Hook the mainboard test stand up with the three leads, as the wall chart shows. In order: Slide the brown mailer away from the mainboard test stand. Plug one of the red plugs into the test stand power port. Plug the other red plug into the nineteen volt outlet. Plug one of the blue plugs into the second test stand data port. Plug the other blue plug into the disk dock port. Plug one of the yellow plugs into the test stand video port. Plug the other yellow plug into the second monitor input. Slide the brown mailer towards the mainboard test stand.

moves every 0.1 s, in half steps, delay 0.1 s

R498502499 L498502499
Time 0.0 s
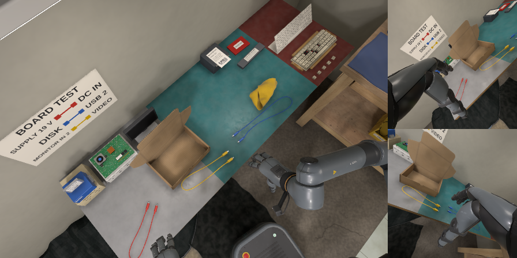C570 R547719282500600500447500585096t517487622i529606624m506607625r482607621e643687291 L472702221499600500552500415096t517513622i529394623m506393625r482393621e485711128

B503500499
B512500498
B524500495
B536500492
B546500489
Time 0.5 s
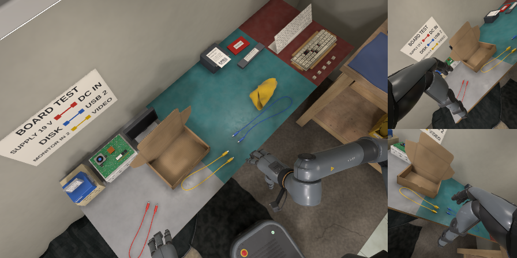C570 R545718286500600501448499585096t517487622i529606624m506607625r482607621e641687296 L469701226499600501551501414096t517513622i529394623m506393625r482393621e482711134

B554499488
B560499486
B564499486
B564499487
B562499487
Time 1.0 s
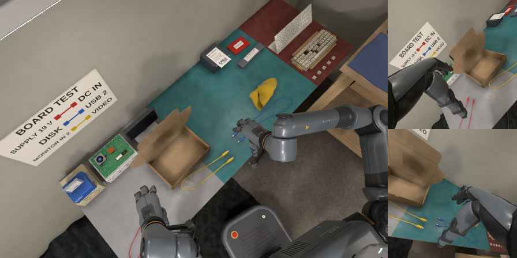C570 R534719318500600500452500588096t517487622i529606624m506607625r482607621e632687319 L456702261499600500547501412096t517513622i529394623m506393625r482393621e466711165

B559499488
B553499490
B543500492
B532500495
B522500496
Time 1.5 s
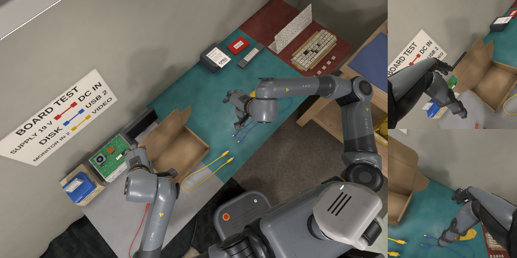C570 R526719347500600499456501590096t517487622i529606623m506607625r482607621e623687344 L445702293499600499543500410096t517513622i529394623m506393625r482393621e451712197

L506498487 B509500497
hold
hold
hold
hold
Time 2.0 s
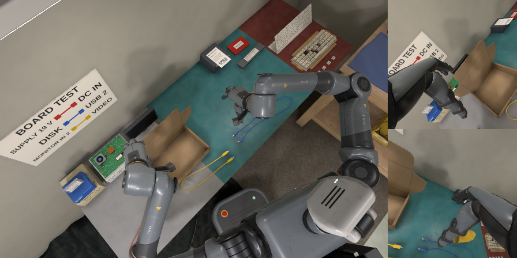C570 R526718349500600500456500590096t517487622i529606623m506607625r482607621e622687349 L445701296499600500543501410096t517513622i529394623m506393625r482393621e448712203

hold
hold
hold
hold
hold
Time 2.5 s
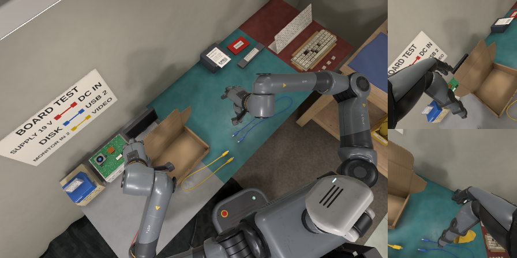C570 R525719349500600500456500590096t517487622i529606623m506607625r482607621e622687349 L445702296499600500543500410096t517513622i529394623m506393625r482393621e448712203

hold
Rm500495500r500499500
Rm500471496r502482501
Rm500447478r504452490
Ri500499500m500448461r505439462
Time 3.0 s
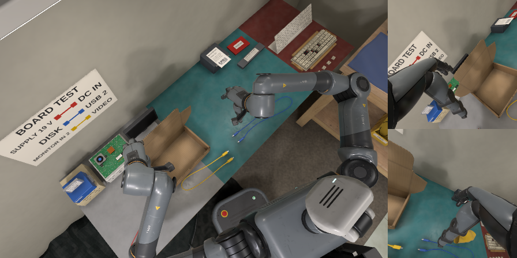C570 R525719349500600500456500590093t517487622i529606623m506587623r483595622e622687348 L444702296499600500543500410096t517513622i529394623m506393625r482393621e448712203

Rm500469457r503457451
Rr501483463
Rm500499490r500497481
Rm500499497r500500492
R496504495
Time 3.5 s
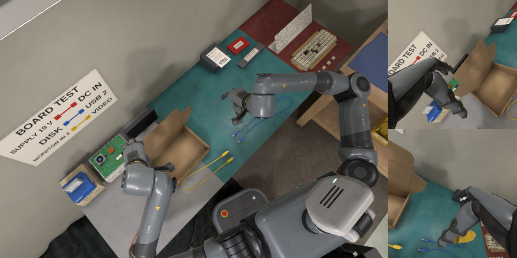C570 R525719349500600500456500590071t517487622i529605624m506545577r487540570e622687348 L444702296499600500543500410096t517513622i529394623m506393625r482393621e448712203

R474528488500496500500r500500498
R449554479500492500500m500500499
R435568475502490501500
R434572473502488501500
R435572475502488501500
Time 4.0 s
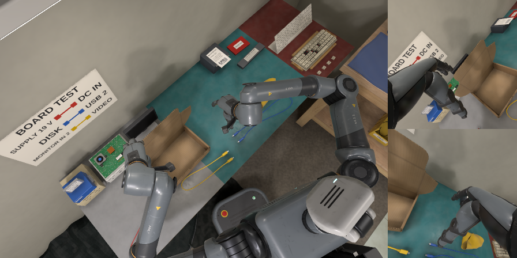C570 R515730345500600500451500587071t517487622i529605624m506544575r487540567e614691349 L444702296499600500543500410096t517513622i529394623m506393625r482393621e448712203

R437570476502490501500
R437570473502490501500
R437570473502488501500
R434572473501488503500
R435570475501490503500e447538482
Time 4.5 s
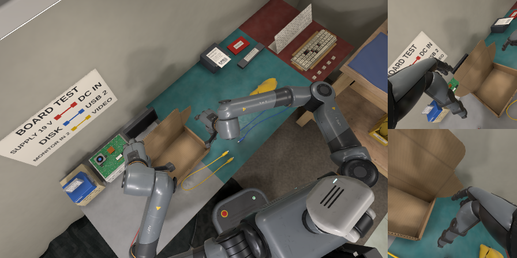C570 R497749339500600501442500582071t517487622i529605624m506544575r487540567e599699348 L445702296499600500543500410096t517513622i529394623m506393625r482393621e448712202

R435570475502490501500e445538478
R440568475502490501500e449536476
R459544483501492503500
hold
R498502499
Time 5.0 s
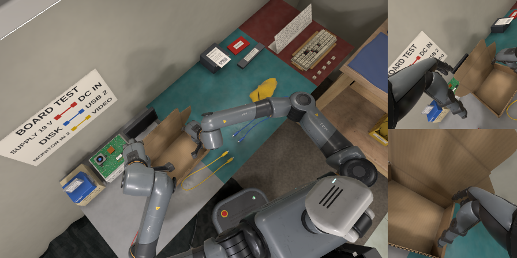C570 R483764334499600501436499577071t517487622i529605624m506544575r487540567e585708342 L444702296499600500543500410096t517513622i529394623m506393625r482393621e448712203

hold
R501504498
R499520497
R498540499
R500550500
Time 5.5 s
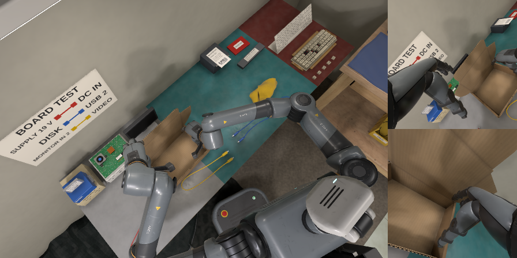C570 R484766335499600501436499577071t517487622i529605624m506544575r487540567e586709342 L444702296499600500543500410096t517513622i529394623m506393625r482393621e448712203

R503550499
R504544501
R503538502
R508524505
R512512510
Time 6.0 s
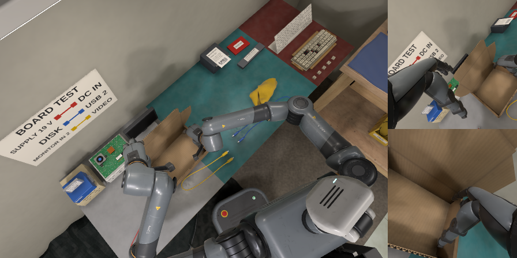C570 R484778336499600501436499577071t517487622i529605624m506544575r487540567e586714341 L445702296499600500543500410096t517513622i529394623m506393625r482393621e448712203

R518504516
R518500519
R521500526
R522500531
R525502538
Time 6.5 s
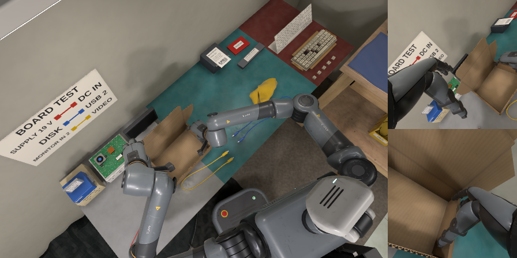C570 R490778342499600501436498577071t517487622i529605624m506544575r487540567e591713343 L444702296499600500543500410096t517513622i529394623m506393625r482393621e448712203

R527502539e532500509
R528502537e533504507
R528502537i500501500
R527500539
R527500539
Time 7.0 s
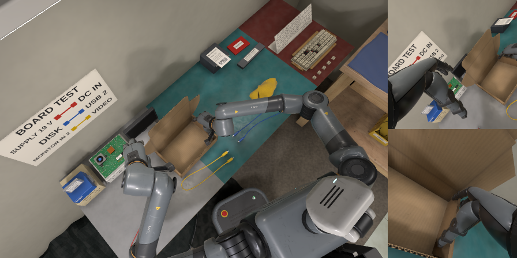C570 R497779353499600501436498577071t517487622i529606623m506544575r487540567e600713346 L445702296499600500543500410096t517513622i529394623m506393625r482393621e448712202

R525502538i500499500
R527502539
R528500537
R528500537
R527500539
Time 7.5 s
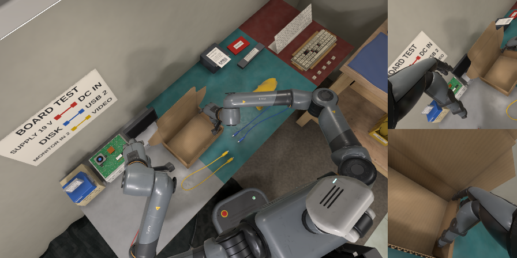C570 R505778363499600501436498577071t517487622i529605624m506544575r487540567e608711347 L444702296499600500543500410096t517513622i529394623m506393625r482393621e448712202

R527502539
R527502539
R526502536i500499500
R528500537i500498500
R528500537i500497501
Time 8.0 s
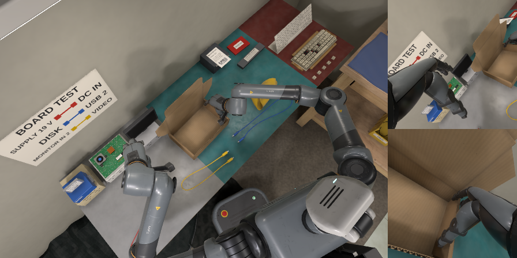C570 R512779374498600501436498577070t517487622i529604624m506544575r487540567e615710348 L444702296499600500543500410096t517513622i529394623m506393625r482393621e448712202

R527502539i500497501
R527502539
R527502539i500497501
R527500539i500499500
R528500537i500499500
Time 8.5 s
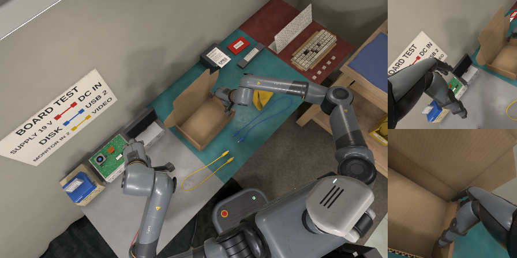C570 R520779386499600501436498577068t517487622i528600625m506544575r487540567e621709348 L444702296499600500543500410096t517513622i529394623m506393625r482393621e448712202

R526500536i500499500
R528502537i500501500
R526502536
R527500539i500500501
R527500539i500498500
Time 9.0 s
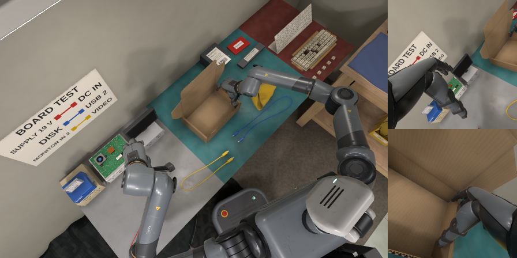C570 R527779396499600501436498577069t517487622i529601625m506544575r487540567e625709347 L444702296499600500543500410096t517513622i529394623m506393625r482393621e448712202

R527500539i500497500
R525500535i500501499
R516500523i500504499
Ri500503500
Ri500502500
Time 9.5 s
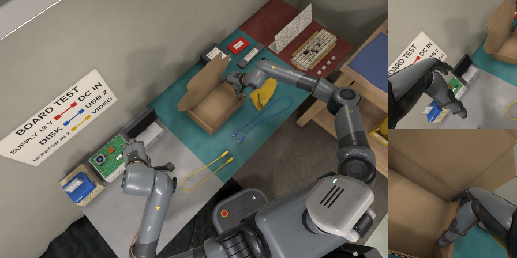C570 R533779405498600501436498577069t517487622i529601624m506544575r487540567e627709347 L445702296499600500543500410096t517513622i529394623m506393625r482393621e448712202

Ri500503500
Ri500503499
R499502497501500498500
R497498493
R490492486
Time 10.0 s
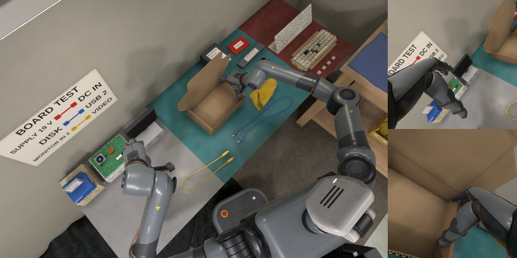C570 R533779405499600501436498577069t517487622i529602625m506544575r487540567e627709347 L445702296499600500543500410096t517513622i529394623m506393625r482393621e448712202

R487478484
R489458488
R497440491
R509434489502502501500
R523434484
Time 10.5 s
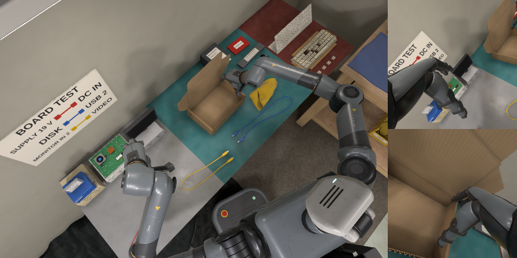C570 R531768403499600501436498577069t517487622i529601625m506544575r487540567e627705347 L444702296499600500543500410096t517513622i529394623m506393625r482393621e448712202

R544442476502502501500
R562446471503502502500
R574444467504504505500
R579442463504504505500
R580442462503504502500
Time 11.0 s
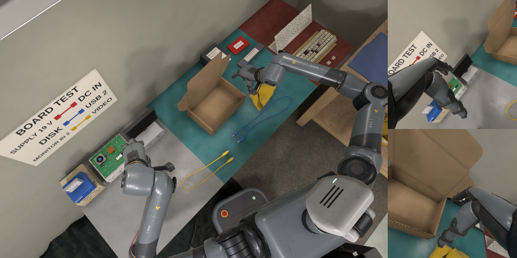C570 R546752396496600505438493578069t517487622i529601625m506544575r487540567e643696343 L444702296499600500543500410096t517513622i529394623m506393625r482393621e448712202

R577442462503504502500
R577444462503504502500
R578444465503502502500
R579442463503502502500
R581442464504504505500
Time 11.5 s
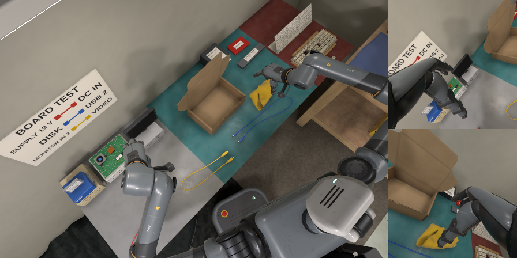C570 R567737387493599510441488580069t517487622i529601625m506544575r487540567e664684328 L444702296499600500543500410096t517513622i529394623m506393625r482393621e448712202

R579442463504504505500
R563452469
R533476483500502500500
hold
hold
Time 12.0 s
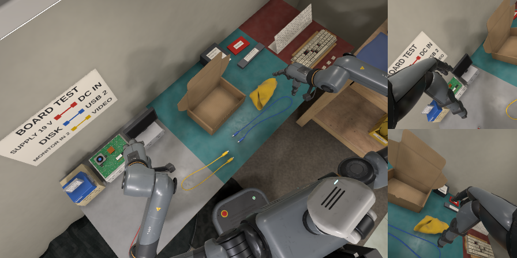C570 R583725380491599513444484581069t517487622i529601625m506544575r487540567e675672307 L445702296499600500543501410096t517513622i529394623m506393625r482393621e448712203

hold
hold
hold
R500498493
R500500493
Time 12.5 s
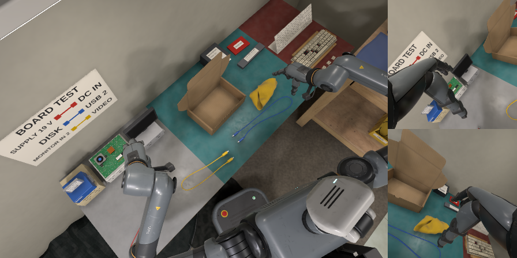C570 R582726381491599513444485581069t517487622i529601625m506544575r487540567e675672307 L445702296499600500543500410096t517513622i529394623m506393625r482393621e448712202

hold
hold
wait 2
Lm500503500
Lm500519498r501513502
Lm500547484r504545493
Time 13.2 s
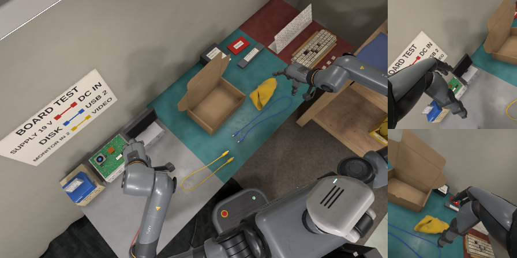C570 R583726380491599513444485581069t517487622i529601625m506544575r487540567e675672307 L445702296499600500543500410096t517513622i529394623m506395625r482393621e448712202

Li500501500m500556461r505560469
Lm500539456r503547451
Lm500515468r501521456
hold
Lr500501491
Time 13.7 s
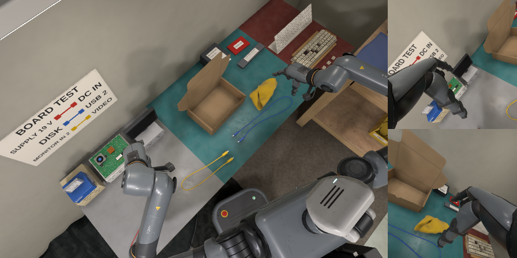C570 R583726380491599513444485581069t517487622i529601625m506544575r487540567e675672307 L444702296499600500543500410071t517513622i529395624m506456577r487459572e448712202

hold
hold
L496502499503500502500
L490500505507502504500
L485498512512504508500
L480496516516504513500
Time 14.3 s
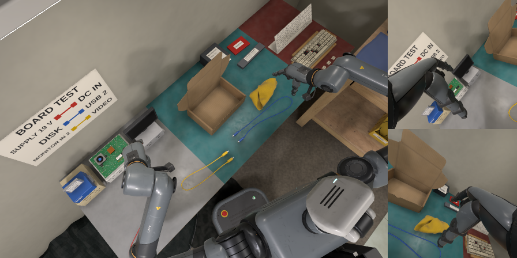C570 R583726380491599513444485581069t517487622i529601625m506544575r487540567e675672307 L444702297497600502542503409071t517513622i529395624m506456575r487460567e448713202

L474494519520504518500e504506493
L469490522522504521500
L466484523525506528500
L463478524527508535500e508520491
L460472521529508540500e510520488
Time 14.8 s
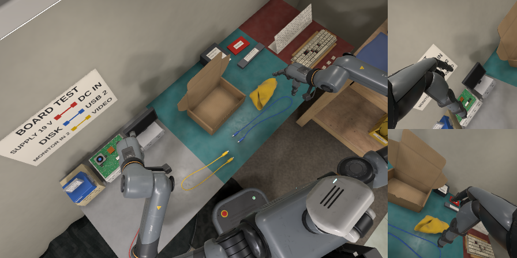C570 R583726380491599513444485581069t517487622i529601625m506544575r487540567e675672307 L436698304481596520535526410071t517513622i529395624m506456575r487460567e450717201

L460466517530508546500e513524487
L463460512530510553500e515526484
L470454506527510561500e517530485
L478448500526510570500e521530483
L492446495523510575500e522528481
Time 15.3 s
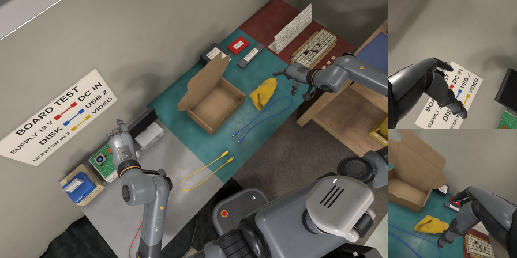C570 R583726380491599512444485581069t517487622i529601625m506544575r487540567e675672307 L425687310445570546507559419071t517513622i529395623m506456575r487460567e454724197

L504444486519508584500e524530478
L515440477514504593500e526528479
L524438468507498603500e526524479
L531436460500490613500e525522480
L537440457495482621500e522518481
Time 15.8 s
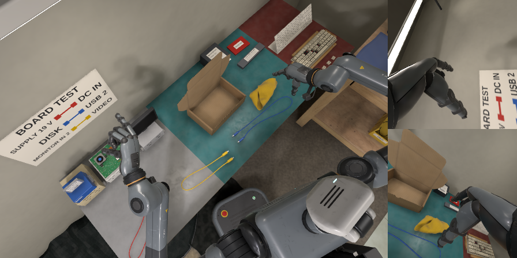C570 R582726380491599513444485581069t517487622i529601625m506544575r487540567e675672307 L427668307418503557453553429071t517513622i529395623m506456575r487460567e461731190

L545450457489474627500
L553466463481466631500
L558488473477464631500
L564514487471466632500
L560542499465468630500
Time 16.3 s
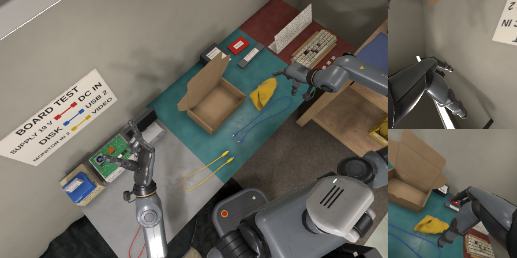C570 R582726380491599513444485581069t517487622i529601625m506544575r487540567e675672307 L442654298453424546453477415071t517513622i529395623m506456575r487460567e468735183

L551568507460470627500e520506484
L536594511455472624500e522506485
L518616512451476616500e519502482
L500632507443480609500e518496480
L481640497440484599500e516494482
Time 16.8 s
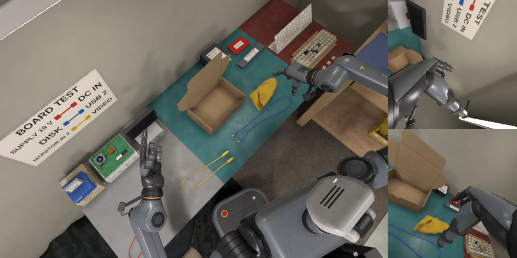C570 R583726380491599512444485581069t517487622i529601625m506544575r487540567e675672307 L457675301530438573534436431071t517513622i529395623m506456575r487460567e475738178

L465644484436488590500e516494482
L453644469433490580500e514494483
L443638456431492572500e513492484
L437630442432494563500e512492486
L437616432434496553500e510494488
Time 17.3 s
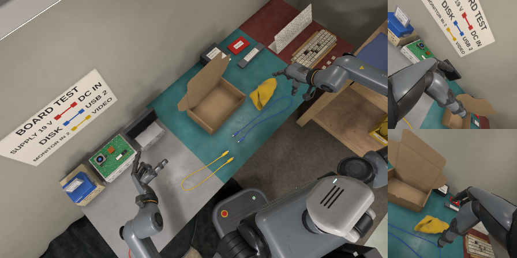C570 R583726380491599513444485581069t517487622i529601625m506544575r487540567e675672307 L447716297541521589587460470071t517513622i529395623m506456575r487460567e482738173

L439604425437496542500e509494489
L444588421442498534500e508494491
L450574422448498528500e505494492
L458560429454498523500e502494494
L466546435461498515500e502496497
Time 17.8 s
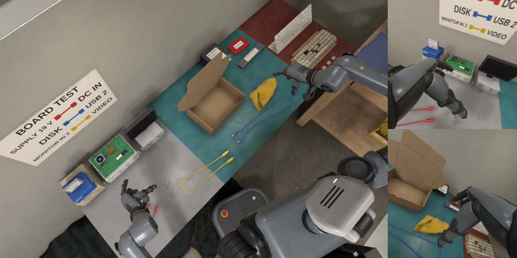C570 R582726380491599512444485581069t517487622i529601625m506544575r487540567e675672307 L431744276519577561598485488071t517513622i529395623m506456575r487460567e487737169

L474536445469498511500e501496498
L481526456476498508500e498496499
L486518470482498505500e496496499
L492510483e494498501
L497504493497500501500
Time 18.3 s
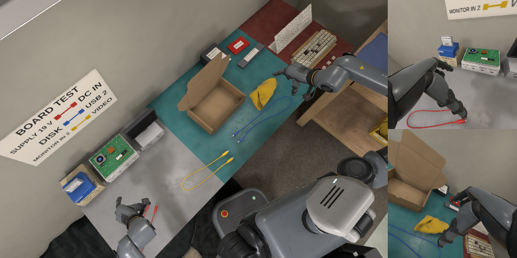C570 R583726380491599513444485581069t517487622i529601625m506544575r487540567e675672307 L423753262510592539599493492071t517513622i529395623m506456575r487460567e488737168

hold
hold
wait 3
L498504496
L499504494
hold
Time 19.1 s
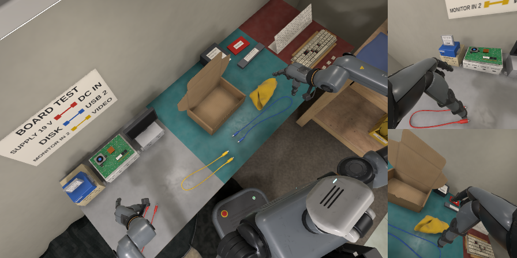C570 R583726380491599513444485581069t517487622i529601625m506544575r487540567e675672307 L423754262509592537599493492071t517513622i529395623m506456575r487460567e488737168

hold
hold
L513532484t500496501i499509501
L525562469t500490502i499515502
L532572461t500490501i499515497
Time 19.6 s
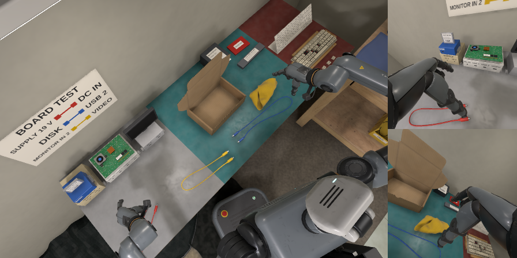C570 R582726380491599512444485581069t517487622i529601625m506544575r487540567e675672307 L425758260509592537599493492066t517510623i528401624m506456575r487460567e491737167

L531572463t500489500i499513491
L530572465t500489495i499512485e568504487
L530572465500498500500t500487488i499511488e569502490
L530572465t500488485i499510493e563498491
L527566465t500490489i499510498e553496492
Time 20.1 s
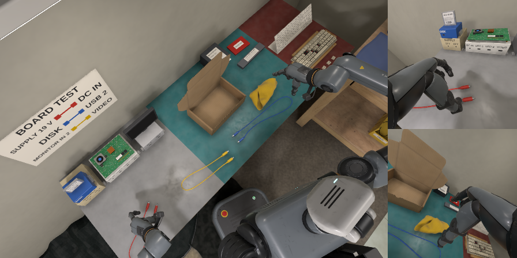C570 R582726380491599512444485581069t517487622i529601625m506544575r487540567e675672307 L434777251509592537600493493033t517490616i527424610m506456575r487460567e510738161

L518542476t500490495i500505500
L507516490t500490498i500505500
Li500501500
Lt500498499i499505498m500500499r500500498
Lt500503500i500502500m500500499r500500499
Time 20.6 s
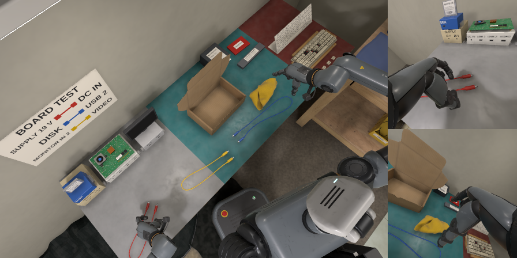C570 R582726380491599513444485581069t517487622i529601625m506544575r487540567e675672307 L437784247509592537600493493015t517476607i526432609m506456575r487460567e518737160

Lt500499500i500502500m500501500
Lt500497500i500500501m500500501r500500501
Lt500496500
Lt500496499i499505499m500500499r500499500
L500508507t500499500i500501500m500500499r500499500
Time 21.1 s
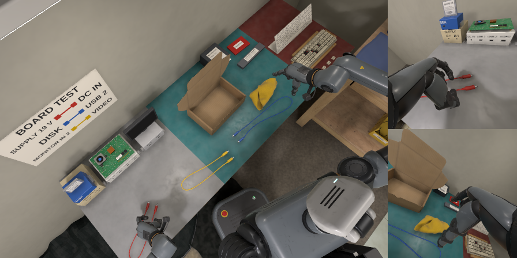C570 R583726380491599513444485581069t517487622i529601625m506544575r487540567e675672307 L437784247509592537600493493012t517474607i526435609m506456575r487460567e518737160

L505518525500496500500t500497499i500503499r500500499
L510526535501494498500t500500501i500497501m500500501r500501500
L512526537
L509526527500496500500
L508524513
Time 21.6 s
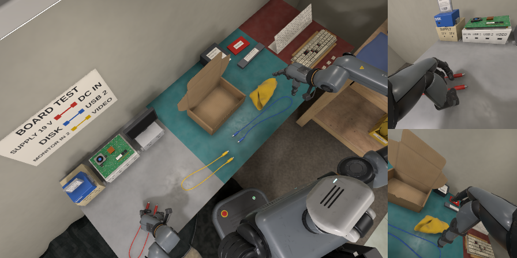C570 R583726380491599513444485581069t517487622i529601625m506544575r487540567e675672307 L439789255508592538600493496010t517472608i526435609m506456575r487460566e517742164

L509522501
L508520495
L507520497
L505520496
L503516495
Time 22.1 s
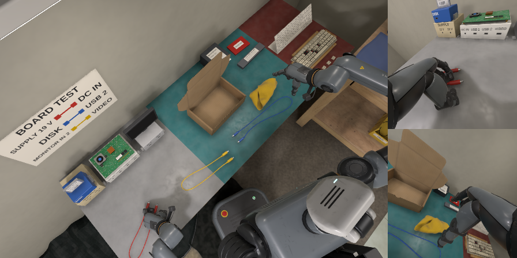C570 R583726380491599513444485581069t517487622i529601625m506544575r487540567e675672307 L441794256508592538600493497011t517472608i526435609m506456575r487460566e518744165

L502510497
hold
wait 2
L502508497i500501500
L502512497
L502512497t499502501
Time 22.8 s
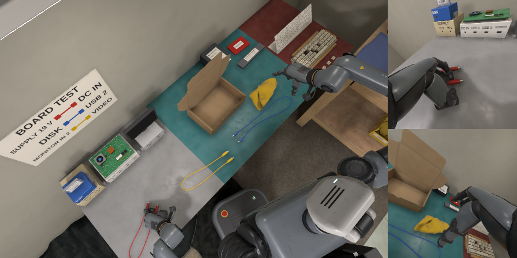C570 R583726380491599513444485581069t517487622i529601625m506544575r487540567e675672307 L442795256508592538600493497010t518472607i526435609m506456575r487460566e519744165

L502512497499500497500
hold
L501512496
Lt499500501i500502500
Lt499497501i499504500
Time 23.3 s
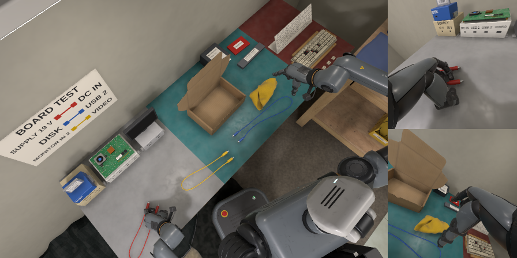C570 R583726380491599513444485581069t517487622i529601625m506544575r487540567e675672307 L442795256508592538600493497009t518471607i526435608m506456575r487460566e519744165

hold
Li499504501
Lt499498501i499504501
Li499504501
Lt499498501i499505500
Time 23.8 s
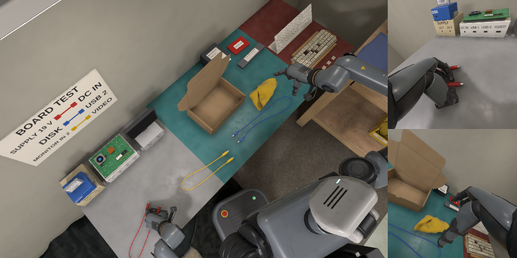C570 R583726380491599513444484581069t517487622i529601625m506544575r487540567e675672307 L443795255508592538600493497003t518468607i525441609m506456575r487460566e519744165

Lt499497501i499505500
Lt499501500i500501499
Lt500499500i500502499m500500498r500499498
Lt500498500i500503499m500500497r500500497
Lm500500497r500500497
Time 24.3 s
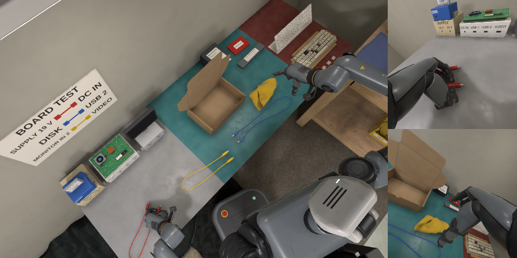C570 R583726380491599513444485581069t517487622i529601625m506544575r487540567e675672308 L442795256508592538600493497001t518468606i525444608m506456574r487460565e518744166

Lm500500497r500500497
hold
Li500502499m500500497r500499499
Lt500496499i500504498
L498510496t500490497i499509495
L498506496t502484493i499515491m500500498r500500498
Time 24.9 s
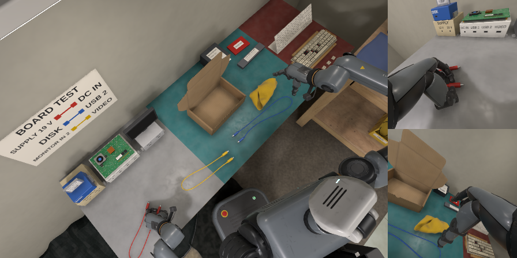C570 R583726380491599513444485581069t517487622i529601625m506544575r487540567e675672308 L442795256508592538600493497001t518468606i525444609m506456569r487459562e518744165

L498498496t502481491i499516489m500500497r500500497e506504502
L498488496t503481491i499516489m500500497
L498472499t503483492i499515490m500500497r500499497
L498464499500498500500t503488495i499511493m500500497
L492466502500490500500t503492497i499508496r500499498
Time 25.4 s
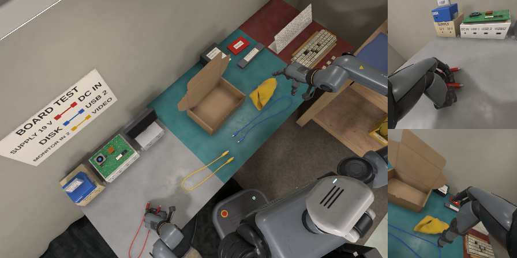C570 R582725380491599513444485581069t517487622i529601625m506544575r487540567e675672307 L442792256509592538600492497000t515465607i525446608m506456566r487459559e519744165

L481478507500482500500m500499498r500499498
L467492514500474500500m500499499r500499499
L456504519500468500500e477552554
L454508523500464500500t503491496i499509495e467548555
L457508522500464500500t504489495i499511493e424508522
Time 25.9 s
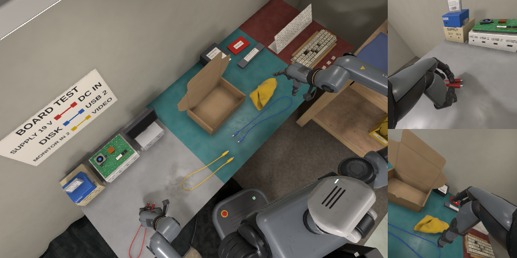C570 R583725380491599513444485581069t517487622i529601625m506544575r487540567e675672307 L435787259501592539598492516000t516466607i525446609m506455563r486457556e515751172

L457506522500464500500t504487494i499512492e373460489
L459506519500466500500t505485492i499514490e360442495
L457504518500464500500t505483491i499516489e376454517
L458504520500464500500t505481490i499517488e400472535
L457504522500464500500e416482548
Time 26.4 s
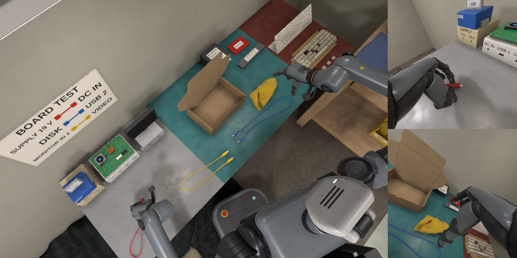C570 R582725380491599513444485581069t517487622i529601625m506544575r487540567e675672307 L423788265488592537588493548000t516466607i525446609m506455563r486457556e487745175

L457506522499464497500e428488556
L455506521499466497500t506482490e439494560
L456506519500466500500e447498563
L458506520500464500500e451498564
L459506523500466500500e456498567
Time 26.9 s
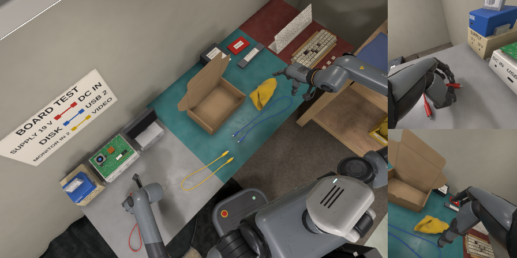C570 R582726380491599513444485581069t517487622i529601625m506544575r487540567e675672307 L411789271476592531567493574000t515465607i525446609m506455563r486457556e469742189

L457506522500466500500e461496570
L459506519500468500500e466496566
L475504512500480500500e479496543
L491502503500492500500
Lt506484492i499515489
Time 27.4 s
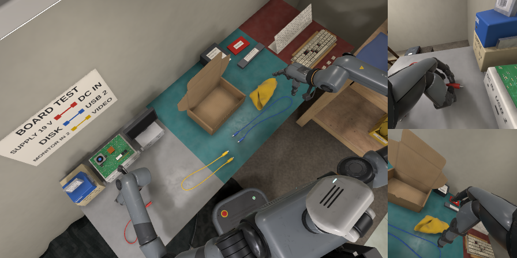C570 R582726380491599513444485581069t517487622i529601625m506544575r487540567e675672307 L401790276468592522543493590000t515465607i525446609m506455563r486457556e460741205

Lt506488494i499512492
Lt505493497i499508495r500500499
hold
L496504502501498498500
L486504515496488495500t504491496r500500501
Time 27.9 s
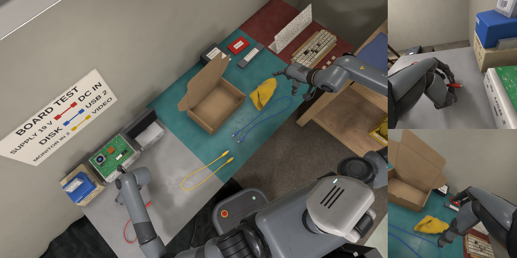C570 R583726380491599513444485581069t517487622i529601625m506544575r487540567e675672307 L400790276468592522543493590000t516466607i525446609m506455563r486457555e460741205

L476504530493478493500e473492578
L471502536491474492500e471484588
L472500532493478493500t503490495i499509494e476482580
L479502522495488497500t503488494i499511493e484482554
L483500515t504486493i499512492e489484536
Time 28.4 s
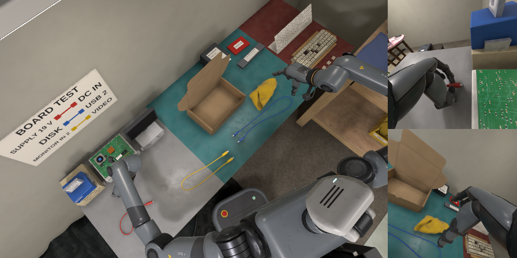C570 R582726381491599513444485581069t517487622i529601625m506544575r487540567e675672307 L395790283470595511526496597000t517466607i525446609m506455563r486457556e455739222

L487500508t503491496i499508495e491486521
L491502506e493488514
L492502505e492488512
L491502506503500499500e492488512
L488502507t504489495i499510493e493490514
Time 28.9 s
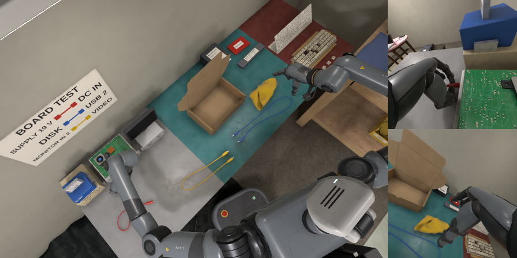C570 R583726380491599513444485581069t517487622i529601625m506544575r487540567e675672307 L392790286470595510524498597000t516466607i525446609m506455563r486457556e453735227

L488502507t504488494i499512492e493488514
L488502507t505486493i499514491
Lt506485492i499515489
Lt508483492i499517488
L493504507t508483491i499518487
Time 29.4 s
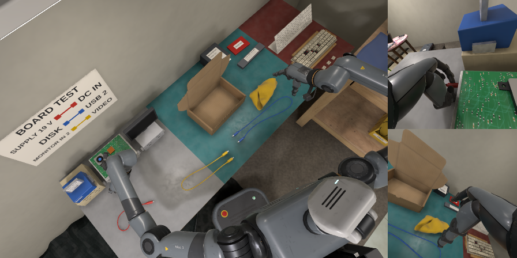C570 R583725380491599513444484581069t517487622i529601625m506544575r487540567e675672307 L391790286470595510523497597000t514465606i525446609m506455563r486457556e452733228

hold
L491502511
L488502511
L488502511e495492516
Lt507484491i499517488e494490513
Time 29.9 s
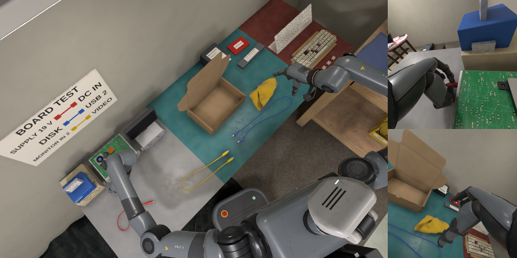C570 R583725380491599513444484581069t517487622i529601625m506544575r487540567e675672307 L391790287470595510523497597000t514464606i525445609m506455563r486457556e452733229

hold
hold
L494502506
L500502500e495492497
L505504496e493488493
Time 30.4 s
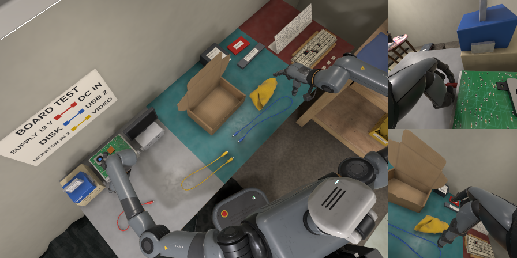C570 R583725380491599513444484581069t517487622i529601625m506544575r487540567e675672307 L391789287470595510523497597000t513463606i525445609m506455563r486457556e451732229

L509504489e494490491
L512502486e496490488
R499500494 L514500483t506488494i499514491e495492490
L507500486t505492496i499510494r500500499e495492492
R495500497 Lt505494497i499508495
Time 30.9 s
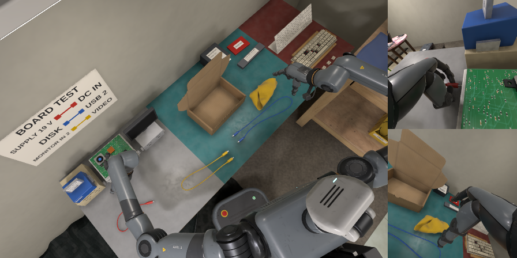C570 R583726380491599513444485581069t517487622i529601625m506544575r487540567e676672307 L393790285470595511524497597000t513463606i525446609m506455563r486457556e450730225

L498504496
L498504499498498499500
hold
R502500497 L501502498500500500500
hold
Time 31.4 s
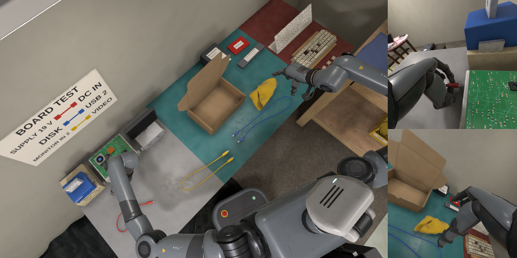C570 R582726380491599512444485581069t517487622i529601625m506544575r487540567e675672307 L393790284470595510523497597000t514465606i525446609m506455563r486457555e449729225

R502500497 L500502500502502501500
L494502506502512501500e494488498
R499502497 L489502510502520504500e491478496
L487500508503516502500e491480499
L491502506502508501500e494486506
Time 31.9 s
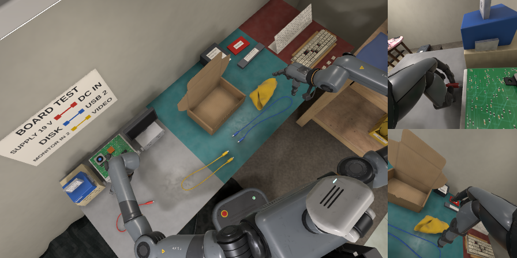C570 R582726380491599513444485581069t517487622i529601625m506544575r487540567e675672307 L392790286470594513531497595000t514465606i525446609m506455563r486457555e449727224

L492502505e495490511
L492502505e496490514
L491502506e496490514
L491502506t504491496i499509494r500500501e496490514
L492502505t505489495i499511493e498496511
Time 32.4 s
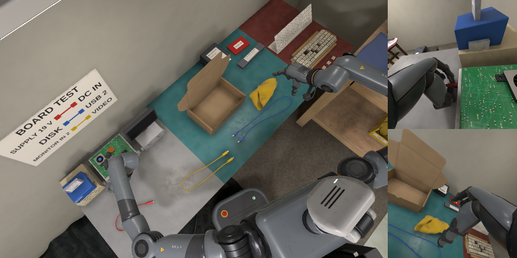C570 R583726380491599513444485581069t517487622i529601625m506544575r487540567e675672307 L391790287470594514534497594000t513465606i525446609m506455563r486457555e447724225

Lt505487494i499513492
Lt506486493i499514491
Lt507484492i499516489
L495502504t507484491
L496502507
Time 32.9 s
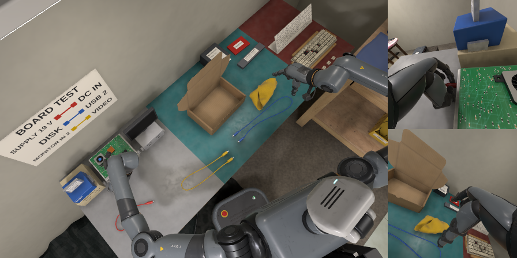C570 R582725380491599513444485581069t517487622i529601625m506544575r487540567e675672307 L390790287470594514534497594000t513464606i525446609m506455563r486457556e447723226

L495504511i499517488e498492513
Le497494515
hold
L495502511
hold
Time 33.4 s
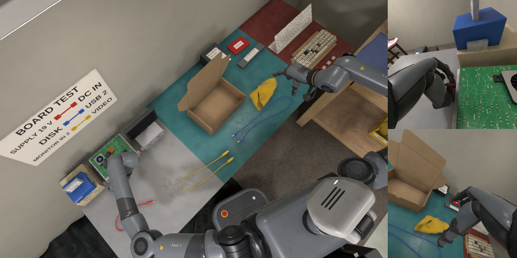C570 R583725380491599513444484581069t517487622i529601625m506544575r487540567e675672307 L390790288469594514534497594000t512463605i525446609m506455563r486457556e447722227

R498502499
L497500515
L497500519e499496521
L497502522e497490522
L496502524e497492522
L493504522
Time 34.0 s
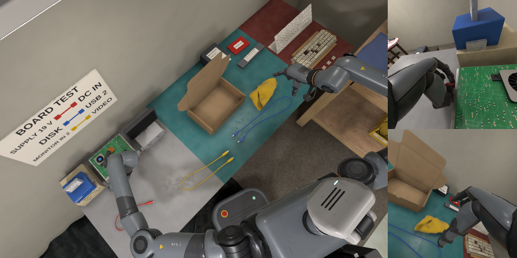C570 R583725380491599513444484581069t517487622i529601625m506544575r487540567e675672307 L390790288469594514533497594000t512462605i525445609m506455563r486457556e446721228

L492506519
L491504521501504498500
R495504504 L490502522
hold
hold
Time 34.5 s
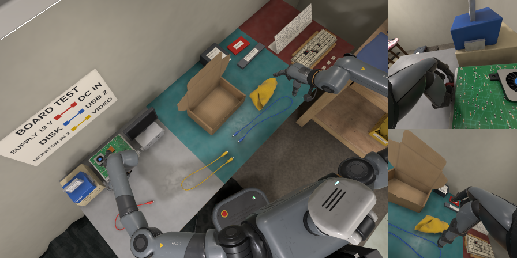C570 R583725379491599513444484581069t517487622i529601625m506544575r487540567e675672307 L390790289470594514533497594000t511461605i525445609m506455563r486457556e446721229

hold
L494502513t505493497i499510495
L497502505t500501500i500501500
L497504501i500499500
L499506497t500502500i500499500
R497500498 L503506492t500502500i500499499
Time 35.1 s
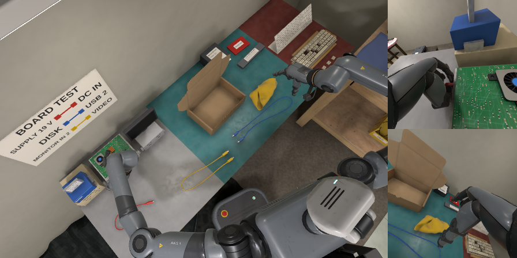C570 R583726380491599513444485581069t517487622i529601625m506544575r487540567e675672307 L389790290470594515534496594000t510462605i525443609m506455563r486457556e446720228

R498500496 L507504490t500503500i500499499
R495500497 L511504483t503506502i501496500m500501504r500502504
L515502477500498500500t505505502i501495500m500502507r500503506
L515502474t505503502m500502508r500502507
L513502480t504501501i500499500m500500506r500501506
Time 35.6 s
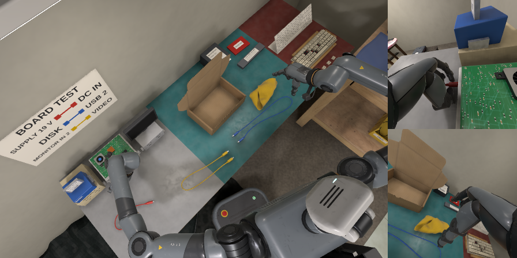C570 R582726380491599512444485581069t517487622i529601625m506544575r487540567e675672307 L392790287470594515535496594004t513468606i525439609m506456567r487459560e446719225

L508504488i500501500m500499505r500500504
hold
Lr500500501
L500502500m500500501
R502500497 L500502500
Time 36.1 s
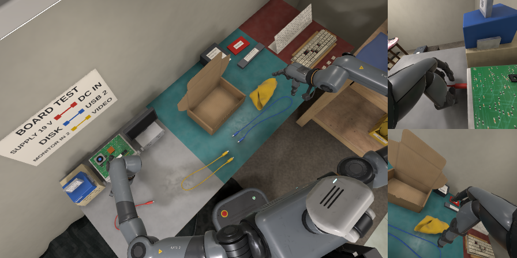C570 R582726380491599513444485581069t517487622i529601625m506544575r487540567e675672307 L394790284470594514534496594005t517469607i525438609m506456574r487460566e446719222

hold
Lt501496500i500505500
hold
Lt500496500i499505500
Lt500502500i500505500
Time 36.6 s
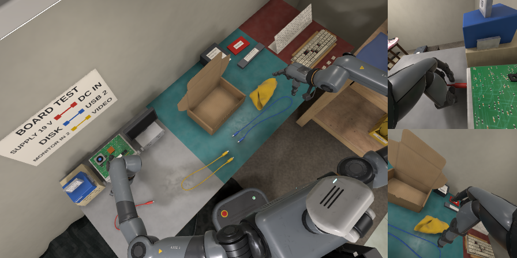C570 R582725380491599513444485581069t517487622i529601625m506544575r487540567e675672307 L394790284470594514534497594001t517467607i525442609m506456575r487460566e446719222

Lt500503500i500505500
L499502497i499505500
Lt500497500i500502499
Lt501490497i500506496m500500498r500500498
Lt502487495i500508494m500500497r500500497
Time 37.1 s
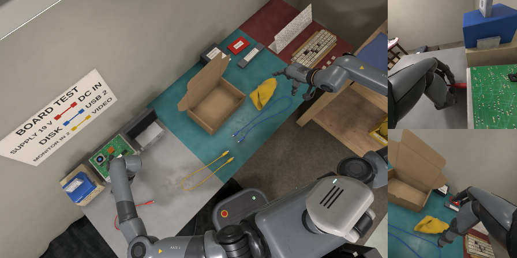C570 R582725380491599513444485581069t517487622i529601625m506544575r487540567e675672307 L394790284470594514534497594000t517468607i524448609m506456575r487460566e446719222

Lt502488495i500509494m500500497
Lt502489495i499510494m500500497r500500497
Lt502489495m500500497r500500497
Lt502488495i499510494m500500497
Lt502488494i499511493m500500497r500500497
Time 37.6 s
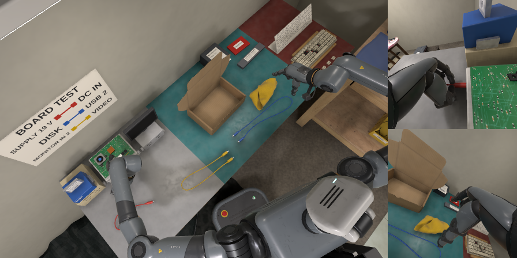C570 R582725380491599513444485581069t517487622i529601625m506544575r487540567e675672307 L394790284470594514534497594000t517464607i524449608m506456570r487460562e446719222

Lt503487494m500500497
L500502500i499512492m500500497r500499497
L501500503t503486493m500500497
L498500506i499513492
L496498509t504484492i499515490m500499498r500499499
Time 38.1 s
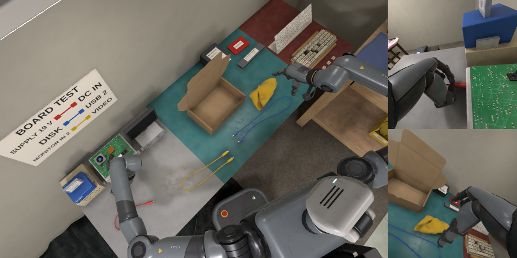C570 R582725380491599513444485581069t517487622i529601625m506544575r487540567e675672307 L394790284470594514534497594000t516463607i524448608m506456565r487459558e446719223

L495498511502502501500t504483490i499517488
L496502514t505482489i499518486r500499499
R498502499 L495504516r500499499
L492506512i499519486
L492504512t505484491
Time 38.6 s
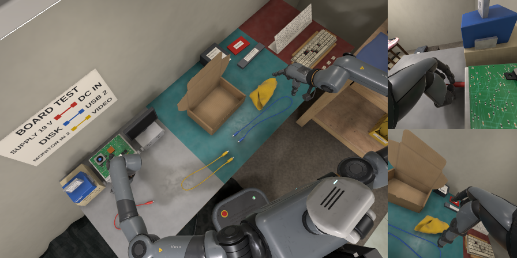C570 R582725380491599513444484581069t517487622i529601625m506544575r487540567e675672307 L393790285470594514533497594000t516460606i524448609m506455563r486458556e446719224

R497504501 L491502513
L490500515
R496504502
L494502513
hold
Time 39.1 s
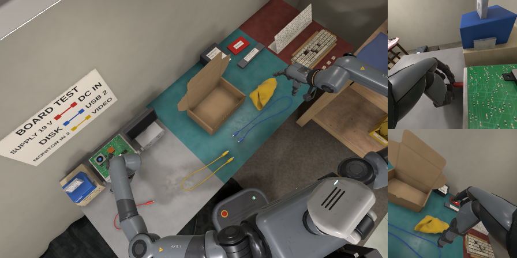C570 R583725380491599513444484581069t517487622i529601625m506544575r487540567e675672307 L393790286470594514533497594000t514459605i524447610m506455563r486457556e446720224

R497502501
L492500512
L489498510
L486496507
R494504501 L485496505
L485500505
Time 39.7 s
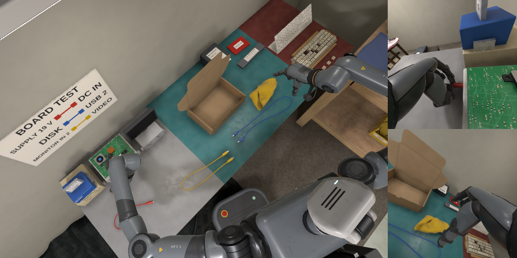C570 R583725380491599513444484581069t517487622i529601625m506544575r487540567e675672307 L393789285470594514534497594000t513459605i524447610m506455563r486457556e446719224

L485504505
L487508506
L490510508
L492508512
R493502500 L492504512
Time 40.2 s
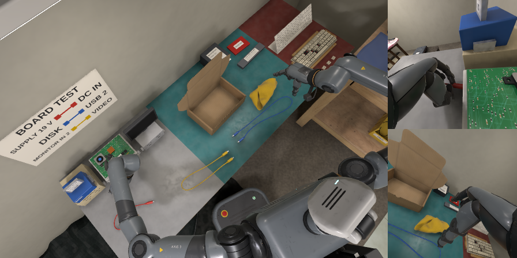C570 R583725380491599513444484581069t517487622i529601625m506544575r487540567e675672307 L392790285469594514534497594000t513459605i524448610m506455563r486457556e446719224

R494502501 L491500513
hold
hold
hold
L493502514
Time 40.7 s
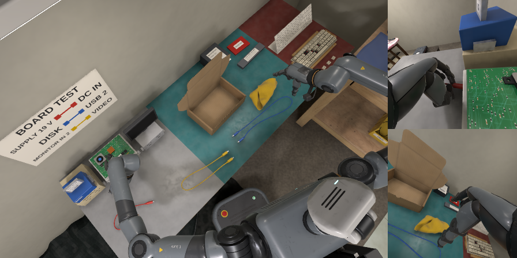C570 R583725380491599513444484581069t517487622i529601625m506544575r487540567e675672307 L392790285470594514534497594000t513458605i524448610m506455563r486457556e446719224

L495502518
L499500521
L500496522
L501498524
R499504502 L501504524
L499508521t507485492i498521484
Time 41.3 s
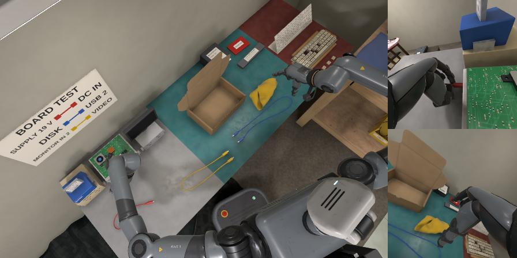C570 R582725380491599513444484581069t517487622i529601625m506544575r487540567e675672307 L393789286469594514533497594000t513458605i524447610m506455563r486457556e446719225

L497510519
L495512518
L492512516
L490508515
L491502518
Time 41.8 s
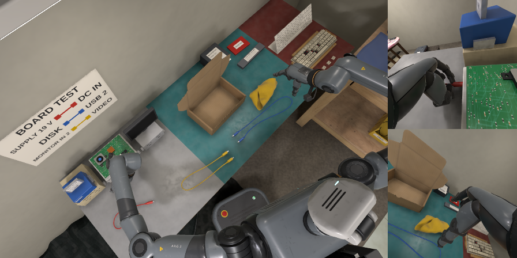C570 R583725379491599513444484581069t517487622i529601625m506544575r487540567e675672307 L393790286469594514533497594000t513458605i524446610m506455563r486457556e446720225

hold
L491502518
hold
hold
L489500517
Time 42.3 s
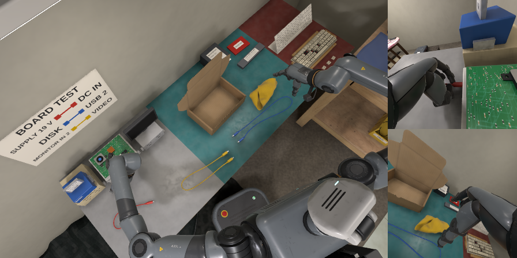C570 R583725379491599513444484581069t517487622i529601625m506544575r487540567e675672307 L393790286469594514533497594000t513458605i524446610m506455563r486457556e446720225

L487496513
L485494512
L483496511
L483500508
L481504507
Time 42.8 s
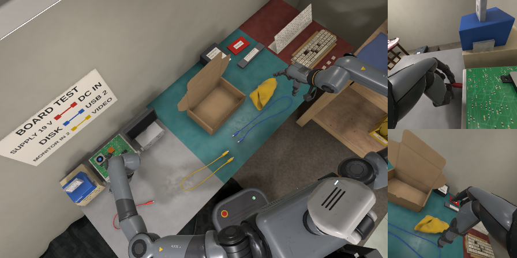C570 R583725380491599513444484581069t517487622i529601625m506544575r487540567e675672307 L392789286470594514533497594000t512457605i524447610m506455563r486457556e446719225

L485508509
R492504502 L488510511
L490512515
R493502503 L494512517
L492506519
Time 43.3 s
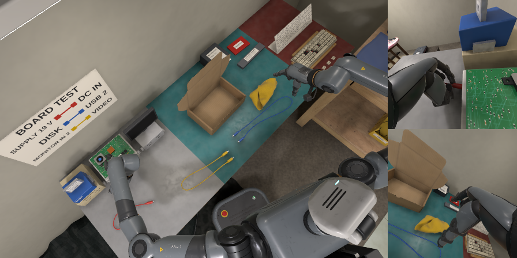C570 R583725380491599513444484581069t517487622i529601625m506544575r487540567e675672307 L392790285469594514533497594000t512457605i524447610m506455563r486457556e446719225

L491500518
hold
hold
L491502518
hold
hold
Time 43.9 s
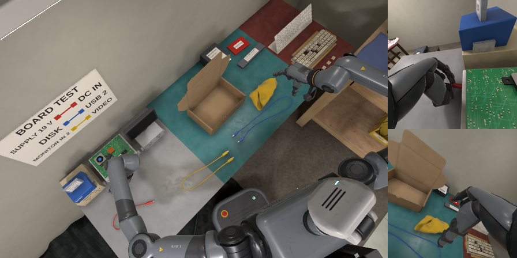C570 R583725380491599513444484581069t517487622i529601625m506544575r487540567e675672307 L392790285469594514533497594000t512457605i524447610m506455563r486457556e446719225

L497502512t506492495i499514489m500500502r500501503
L501502506t506503501i500501496m500500506r500501505
L503504502t504511503i501492499m500502509r500503507
L502502501t504513503i501491499m500501508r500502507
R499502497 L502494497t504512503i501492500m500500506r500501506
R498500496 L507484490t502505501
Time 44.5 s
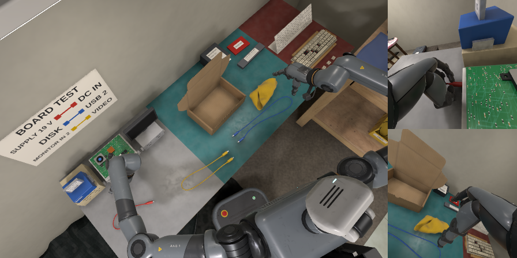C570 R583726381491599513444485581069t517487622i529601625m506544575r487540567e676672307 L393790286470594515535496594001t516466607i525440609m506457572r487460563e445718224

R496500495 L513476480t501500500i500499500
R496500495 L522472474i500501500
L526472471500504500500e500478464
L527476473501510498500t499499500
L526486471501522498500
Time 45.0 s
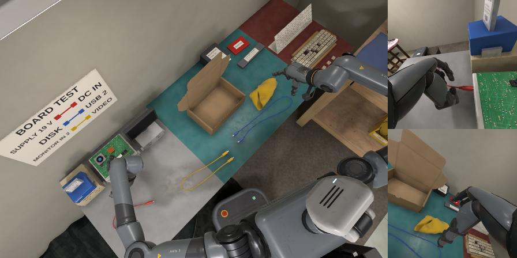C570 R582726380491599512444485581069t517487622i529601625m506544575r487540567e675672307 L397783282469594515536496593007t518470608i525437609m506456575r487460567e445713217

L522494474501532498500
R501500496 L517500478501536498500
R502500497 L514502483501538498500
L514504483503536499500
L515504481503536499500
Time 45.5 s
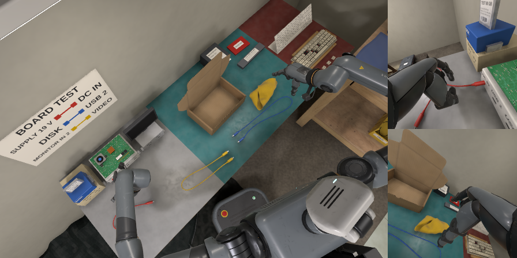C570 R582726380491599513444485581069t517487622i529601625m506544575r487540567e675672307 L403781276476594524560495580006t517469608i525438609m506456575r487460567e446701205

L513504480502536501500
L513504480500536500500
L513504480501536498500
L513504480503536499500
L513504480503536499500
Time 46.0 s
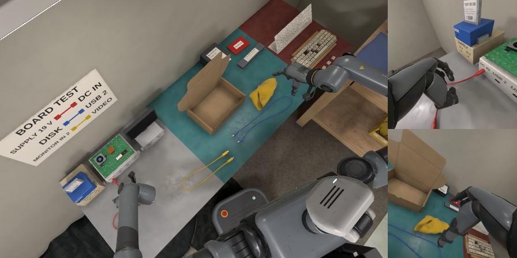C570 R582726380491599513444485581069t517487622i529601625m506544575r487540567e675672307 L407781272486594531584495555006t517469608i525438609m506456575r487460567e450684200

L512504482501536498500
L513506480501538498500
L513506480503538499500
L512504482503536499500
L513504480503536499500
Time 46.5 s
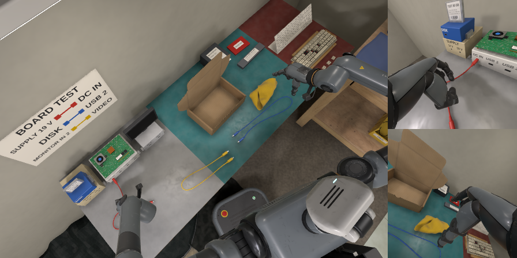C570 R582726380491599513444485581069t517487622i529601625m506544575r487540567e675672307 L411782268498593536597494522006t517469608i525438609m506456575r487460567e454669202

L513504480502536501500
L512504482500536500500
L512506482501536498500
L512506482503536499500
L513504480503538499500
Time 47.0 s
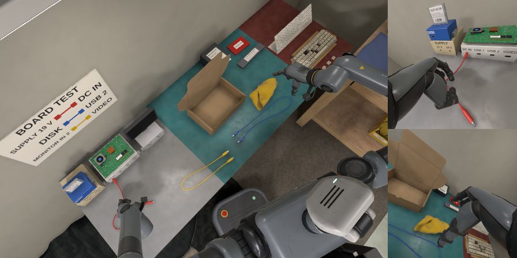C570 R583726380491599513444485581069t517487622i529601625m506544575r487540567e675672307 L415783263511593535599493488006t517469608i525438609m506456575r487460567e457663203

L513504480502538501500
L514504483502536501500
L514506485503536499500
L515506481503536499500
L513506480503536499500
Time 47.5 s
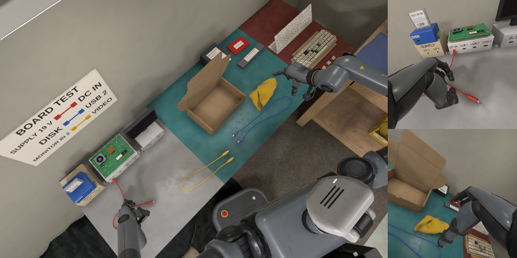C570 R582726380491599513444485581069t517487622i529601625m506544575r487540567e675672307 L419783259522593530589493455006t517469608i525438609m506456575r487460567e459665196

L513506480503538499500
L512506482501534498500
L506504487500520500500
L503504492500508500500
L499502497
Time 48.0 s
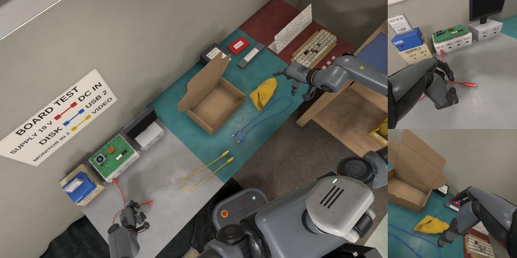C570 R582726380491599513444485581069t517487622i529601625m506544575r487540567e675672307 L423784255531592523572493431006t517469608i525438609m506456575r487460567e459667194

hold
hold
L510514514500496500500t500503500i500497500
L521526530500494500500
L525530535498494499500
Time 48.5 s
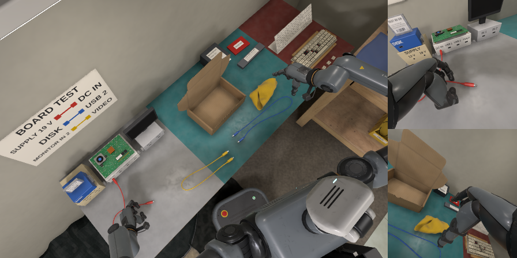C570 R582726380491599513444485581069t517487622i529601625m506544575r487540567e675672307 L424785256531592523572494431007t517470608i525437609m506456575r487460567e459667194

L522528531498494499500
L518528516
L509526504500498500500
L504524493
L502522489
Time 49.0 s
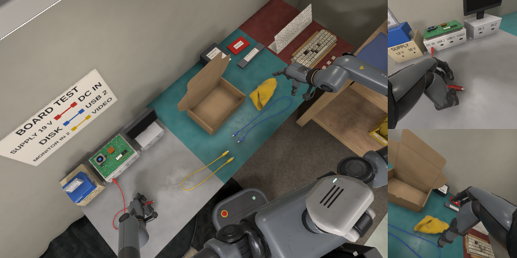C570 R583726380491599513444485581069t517487622i529601625m506544575r487540567e675672307 L429792264530592523574492434010t517472608i526435609m506456575r487460567e455672197

L502520489
L502520489502500501500
L501514491
hold
hold
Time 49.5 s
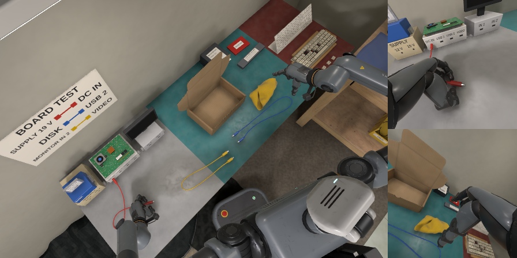C570 R583726380491599513444485581069t517487622i529601625m506544575r487540567e675672307 L429795262530592524575493434010t518471607i526435608m506456575r487460567e454675196

Lt499502501
Li500501501
Lt499499501i500502501
Lt499496501i499504501
Li500504501
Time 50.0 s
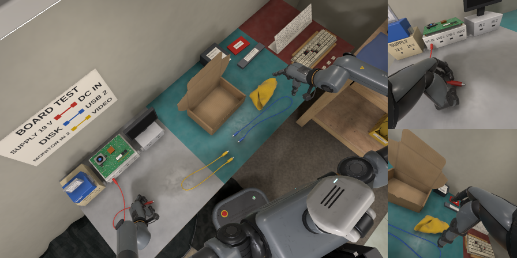C570 R583726380491599513444485581069t517487622i529601625m506544575r487540567e675672307 L429795262530592524575493434010t518472607i526435609m506456575r487460567e454675196

Li499505500
Li500505500
Li499505500
Lt499503501i500501500
Lt499500500i500502499m500500498r500500499
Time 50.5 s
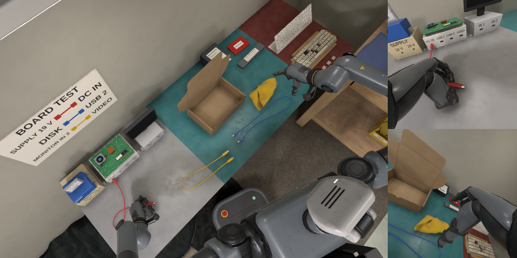C570 R583726380491599513444485581069t517487622i529601625m506544575r487540567e675672307 L429795262530592524575493434003t518468607i525442609m506456575r487460567e454675196

Lt500499500i500502499m500500497r500500497
Lm500500497
Lm500500497r500500497
hold
hold
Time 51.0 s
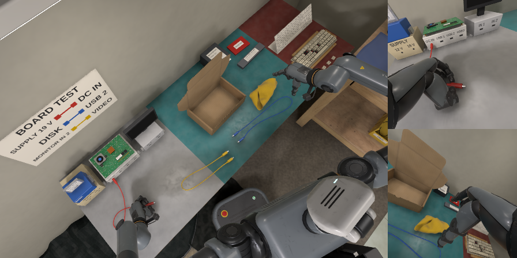C570 R583726380491599513444485581069t517487622i529601625m506544575r487540567e675672307 L429795262530592524575493434003t518468606i525443608m506456572r487460564e454675196

Lt500494499i500506498m500500499r500499499
Lt501488496i499511494m500500498r500499498
L498508496t502481492i499516490m500500497r500500497
L498506496i499515490m500500497r500500497
Lt502482492m500500497
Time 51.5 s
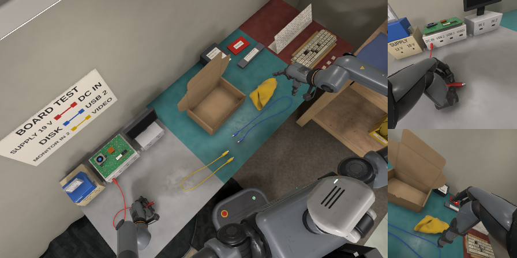C570 R583726380491599513444485581069t517487622i529601625m506544575r487540567e675672307 L430795262530592524575493434000t518467606i525446607m506456569r487459561e454675196

L498506496i499516490m500500497r500499498
Lt503482492r500499498
Lm500499498
hold
Lr500499499
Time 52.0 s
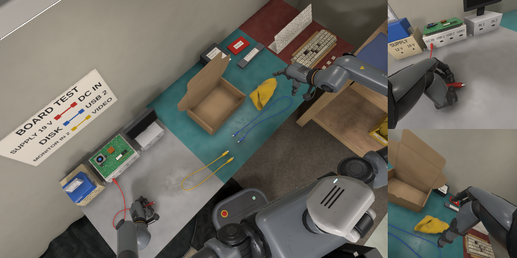C570 R583726380491599513444485581069t517487622i529601625m506544575r487540567e675672307 L430795262530592524575493434000t517466606i525446608m506456564r487458558e454675196

hold
hold
hold
hold
hold
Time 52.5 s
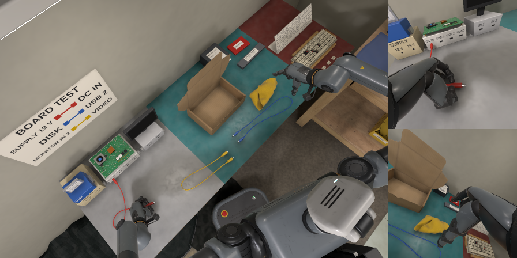C570 R583726380491599513444485581069t517487622i529601625m506544575r487540567e675672307 L430795262530592524575493434000t517465606i525446608m506455564r486457557e454675196

L498498496501498498500
L498490496499496497500
L499486497498486496500t504485492i499515490m500500499
L503486495496474495500t504489495i499511493r500499499
L503486495494466494500t503493497i499507496m500500499
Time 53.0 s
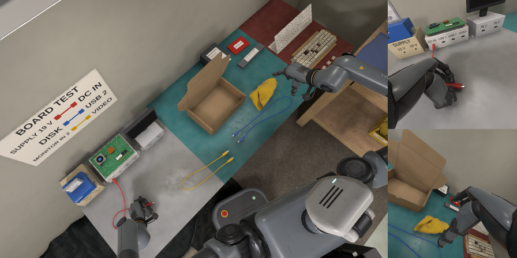C570 R582726380491599513444485581069t517487622i529601625m506544575r487540567e675672307 L429793262530592525578491438000t515465607i525446608m506455564r486457557e455672196

L503488495493464493500i499508495
L502494494494470494500t503490495i499510494
L499496494496476495500t504487494i499512493e505488503
L498494496496478495500t504488494i499511493
L499494494496478495500t503491496i499508495
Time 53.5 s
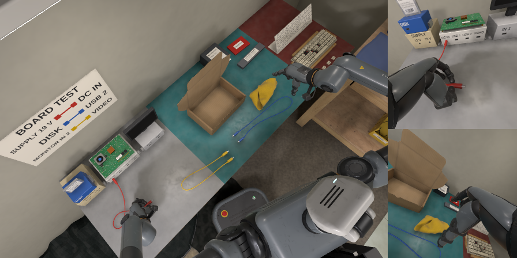C570 R582726380491599513444485581069t517487622i529601625m506544575r487540567e675672307 L429789262527592528592484463000t516466607i525445608m506455563r486456556e457667198

L496496495496474495500t503489495i499510494
L492496497495468497500t503490495i499509494
L486498496496468499500t503491496i499508495
L479500496497470501500t504489495i499510494
L472504496497468501500t504490495i499509494
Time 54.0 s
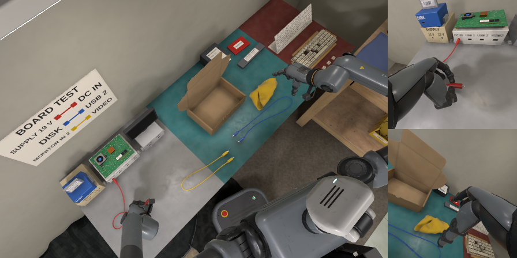C570 R583726380491599513444485581069t517487622i529601625m506544575r487540567e675672307 L427787261522592531597480489000t516466607i525445608m506455563r486456556e458665198

L466504494498466503500t503492496i499507495
L464504493497464505500
L464506496495464504500i499508496
L465506499495464504500r500501501
L463504498495464504500
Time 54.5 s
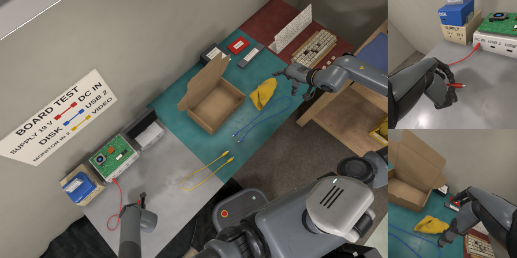C570 R582726380491599513444485581069t517487622i529601625m506544575r487540567e675672307 L418787261509594533596483521000t516466607i525445608m506455563r486456556e455670199

L462504496495464504500
L462504496497464505500t503491496i499509495m500500501
L463504498497464505500t503492496i499508495
L464506496495464504500
L464506496496464502500
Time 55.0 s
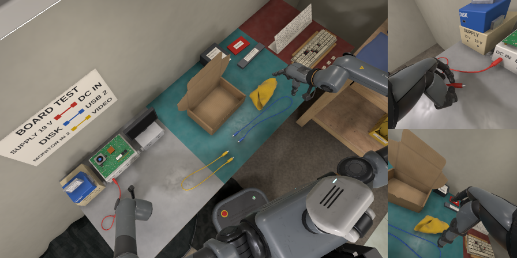C570 R582726380491599513444485581069t517487622i529601625m506544575r487540567e675672307 L407788260494595531584488553000t516466607i525445608m506455563r486457557e451678200

L463504498497464505500t503491496
L463504498497464505500
L463506498495462504500
L463506498495464504500
L463504498495464504500
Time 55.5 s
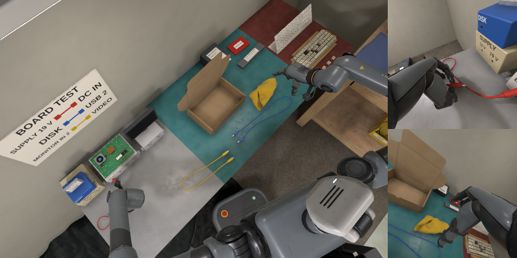C570 R582726380491599513444485581069t517487622i529601625m506544575r487540567e675672307 L397788260481596523561493579000t517466607i525445608m506455564r486457557e447688204

L462504496497464505500
L465504499498466503500
L479504499499478502500t503489495i499510494
L492504497t503487494i499512493
L499502497499500502500i499511493
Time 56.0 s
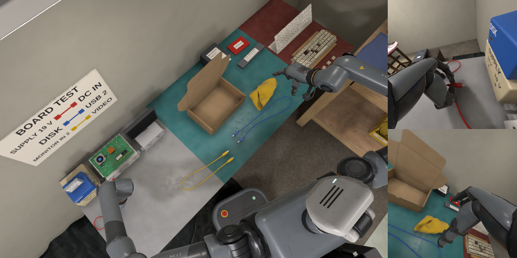C570 R582726380491599513444485581069t517487622i529601625m506544575r487540567e675672307 L389789260474596513535497594000t517466607i525445608m506455564r486457557e445698210

Lt503492496i499507496m500500499r500499499
L499502497
L496504499
L484502513500498500500
L473502527502496501500
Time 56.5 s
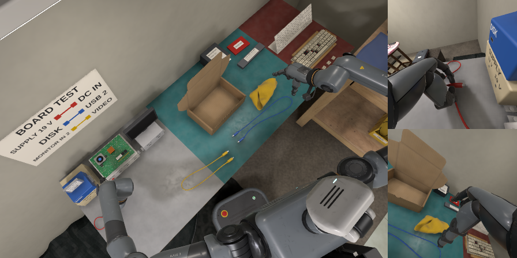C570 R583726380491599513444485581069t517487622i529601625m506544575r487540567e675672307 L388789260473595512535498594000t517466607i525445608m506455563r486456556e445699210

L468502534502496501500
L469502532t502490496i499508495m500500501r500501501
L476500525500498500500t502491496i499507496
L481502518t503489495i499509494
L485502512t503492496i500507496
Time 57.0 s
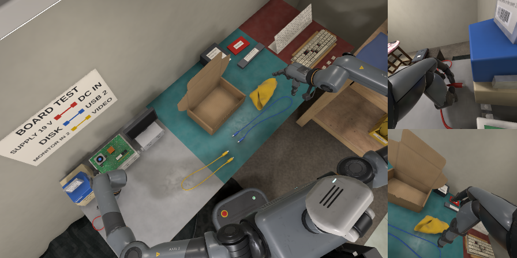C570 R582726380491599513444485581069t517487622i529601625m506544575r487540567e675672307 L381789268472595512532497595000t517466607i525445608m506455563r486457556e444705218

L487502508
L490500505502500501500
L492502505
L492502505
L492502505t503490496i499508495
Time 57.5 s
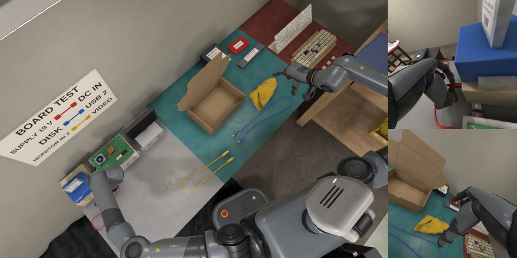C570 R582726380491599513444485581069t517487622i529601625m506544575r487540567e675672307 L378788271472595512532497595000t517466607i525445608m506455564r486457557e443707221

L492502505t503488495i499510494
Lt504487494i499512493
Lt505485492i499513491
Lt506484491i499515489
Lt506482490i499517488
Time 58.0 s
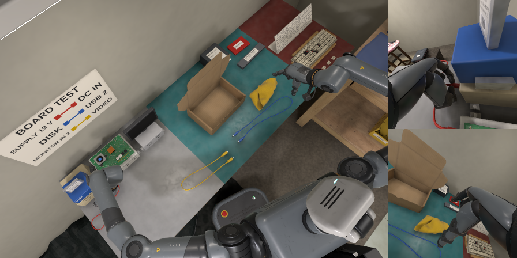C570 R582726380491599513444485581069t517487622i529601625m506544575r487540567e675672307 L377788271472595512532497595000t515465607i525445608m506455564r486457557e443708222

L496502507
L498502511
L498502511
hold
hold
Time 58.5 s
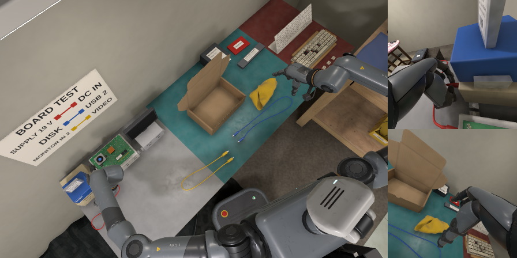C570 R582725380491599513444485581069t517487622i529601625m506544575r487540567e675672307 L378788272472595512531497595000t515464606i525445608m506455564r486457557e443708223

L496500509
L496500517
R498502499 L497500519
L495502518
L493506514502502501500
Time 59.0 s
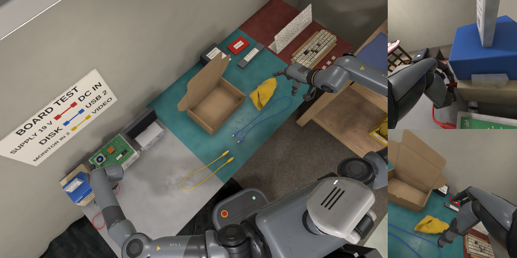C570 R583725380491599513444484581069t517487622i529601625m506544575r487540567e675672307 L378788273472595512531497595000t515464606i525445608m506455564r486457557e443709224

L490506512
L488504514t508484492
L489500517
hold
hold
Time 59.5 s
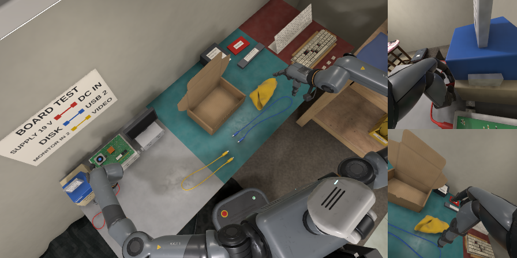C570 R583725380491599513444484581069t517487622i529601625m506544575r487540567e675672307 L377788274471595512531498595000t515463606i525445609m506455564r486457557e443709225

L495502511
hold
L496502509t506488494i499514491
L500502507t502496498i499505497
L503502502t500501500i500499500
L506500502t500502500
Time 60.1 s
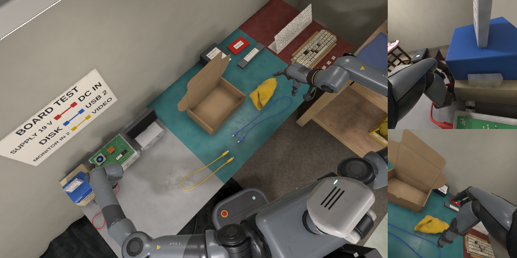C570 R583725380491599513444484581069t517487622i529601625m506544575r487540567e675672307 L377788274471595512532497595000t515463606i525444609m506455564r486457557e443709225

L507496500t500502500i500499500
L509488497t500503500i500500499
R498500496 L514478490t500505501i500496499m500500502r500501502
R498500496 L526470479t501504501m500501505r500501505
L539464473498496499500t502503501m500502507r500501505
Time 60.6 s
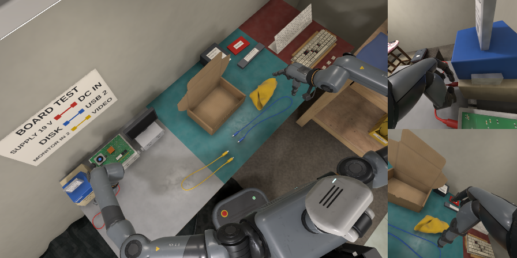C570 R583726380491599513444485581069t517487622i529601625m506544575r487540567e675672307 L379785274472595513532497595003t514467606i525439609m506455564r487458557e443706222

R499500497 L558470488500488500500m500501507r500501506
L578478508500480500500t502501500m500500506r500501505
L590488527500474500500r500501504
L597492542500470500500t501500500
L599496546500468500500m500500501
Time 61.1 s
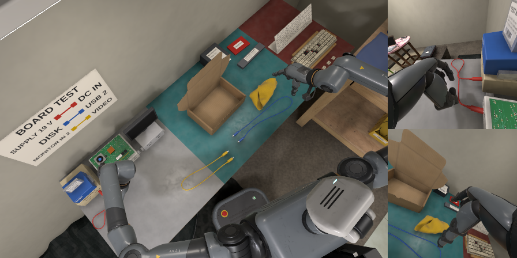C570 R582725380491599513444485581069t517487622i529601625m506544575r487540567e675672307 L396778273469595509520497598007t517470607i525437609m506456574r487460566e443701217

R502500497 L599496546500468500500
L602494545500468500500e498514558
L603494543497468501500e499502564
L600492544499468502500e501498568
L597494545500466500500e504496567
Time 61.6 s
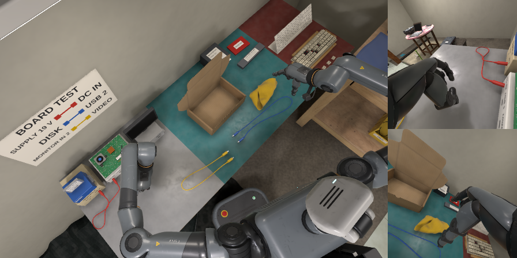C570 R583725380491599513444485581069t517487622i529601625m506544575r487540567e675672307 L423776285466594500491497600007t517470607i525437609m506456575r487460566e443706230

L599494543500466500500e507494567
L599494543500468500500e510492569
L599494543500468500500e513488571
L600494544500468500500e516482570
L600492544500468500500e521484571
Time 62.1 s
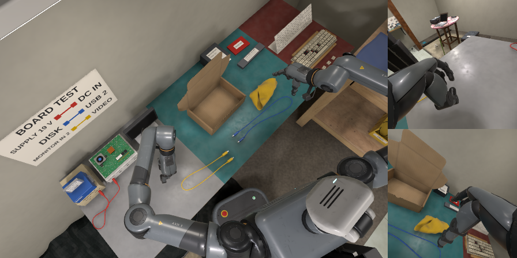C570 R582726380491599513444485581069t517487622i529601625m506544575r487540567e675672307 L450774297466594490462497592007t517470607i525437609m506456575r487460566e445704247

L599492543500468500500e524486569
R498502496 L599494543500466500500e526494562
L597494542502466501500
L597494542502468501500
L599492543502468501500
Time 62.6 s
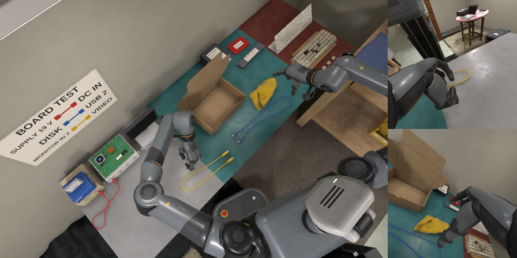C570 R582726380491599512444485581069t517487622i529601625m506544575r487540567e675672307 L477771308469593480436496577007t517470607i525437609m506456575r487460566e451702263

L600494541500468500500
L599494543500468500500
L597494542502468501500
L597494542502468501500
L599494543502468501500
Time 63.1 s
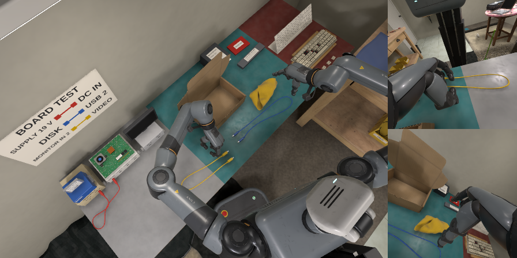C570 R582726380491599513444485581069t517487622i529601625m506544575r487540567e675672307 L503769320474592471417494555007t517470607i525437609m506456575r487460566e460707276

L591494540502470501500
L557496523503480499500
L520500506
hold
L497502498
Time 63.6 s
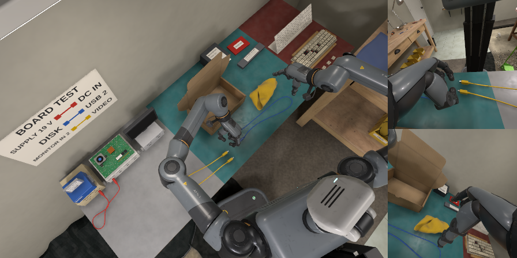C570 R583726380491599513444485581069t517487622i529601625m506544575r487540567e675672307 L522768328480592467408493537007t517470607i525437609m506456575r487460566e468709283

B500500499
B500500490
B500500474
R502500497 B500500455
R505500496 L504500498 B500500441
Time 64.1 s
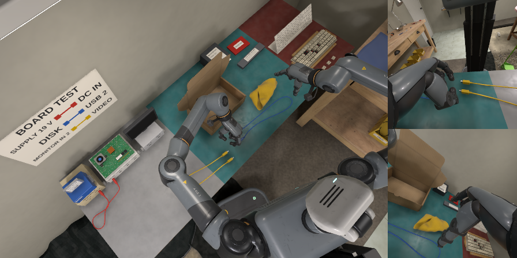C570 R586726380492599513446485583069t517487622i529601625m506544575r487540567e677672304 L524768330479592468409493540007t517470607i525437609m506456575r487460566e469709286

R508500495 B500500434
L503500495500502500500 B500500434
B500500441
B500500452
B501500469
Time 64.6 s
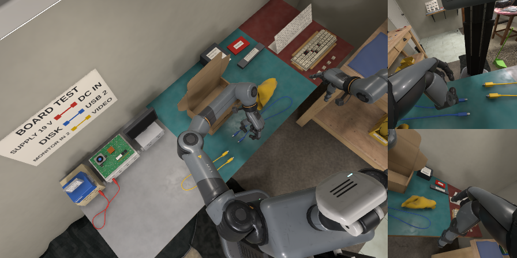C570 R621726373494599514466485593069t517487622i529601625m506544575r487540567e691671277 L549768338472592473421493560007t517470607i525437609m506456575r487460566e484709308

R492500497 B501500488
R491500499 L492502497500498500500
hold
hold
hold
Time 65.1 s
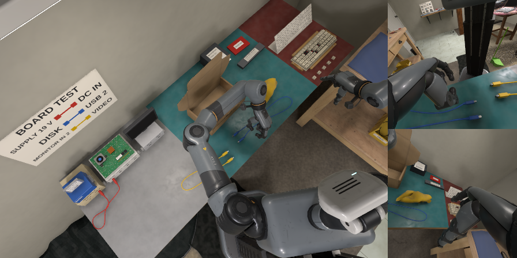C570 R628726371495599515472485595069t517487622i529601625m506544575r487540567e693671271 L554768340471592475424493564007t517470607i525437609m506456575r487460566e488709313

hold
hold
hold
hold
hold
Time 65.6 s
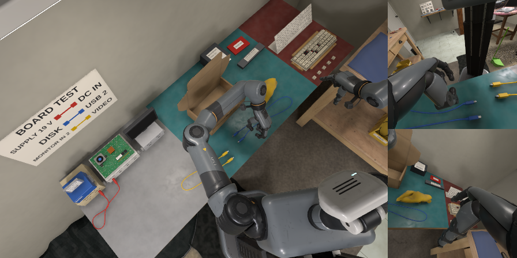C570 R627726371495599515471485595069t517487622i529601625m506544575r487540567e693671271 L554768340471592475423493564007t517470607i525437609m506456575r487460566e488709313

L493532503t500501500
L488564511t500498500i500502499m500500499
L484578513t500499500i500501500m500499500
L484572513500502500500t500498499i500502499m500500499
L488546507t500501500i500500501m500500501
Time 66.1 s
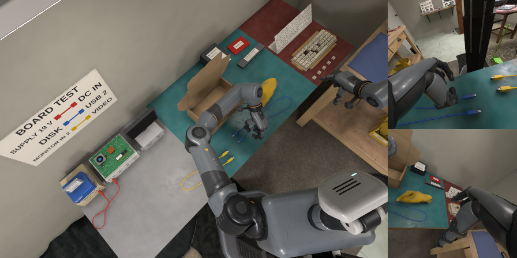C570 R627726371495599515471485595069t517487622i529601625m506544575r487540567e693671271 L552778342471592474423494564006t517469607i525438608m506456574r487460566e490714313

hold
Lt500501501
hold
hold
hold
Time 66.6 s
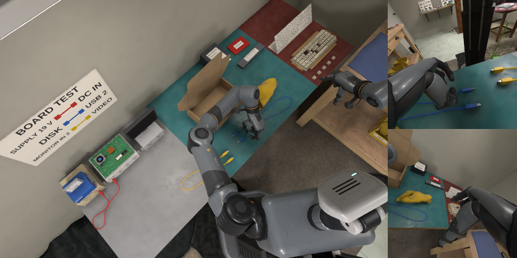C570 R627726371495599515471485595069t517487622i529601625m506544575r487540567e693671271 L550784343470592475424493565006t517470608i525438609m506456575r487460566e492716313

L489510488508486503500t500495500i500505500
L479518477513474506500
L475518472514470507500t500495500
L479518474513472506500t501497498i500504497m500500499
L484518480508480505500t500501500i500501500m500500499
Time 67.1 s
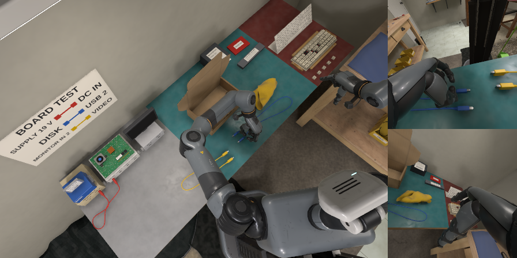C570 R627726371495599515471485595069t517487622i529601625m506544575r487540567e693671271 L547787340470593477416486552000t517465608i525442609m506456575r487460566e483716309

L492520487505488503500t500500499i500502499
L496520495502494501500t500496498i499505498m500500498r500500498
L497518498t500499500i500499500m500500501r500500501
L494514501m500500501r500500501
L491508503t499502502
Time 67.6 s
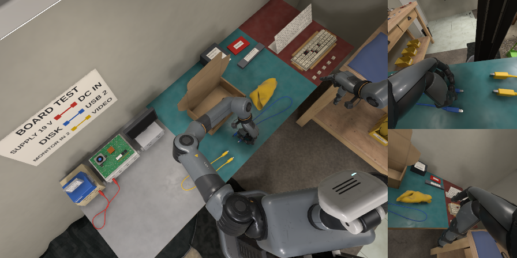C570 R628726371495599515471485595069t517487622i529601625m506544575r487540567e693671271 L545792338470593478411481541000t518462606i525447607m506456574r487460566e478716306

L488508507t498503503i500499501
L486508510t498504504
L485510512495500497500
L484514513491500492500t497506505
L484518513488500490500t497507505
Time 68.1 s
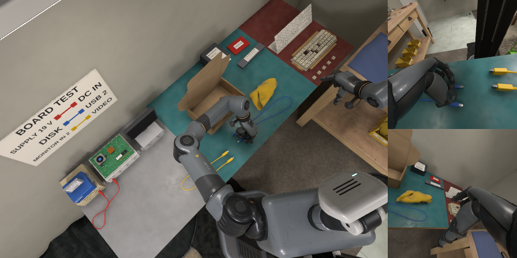C570 R628725370495599515472485595069t517487622i529601625m506544575r487540567e693671271 L543792340471593477411483541000t519461605i525443609m506456575r487460567e479717306

L486522510484500487500t496507506
L491518503t498503503
hold
Lt496503502
Lt495503502
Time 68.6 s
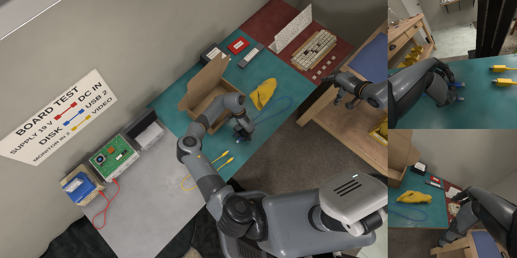C570 R628725370495599515472484595069t517487622i529601625m506544575r487540567e693671271 L542792342478593470410492542000t519464608i525443609m506456575r487460567e481720307

L491520499496502499500
L492518497483502508500
L492518497473500516500t494503502
L494516498470500521500
L495514497470500521500t494504502
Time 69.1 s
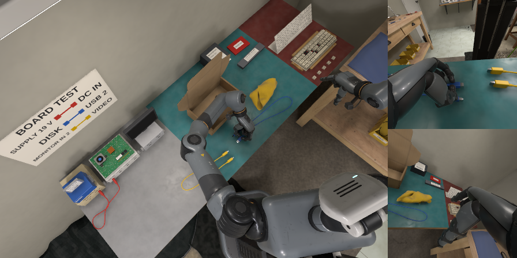C570 R627725370495599515471484595069t517487622i529601625m506544575r487540567e693672272 L542792342472588461410490543000t518463608i525443609m506456575r487460567e486720309

L496512495480500513500
Lt494504501
hold
hold
Lt495506501i500497500
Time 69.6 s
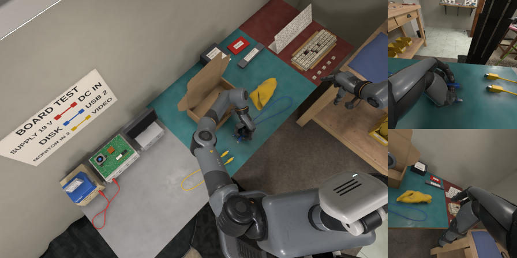C570 R628725370495599515471484595069t517487622i529601625m506544575r487540567e693672271 L542792341463578450411487544000t517465608i525443609m506456575r487460567e494722312

Lt496513501i501492500
Lt496518501i501489500
Lt496519502
Lt496515501
Lt497510500i500498500
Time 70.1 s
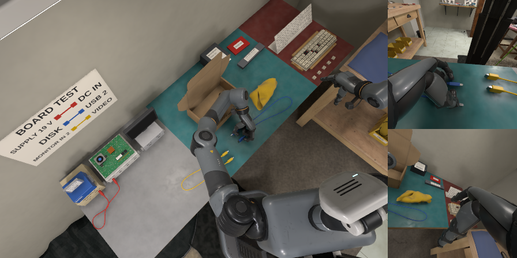C570 R628725370495599515472484595069t517487622i529601625m506544575r487540567e693671271 L542792341463578450411487544016t516477608i526433609m506456575r487460567e495722312

Lt498505499
Lt498502499
Lt498500499
Lt499499499
Lt499497499
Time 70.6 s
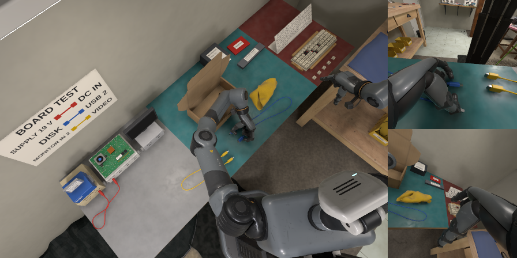C570 R628725371495599515472485595069t517487622i529601625m506544575r487540567e693671271 L542792342463578450411486544024t516484608i526431609m506456575r487460567e495722312

Lt499496499
Lt499495498
Lt499495498
Lt499496499
Lt498498500
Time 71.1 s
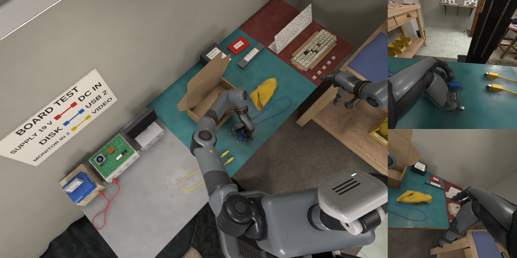C570 R627725371495599515471485595069t517487622i529601625m506544575r487540567e693671271 L541792342463578450411486544019t517479605i526431609m506456575r487460567e494722312

hold
Lt498499500
hold
hold
hold
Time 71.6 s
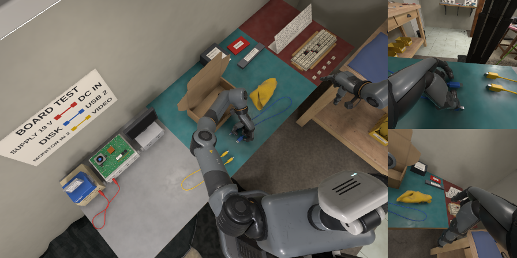C570 R627725371495599515471485595069t517487622i529601625m506544575r487540567e693671271 L541792342463578450411487544017t517477606i526431609m506456575r487460567e494722312

hold
L498508496499502497500
L498510496505502492500
L498512496513500487500
L496516495518500483500t497499500
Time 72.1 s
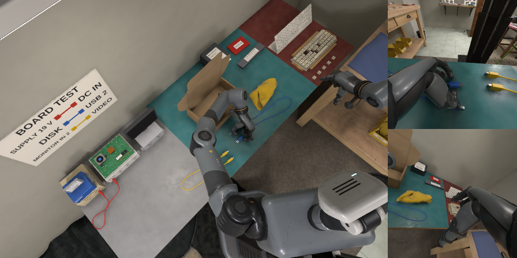C570 R628725371495599515471485595069t517487622i529601625m506544575r487540567e693671271 L542792342464580452411487544017t518477606i526431609m506456575r487460567e493722312

L496518495518500483500t496499500
L493518496510502488500
Lt495499499
hold
Lt494499499
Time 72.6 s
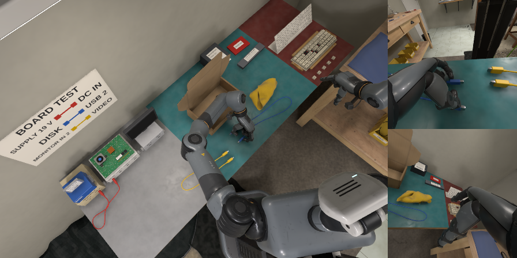C570 R628725370495599515472484595069t517487622i529601625m506544575r487540567e693671271 L542793342472589464410489543017t519477606i526431609m506456575r487460567e486720309

hold
L496518495
L497508498t494498500
L496498499496500495500t494498500
L499488502499496494500t494499499
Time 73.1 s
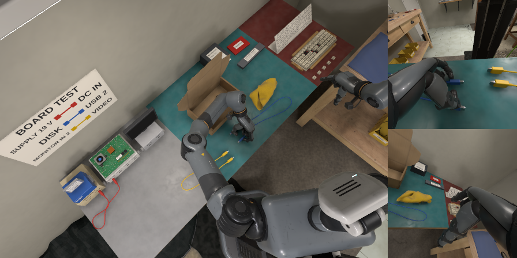C570 R627725370495599515471484595069t517487622i529601625m506544575r487540567e693672271 L542793342472589463410489543017t518477606i526431609m506456575r487460567e485720309

L503480502503492492500t497500500
L507474500508486491500t501500502
L509476497510482492500t504500502
L507486497506488494500t505500502
L501496498502496497500
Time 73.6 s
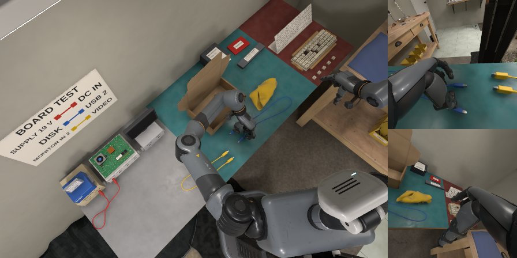C570 R627725371495599515471485595069t517487622i529601625m506544575r487540567e693671271 L544788343480592465406492534016t514476607i526431609m506456575r487460567e479718306

hold
hold
hold
hold
hold
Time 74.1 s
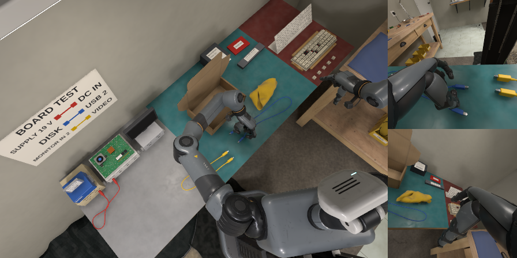C570 R627726371495599515472485595069t517487622i529601625m506544575r487540567e693671271 L544787343482592466405493532016t517476608i526431609m506456575r487460567e478718306

L499502494
hold
hold
L496502495498498499500t500498500i500502500
L494504494496498495500t500492500i499508500
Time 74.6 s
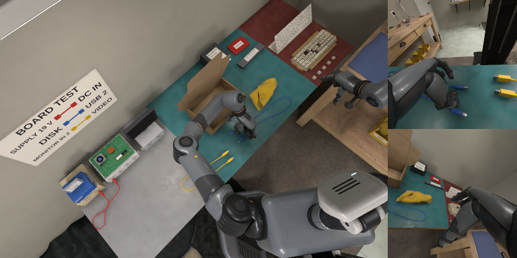C570 R627726371495599515471485595069t517487622i529601625m506544575r487540567e693671271 L544787343482592466405493532016t517476608i526431609m506456575r487460567e478718305

L494506494494498494500t500490500i499510500
L494506494496500495500t501496498i500504498m500500499r500500499
L494504494495500497500t500504500i500502500m500500501r500499500
L494504494493498496500t499500500i500504500m500500501r500499500
L494506494494498494500t499499501r500500501
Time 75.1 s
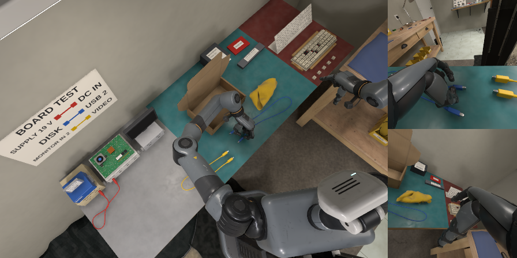C570 R627726371495599515471485595069t517487622i529601625m506544575r487540567e693671271 L543788342486591462405498531005t518469607i525439608m506456574r487460566e478720304

L494508494494498494500t500497500r500501500
L494508494496500495500t500496500
L496508495497500498500t501496498i500503498m500500499r500500499
L496508495497500498500t501490495i499509495m500500497r500500497
L496508495t500501500i500500501m500500499r500500501
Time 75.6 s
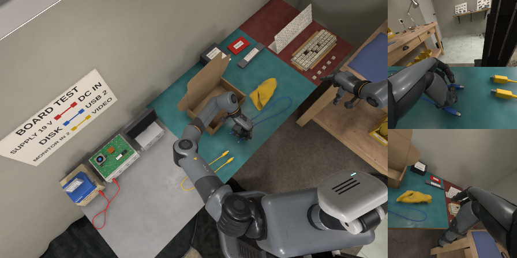C570 R627726371495599515471485595069t517487622i529601625m506544575r487540567e693671271 L542789341490590457405504530000t517466608i525444608m506456575r487460567e478722304

L498512496t500497499i500501500m500500499r500500499
L499514497t499502502i500495503m500500501r500500502
L502512494m500500501r500500501
L504510491
L506508487t500501501i500497502
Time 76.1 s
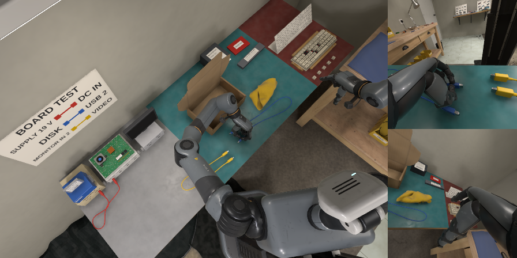C570 R627726371495599515471485595069t517487622i529601625m506544575r487540567e693671271 L542792340491589456405505530000t517463607i525446607m506456574r487460567e479724304

L508508484i500496503
L509510482503500502500i500495503
L511512483507498507500i501494504
L510516485514498512500
L510516485516500513500t500500501i500499501
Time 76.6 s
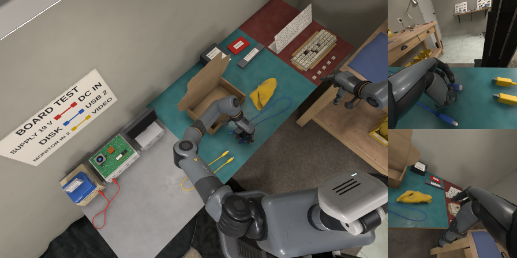C570 R627725370495599515471485595069t517487622i529601625m506544575r487540567e693671271 L545793337489590458404502529000t518464607i525442610m506456575r487460567e478723303

L503514488511500509500i500502499
L501512491t499501502
hold
Lt498501503
L496512495497502501500t498502503
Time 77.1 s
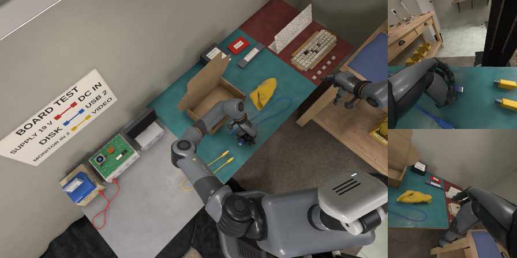C570 R627726371495599515471485595069t517487622i529601625m506544575r487540567e693671271 L547793336483592466404493529000t519463606i525443609m506456575r487460567e476721303

L496512495486502507500t497502504
L496510495473500516500
L497508498466500519500
L495508497469500518500t498504504
L496508495481500511500
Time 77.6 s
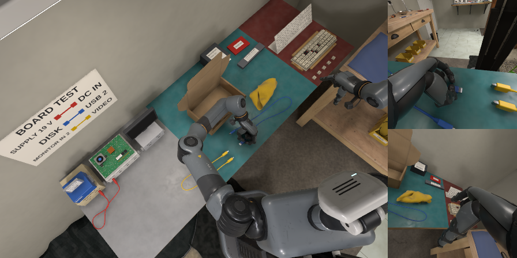C570 R628726371495599515472485595069t517487622i529601625m506544575r487540567e693671271 L546793336475584451405490531000t518462607i525443609m506456575r487460567e484722307

Lt498505504
R495500497 L493508493
Lt498505504
Lt498508503i500498499
Lt498515503i501493500
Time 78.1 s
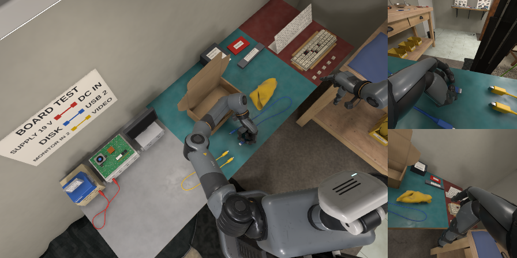C570 R627726371495599515472485595069t517487622i529601625m506544575r487540567e693672271 L546792336472578445406488531000t518463608i525443609m506456575r487460567e488723309

Lt497521503i501489500
Lt497521503r500500499
Lt497516501
Lt500504499
Lt502493498
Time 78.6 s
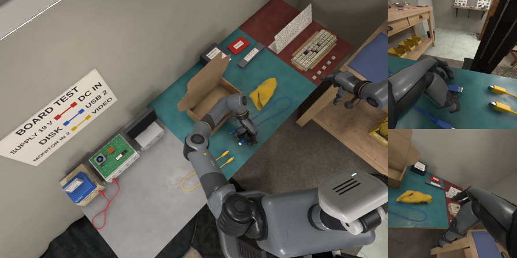C570 R627726371495599515472485595069t517487622i529601625m506544575r487540567e693672271 L546793336471578445406488532024t515485610i526432609m506456575r487460566e488723309

Lt502491498
Lt501493499
L497504498499500502500r500500501
hold
L498502496t500499499
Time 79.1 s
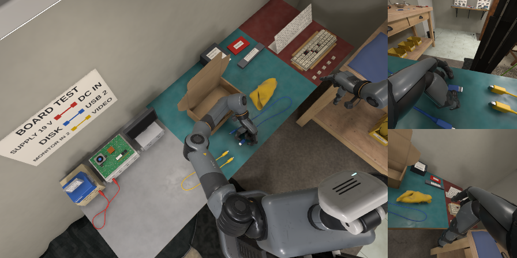C570 R627726371495599515471485595069t517487622i529601625m506544575r487540567e693672272 L546793336471578445406488532017t517477608i526431609m506456575r487460566e488723309

hold
hold
hold
hold
L498504496500500500500
R499500497 L498506496508500495500r500499500
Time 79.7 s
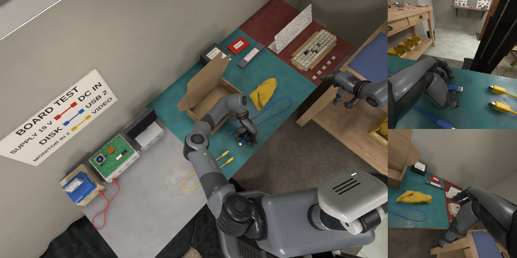C570 R627726371495599515471485595069t517487622i529601625m506544575r487540567e693672272 L546793336471578445406488532015t517476607i526431609m506456575r487460567e488723309

L498508496515500491500
L497510498522500488500
L498510499522500488500r500500501
L498506499514500493500
L499504497
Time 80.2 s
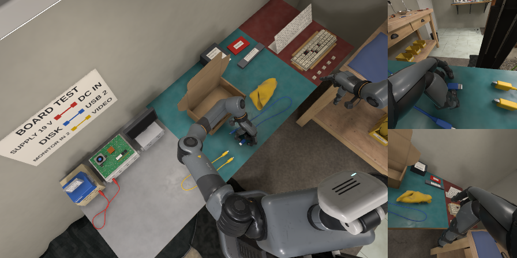C570 R627725371495599515471485595069t517487622i529601625m506544575r487540567e693671271 L546795336478587457405491530015t517476607i526431609m506456575r487459567e481722306

hold
hold
Lt500499500i500502500
Lt500495500i500505500
hold
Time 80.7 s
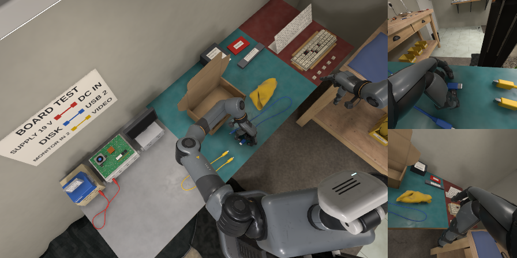C570 R627725371495599515471485595069t517487622i529601625m506544575r487540567e693671271 L546795336479589459405491530015t517476607i526432609m506456575r487460567e480722305

Li500505500
Li500505500
Lt500499500i500505500
Lt500498500i500505500
Lt500497500i500503500
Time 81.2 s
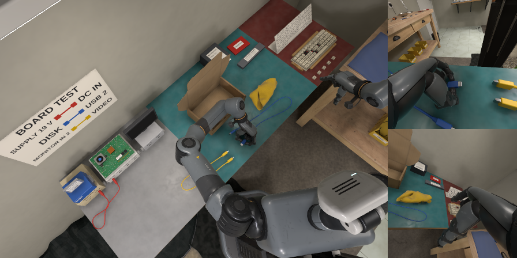C570 R627725371495599515471485595069t517487622i529601625m506544575r487540567e693671271 L546795336479589459405491530006t518471607i525440609m506456575r487460567e480722305

Lt500499500i500502499r500500499
Lt500498499i500503498m500500498r500500497
Lm500500497
Lm500500497r500500497
Lt500498500m500500497r500500497
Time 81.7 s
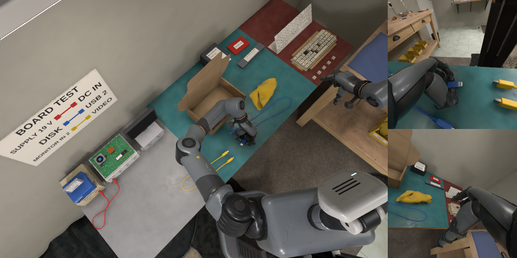C570 R628726371495599515471485595069t517487622i529601625m506544575r487540567e693671271 L546795336479589459405491530005t518470607i525442609m506456573r487459565e480722305

hold
hold
L498504496502512497500
L498504496505524496500
L499504497506528494500
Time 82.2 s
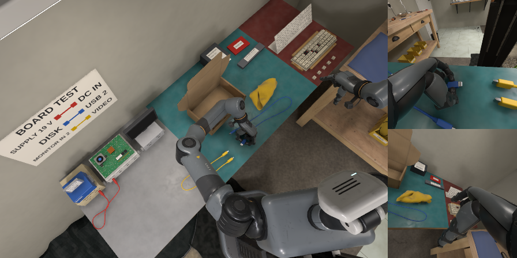C570 R627725371495599515471485595069t517487622i529601625m506544575r487540567e693671271 L546795336478589460406492533005t518470607i525442609m506456570r487459562e481722305

L499504497508528495500
L499506497508528495500
L499506497505526496500
L499506497502518497500
hold
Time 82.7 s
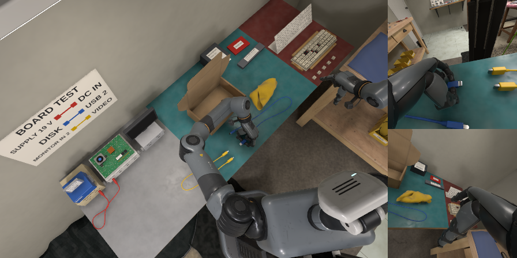C570 R627725371495599515471485595069t517487622i529601625m506544575r487540567e693671271 L546795336473592471417493555005t519470607i525442609m506456570r487459562e484721308

hold
L499504497t499496499i500504498m500500499
L499500497t499490497i499510495
L499492497t501484493i499515491m500500498r500499498
L499480497t502481491i498517489m500500497
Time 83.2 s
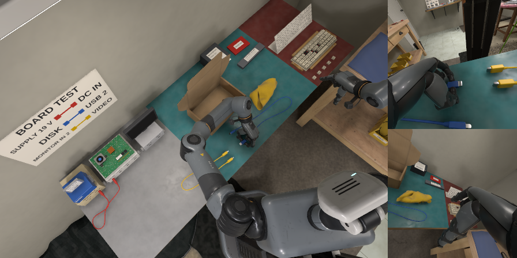C570 R627726371495599515471485595069t517487622i529601625m506544575r487540567e693671271 L546795336473592472418494557004t518470607i525443608m506456569r487459562e485721308

L498462496t503485494i499514492m500500497r500500497
L497446498502504501500t503490497i499510495m500500497r500499497
L497428498500512500500t503492498i499508497m500500497
L498414499500522500500t503491497i499509496m500499498r500499498
L497402501500530500500t503490496i499510494r500499499
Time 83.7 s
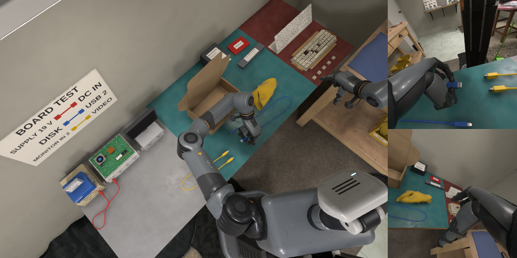C570 R627725371495599515471485595069t517487622i529601625m506544575r487540567e693671271 L546783336472592474421493561002t516468607i525443609m506456565r487458558e482715309

L497396501500532500500t503488495i499512493m500499499
L498394499500534500500t503486494i499514492
L498394499499536502500t504484493i499515491
L497394501499536502500t505482492i499517489e528436519
L497396501500534500500t505481491i499518488e531412515
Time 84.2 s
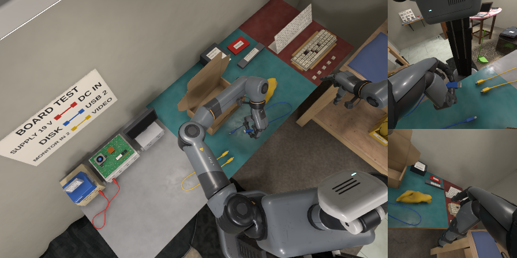C570 R627726371495599515472485595069t517487622i529601625m506544575r487540567e693671271 L545755337466592484443493582002t515468607i525444609m506455563r486457556e485701313

L497398501507532500500e524392504
L497402498516530498500t505483492i499516489e519388493
L495406497520530499500t505487495i499513493r500500499e513404484
L495408497523530498500t504492497i499509495m500500499e511414479
L496414499523528498500e509422475
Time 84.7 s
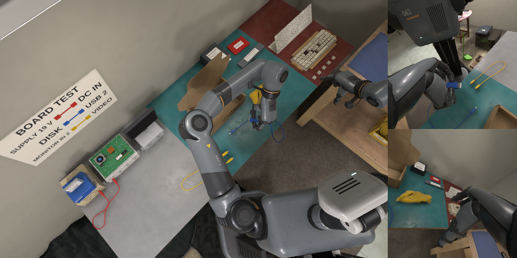C570 R628726371495599515472485595069t517487622i529601625m506544575r487540567e693672271 L545727339464593504469485594002t514468607i525444609m506455563r486457556e488675312

L497412501525528498500e508430474
L496416499526526500500m500500501e509430468
L496416499527526503500e511434464
L497414498527526503500e513434458
L497412498527526503500e511438457
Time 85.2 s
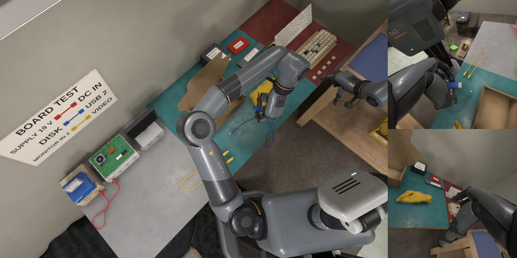C570 R627726371495599515471485595069t517487622i529601625m506544575r487540567e693671271 L545703341470589534494463593003t515469607i525444609m506455563r486457556e489655302

R498500496 L496414499527524506500e513440454
L496414499529524507500e513446454
L497414498528524509500e516448450
L497412498527524510500e515456455
L496412499527524510500e516460453
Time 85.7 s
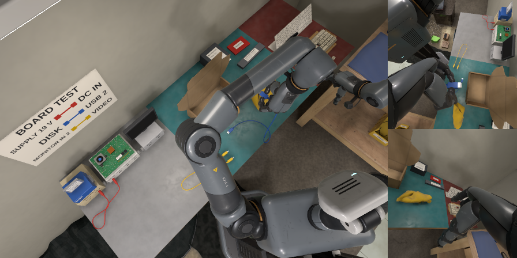C570 R627726371495599515471485595069t517487622i529601625m506544575r487540567e693671271 L545678342477575562517441579003t515469607i525444609m506455563r486457556e490638288

L496412499528524511500e516464453
L496408499529522514500e515470459
L496408499526520515500e514478468
L496408499526520515500t504489496i499510494r500500501
L494408501527520518500t504487495i499512493
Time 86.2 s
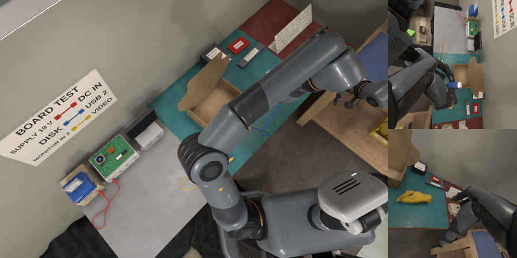C570 R627726371495599515471485595069t517487622i529601625m506544575r487540567e693671271 L544653344486555582540427556003t515469607i525444609m506455563r486457556e493629275

L494406501527520520500t505485493i499513491
L496404499527520520500t505484493i499515490
L496402499526518522500t505482491i499517488
L496400499526518522500t505480490i498518487
L494402498525516524500
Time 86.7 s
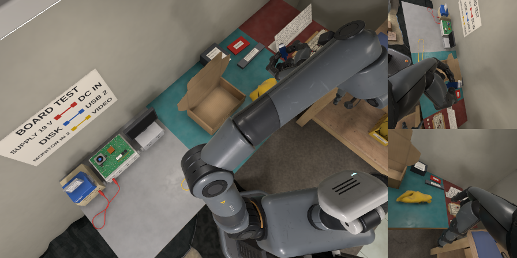C570 R627726371495599515471485595069t517487622i529601625m506544575r487540567e693672271 L544625345495532595561426528002t515468607i525444609m506455563r486457556e495625268

L489402498525514524500t506481491
L483406494524512525500
L474412488525510528500
L461426479523506527500
L450442470520504528500
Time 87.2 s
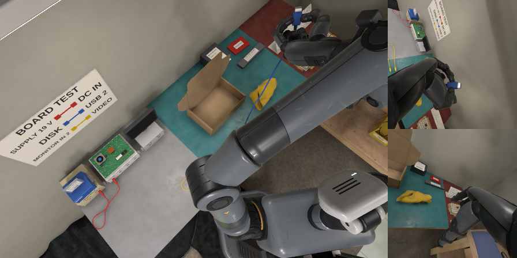C570 R628726371495599515471485595069t517487622i529601625m506544575r487540567e693672271 L541598345503510599579439504002t514467607i525444609m506455563r486457556e497623261

L439462462518500531500t507483492i499516489e455514485
L429476458517496533500t506487495i499513492m500500499r500500499e444524494
L426488459515492531500t504490496i499510494e440530497
L425496458511490534500t504488495i499512493e443532492
L428500460509488534500t504485494i499514492e446536491
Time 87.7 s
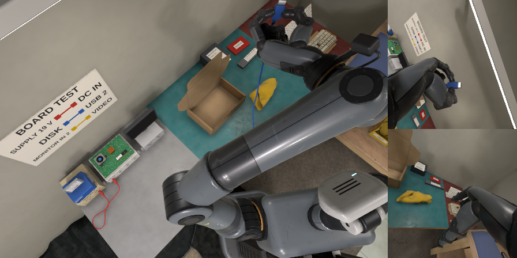C570 R627726371495599515471485595069t517487622i529601625m506544575r487540567e693671271 L525587336501495600593465497002t515468607i525444609m506455563r486457556e483628255

L430502461506488535500t505483493i499516490m500500501r500500501e449538493
L432502465501486534500t505482491i499517488e452540493
L430502468501486534500t506480490i499519487e455540492
L431502474500486533500e459542490
L431502474495486533500e462540485
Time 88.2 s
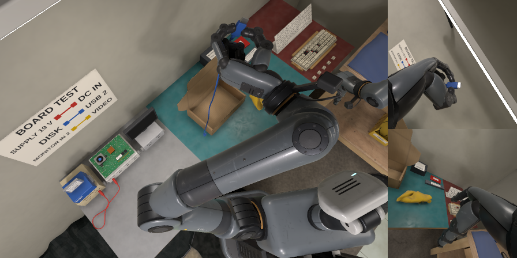C570 R627726371495599515471485595069t517487622i529601625m506544575r487540567e693671271 L506587327493490599600497507002t514467607i525444609m506455563r486457556e467640251

L432500477493486533500e467542485
L432500477490486534500e468542484
L433500478488486533500
L432500480488486533500
L429500480486486532500
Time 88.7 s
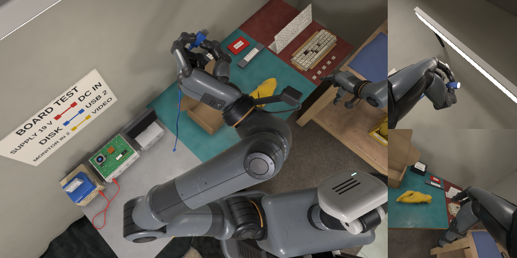C570 R627725371495599515471485595069t517487622i529601625m506544575r487540567e693671271 L488587322483494598594529518002t514467607i525444609m506455563r486457557e457652245

L433500482484488528500
L457502486492492516500
L484502492498498506500t506482492i499517489
Lt505487495i499514492m500500499r500500499
Lt505491497i499510495
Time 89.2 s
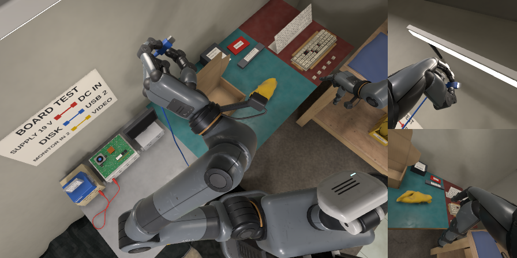C570 R627725371496599515471485595069t517487622i529601625m506544575r487540567e693671271 L474587319476499597584549522002t514467607i525444609m506455563r486457557e453661239

hold
Li499510494
hold
hold
L498502496
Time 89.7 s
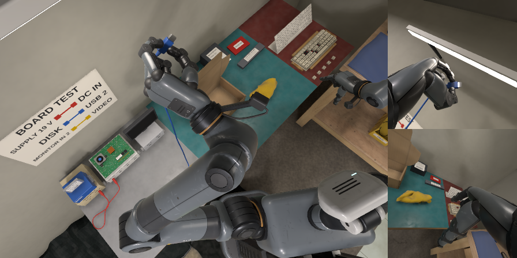C570 R627726371495599515471485595069t517487622i529601625m506544575r487540567e693671271 L475587319476499597584549522003t516468608i525443610m506455562r486457556e453661239

L498502496
hold
hold
B500500504
B500500515
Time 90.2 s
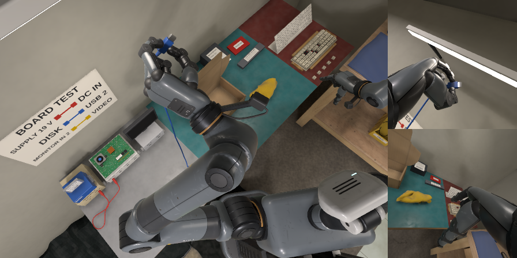C570 R627726371495599515471485595069t517487622i529601625m506544575r487540567e693671271 L475587319476499597584549522003t516469608i525443610m506455562r486457556e453661239

B500500533
R495500497 L494502494 B500500550
R492500497 B500500562
L490504493 B500500567
B500500565
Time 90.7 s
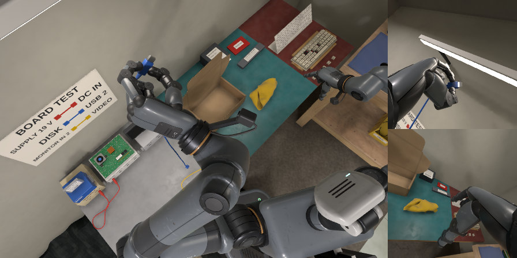C570 R609726377493599514459485590069t517487622i529601625m506544575r487540567e687672287 L465587305463499593581549533003t516469608i525443610m506455562r486457556e453661223

B500500558
L504500498 B500500547
B500500532
L500502500 B500500514
R503502499 L499502502
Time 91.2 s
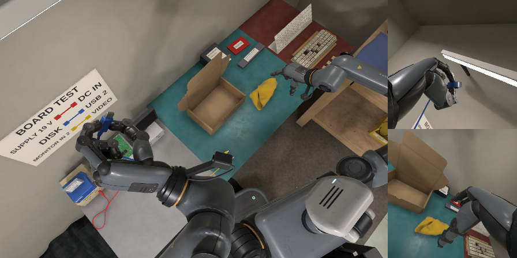C570 R579725380491599512442485580069t517487622i529601625m506544575r487540567e674672309 L452587281446499584573549548003t516469608i525443610m506455562r486457556e457661200

L499502502
hold
hold
hold
hold
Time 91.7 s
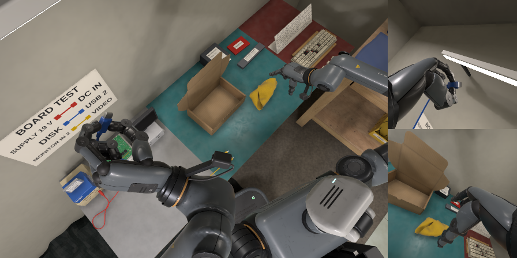C570 R579726381491599512442485580069t517487622i529601625m506544575r487540567e674672309 L452587282445499584573549548003t516469608i525443610m506455562r486457556e457661200

hold
R499500497
hold
hold
Lt502490495m500500501r500500501
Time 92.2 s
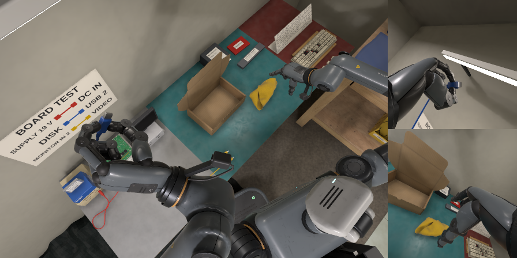C570 R579726381491599512442485580069t517487622i529601625m506544575r487540567e674672309 L452587282445499584573549548003t516469608i525443610m506455562r486457556e457661200

hold
hold
hold
hold
hold
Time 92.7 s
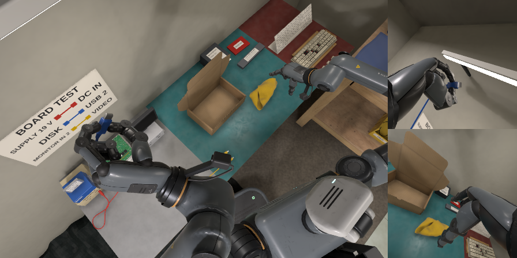C570 R579726381491599512442485580069t517487622i529601625m506544575r487540567e674672309 L452587282445499584573549548003t515469607i525444609m506455563r486457557e457661200

hold
hold
hold
hold
hold
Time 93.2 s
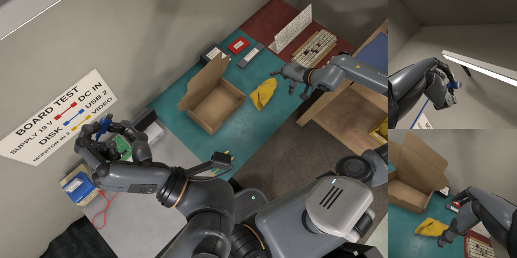C570 R579726381491599512442485580069t517487622i529601625m506544575r487540567e674672309 L452587282445499584573549548003t515469607i525444609m506455563r486457557e457661200

hold
hold
hold
hold
hold
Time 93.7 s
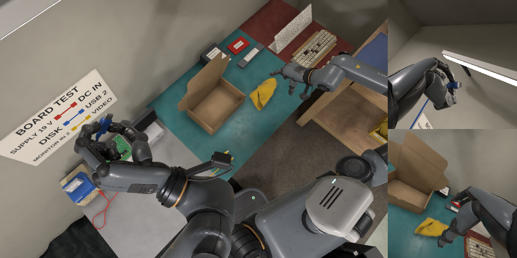C570 R579726381491599512442485580069t517487622i529601625m506544575r487540567e674672309 L452587282445499584573549548003t515469607i525444609m506455563r486457557e457661200

hold
hold
hold
hold
hold
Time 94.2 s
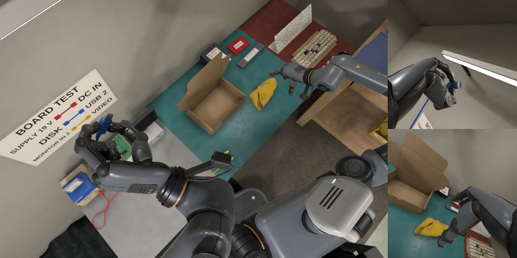C570 R579726381491599512442485580069t517487622i529601625m506544575r487540567e674672309 L452587282445499584573549548003t515469607i525444609m506455563r486457557e457661200

hold
hold
hold
hold
hold
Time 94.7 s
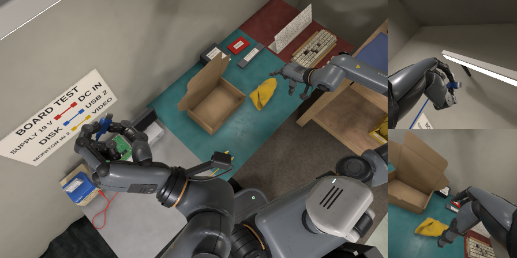C570 R579726381491599512442485580069t517487622i529601625m506544575r487540567e674672309 L452587282445499584573549548003t515469607i525444609m506455563r486457557e457661200

hold
hold
hold
hold
hold
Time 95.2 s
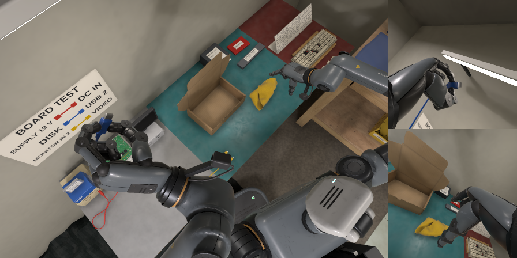C570 R579726381491599512442485580069t517487622i529601625m506544575r487540567e674672309 L452587282445499584573549548003t515469607i525444609m506455563r486457557e457661200

hold
hold
hold
hold
hold
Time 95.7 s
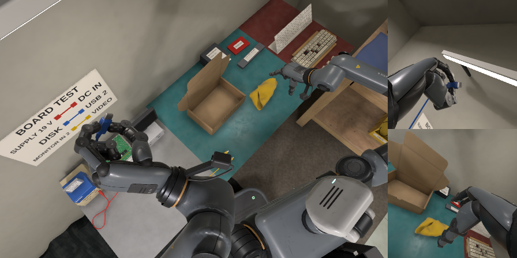C570 R579726381491599512442485580069t517487622i529601625m506544575r487540567e674672309 L452587282445499584573549548003t515469607i525444609m506455563r486457557e457661200

hold
hold
hold
hold
hold
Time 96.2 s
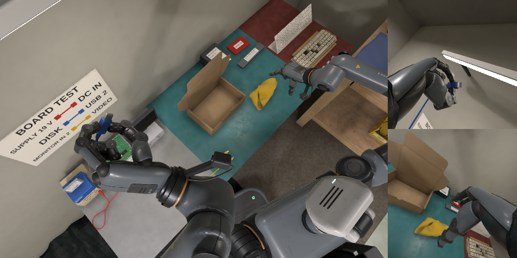C570 R579726381491599512442485580069t517487622i529601625m506544575r487540567e674672309 L452587282445499584573549548003t515469607i525444609m506455563r486457557e457661200

hold
hold
hold
hold
hold
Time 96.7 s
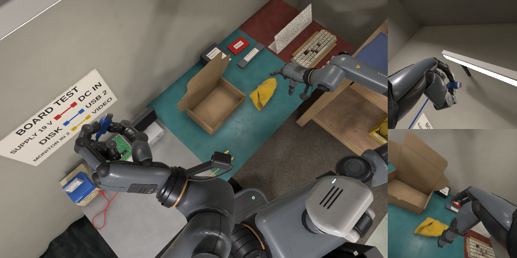C570 R579726381491599512442485580069t517487622i529601625m506544575r487540567e674672309 L452587282445499584573549548003t515469607i525444609m506455563r486457557e457661200

hold
hold
hold
hold
hold
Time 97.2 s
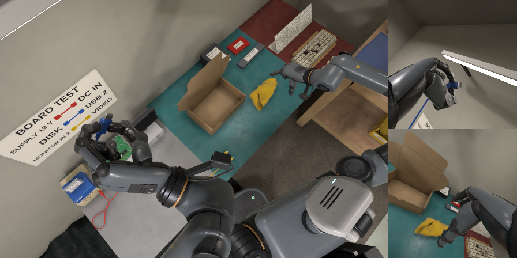C570 R579726381491599512442485580069t517487622i529601625m506544575r487540567e674672309 L452587282445499584573549548003t515469607i525444609m506455563r486457557e457661200

hold
hold
hold
hold
hold
hold
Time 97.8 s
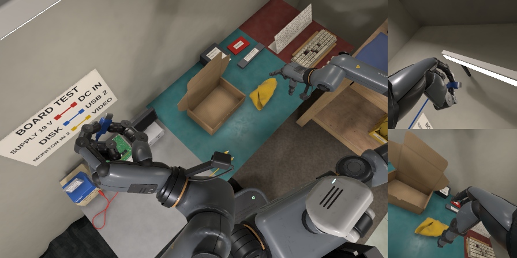C570 R579726381491599512442485580069t517487622i529601625m506544575r487540567e674672309 L452587282445499584573549548003t515469607i525444609m506455563r486457557e457661200

hold
hold
hold
hold
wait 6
L477522509496498495500
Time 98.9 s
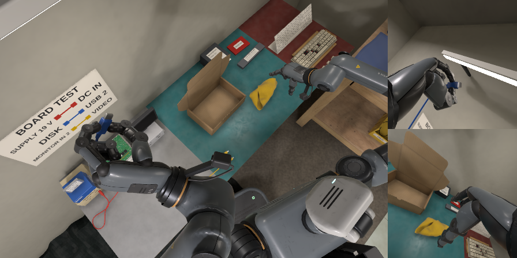C570 R579726381491599512442485580069t517487622i529601625m506544575r487540567e674672309 L452587282445499584573549548003t515469607i525444609m506455563r486457557e457661200

L455542521490496489500
L448552528491496485500
L455552528494498484500
L476556530497500483500
L499558531501502484500
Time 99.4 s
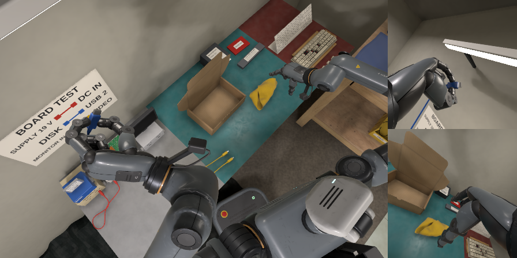C570 R579726381491599512442485580069t517487622i529601625m506544575r487540567e674672309 L443597288444509582576545547003t515469607i525444609m506455563r486457557e457662200

L521560533505504482500
L537562534507506478500
L545564534507506478500t503489496i499511493
L546566535506506476500t503487495i499513492
L548566536505506474500t504485494i499514491
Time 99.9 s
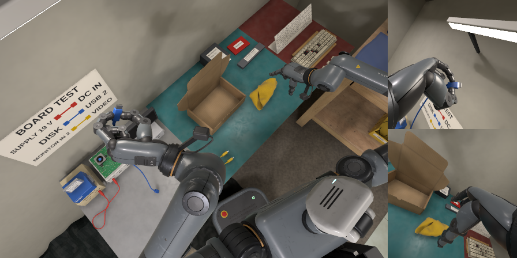C570 R579726381491599512442485580069t517487622i529601625m506544575r487540567e674672309 L449613298449515585584529545003t515469607i525444609m506455563r486457557e456660203

L550566537504506476500t504483493i499516489
L549564534502506475500t505482492i499517488e508468536
L551566536500504474500t506480491i499519487e509466537
L549564534499504476500
L549566534498504475500t506482492i499517488
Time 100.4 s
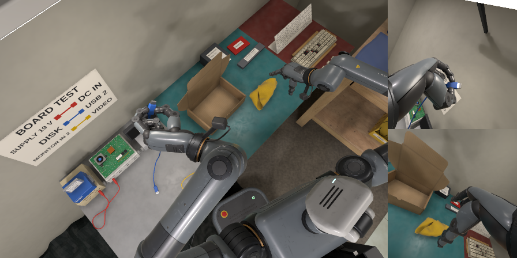C570 R579726381491599512442485580069t517487622i529601625m506544575r487540567e674672309 L463631309458522588591507542002t513467607i525444609m506455563r486457557e457653212

L548568536495502475500i499518487
L546570535492502476500t507481491
L539574528489500476500t507482492i499517488
L531576522488500478500t507482491
L520578513485498483500t507481491i498519487
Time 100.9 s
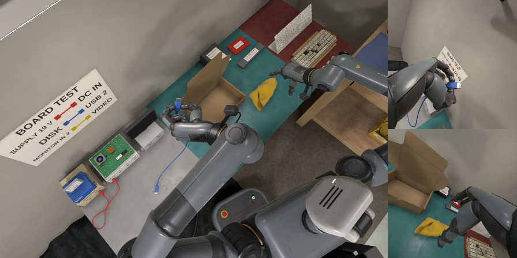C570 R579726381491599512442485580069t517487622i529601625m506544575r487540567e674672309 L476650319465535587591489541001t513467607i525444609m506455563r486457557e459648225

L507580504484496485500e501498527
L492582495483494489500t507482492i499517488
L481582485482494491500t507485493i499515490
L469586478479492491500t506486494i499514491r500500499
L461588472477490492500t506489496i499511493m500500499
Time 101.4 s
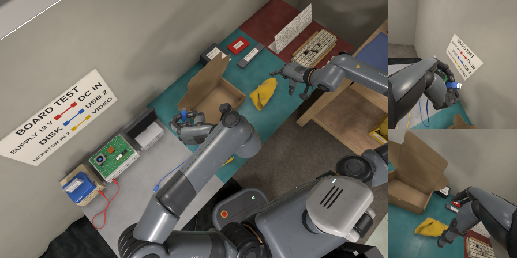C570 R579726381491599512442485580069t517487622i529601625m506544575r487540567e674672309 L478672320467552579587484547002t513468607i525444609m506455563r486457557e458649231

L456590469477490492500t505491496i499510494
L453590467477490492500
L453588467478490490500i499510494
L453590467476492489500m500500501r500500501e488522485
L454588468477492487500t504488496
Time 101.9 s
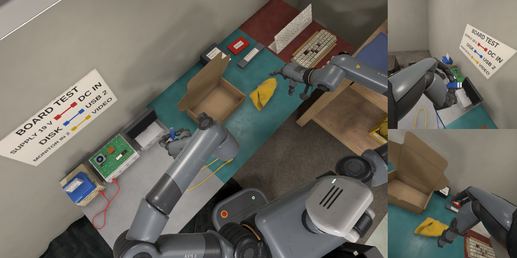C570 R579726381491599512442485580069t517487622i529601625m506544575r487540567e674672309 L466696312465570563581489558003t515469608i525444609m506455562r486457556e453657228

L454588468477490487500
L453590467478490486500t504489496
L453590467480490487500
L451590468481490485500
L453592467481492485500t504487495i499511493
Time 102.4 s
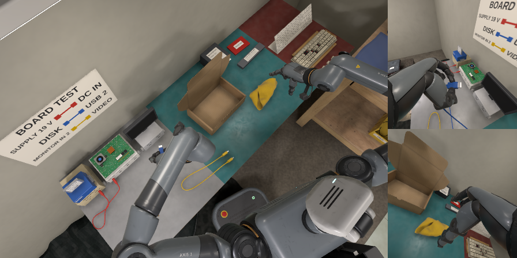C570 R579726381491599512442485580069t517487622i529601625m506544575r487540567e674672309 L454721304470585544575492566003t515469608i525444609m506455563r486457557e450664223

L453592467484492487500t505485494i499513492
L453592467489492491500t505483492i499515490
L453590467496490495500t505482491i499516489e494516494
L453592467499490497500t506480490i499518487e496514499
L453592467500492500500t506480490
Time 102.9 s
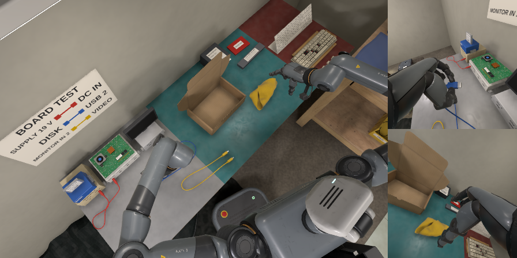C570 R579726381491599512442485580069t517487622i529601625m506544575r487540567e674672309 L441746295476592531568494573002t515468607i525444609m506455563r486457557e447670221

L453592467500492500500
L454594468500490500500
L454594472500490500500
L456590483501492498500
L460586495501490498500
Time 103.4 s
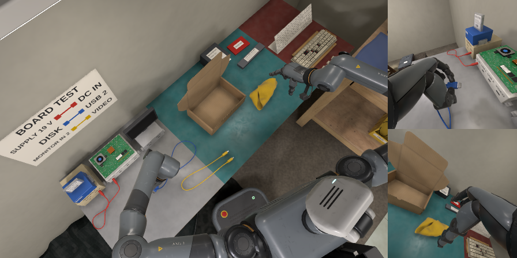C570 R579726381491599512442485580069t517487622i529601625m506544575r487540567e674672309 L429771287473592528561494579002t514468607i525444609m506455563r486457557e445677224

L471566505496482495500
R499502497 L479548510492474487500e498524558
L486538515491472485500
L488532514491472485500
L493520507494482491500
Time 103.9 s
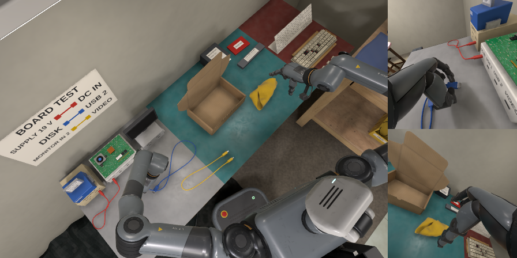C570 R579726381491599512442485580069t517487622i529601625m506544575r487540567e674672309 L421788289476595518545494589002t514468607i525444609m506455563r486457557e444685237

L496508502498494496500
L499502497t507482491i499517488
Lt506486494i499513492m500500499r500500499
Lt505491497i499510495
hold
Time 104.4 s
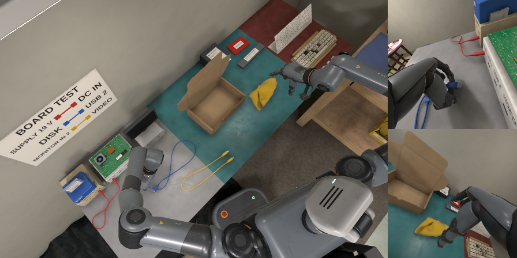C570 R579726381491599512442485580069t517487622i529601625m506544575r487540567e674672309 L420790290479597514538495593002t514468607i525444609m506455563r486457556e444687241

L500502500t505490496i499510494
L499502502
hold
hold
hold
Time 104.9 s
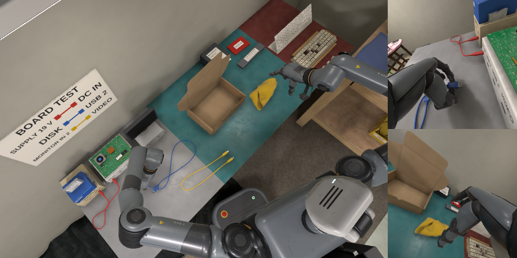C570 R579726381491599512442485580069t517487622i529601625m506544575r487540567e674672309 L420790290479597514538495593003t516469608i525444610m506455563r486457556e444688242

L486500510499500502500
L474500521499502502500
L470500528499502502500
L470500528497502501500
L470500528496502502500
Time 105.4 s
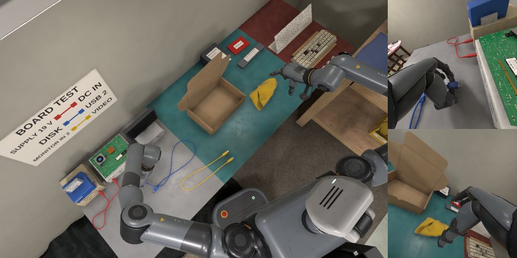C570 R579726381491599512442485580069t517487622i529601625m506544575r487540567e674672309 L416790294478597513538496592003t516469608i525444610m506455563r486457556e445689245

L471500526
L476500522
L482500517
L488502507
L496502499
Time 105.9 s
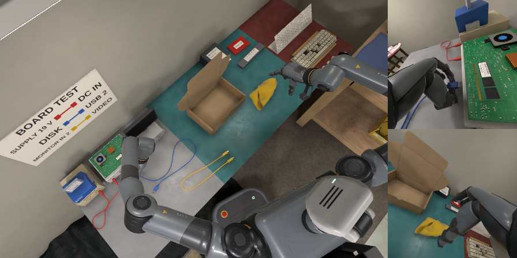C570 R579726381491599512442485580069t517487622i529601625m506544575r487540567e674672309 L409789302478597511539499592003t516469608i525444610m506455563r486457556e446692251

hold
hold
L494502501
L492502505500502500500
L492502505
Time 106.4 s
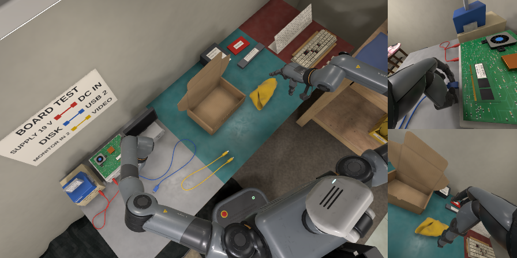C570 R579726381491599512442485580069t517487622i529601625m506544575r487540567e674672309 L408789302477597511539499592003t516469608i525444610m506455563r486457556e446692252

L492502505
L491502506t503488495i499512493m500500501r500500501
L490502508t504486494i499513492
Lt505484492i499515490
Lt507483492i499517489
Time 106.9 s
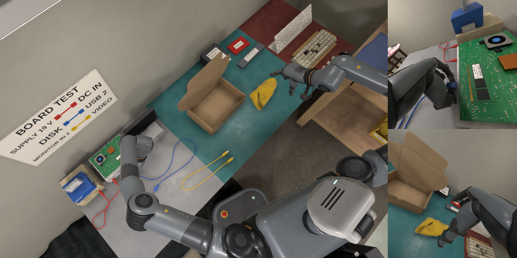C570 R580726380491599512442484580069t517487622i529601625m506544575r487540567e674672309 L407789303478597511540499592002t514468607i525444609m506455563r486457556e447693253

R498502499 L494502506t507482491i498518487
Lt508481491i499519487
L495500504
L500502500t507481491
L506502494
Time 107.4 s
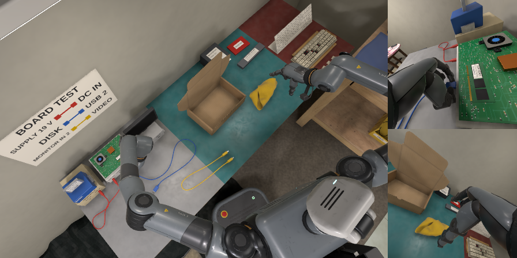C570 R580726380491599512442484580069t517487622i529601625m506544575r487540567e674672309 L407789303477597511540499592000t513466606i525444609m506455563r486457557e447693253

L509502489500500500500
R498500496 L511500483t507485493i499516489m500500499r500500499
L507500486t507489496i499513492
Lt506492497i499510494
hold
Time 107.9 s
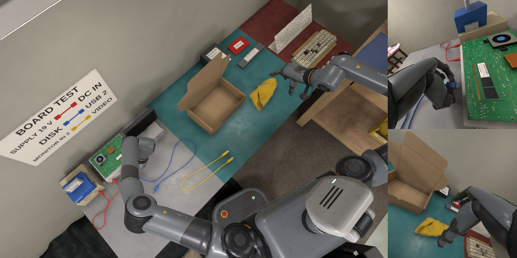C570 R580726381491599512442485580069t517487622i529601625m506544575r487540567e674672309 L409789301477597511540499592001t513467607i525444610m506455563r486457556e446692251

hold
hold
hold
L501502496
hold
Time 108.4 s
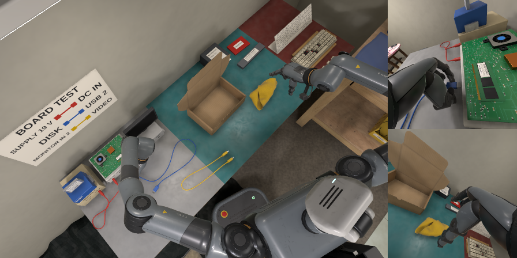C570 R579726381491599512442485580069t517487622i529601625m506544575r487540567e674672309 L409789301477597511540499592002t513468607i525444610m506455563r486457556e446692251

L501502496
hold
hold
L492504505498496499500
L486506510498494499500
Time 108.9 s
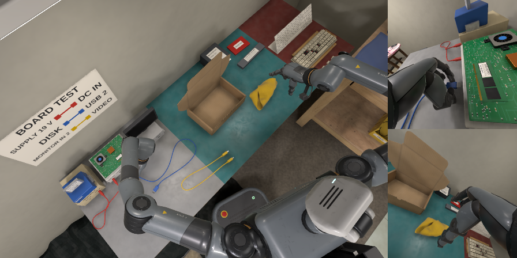C570 R579726381491599512442485580069t517487622i529601625m506544575r487540567e674672309 L409789301477597511540499592002t513468607i525444610m506455563r486457556e446692251

L488506511
L490504508
L491502506
L492500505t505489496i499511493m500500501r500500501
L492502505t506487495i499513492
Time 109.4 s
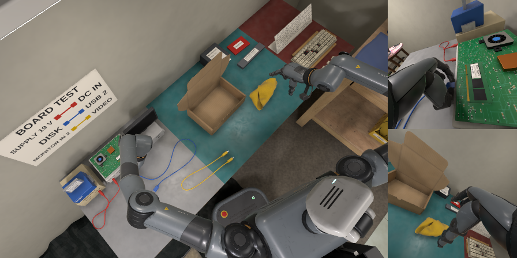C570 R579726380491599512442485580069t517487622i529601625m506544575r487540567e674672309 L407790303478597509537500593002t513467607i525444610m506455563r486457556e447694254

Lt506485494i499515491
Lt507484493i499516489
R498502499 L495502504t507482492i498518488
Lt508481491i499520486
L496502507
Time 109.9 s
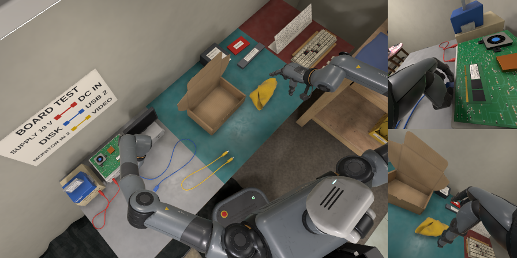C570 R580726380491599512442485580069t517487622i529601625m506544575r487540567e674672309 L406790304477597509537500593000t512466606i525444610m506455563r486457557e447695254

L493502510
L494502513
hold
hold
L494504513
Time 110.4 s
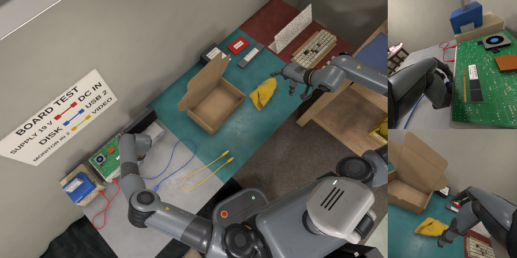C570 R580725380491599513442484580069t517487622i529601625m506544575r487540567e674672309 L406790304477597509537500593000t511465606i525444610m506455563r486457557e448695255

R497502501 L492504516
L495504518
L496504521
L492508519
L491508518
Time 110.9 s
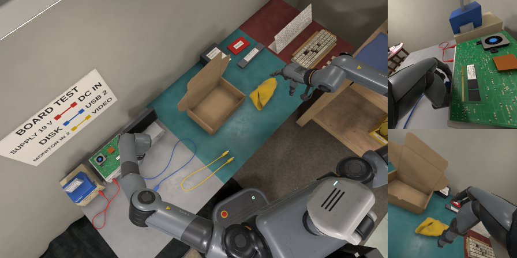C570 R580725380491599513442484580069t517487622i529601625m506544575r487540567e674672309 L405790305477597509537500593000t510464605i525443610m506455563r486457557e448696256

L492506516
L492504516
L494504517
L494504517
hold
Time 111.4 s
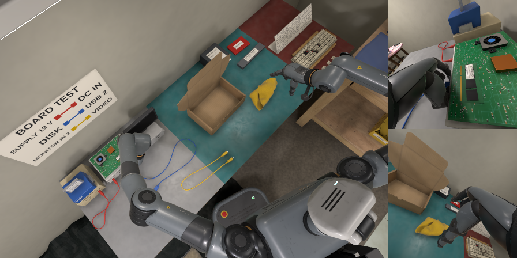C570 R580725380491599513442484580069t517487622i529601625m506544575r487540567e674672309 L405790305477597510537500593000t510464605i525443610m506455563r486457557e448696256

hold
L497502508t508488494i499516490
L499502502t503496498i500506497
L502504501t500501500i500501500
R496502499 L504502498t500501500i500499500
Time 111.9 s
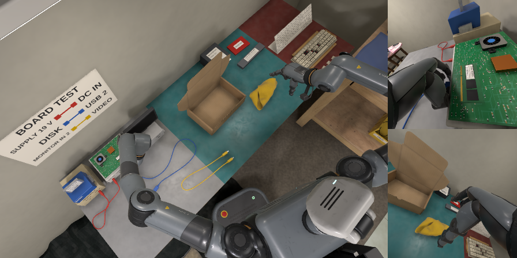C570 R580726380491599512442485580069t517487622i529601625m506544575r487540567e674672309 L405790305477597510538499593000t510464605i525442610m506455563r486457557e448695256

L511502490t500502500i500499499
L519502482t500502500i500499499
R499500497 L524502475t501506500i500494499m500501502r500501501
L521502475t505507501m500501505r500501505
L511502483t506504502m500500506r500501505
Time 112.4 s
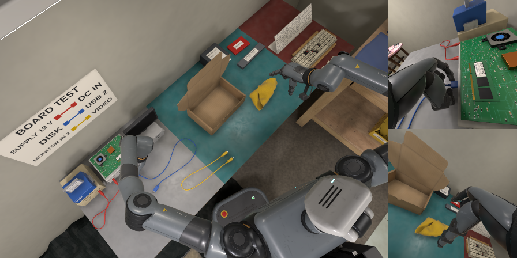C570 R579726381491599512442485580069t517487622i529601625m506544575r487540567e674672309 L409790302478597510538499593007t510470606i525437610m506455565r486458557e447693252

L503502492t505500502i500499500m500500506r500501505
Lt503499501i500501500m500500506r500501505
Lt502499500m500501505r500501504
Lr500501503
R502502497 L500500500
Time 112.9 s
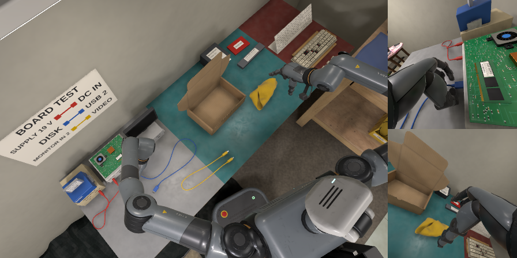C570 R579726381491599512442485580069t517487622i529601625m506544575r487540567e674672310 L410790300478597510538499593009t517471608i526436609m506456574r487459565e446693251

Lt500496500i499506499
hold
Li499505500
Li500505500
Lt501498500i500505500
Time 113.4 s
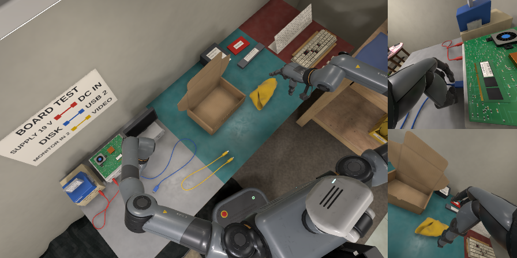C570 R579726381491599512442485580069t517487622i529601625m506544575r487540567e674672309 L410790300478597510538499593002t517468608i525442609m506456575r487460566e446693251

Lt501497500i500505500
Lt500496500i500501500
Lt500495500i500499500
Lt500495500
Lt501495500
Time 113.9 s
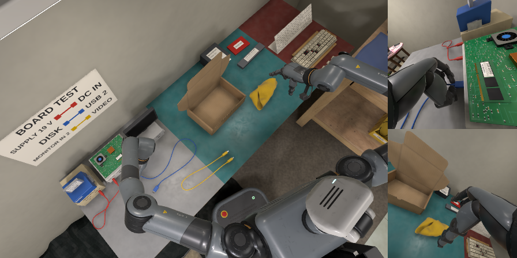C570 R579726381491599512442485580069t517487622i529601625m506544575r487540567e674672309 L410790300477597510538499593000t516464608i525445609m506456575r487460566e446693251

Lt501495499
Lt501497498i499505498
L499504497t502490494i499512493m500500497r500500498
Lt504484490i499517489r500500497
Lt503488493i499512492m500500497
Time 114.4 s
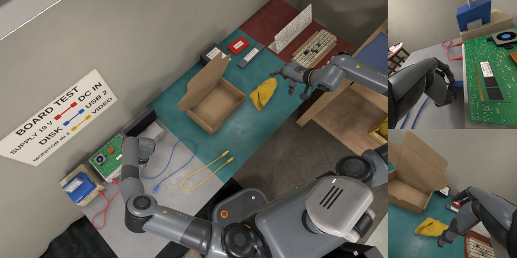C570 R579726381491599512442485580069t517487622i529601625m506544575r487540567e674672309 L410790300477597510538499593000t516461607i525446609m506456573r487460565e446693251

Lt502492496i499508496m500500497r500500497
R499500497 Lt502496498i500505498m500500497r500500497
Lt502497499i500503499m500500497
Li500504498r500499498
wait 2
L498502499m500500501r500500501
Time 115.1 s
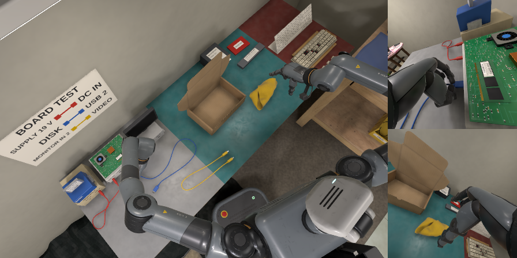C570 R579726381491599512442485580069t517487622i529601625m506544575r487540567e674672309 L410790300478597510538499593000t516461608i525446609m506456569r487459561e446693251

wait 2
L498502503
L497500508
L498500511r500500501
L494500513m500500501
L491504511
R498502499 L489506510r500500501
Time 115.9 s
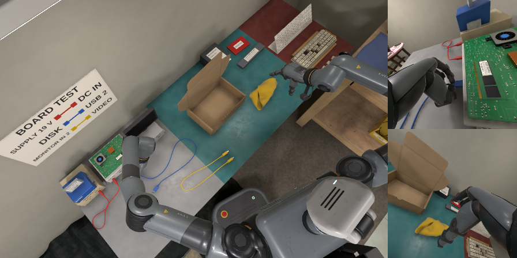C570 R580725380491599513442484580069t517487622i529601625m506544575r487540567e674672309 L410790301478597509537500593000t516461608i525445610m506456569r487459562e447693252

L488504511m500500501
L488502514
L488500514
Lm500500501r500500501
hold
L487502513
hold
L493502507t501500499i500503498m500500501r500500501
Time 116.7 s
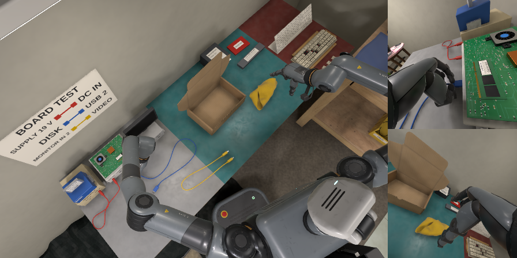C570 R580725380491599513442484580069t517487622i529601625m506544575r487540567e674672309 L410790301478597509537500593000t517460607i525445610m506456571r487459563e447694253

L497502501t500506500i500497499m500500502r500501502
L498502499t501509500i501494499m500500503r500501503
R496502499 L498500499t501509501i501494500m500500503
L501492496t500506501i500495501
L507482490t500502500i501496500e499482494
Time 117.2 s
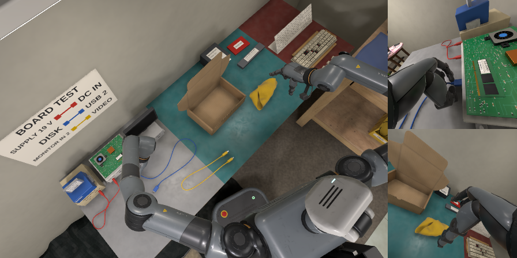C570 R579726381491599512442485580069t517487622i529601625m506544575r487540567e674672309 L410790302478597510538499593003t518467607i525439609m506457574r487460566e446693252

R498500496 L515472481i500499500e497472486
L522466474500498500500i500501500
L527470473500492500500
L530478476499486502500
L527488484499476502500
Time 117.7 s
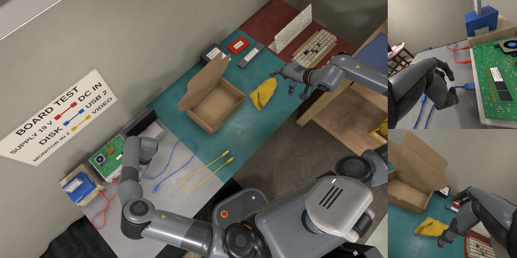C570 R579726381491599512442485580069t517487622i529601625m506544575r487540567e674672310 L415782297477597510536499593006t517470607i525437609m506457575r487460567e445687247

R501500498 L524498492499466502500
L523506494499464502500
R499502497 L520506494499464504500
L520506491499464504500
L520506491501464503500
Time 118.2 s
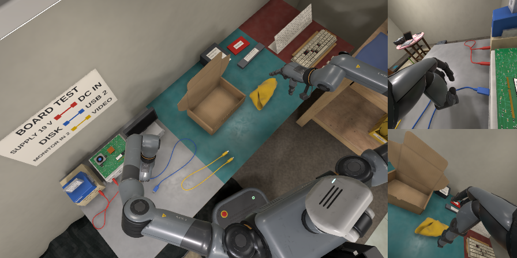C570 R579726381491599512442485580069t517487622i529601625m506544575r487540567e674672309 L422781295472596502507500600006t517470607i525438609m506457575r487460567e446688249

L519506493501464503500
L519506493501464503500
L519506493501464503500
L519504493499464504500
L519504493499464504500
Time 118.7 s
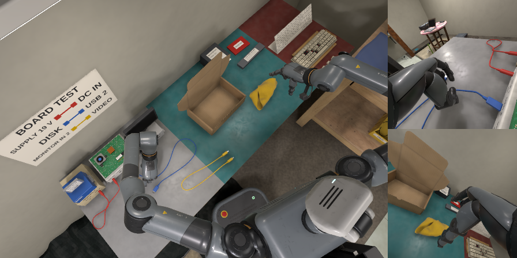C570 R579726381491599512442485580069t517487622i529601625m506544575r487540567e674672309 L427782293470595492473500596006t517470607i525438609m506457575r487460567e446692251

L519506493501464503500
L519506493501464503500
L519506493501464503500
L519504493501464503500
L517504492501464503500
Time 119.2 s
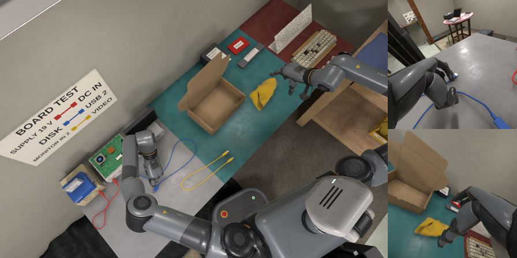C570 R579726381491599512442485580069t517487622i529601625m506544575r487540567e674672309 L433783292471594481443498582006t517470607i525438609m506457575r487460567e446695251

L517506492499464504500
L519506493499464504500
L519506493501464503500e497500493
L517504492501464503500
L517504492502464504500
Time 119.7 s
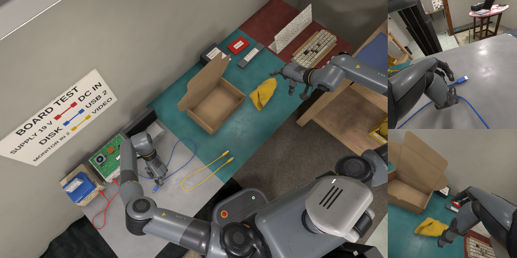C570 R579726381491599512442485580069t517487622i529601625m506544575r487540567e674672309 L438784290475593472419496558006t517470607i525438609m506457575r487460567e446697249

L517506492501466503500
L510504495502478501500
hold
hold
L496514481500500500500t500503500i500497500
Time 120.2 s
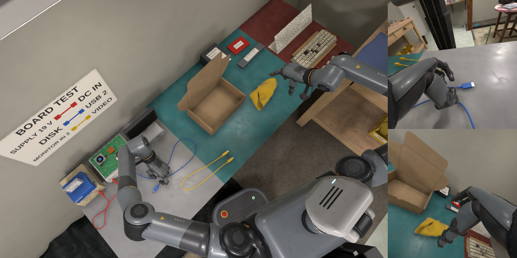C570 R579726381491599512442485580069t517487622i529601625m506544575r487540567e674672309 L442784289480592467408493538006t517470607i525438609m506457575r487460567e445697245

L491526466500498500500t500505500i501495500
L491528463500496500500
L492526468
L494524480500498500500
L498522492
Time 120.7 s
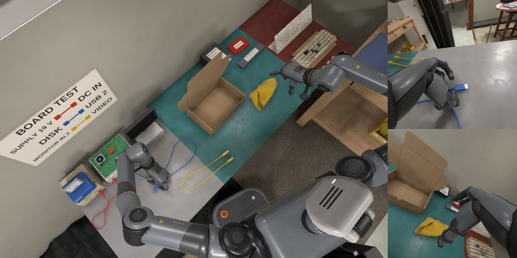C570 R579726381491599512442485580069t517487622i529601625m506544575r487540567e674672309 L440789282480592467407493536013t517474607i526433609m506457575r487460567e444698242

L499522497
L499520497
L499520497
L499518497
L499512497
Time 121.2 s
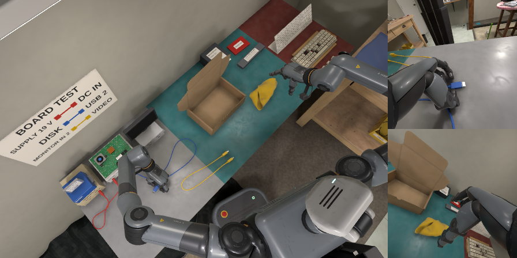C570 R579726381491599512442485580069t517487622i529601625m506544575r487540567e674672309 L440794281480592466407493535013t517474607i526433609m506457575r487460567e444701243

hold
hold
Lt499500501
Lt500498501i500502501
Lt500496501i500504501
hold
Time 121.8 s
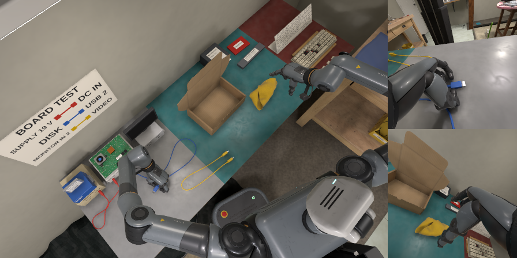C570 R580726381491599512442485580069t517487622i529601625m506544575r487540567e674672309 L440795281480592466407493535012t518474607i526434608m506457575r487460567e444701243

Lt499496500i499505500
Li500505500
L498510496i500505500
Lt499498501i500504501
Lt499501500i500501500
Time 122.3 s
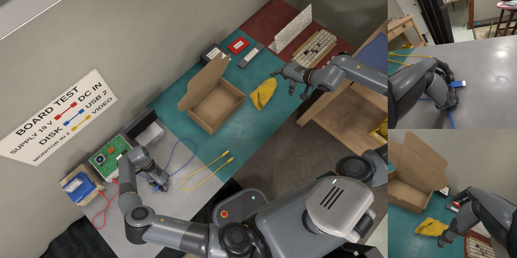C570 R580726381491599512442485580069t517487622i529601625m506544575r487540567e674672309 L440795282480592466407493535005t518470607i525441608m506457575r487460567e444701243

Lt500499500i500502499m500500498r500500498
Lm500500497r500500497
Lm500500497r500500497
Lm500500497r500500497
hold
Lt500497500i500503499m500500498r500499499
L498506496t500491497i499509496m500500498r500499499
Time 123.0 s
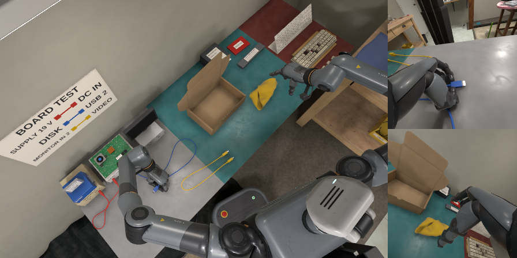C570 R580726381491599512442485580069t517487622i529601625m506544575r487540567e674672309 L440795282480592466407493535005t518470606i525441608m506456571r487460562e444701243

L498504496t501484494i499514492m500500497r500499498
L498494496t502481492i499517490m500500497r500500497
L498482496m500500497r500500497
L497470491500504500500t502483492i499517490m500500497r500499497
L493466478500510500500t502487495i499513493m500500497
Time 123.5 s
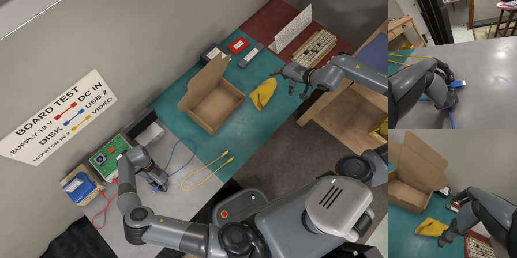C570 R579726381491599512442485580069t517487622i529601625m506544575r487540567e674672309 L440793281480592466407493535003t518468607i525442609m506456567r487459559e444700242

L482470450500520500500t501492497i499509495r500499498
L473478425500532500500m500499498r500499499
L468484414500538500500
L466486413500538500500t502489496i499511494
L467486416500538500500t502487494i499512492
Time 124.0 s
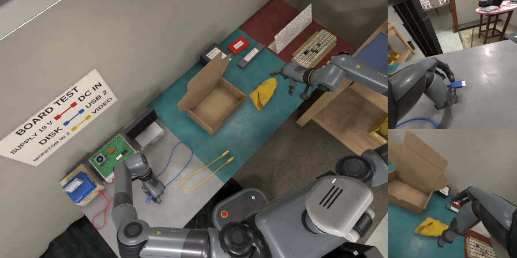C570 R579726381491599512442485580069t517487622i529601625m506544575r487540567e674672309 L434785268473592472417493555004t517469607i525442609m506455563r486457556e443692230

L467486416498538499500t502486493i499514491
L470488428498532499500t503484492i499516490
L476490439499528502500t503482491i499517488
L476492446499526502500t504481490i499518487
L475492448500526500500t503485493i499515491
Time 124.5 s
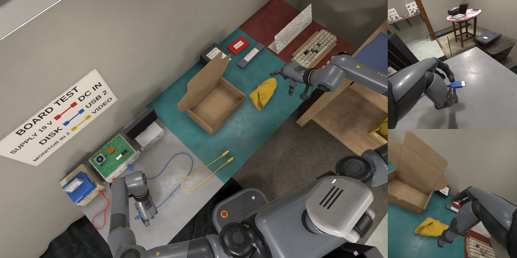C570 R579726381491599512442485580069t517487622i529601625m506544575r487540567e674672309 L426781248466592482439493579003t517468607i525442609m506455563r486457556e445684215

L470492447500528500500t502489495i499511493m500499499r500499499
L466490449500532500500t501492496i499509495m500499500
L463490469500532500500
L459492490499530502500m500500501r500501500
L451494506499532502500
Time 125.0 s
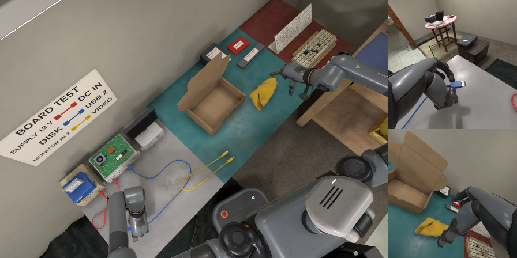C570 R579726381491599512442485580069t517487622i529601625m506544575r487540567e674672309 L418778236463592492463493592004t517469607i525442609m506454563r486456556e449679203

L444492516500534500500
L440492518500538500500
L441490517499538502500t502489496i499510494r500500501
L441490517499538502500t503487494i499512492
L441490517502538501500t503485493i499514491
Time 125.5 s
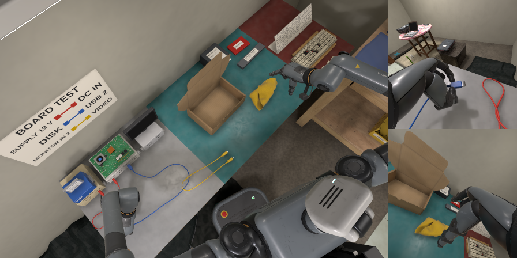C570 R579726381491599512442485580069t517487622i529601625m506544575r487540567e674672309 L403776241462592504495494600004t517469607i525442609m506455563r486457556e450679203

L439490517502538501500t503483492i499516490
L441490517500538500500t503482491i499517489
L441492517500538500500t504481490i499518488
L440492516502538501500
L440490516502538501500
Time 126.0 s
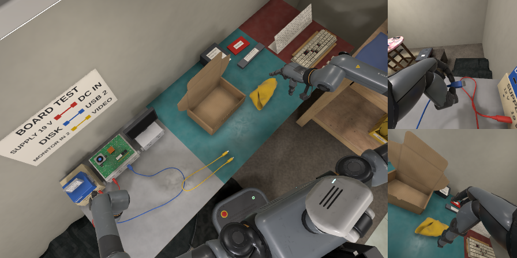C570 R579726381491599512442485580069t517487622i529601625m506544575r487540567e674672309 L387772247466593517530494595004t517469607i525442609m506455563r486457557e450678202

L445492514502534501500
L466496509502522501500
L489500502
Lt503483491i499516489
Lt502487494i499513492m500500499r500500499
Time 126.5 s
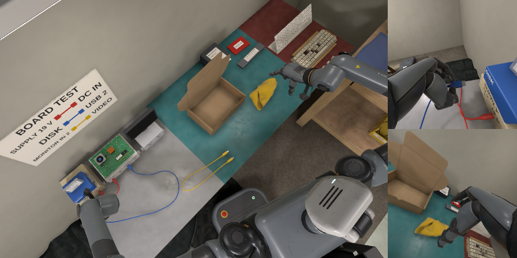C570 R579726381491599512442485580069t517487622i529601625m506544575r487540567e674672309 L376770250471593525552494585004t518469607i525442609m506455563r486457557e450678202

Lt501492497i499509495r500499499
hold
L499504497
Lm500500501r500501500
L499504497
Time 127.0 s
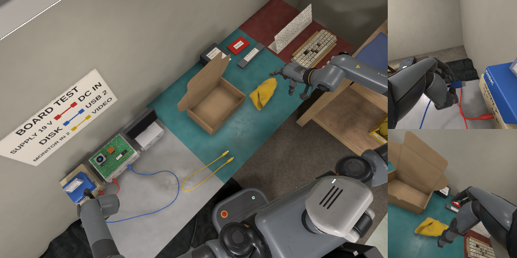C570 R579726381491599512442485580069t517487622i529601625m506544575r487540567e674672309 L377770250471592525552493585004t517469607i525442609m506455562r486456556e450678202

hold
hold
L488504511493496493500
L479504522484494487500e477512557
L482504520489496491500t502490496r500500501
L493502507497498498500t502491496
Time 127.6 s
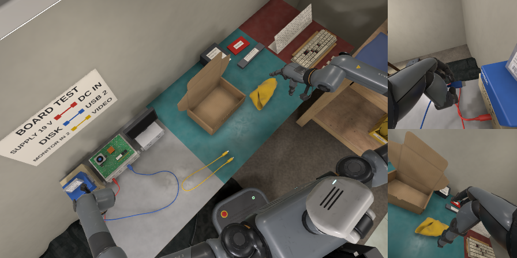C570 R579726381491599512442485580069t517487622i529601625m506544575r487540567e674672309 L374771253475595518549496587004t517469607i525442609m506455563r486457556e448680208

Lt502490496
Lt501491496
hold
Lt502491496
L493504503
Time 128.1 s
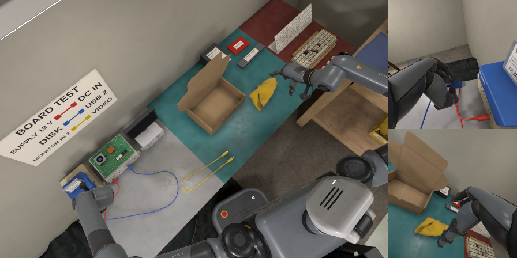C570 R580726380491599512442485580069t517487622i529601625m506544575r487540567e674672309 L374771253475595517548497587004t517469607i525442609m506455563r486457557e447680210

L488502507
L486502510
L486502510
L486502510
L485502512
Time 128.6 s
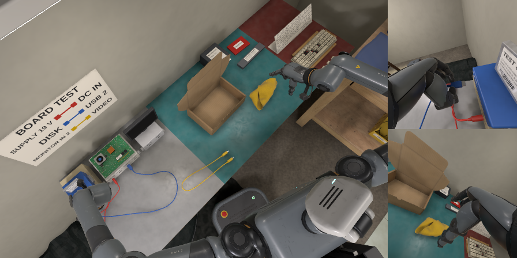C570 R579726381491599512442485580069t517487622i529601625m506544575r487540567e674672309 L371771256476595517548497587004t517469607i525442609m506455563r486457557e446681212

L483502511
L486502510
L488502507
L491502506
L492502505
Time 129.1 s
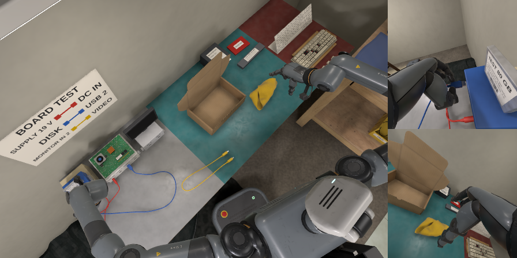C570 R579726381491599512442485580069t517487622i529601625m506544575r487540567e674672309 L368771259476595517548497587004t517469607i525442609m506455563r486457557e445683216

L493502503
L494502501
Lt502489496i499510494
L494504501t503487494i499512492
Lt504485493i499514491
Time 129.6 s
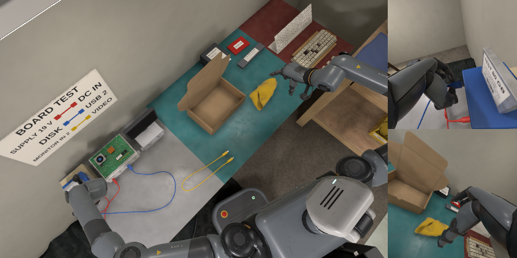C570 R580726381491599512442485580069t517487622i529601625m506544575r487540567e674672309 L367771260476595517548497587004t516469607i525442609m506455563r486457557e445683218

Lt505484492i499516490
Lt505481490i499518488
L495504504
L493504507
hold
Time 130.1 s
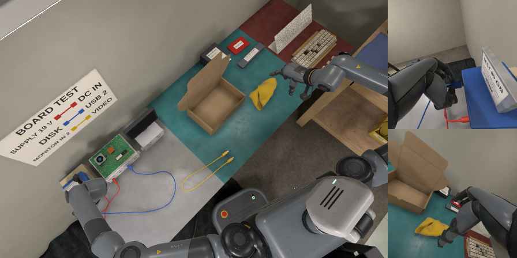C570 R580726381491599512442485580069t517487622i529601625m506544575r487540567e674672309 L367771261475595517548497587003t515468607i525442609m506455563r486457557e444683218

hold
hold
L491502506
L489502510
L490504512
L492508512
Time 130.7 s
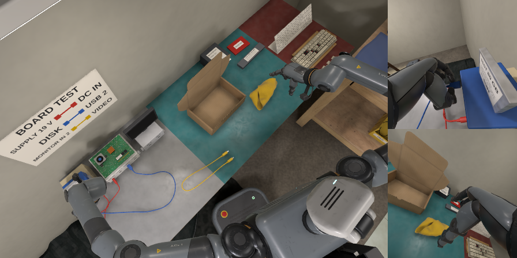C570 R580726380491599512442484580069t517487622i529601625m506544575r487540567e674672309 L366770261475595517548497588003t514468607i525442609m506455563r486457557e444684219

L491508511
L490508508
L489504510t509482491i499518487
L489502510
hold
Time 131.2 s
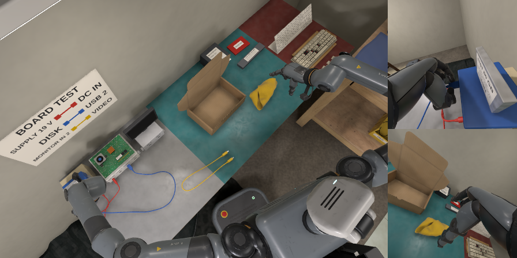C570 R580726380491599512442484580069t517487622i529601625m506544575r487540567e674672309 L365771262475596517548497588003t513467607i525442609m506455563r486457557e444685221

hold
L493502507
hold
L491502506
L490500505498500503500
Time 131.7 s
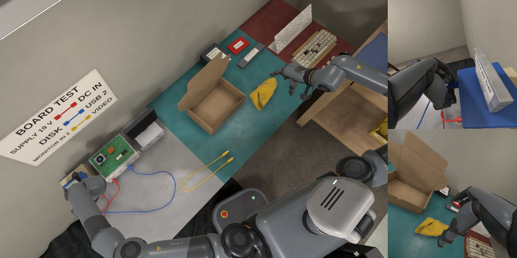C570 R580726380491599512442484580069t517487622i529601625m506544575r487540567e674672309 L365771262475596517548497588003t514468607i525442609m506455563r486457557e444685221

L486498503496500507500
L486498500499500502500t510481490
L485502497505500496500
L488504497508500491500
L489506498508500491500
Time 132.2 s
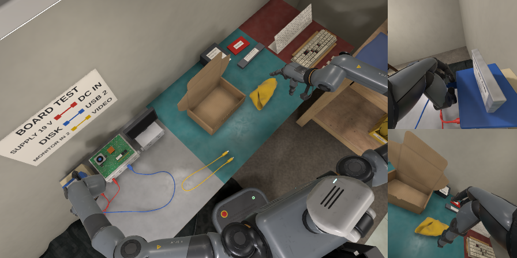C570 R580726381491599512442485580069t517487622i529601625m506544575r487540567e674672309 L364771263475595516549498587003t514468607i525442609m506455563r486457557e444685221

L489506498504500498500
L490504501497498505500
R494502498 L489504498
hold
L488504500
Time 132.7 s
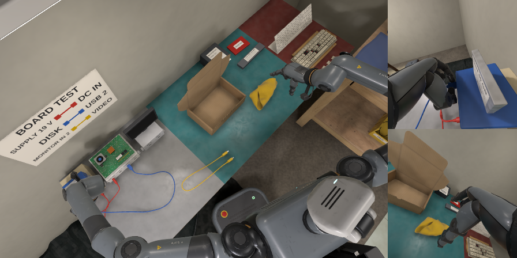C570 R580726381491599512442484580069t517487622i529601625m506544575r487540567e674672309 L364771263476595517549496587003t515468607i525442609m506455563r486457557e444685221

hold
L489504498t508485493i499514491
L492504495t503495498i500505497
L494502491t500501500i500499500
L497498491t500501500i500498500
L499492490t500502500i500497500
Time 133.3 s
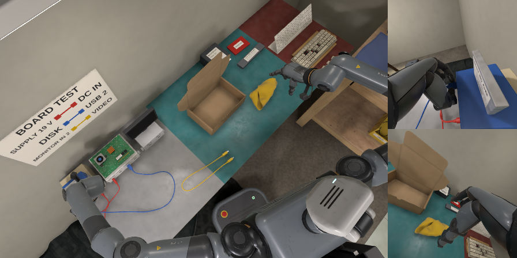C570 R579726381491599512442485580069t517487622i529601625m506544575r487540567e674672309 L364770263476595517549496587005t514470607i525442609m506455563r486457557e444685221

L504484486i500497500
L512474482500500500500t501505500i501493500m500501502r500501502
L527468477500502500500t502511499i501489500m500501506r500501505
L544468476500504500500t502514501i501485500m500502507r500501505
L563482496501512498500t502513506i501484505m500501507r500501506
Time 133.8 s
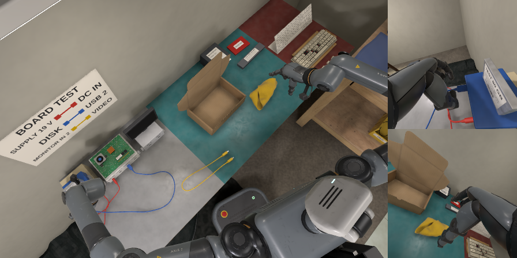C570 R579726381491599512442485580069t517487622i529601625m506544575r487540567e674672309 L369764259476595517549497587018t515479607i526432609m506456567r487458560e446681214

L579498518501522498500t501508505m500500505r500501505
L586508537503528499500m500500504r500501504
R499500497 L589514546503528499500
L592516546501528498500
R499500497 L591516543501530498500
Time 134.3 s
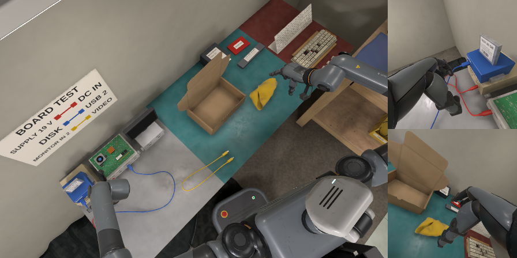C570 R579726381491599512442485580069t517487622i529601625m506544575r487540567e674672309 L391764267480595524567495574035t517489612i527418614m506457574r487460566e450677203

L590516542503530499500
L588516541503528499500
L588514541503528499500
L588516541503528499500
L592518539501528498500
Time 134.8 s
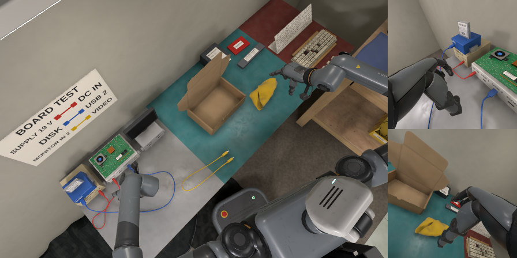C570 R579726381491599512442485580069t517487622i529601625m506544575r487540567e674672309 L416767279487595530585495553035t517489612i527418614m506457575r487460566e450677202

L591516536501528498500
L590516535503528499500e490498527
R498500496 L592518534503528499500
L595516534503528499500
L596518532501528498500
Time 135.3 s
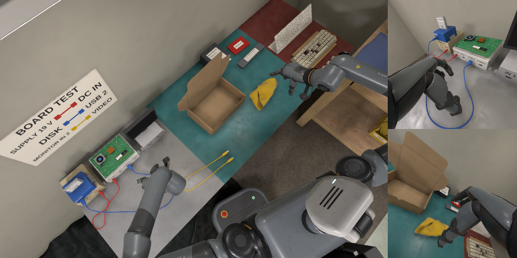C570 R579726381491599512442485580069t517487622i529601625m506544575r487540567e674672309 L441771290496594534595494529035t517489612i527418614m506457575r487460566e448677209

L597518530503528499500
L598520528503528499500
L600520527503528499500e488514573
L601520525501528498500
L601518525503528499500
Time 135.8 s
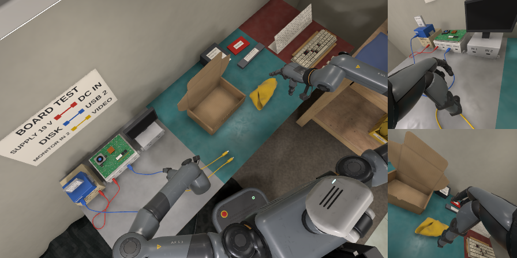C570 R579726381491599512442485580069t517487622i529601625m506544575r487540567e674672309 L468776298505593535600493503035t517489612i527418614m506457575r487460566e444681224

L602520523503526499500
L597520523503526499500
L597520523501528498500
L600518522501528498500e524532592
L599518524503526499500e531534592
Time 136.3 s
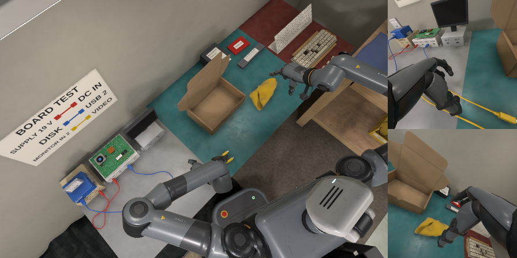C570 R579726381491599512442485580069t517487622i529601625m506544575r487540567e674672309 L496781306515593534597493477035t517489612i527418614m506457575r487460566e445690248

L597518523503526499500e535536585
L592518520503524499500e539536576
L556512510503516499500e525518545
L519504503e506504513
L499502497e497500498
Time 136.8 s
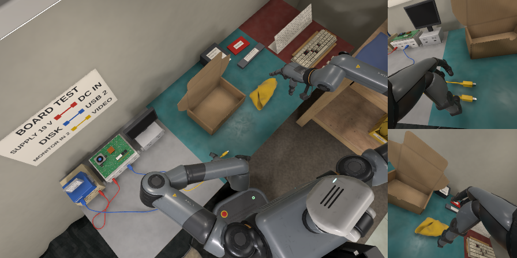C570 R580726381491599512442485580069t517487622i529601625m506544575r487540567e674672309 L517784311521592532591494459035t517489612i527418614m506457575r487460566e455699269

Le500496500
hold
hold
hold
hold
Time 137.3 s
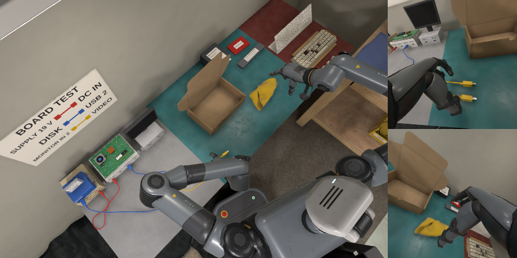C570 R579726381491599512442485580069t517487622i529601625m506544575r487540567e674672309 L517784311521592532591494459035t517489612i527418614m506457575r487460566e455699269

L498500496
hold
L498500499
hold
hold
hold
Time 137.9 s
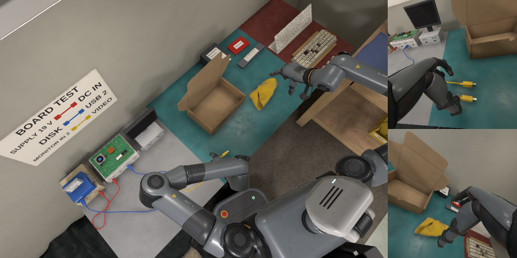C570 R579726381491599512442485580069t517487622i529601625m506544575r487540567e674672309 L517784311521592532591494459035t517489612i527418614m506457575r487460566e455699268

L497502505497500501500t500505507i500495508
L493502514496500502500t500510511i501489511
L492502519495500504500t500515510i501488509
L492502519495502504500i501490503
L491502518495502504500
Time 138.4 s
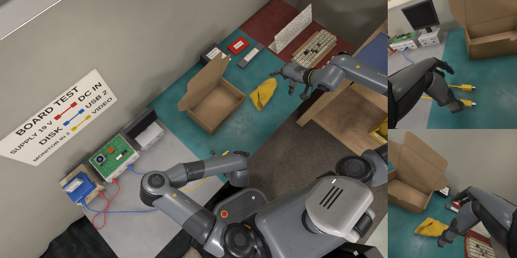C570 R579726381491599512442485580069t517487622i529601625m506544575r487540567e674672309 L516784314519594529591494459055t516503624i528405625m506457575r487460566e455698269

L491502518495500504500t500502500
L491502518495500504500i500499500
L491502518495500504500
L492504519495502504500
L492504519495502504500
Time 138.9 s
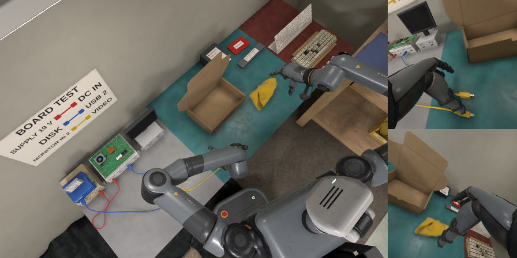C570 R579726381491599512442485580069t517487622i529601625m506544575r487540567e674672309 L513785320516596524591495459061t516506624i528401625m506457575r487460566e456697271

L492506516
L493510510498500503500
L497516505
L499520502
L498524499
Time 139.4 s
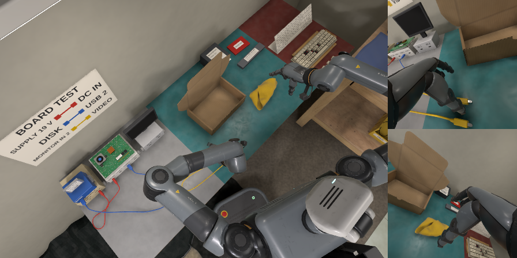C570 R579726381491599512442485580069t517487622i529601625m506544575r487540567e674672309 L512787324513597521591497458061t516506624i528401625m506457575r487460566e458697273

L499524497
L499516497
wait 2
L499500497
L498500499t501498500i500503500
L493500507t500493500i499509500
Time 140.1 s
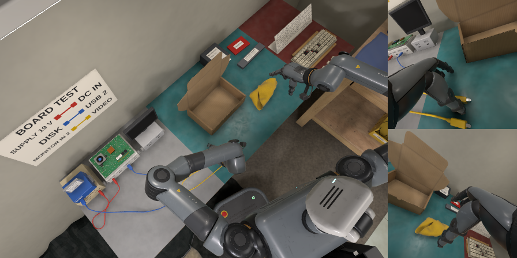C570 R579726381491599512442485580069t517487622i529601625m506544575r487540567e674672309 L512791324513597522591497458061t516506624i528401625m506457575r487460566e459700274

L486502515t500490497i499512495
L484502518t500490494i499512491
L484502518t500490488i499512485
L484500518t500488486i499510489
L485498516t500489490i499510494
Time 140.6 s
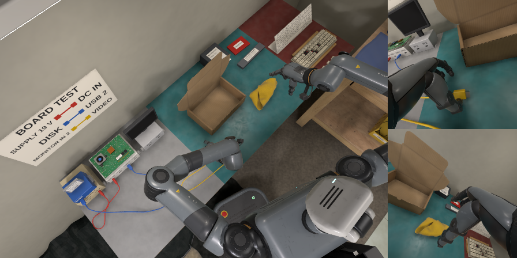C570 R579726381491599512442485580069t517487622i529601625m506544575r487540567e674672309 L509791328513597521591497458038t517492618i527419615m506457575r487460566e458699273

L491490511t500489495i499510498
L496480502t500490498i499506499
L501474491504496498500t501496499i500504499
L507476478509490494500
L514486464514482490500t501500500i500501500
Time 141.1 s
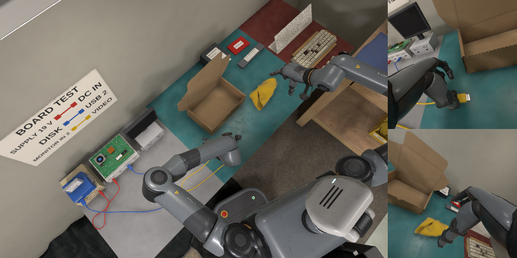C570 R579726381491599512442485580069t517487622i529601625m506544575r487540567e674672309 L507787330514596522591497459016t517476607i526432609m506457575r487460566e457697272

L518498457518478488500t500499500
L511502472513484492500t499500500
L503502488t500498499i500504499m500500499
Lt500498500i500500501m500499500
Lt500497500i500502500
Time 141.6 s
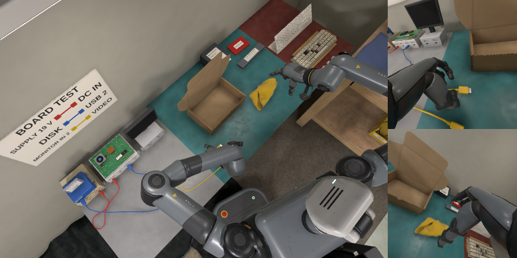C570 R579726381491599512442485580069t517487622i529601625m506544575r487540567e674672309 L510785324517592535595493471014t517476607i526434608m506457574r487460566e455699270

L500504500500504500500t500502501i501496501m500500501
L504510505500516500500
L507518512502528501500t500502500
L507520514502530501500i500499500
L507520512502528501500
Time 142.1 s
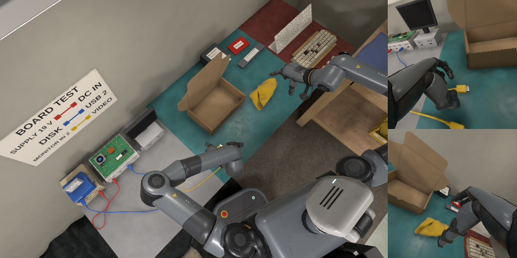C570 R579726381491599512442485580069t517487622i529601625m506544575r487540567e674672309 L512787325520592532592494460016t517476608i526431609m506456575r487460566e455699269

L505520508501520498500
L503522502501510498500
L501522498500504500500
L499520497
L499520497
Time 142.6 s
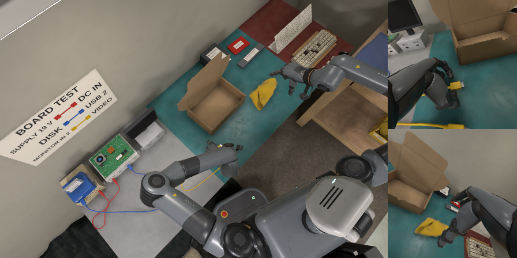C570 R579726381491599512442485580069t517487622i529601625m506544575r487540567e674672309 L513792327525592529584494447016t517476607i526431609m506456575r487460566e455700269

L499518497
L499512497
hold
hold
hold
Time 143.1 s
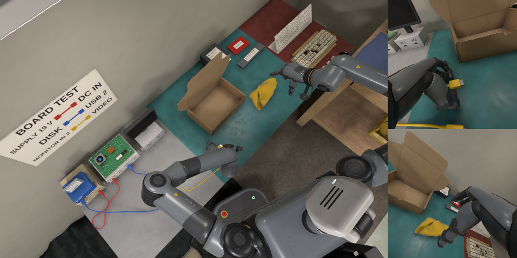C570 R579726381491599512442485580069t517487622i529601625m506544575r487540567e674672309 L513795327525592529584494447016t518476607i526431609m506456575r487460566e456702270

L499510497
L499514497
Lt499501501i500499501
hold
Lt499501502
Li500499502
Lt499498501i500501501
Lt499496501i499504501
hold
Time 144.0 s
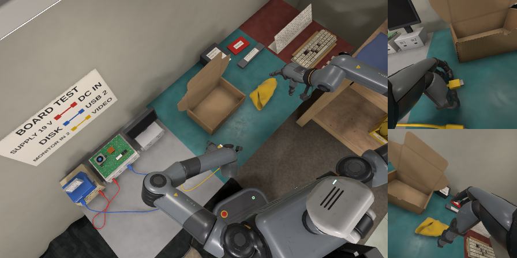C570 R579726380491599512442485580069t517487622i529601625m506544575r487540567e674672309 L513795327525592530584494447016t518476607i526431608m506456575r487460566e456702270

Li500504501
Li500504501
Lt500497501i500504501
Lt500497501i500505501
Lt499497500i499505500
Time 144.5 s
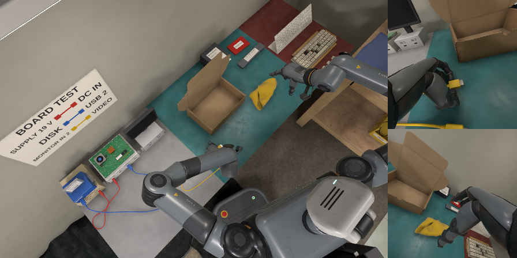C570 R579726380491599512442485580069t517487622i529601625m506544575r487540567e674672309 L513795328525592530584494447009t518473607i525438609m506456575r487460566e456702270

Lt499500500i500502500
Lt499499500i500501499m500500499r500500499
Lm500500497r500500498
Li500502500r500500497
Lm500500497r500500497
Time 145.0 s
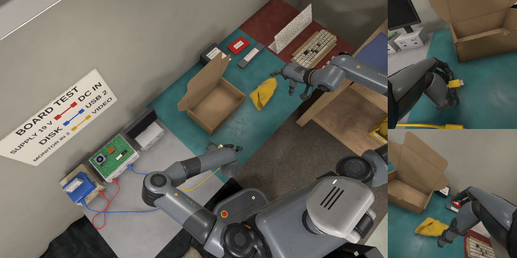C570 R579726380491599512442485580069t517487622i529601625m506544575r487540567e674672309 L513795328525592530584494447008t518471606i525439608m506456573r487460565e456702270

Lm500500497
hold
Lt500498500i500504499r500499499
L498512496t500492498i499509496m500500499
L498508496t501485495i499515492m500500498r500499498
L498500496t502482493i499517490m500500497r500500497
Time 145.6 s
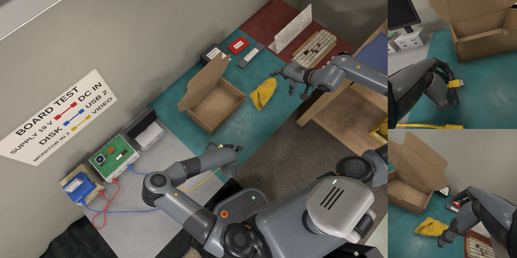C570 R579726380491599512442485580069t517487622i529601625m506544575r487540567e674672309 L513795328525592530584495447007t518471606i525439608m506456570r487459562e456702270

L498490496i499518490m500500497r500500497
L495476497500498500500t502482492m500500497r500499497
L489466498501494498500t502485494i499515491m500500497
L469468499501482498500t501490496i499511494m500500497r500499498
L450474503500472500500t501492497i499509495m500499498r500499498
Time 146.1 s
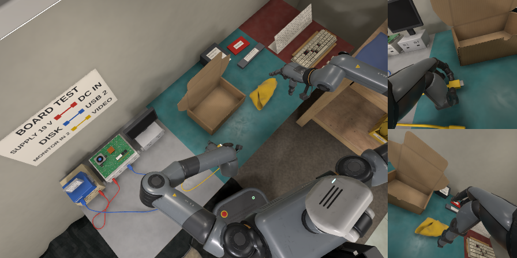C570 R579726381491599512442485580069t517487622i529601625m506544575r487540567e674672309 L512791327525592530586494449006t518470607i525440609m506456565r487458558e454699268

L437480504500466500500
L436482506500464500500
L445486504500468500500
L453488503500474500500
L458490501500476500500
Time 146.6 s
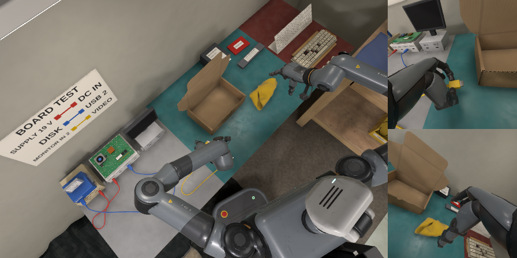C570 R579726381491599512442485580069t517487622i529601625m506544575r487540567e674672309 L497784329515592536597494475006t517470607i525440609m506455563r486457556e451696263

L460492500500476500500
L460492500500478500500
L460492500500478500500
L460492500500478500500
L460492500500478500500
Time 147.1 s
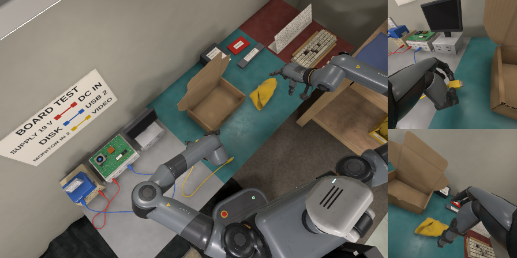C570 R579726381491599512442485580069t517487622i529601625m506544575r487540567e674672309 L486782330507592538600493497006t517470607i525440609m506455563r486457556e450694260

L456494495499476502500
L450496489499474502500
L448502481500474500500
L446508469500474500500
L437514457500470500500
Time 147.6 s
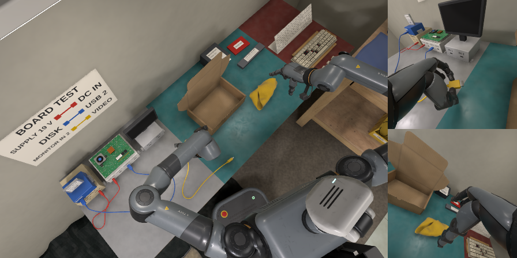C570 R579726381491599512442485580069t517487622i529601625m506544575r487540567e674672309 L473780328498592538598494520006t517470607i525440609m506455563r486457556e448694257

L430516450500466500500
L428518446500464500500e490494467
L426518445500464500500
L425516446501464503500t502491497i499510494
L425518446499464502500t502492497
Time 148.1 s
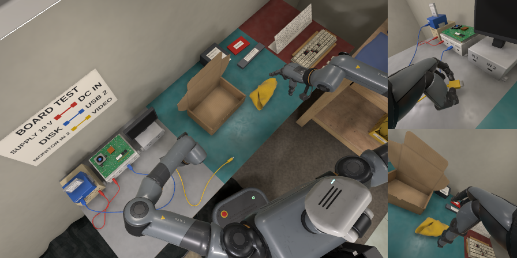C570 R579726381491599512442485580069t517487622i529601625m506544575r487540567e674673309 L454784316486592536587494549006t517470607i525440609m506455563r486457556e445693247

L425518446500464500500
L425518446500464500500
L425518446500464500500
L430518450500466500500
L456510469500480500500
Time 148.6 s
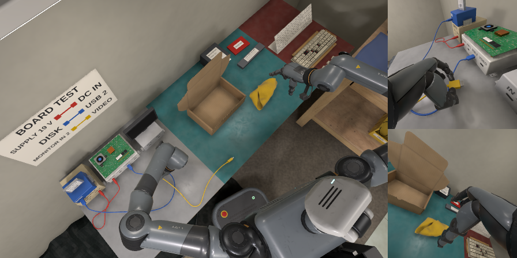C570 R579726381491599512442485580069t517487622i529601625m506544575r487540567e674673309 L434788301475592529566494575006t517470607i525440609m506455563r486457556e443694238

L484504487
hold
hold
hold
hold
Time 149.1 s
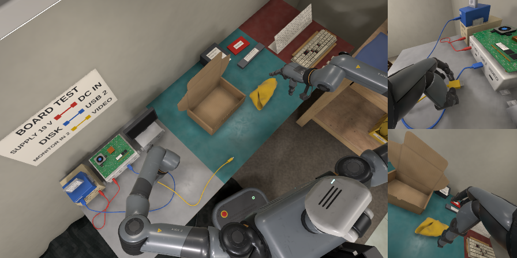C570 R579726381491599512442485580069t517487622i529601625m506544575r487540567e674673309 L428789297472592527559494581006t517470607i525440609m506455563r486457556e443694236

L484502513500496500500
L472502532500492500500
L468502539498492499500
L471504534499492497500t502491496
L481502518t502489496i499512493r500500501
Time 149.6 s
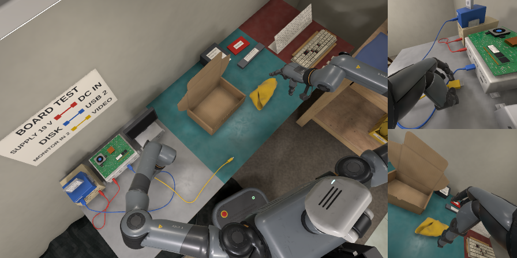C570 R579726381491599512442485580069t517487622i529601625m506544575r487540567e674673309 L423789303471592525555495583006t517470607i525440609m506455563r486457556e444697241

L492502505t503487495i499514492
Lt502488495i499513492
Lt502492497i499509495r500500499
hold
L493502503
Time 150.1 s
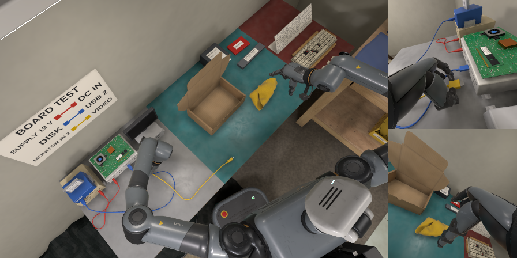C570 R579726380491599512442485580069t517487622i529601625m506544575r487540567e674673309 L421789306471593525553494584006t518470607i525440609m506455563r486457556e444698243

L487502508
L485500512
L488500511
L489502510
L489502510
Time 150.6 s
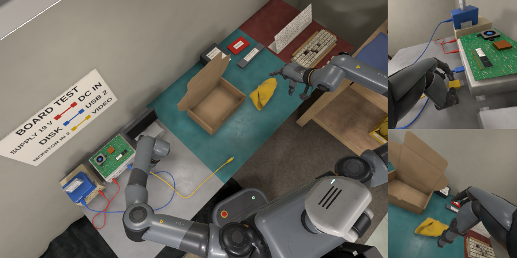C570 R579726381491599512442485580069t517487622i529601625m506544575r487540567e674673309 L418789308471593525553494584006t518470607i525440609m506455563r486457556e444698245

L491502506
L492502505
L493502503
L493502503
L493502503t502490496i499511493r500500501
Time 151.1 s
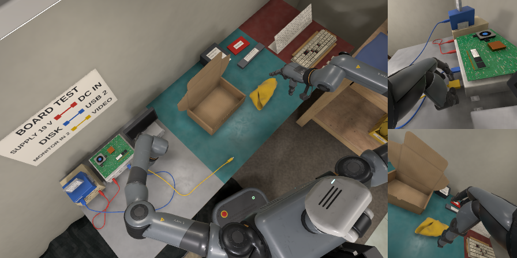C570 R579726381491599512442485580069t517487622i529601625m506544575r487540567e674673309 L417789310471593524553494585006t518470607i525440609m506455563r486457556e445699246

Lt502488495i499513492
Lt503486494i499515491
Lt504484493i499516490
Lt504482492i499518489
L494504501i499518488
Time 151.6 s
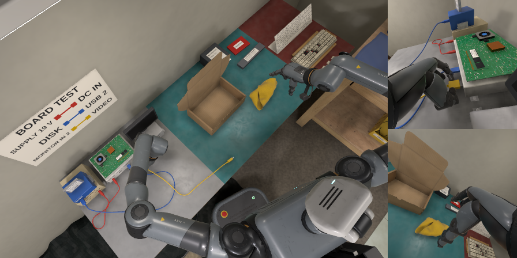C570 R579726380491599512442485580069t517487622i529601625m506544575r487540567e674673309 L416789311471593524553494584006t517470607i525440609m506455563r486457556e445699247

L492504505
L491504506
L491504506
hold
hold
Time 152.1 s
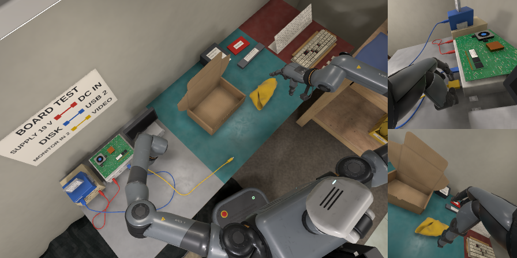C570 R580725380491599512442484580069t517487622i529601625m506544575r487540567e674673309 L416789311471593524553494585006t517470607i525440609m506455563r486457556e445699247

L488502507
L486502510
L488502511
R497502501 L490506512
L488508511
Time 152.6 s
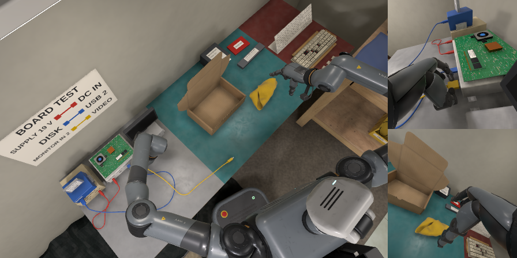C570 R580725380491599513442484580069t517487622i529601625m506544575r487540567e674673309 L415789312471593524553494585006t515470607i525440609m506455563r486457556e445700248

L487508508
L486506510t508482492
L486504510
L489504510
hold
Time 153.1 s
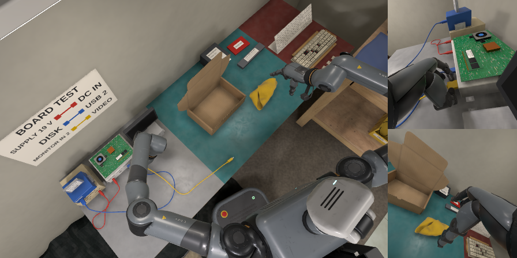C570 R580725380491599512442484580069t517487622i529601625m506544575r487540567e674673309 L415790313471593524553494585006t515470607i525440609m506455563r486457556e446700249

R494502498 L490504505
hold
L491504506t506486494i499515491
L494504501t502495498i499505497
L499504497t500501500i500499500
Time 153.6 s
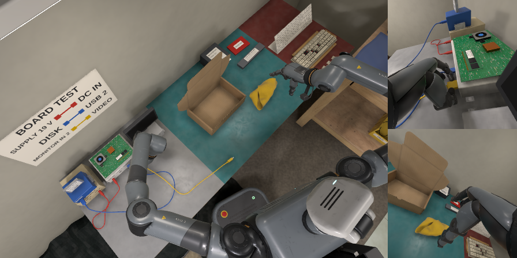C570 R580725380491599512442484580069t517487622i529601625m506544575r487540567e674673309 L414789313471593524553494585006t515470607i525440609m506455563r486457556e445700248

L501500496t500502500
L503496495i500498500
L507486490t500503500i500498500
L514476483t500504500i500496500
L526470474500502500500t501502500i501495500m500500502r500501502
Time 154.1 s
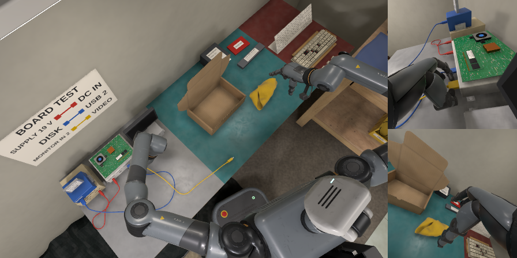C570 R579726381491599512442485580069t517487622i529601625m506544575r487540567e674673309 L415788312471593525553494584010t515472607i525437609m506455563r486457556e445699247

L539470466500504500500i500497500m500500506r500501505
L557476471500514500500t502499501m500502507r500501505
L571486479500524500500t502500501m500501507r500501505
L577498488500532500500m500500506r500501505
L581504493500536500500r500501504
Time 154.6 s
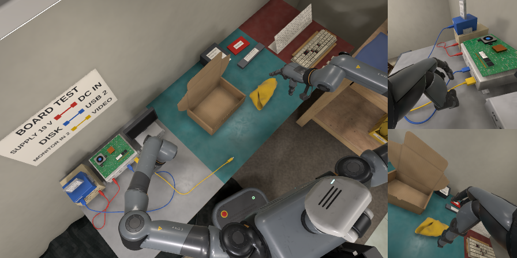C570 R579726381491599512442485580069t517487622i529601625m506544575r487540567e674673309 L428781306474592528562494578013t516474608i526433609m506457570r487458562e443692239

L583506494498538499500r500501503
L583504494498538499500m500500501
L582504496501538498500e502490508
L583504497501538498500e503494514
L584506495500538500500
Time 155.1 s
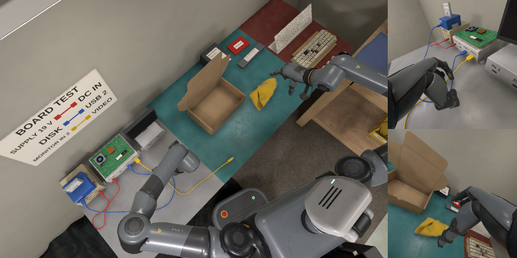C570 R579726381491599512442485580069t517487622i529601625m506544575r487540567e674673309 L451781305485593535585494552013t517474608i526433609m506456575r487460567e443691237

L583506494500538500500
L582504496501538498500
L582504496501538498500
L582504496500540500500
L582504496500540500500
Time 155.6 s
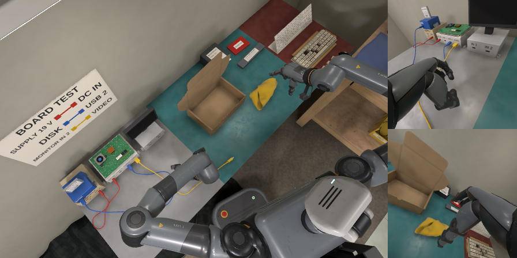C570 R579726381491599512442485580069t517487622i529601625m506544575r487540567e674673309 L474782305499592538598494519013t517474608i526433609m506456575r487460567e444692242

L582506496501538498500
L583506494501538498500
L582506496500538500500
L583504497500538500500e515512553
L583504497501538498500e518510550
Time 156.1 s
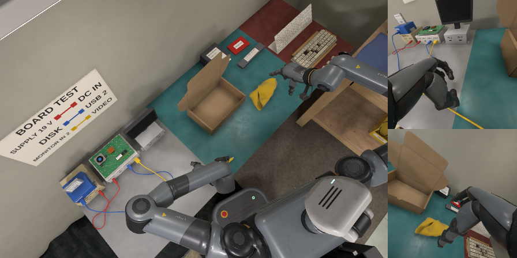C570 R579726381491599512442485580069t517487622i529601625m506544575r487540567e674673309 L497783304512593536598494482013t517474608i526433609m506456575r487460567e446696252

L583504497501538498500e522510550
L583504497501538498500e526516548
L576504497501536498500e522512543
L545504496501522498500
L517502497500508500500
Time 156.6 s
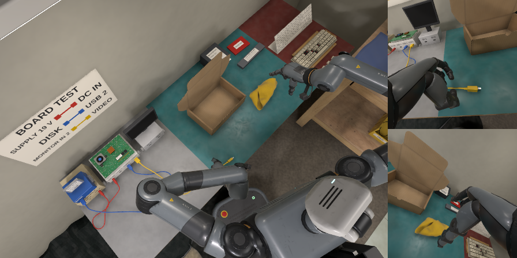C570 R579726381491599512442485580069t517487622i529601625m506544575r487540567e674673309 L519784304524592530586493450013t517474608i526433609m506456575r487460567e452700265

hold
hold
L498504506499502497500t500497500i500503500
L503506514498504496500t500492500i499505500
L505508518496504495500t500490500i499505500
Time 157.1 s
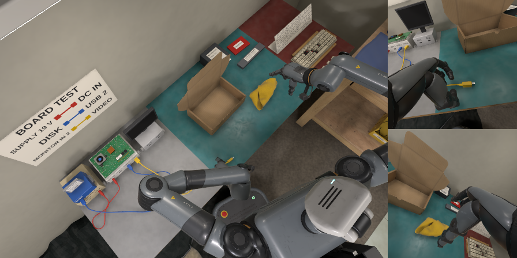C570 R579726381491599512442485580069t517487622i529601625m506544575r487540567e674673309 L522784305526592528584493446012t517474608i526434609m506456575r487460567e453700266

L505508518495506497500t500498500i499505500
L503506517495506497500t500501500i499505500
L503506517496506495500t500501500
L505508515496506495500t500499500
L503508517496504495500t500496500
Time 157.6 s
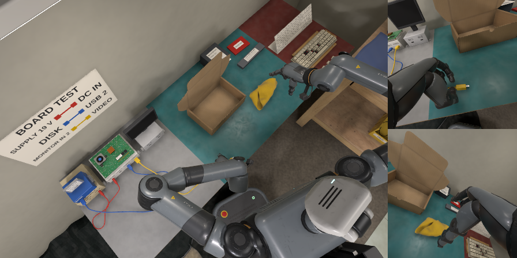C570 R579726381491599512442485580069t517487622i529601625m506544575r487540567e674673309 L523786310531592523581487442003t517468608i525442609m506456575r487460567e453699267

L503508517495504497500t501498498i500503498
L505508515495506497500t500498500i500501500
L504508512496506495500t500499499i500502499
L503512509t501496498i500504498m500500497r500500498
L499516504t500499500i500499500m500500501r500500501
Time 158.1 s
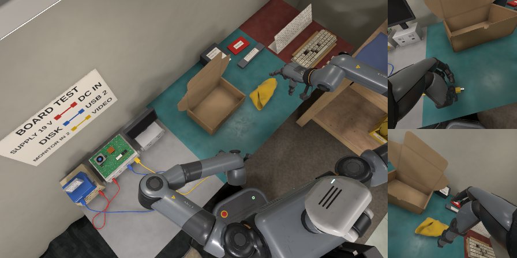C570 R579726381491599512442485580069t517487622i529601625m506544575r487540567e674673309 L525788314535592517577482439000t517465607i525444609m506456575r487460567e454698267

L500516500m500500501r500500501
L501514496500500500500r500500501
L503512492
L505512489
L508510484t499502503
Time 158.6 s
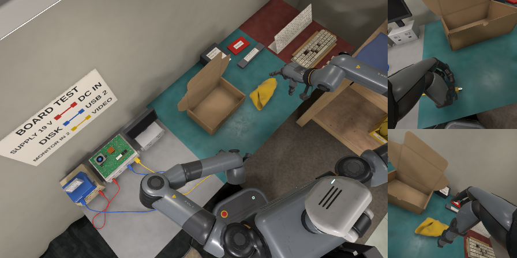C570 R579726381491599512442485580069t517487622i529601625m506544575r487540567e674673309 L526791315535592517577481439000t518462606i525443608m506456575r487460567e454700268

L509510482t498504504
L510510480502500501500t497506505
L511514479504502505500t497507505
L513516477509500508500t496509506
L511522476513500509500
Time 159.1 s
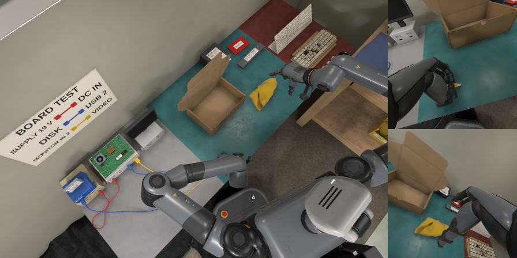C570 R579726380491599512442485580069t517487622i529601625m506544575r487540567e674673309 L528791312534592518577484438000t519460604i525442609m506456575r487460567e455702269

L508526484513500509500t498504503
L505514492508500505500t501498499i500499501
hold
Li500498503
Li500498504
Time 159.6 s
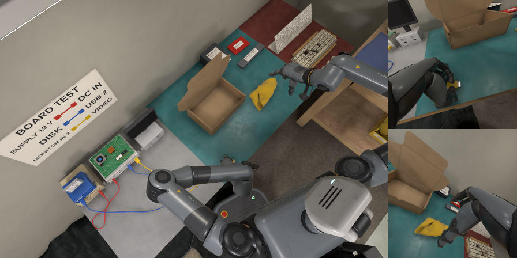C570 R579726381491599512442485580069t517487622i529601625m506544575r487540567e674673309 L529793310528592527578494437000t517466608i525444606m506456575r487460567e458707273

L499508494t500503499i500493504
L499504494t500509501i501486504
L499500494t500511501i502481504
L495498497i502481503
L492502497t500504500i501486502
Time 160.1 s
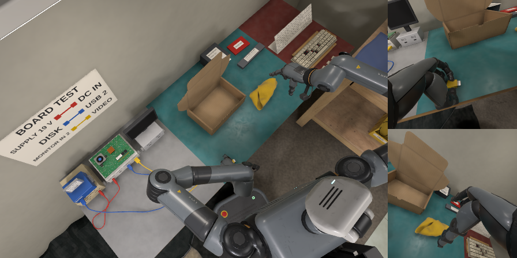C570 R579726380491599512442485580069t517487622i529601625m506544575r487540567e674673309 L530792309528592526578494437010t517472609i526435609m506456575r487460567e458707273

L491504496t500501499i500494500
L491502496i499505499
L495504497i499508498
L498508496i499507499
L499512497
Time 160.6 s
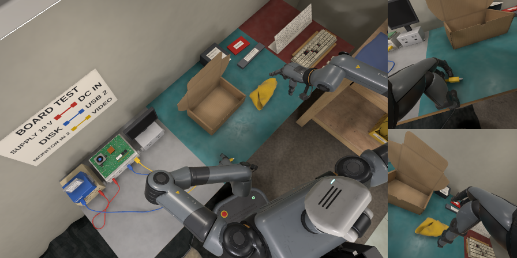C570 R579726381491599512442485580069t517487622i529601625m506544575r487540567e674673309 L528793309528592526578494437018t517476608i526427609m506456575r487460567e457706271

L499514497
hold
hold
L499502497
hold
hold
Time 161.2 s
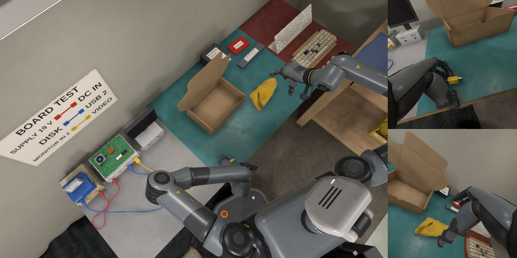C570 R579726381491599512442485580069t517487622i529601625m506544575r487540567e674673309 L528795309528592526578494437016t517476608i526431609m506456575r487460567e458708272

L498492499
L497480501500498500500
L497476501500492500500
L497476498500486500500
L494476494500478500500
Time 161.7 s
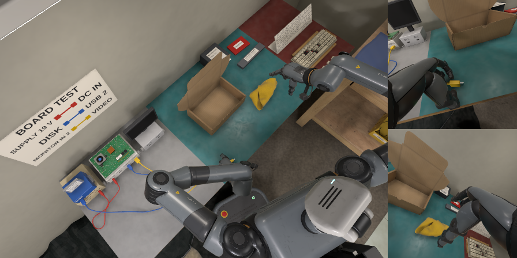C570 R579726381491599512442485580069t517487622i529601625m506544575r487540567e674673309 L528791309527592527580494440016t517476608i526431609m506456575r487460567e457706271

L493478493500474500500
L495488492500482500500
hold
hold
hold
L501502498502502501500t500498500i499505500
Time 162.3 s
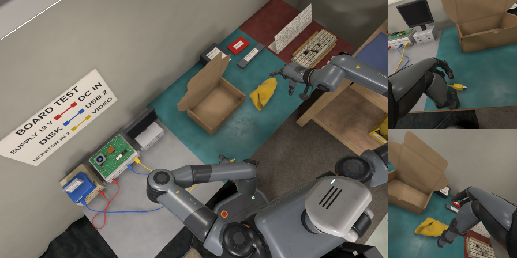C570 R579726381491599512442485580069t517487622i529601625m506544575r487540567e674673309 L526786308523592531588493453016t517476608i526431609m506456575r487460567e458707272

L503504499505502503500t500493500i499511500
L503504499507502504500t500491500i499511500e512498515
L501504498507502504500t500491500i499505500e510488518
L503504499508504503500t500500499i500502499e512488518
L502506497505504503500t501498497i500507496m500500498r500500498e517490518
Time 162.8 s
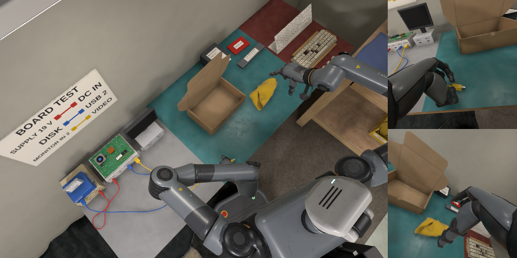C570 R579726381491599512442485580069t517487622i529601625m506544575r487540567e674673309 L527787309521591535587498451001t517467608i525441609m506456575r487460567e460706275

L502506497507502504500t500502500i500502500m500500501r500499500e518488524
L503506499507502504500t500498501m500500501r500500501e518488524
L503506499507504504500t500500501i500499501m500500501r500500501e518492519
L501508498505502503500t501492497i499507496m500500497r500500498e515492517
L499510497503502502500t500497500i500499500m500500499r500500499e516492515
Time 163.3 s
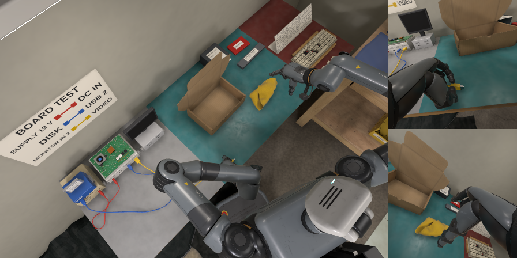C570 R579726381491599512442485580069t517487622i529601625m506544575r487540567e674673309 L528788309519590539585504448000t517467607i525444608m506456575r487460567e465704280

L499508497503502502500m500500501e518490516
L502510497r500500501e516492515
L501512498m500500501e513492513
L497514501t500501500e512492510
L496512502e511486512
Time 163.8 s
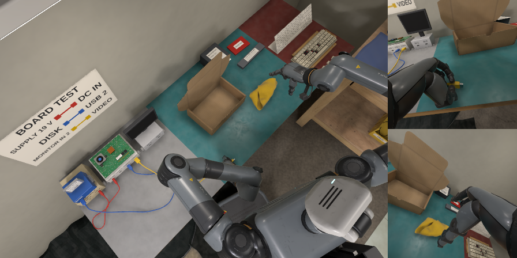C570 R579726381491599512442485580069t517487622i529601625m506544575r487540567e674673309 L528790310519589541585506447000t517464608i525443608m506456575r487460566e469703284

L494510506e512484510
L492510509i500498503e507484507
R498502499 L490508512498500499500e500486500
L488510514497500498500i500495505e493488496
L487512516492500497500i500494506
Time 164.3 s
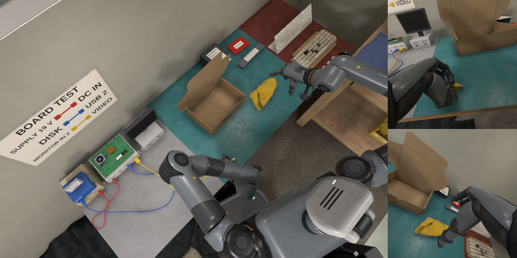C570 R580726380491599512442484580069t517487622i529601625m506544575r487540567e674673309 L527791312519589541585506447000t517465608i525447605m506456575r487460566e471699286

L487516516487500494500i500493506
L488522514484500492500t500498500i500493506
L491518511485500490500
L492512505490500493500t498501503i500502499
L495512504i500504497
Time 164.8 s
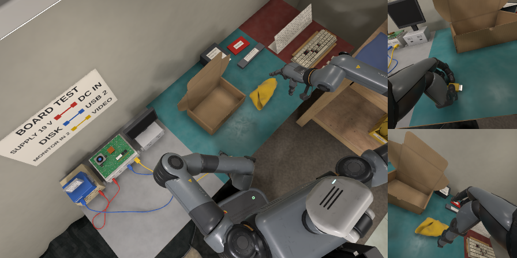C570 R579725380491599512442484580069t517487622i529601625m506544575r487540567e674673310 L525793315525592530585495447000t519463605i525439612m506456575r487460566e467694283

Lt498501503
Lt498502504
L496512499501500498500t498503503i500501499
L497512498509500494500t499501501i500503498m500500499r500500499
L497512498516498487500t500498500i500505498m500500497r500500497
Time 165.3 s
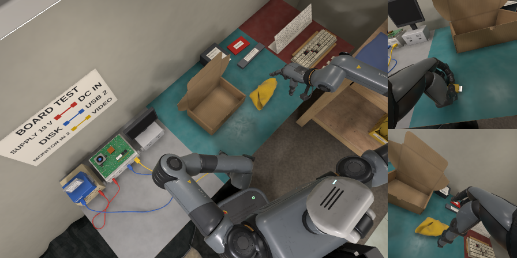C570 R580726380491599512442485580069t517487622i529601625m506544575r487540567e674673309 L525792316526592531584494447000t518463606i525443609m506456575r487460566e466694282

L498510496519498482500i500506497
L498510496520500480500t500497500m500500497r500500497e484512485
L504508493520500480500m500500497r500500497e525478524
L504506493519500482500t499500501i500503498m500500497r500500497e599428579
L499504494t498501502i500502499m500500497r500500497e600434570
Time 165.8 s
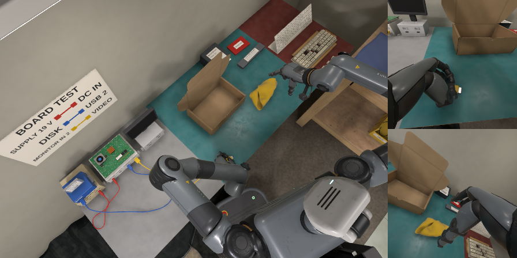C570 R579726380491599512442485580069t517487622i529601625m506544575r487540567e674673309 L525793316541579546583488446000t520460604i525447607m506456570r487459562e465694281

L497504498504500498500t497506504i500496502m500500505r500500506e546472528
L499504497t497506504r500500508
Lt497507504r500500509
Lt497508504i500498501
Lt497514504i501493500
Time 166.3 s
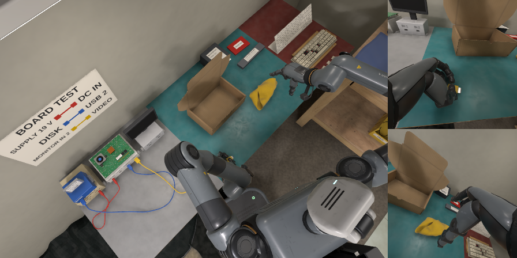C570 R580725380491599512442485580069t517487622i529601625m506544575r487540567e674673310 L525792316543576549583488445000t519463607i525443609m506456575r487460569e477685290

Lt497519503i501488500
Lt496522502i501488500r500499500
Lt497519501i501493500r500499499
Lt497513500
Lt500498499
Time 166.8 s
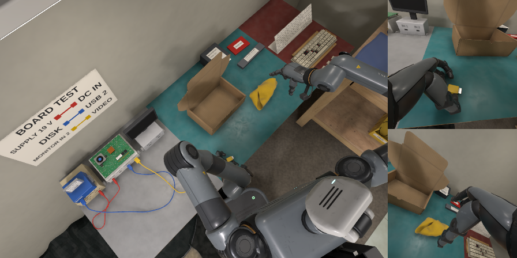C570 R580726381491599512442485580069t517487622i529601625m506544575r487540567e674673309 L525792316543576549583488445027t516487609i526430609m506456575r487459569e478685290

Lt501492499r500500499
Lt502491499r500500499
Lt501494499r500500499
Lt501497500r500501498
hold
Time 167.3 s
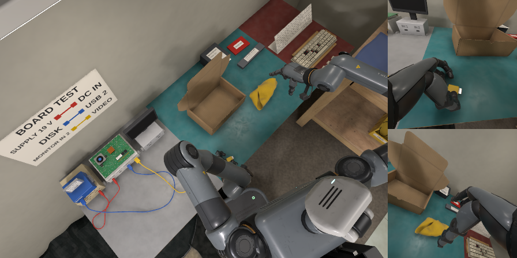C570 R579726381491599512442485580069t517487622i529601625m506544575r487540567e674673309 L525792316543576549583489445020t517479607i526430609m506456575r487459568e478685290

hold
hold
hold
L501504496500500500500
L501504496499500502500
L501508496491500506500
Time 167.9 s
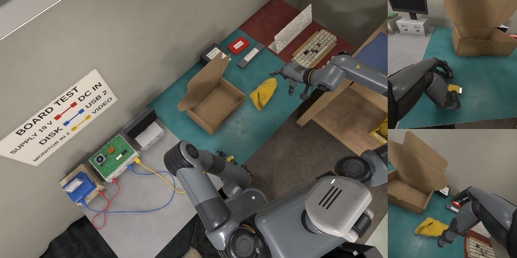C570 R579726381491599512442485580069t517487622i529601625m506544575r487540567e674673309 L525792316543576549583489445019t517478608i526430609m506456575r487460567e478685290

L501510496484498513500
L499512497481498518500
L501512498481500518500
L501510498486500510500
L499506497495500504500
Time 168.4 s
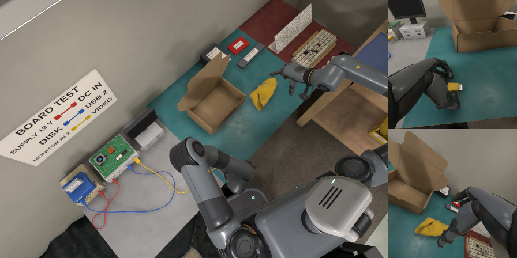C570 R579726381491599512442485580069t517487622i529601625m506544575r487540567e674673309 L525795316531587538584492447019t517478608i526430609m506456575r487460566e483682292

hold
hold
L499504497i500501500
Lt500496500i500504500
hold
Lt499496500i499504500
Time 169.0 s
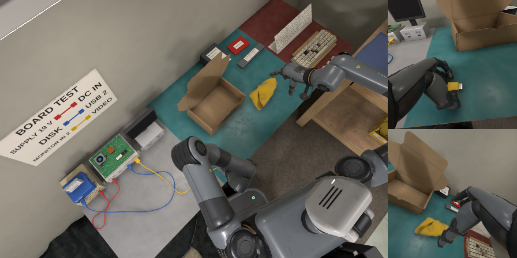C570 R579726381491599512442485580069t517487622i529601625m506544575r487540567e674673309 L525795316530589535585493447016t518477607i526432609m506456575r487460566e484682293

Lt499497500i499504500
Li499504500
Lt499497500i499504500
Lt499497500i499504500
Lt499496500i499504500
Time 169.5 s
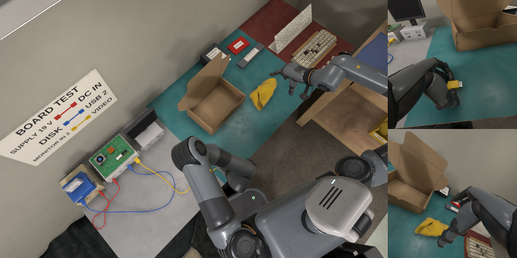C570 R579726381491599512442485580069t517487622i529601625m506544575r487540567e674673309 L525795316530589535585493447009t518473607i525438609m506456575r487460566e484682293

Lt499500500i500501500
Lt500498500i500502499m500500498r500500499
Lm500500497r500500497
Lm500500497
Li500503499m500500497r500500497
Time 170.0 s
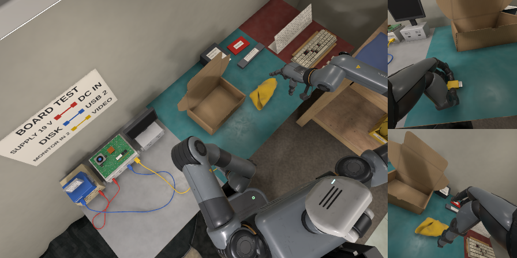C570 R579726381491599512442485580069t517487622i529601625m506544575r487540567e674673309 L525795316530589535585493447007t518472607i525439609m506456573r487460564e484682293

hold
hold
L498506499499510502500
L497506501494524506500m500500499r500499499
L496508499493532507500
L496508499495532508500
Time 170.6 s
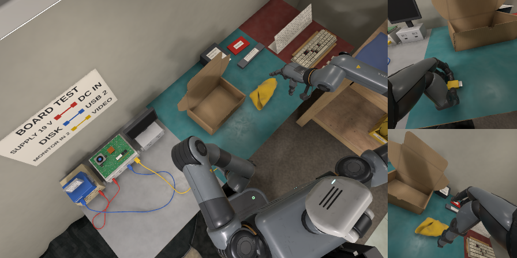C570 R579726381491599512442485580069t517487622i529601625m506544575r487540567e674673309 L525795316531590531580493440007t519471607i525439609m506456570r487460562e484679292

L497508498496524507500
hold
hold
hold
L499504497t499494498i500507497
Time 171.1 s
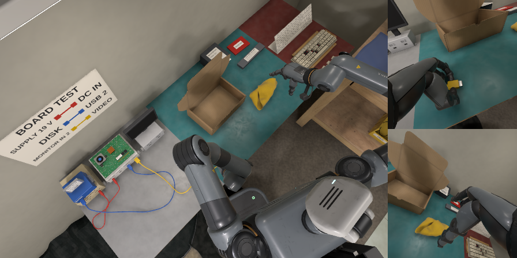C570 R579726381491599512442485580069t517487622i529601625m506544575r487540567e674673309 L525795315531592523570494429007t519471607i525439609m506456569r487459561e485675292

L499496497t500487495i499513493m500500499r500500499
L498486499t501481492i498518489m500500497r500499498
L497474498500498500500t502482492i499517490r500500497
L492470497500494500500t502486494i499513493m500500497r500499497
L476478501500482500500t502491496i499509495m500500497
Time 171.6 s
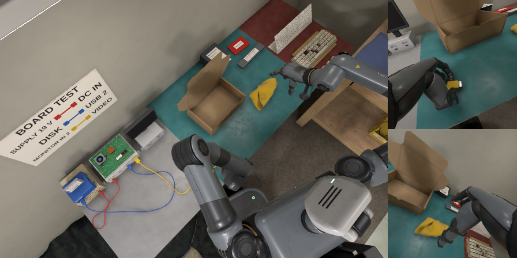C570 R579726381491599512442485580069t517487622i529601625m506544575r487540567e674673309 L524792315531592523570494429006t517471607i525440609m506456567r487458559e485672291

L460490503500470500500r500499498
L452498504500464500500m500499498e487496491
L452502504500464500500e488498492
L452502504500464500500
L453502503500464500500
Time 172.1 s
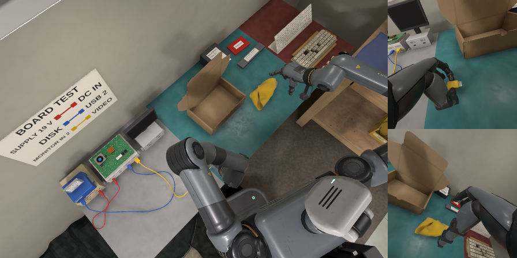C570 R579726381491599512442485580069t517487622i529601625m506544575r487540567e674673309 L514788317524592530586494449007t517471607i525440609m506455563r486457557e481670288

L453502505502464501500
L453502505500464500500
L452502504500464500500
L452502504500464500500
L453502505500464500500
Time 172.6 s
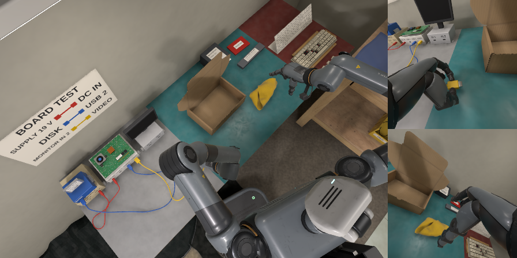C570 R579726381491599512442485580069t517487622i529601625m506544575r487540567e674673309 L501788319513592536598494481007t517471607i525440609m506455563r486457557e476671285

L453502505500464500500
L453504505500462500500
L453502505500464500500
L452502507500464500500t502490496i499510494
L451502506500464500500t502491497i499509495
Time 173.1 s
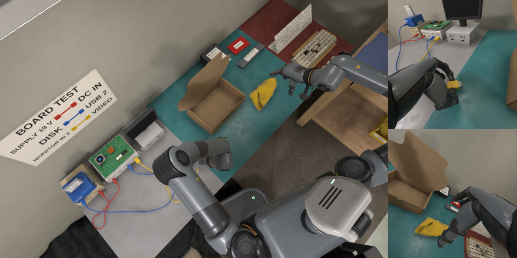C570 R579726381491599512442485580069t517487622i529601625m506544575r487540567e674673309 L488789321500592539599494515007t517471607i525440609m506455563r486457557e471674282

L453502505500464500500
L452502504502464501500
L452502507502464501500
L452502507500464500500
L453504505500464500500
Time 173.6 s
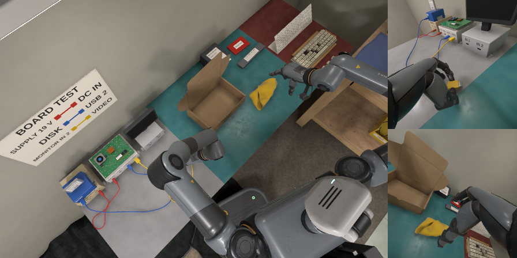C570 R579726381491599512442485580069t517487622i529601625m506544575r487540567e674673309 L475789323487592537588494548007t518471608i525440609m506455563r486457557e467677280

L452504507500464500500t503489495i499511494
L451502506500464500500t503490496
L452500507500464500500i499510495
L452502507500464500500t502489496i499511494
L455502507500466500500t502487495i499513493e497514501
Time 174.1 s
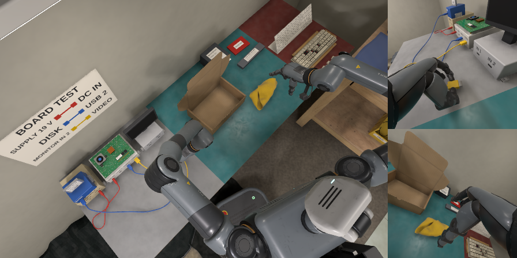C570 R579726381491599512442485580069t517487622i529601625m506544575r487540567e674673309 L462789325475592530566494575007t519471607i525440609m506455563r486457557e464682278

L470502502500480500500t502485493i499515491e501508503
Lt503483492i499516490
Lt502484493i499515491
L502500497502500501500t502488495i499511493m500500499r500499499
L499502497t501491496i499509495
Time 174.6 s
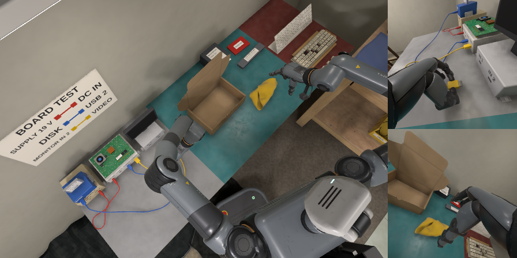C570 R579726381491599512442485580069t517487622i529601625m506544575r487540567e674673309 L455789326471592525554494584007t519471608i525440609m506455563r486457557e464684278

hold
hold
hold
L487502513
L473502527
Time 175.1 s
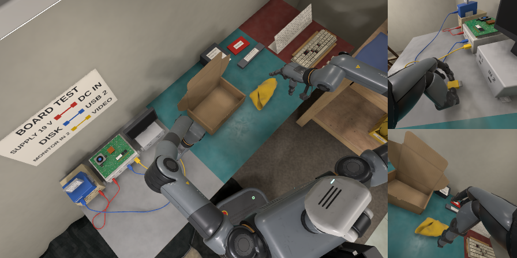C570 R579726381491599512442485580069t517487622i529601625m506544575r487540567e674673309 L455789326470592526554494584007t518471607i525440609m506455562r486456556e464684278

L465504535501500498500
L468504531
L479502517
hold
L499500497500502500500
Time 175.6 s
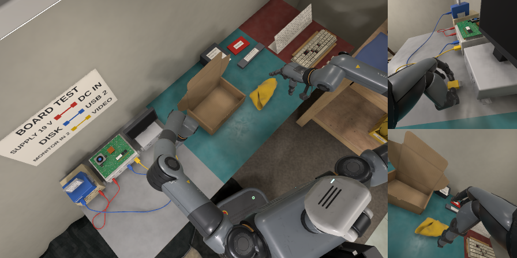C570 R579726381491599512442485580069t517487622i529601625m506544575r487540567e674673309 L448790334471592525554494584007t518471607i525440609m506455562r486456556e464688280

hold
hold
L492502505
L486502510
L486502510
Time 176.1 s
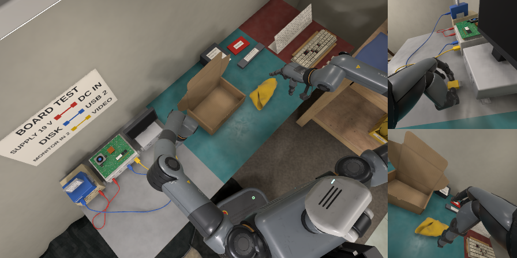C570 R579726381491599512442485580069t517487622i529601625m506544575r487540567e674673309 L448790334471592526554494584007t518471607i525440609m506455562r486456556e464688280

L486502510
L488502511
L489500510
L491500506
L491502503
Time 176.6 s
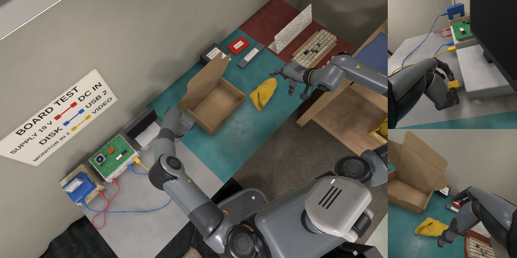C570 R579726381491599512442485580069t517487622i529601625m506544575r487540567e674673309 L444790338471592525554494584007t518471607i525440609m506455562r486456556e465690281

L492502505
L492502505t503490496i499510494m500500501r500501501
Lt503488495i499512493
Lt504486494i499514492
Lt504484493i499516490
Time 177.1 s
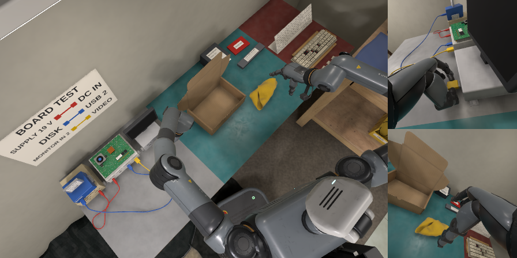C570 R580726380491599512442485580069t517487622i529601625m506544575r487540567e674673309 L443790339471592525554494584007t518471607i525440609m506455563r486457556e465691281

Lt505482492i499517489
L492502502t505480491i499519488
L490502505
L488502507
hold
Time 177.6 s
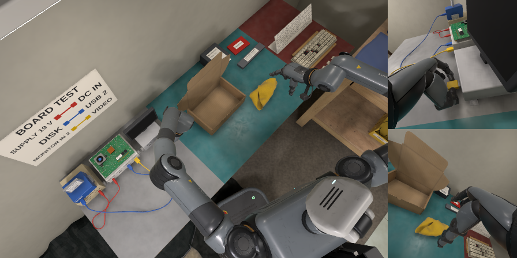C570 R580726380491599512442484580069t517487622i529601625m506544575r487540567e674673309 L443790339471592525554494584007t518471607i525440609m506455563r486457557e466691281

hold
L488502504
hold
hold
hold
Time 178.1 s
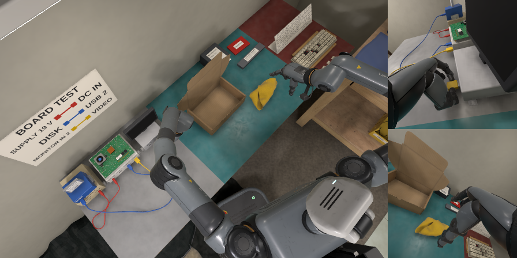C570 R580726380491599512442484580069t517487622i529601625m506544575r487540567e674673309 L443790339471592525554494584006t517470607i525440609m506455563r486457557e466691282

L485502505
L482502505
L485502509
L485504512
L485506509
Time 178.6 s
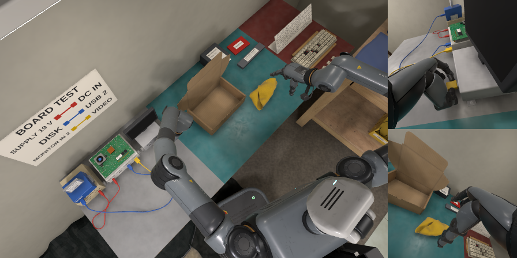C570 R580725380491599513442484580069t517487622i529601625m506544575r487540567e674673309 L442790340471592525555494584006t516470607i525440609m506455563r486457557e466691282

L481508507
L480506509
L480502509
hold
L484504506
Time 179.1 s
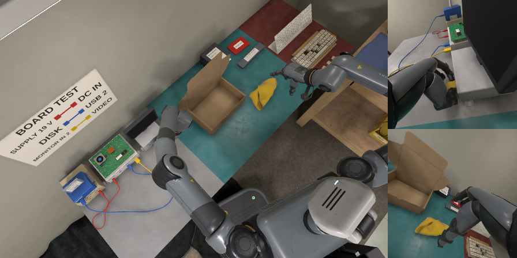C570 R580726380491599512442484580069t517487622i529601625m506544575r487540567e674673310 L442790341471592525554494584006t515470607i525440609m506455563r486457557e466692282

Lt509480491
Lt505481491i499518488
hold
L488504504t504485493i499515491
L493506500t502494498i499506497
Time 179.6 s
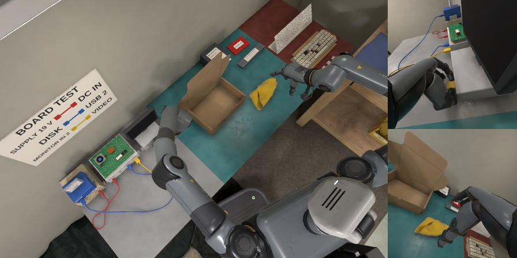C570 R580725380491599513442484580069t517487622i529601625m506544575r487540567e674673310 L441790341471592525554494584006t514470607i525440609m506455563r486457557e466692282

L496504495t501501500i500499500
L498504492t501502500
L500500493t501503500i500498500
L504490491t501503500i500497500
L510480485t500504501i500496500
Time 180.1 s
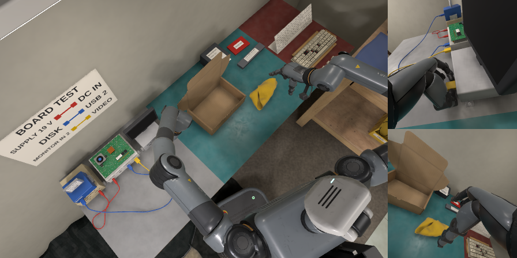C570 R579726381491599512442485580069t517487622i529601625m506544575r487540567e674673309 L442789340471592526554494584010t515473607i525439609m506455563r486457557e466691282

L518470476t500504500
L530464469t501501500i500496500m500501504r500501504
L545456467495506497500t502498500m500500506r500502506
L559450472488512492500m500500506r500502507
L569446483483516489500m500500506r500501505
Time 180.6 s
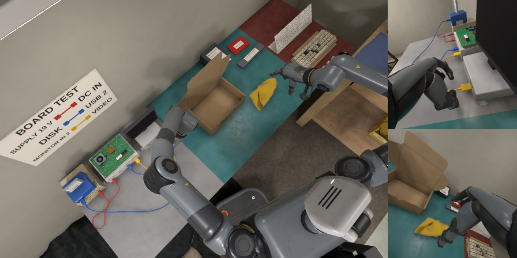C570 R579726381491599512442485580069t517487622i529601625m506544575r487540567e674673309 L450780334473593524557495582014t516475607i526433609m506456568r487459561e463682278

L574448493480518487500t501500500m500500505r500500504e517462504
L576454509482518488500m500501504
L576462526485514490500
L574476544491508492500
L576484559496506495500
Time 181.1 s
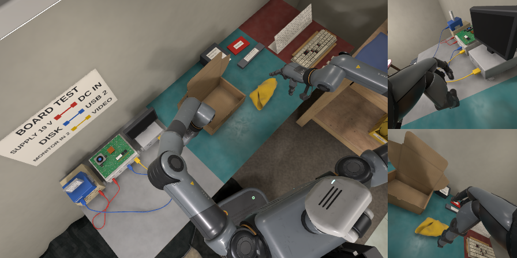C570 R579726381491599512442485580069t517487622i529601625m506544575r487540567e674673309 L471767336486598513568500573013t517474607i526433609m506456574r487459566e468674279

L575490568
L573492574
L572494573500500500500
L569494569
L544498543
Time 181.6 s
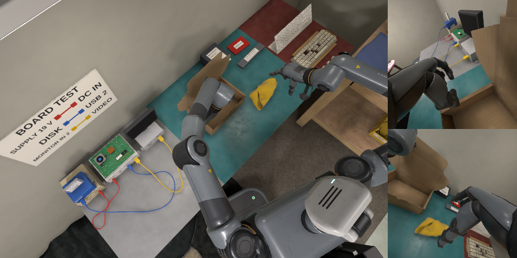C570 R579726381491599512442485580069t517487622i529601625m506544575r487540567e674673309 L491764356487599511569501572013t517474607i526433609m506457575r487459566e485681293

L515500514
hold
hold
hold
hold
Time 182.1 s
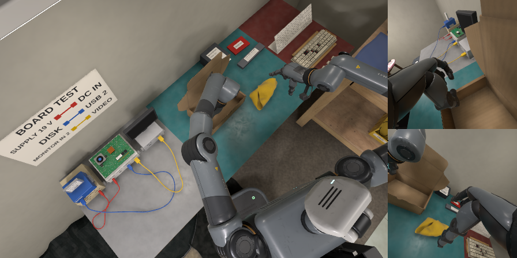C570 R579726381491599512442485580069t517487622i529601625m506544575r487540567e674673309 L494764359487598512569500572013t517474607i526433609m506457575r487459566e491684297

Lt500500501i500499501m500500501
Lt500505507i500492509m500499510r500501504
Lt499518515i502478516m500492529r500499523
Lt500529514i502471513m500464545r499475549
Lt500530507i503472503m500445537r496448549
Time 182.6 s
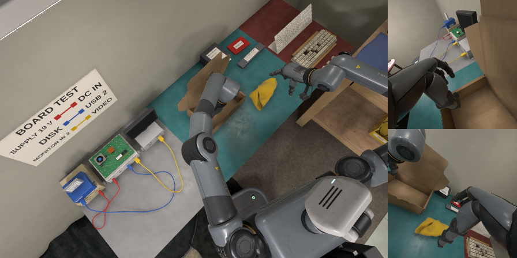C570 R579726381491599512442485580069t517487622i529601625m506544575r487540567e674673309 L494764360487598512569500572035t516486619i527416623m506453596r487461582e491684297

Lt501521500m500452518r495437528
Lr497462506
Lm500486500r498480498
Li500499500m500492500
L499506497t500489502i499510502m500505500r500502499
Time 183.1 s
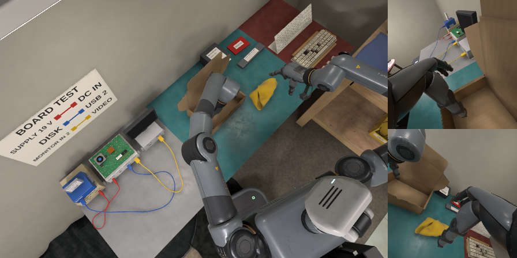C570 R579726381491599512442485580069t517487622i529601625m506544575r487540567e674673309 L495764360487598512569500572096t517512622i529394623m506396625r482396622e491684296

L499514497m500504500r500504500
L499520497m500504500r500504500
L499522497t500495500i500505500m500504500r500504500
L501522496i500504500
L501522496t500497500i500504500m500504500r500504500
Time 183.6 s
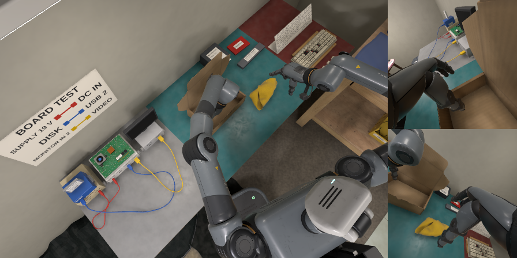C570 R579726381491599512442485580069t517487622i529601625m506544575r487540567e674673309 L495768360487598512569500572080t517500624i528406625m506402625r483401621e492686297

L499522497t499495500i500504500m500505500r500504500
L499522497i500504500r500504500
L499522497t500496500i500504500m500505500r500504500
L499522497t500496500i500504500m500505500r500505500
L499522497t500496500i500504500m500505500r500505500
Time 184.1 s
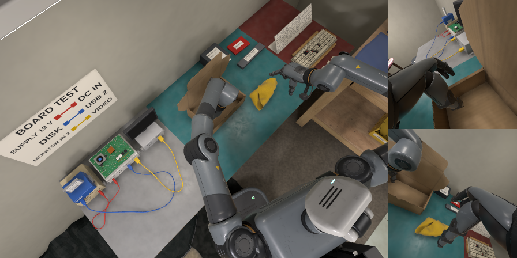C570 R579726381491599512442485580069t517487622i529601625m506544575r487540567e674673309 L495774360487598512569500572068t517495624i527412625m506409625r483407621e493690298

L498522496t500496500i500504500m500505500r500505500
L498518496t500497500i500504500m500505500r500505500
Lt500496500i500504500m500505500r500505500
Li500505500m500505500r500505500
Lt500497500i500505500m500505500r500505500
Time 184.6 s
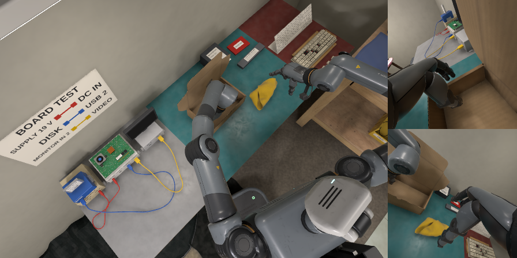C570 R579726381491599512442485580069t517487622i529601625m506544575r487540567e674673309 L494778360487598512569500572055t517489624i527419625m506417625r484415621e493693298

Lt500497500i500505500m500505500r500505500
Lt500496500i500505500m500505500r500505500
Lt500496500i500505500m500506500r500505500
Lt500496500i499506500m500506500r500505500
Lt500496500i499506500m500506500r500505500
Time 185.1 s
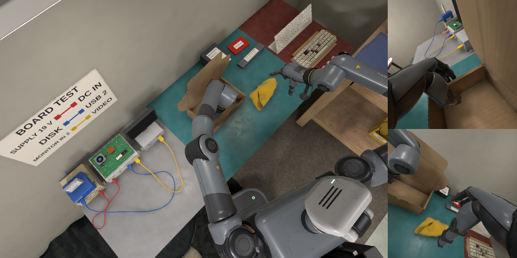C570 R579726381491599512442485580069t517487622i529601625m506544575r487540567e674673309 L495777360487598512569500572042t517484624i526427625m506425625r485423621e493693298

Lt500496500i499506500m500506500r500505500
Lt500496500i499506500m500506500r500505500
Lt500495500i499506500m500506500r500505500
Lt500495500i499506500m500506500r500505500
Lt500495500i499506500m500506500r500505500
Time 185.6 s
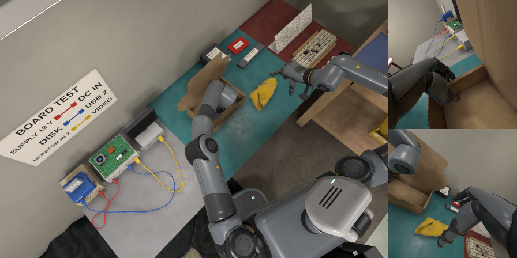C570 R579726381491599512442485580069t517487622i529601625m506544575r487540567e674673309 L494777360487598512569500572026t517478624i525436625m506434625r485431621e493693298

Lt500495500i500500499m500506500r500505500
Lt500495500m500506500r500505500
Lt500495500m500506500r500505500
Lt500494499m500500499r500505500
Lt500494499i500499500r500506500
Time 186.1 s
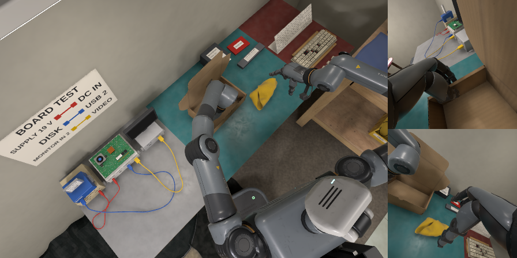C570 R579726381491599512442485580069t517487622i529601625m506544575r487540567e674673309 L494777360487598512569500572014t517470624i525437624m506443625r486438621e493693298

Lt500495500r500506500
Lt500501500i500499500m500500501r500503500
Lt500497499i500502500m500502500r500502499
L498502484t501491497i500505499m500504499
L499502458t501486495i499508498m500505498r500502499
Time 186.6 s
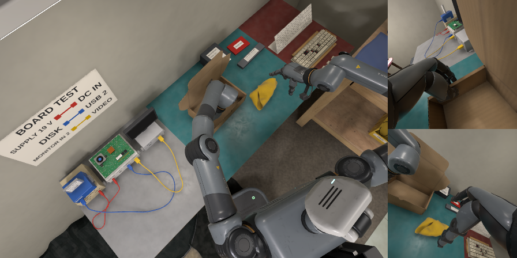C570 R579726381491599512442485580069t517487622i529601625m506544575r487540567e674673309 L495777359487598512569500572011t517467623i525437624m506442625r487444621e493693298

L498500437
L499500428i500505499m500506498r500502499e461462479
L499500428e467466481
L498500430e468470479
L500500431498502499500t501488497i500505498
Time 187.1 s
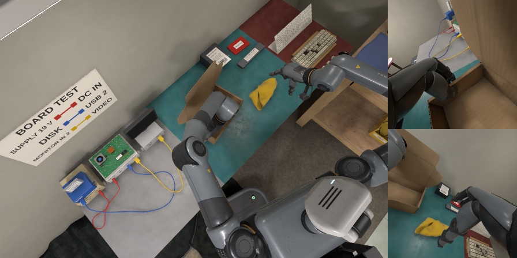C570 R579726381491599512442485580069t517487622i529601625m506544575r487540567e674673309 L495778343487598513569500572005t517464622i525441624m506443624r487445620e484685294

L499500432
L496500437
L492500442
L488500445
L485502447
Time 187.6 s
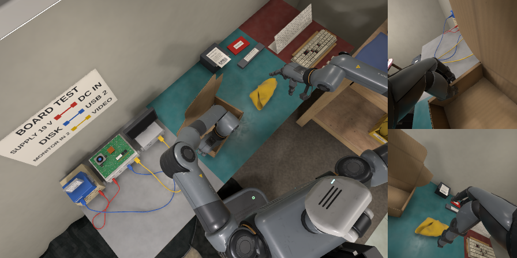C570 R579726381491599512442485580069t517487622i529601625m506544575r487540567e674673309 L494777327488598513570500571005t518463623i525440624m506443625r487445620e476678287

L478502450
L474502452
L469500453
L464500457
L463500462
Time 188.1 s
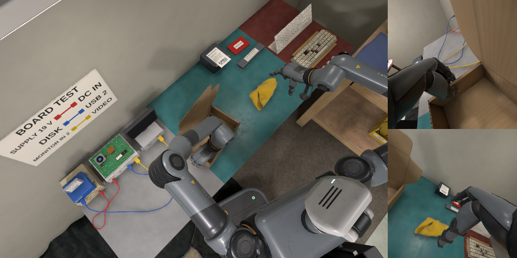C570 R579726381491599512442485580069t517487622i529601625m506544575r487540567e674673309 L487777314488598512570500571005t518463623i525440623m506443625r487445620e468675280

L463502462
L465502463t500488495i500506498m500506497
L465502463
L465500463
L464500464e483482467
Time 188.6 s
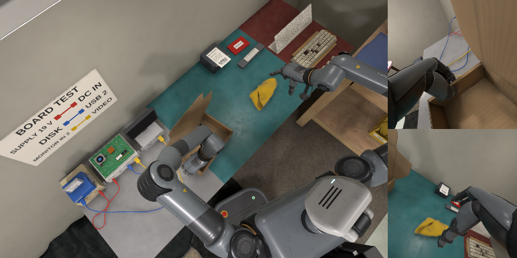C570 R579726381491599512442485580069t517487622i529601625m506544575r487540567e674673309 L477778305488599512570500571005t517464623i525441623m506443624r487445620e461672271

L464502464
L465502465
L466502468e474506459
L466500475e472510458
L464502479e479504462
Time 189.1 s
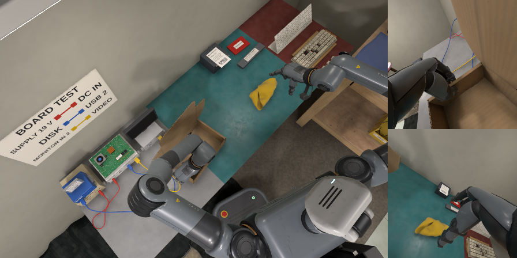C570 R579726381491599512442485580069t517487622i529601625m506544575r487540567e674673309 L468778296488599512570500571005t517464622i525441623m506443624r487445620e456670262

L463502480e484502466
L465502484e482510465
L465500487e482508462
L464500486502500501500
L464502486
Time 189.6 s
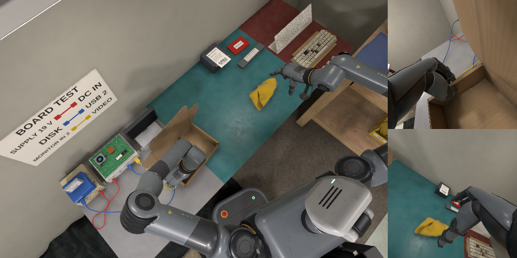C570 R579726381491599512442485580069t517487622i529601625m506544575r487540567e674673309 L458777292488599512570500571005t517464622i525441623m506443624r487445620e450673251

L472502489
L486500493
hold
L499502497
hold
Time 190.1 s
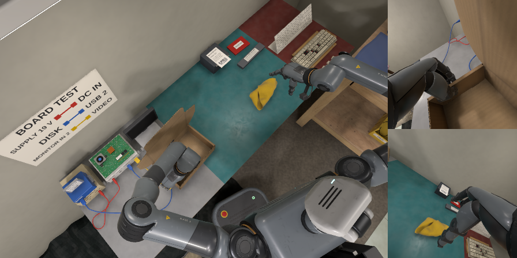C570 R579726381491599512442485580069t517487622i529601625m506544575r487540567e674673309 L454777291488598512570500571005t517464622i525442623m506443624r487444620e449672247

Lt502488496i500503499m500504498r500499500
Lt501497499i500497501m500497500r500495501
Lt500512501i501487502m500485501r499486501
Lt500520501i502484501m500480501r499484500
Lt500520501i501485501m500484500r499488500
Lt500511500i501492500r499490500
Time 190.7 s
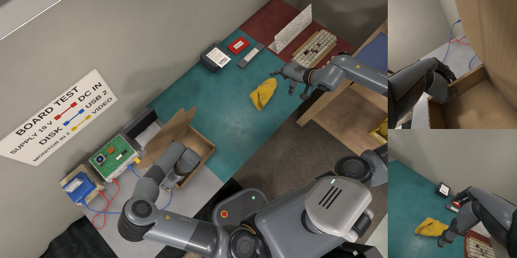C570 R579726381491599512442485580069t517487622i529601625m506544575r487540567e674673309 L454777291488598512570500571027t517473623i526431625m506430625r486432621e449672247

hold
hold
hold
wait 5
L499496497
L499478497
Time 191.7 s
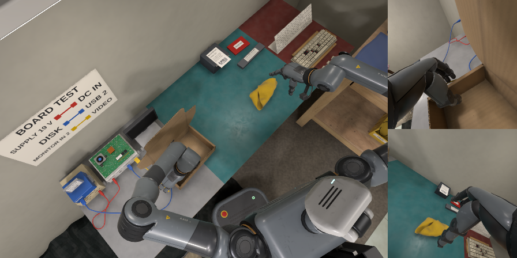C570 R579726381491599512442485580069t517487622i529601625m506544575r487540567e674673309 L454777291488598512570500571045t517484623i526423625m506422625r485422621e449672247

L499460497
L499442497
L498428496
L499410497
L499398497
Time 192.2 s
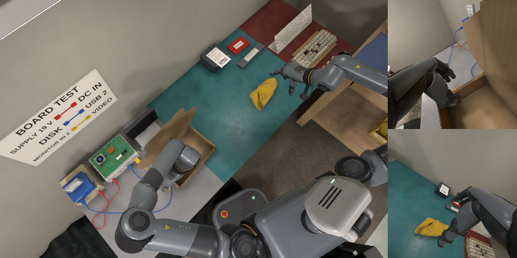C570 R579726381491599512442485580069t517487622i529601625m506544575r487540567e674673309 L454765291488598513570500571045t517484623i526423625m506422625r485422621e449668239

L497392498e511470450
L493390503499500502500
L490392508
L484396513
L478402519
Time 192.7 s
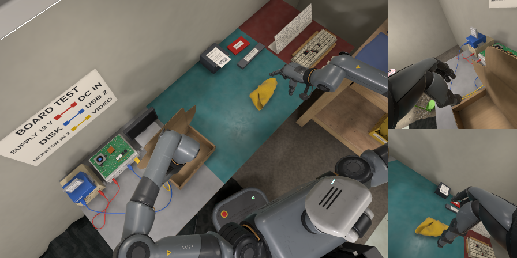C570 R579726381491599512442485580069t517487622i529601625m506544575r487540567e674673309 L453735292488598512570500571045t517484623i526423625m506422625r485422621e451661225

L475404524
L474404526e513474509
L475414524e514474512
L485450512e508484510
L494486501
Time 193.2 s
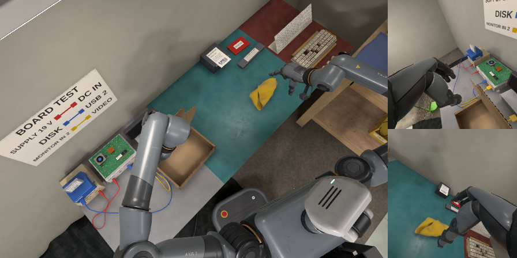C570 R579726381491599512442485580069t517487622i529601625m506544575r487540567e674673309 L447709298488599512570500571045t517484623i526423625m506422625r485422621e454656225

hold
hold
hold
hold
hold
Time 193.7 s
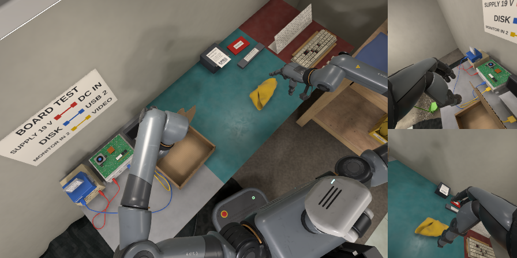C570 R579726381491599512442485580069t517487622i529601625m506544575r487540567e674673309 L446707299488599512570500571045t517484623i526423625m506422625r485422621e454656225

hold
hold
hold
hold
hold
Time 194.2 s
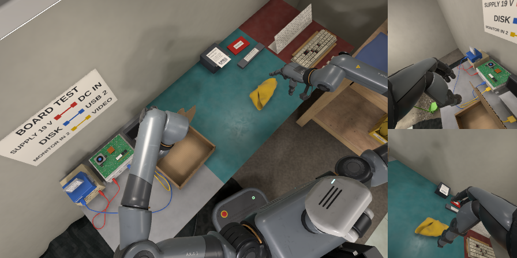C570 R579726381491599512442485580069t517487622i529601625m506544575r487540567e674673309 L446707299488598512570500571045t517484623i526423625m506422625r485422621e454656225

done
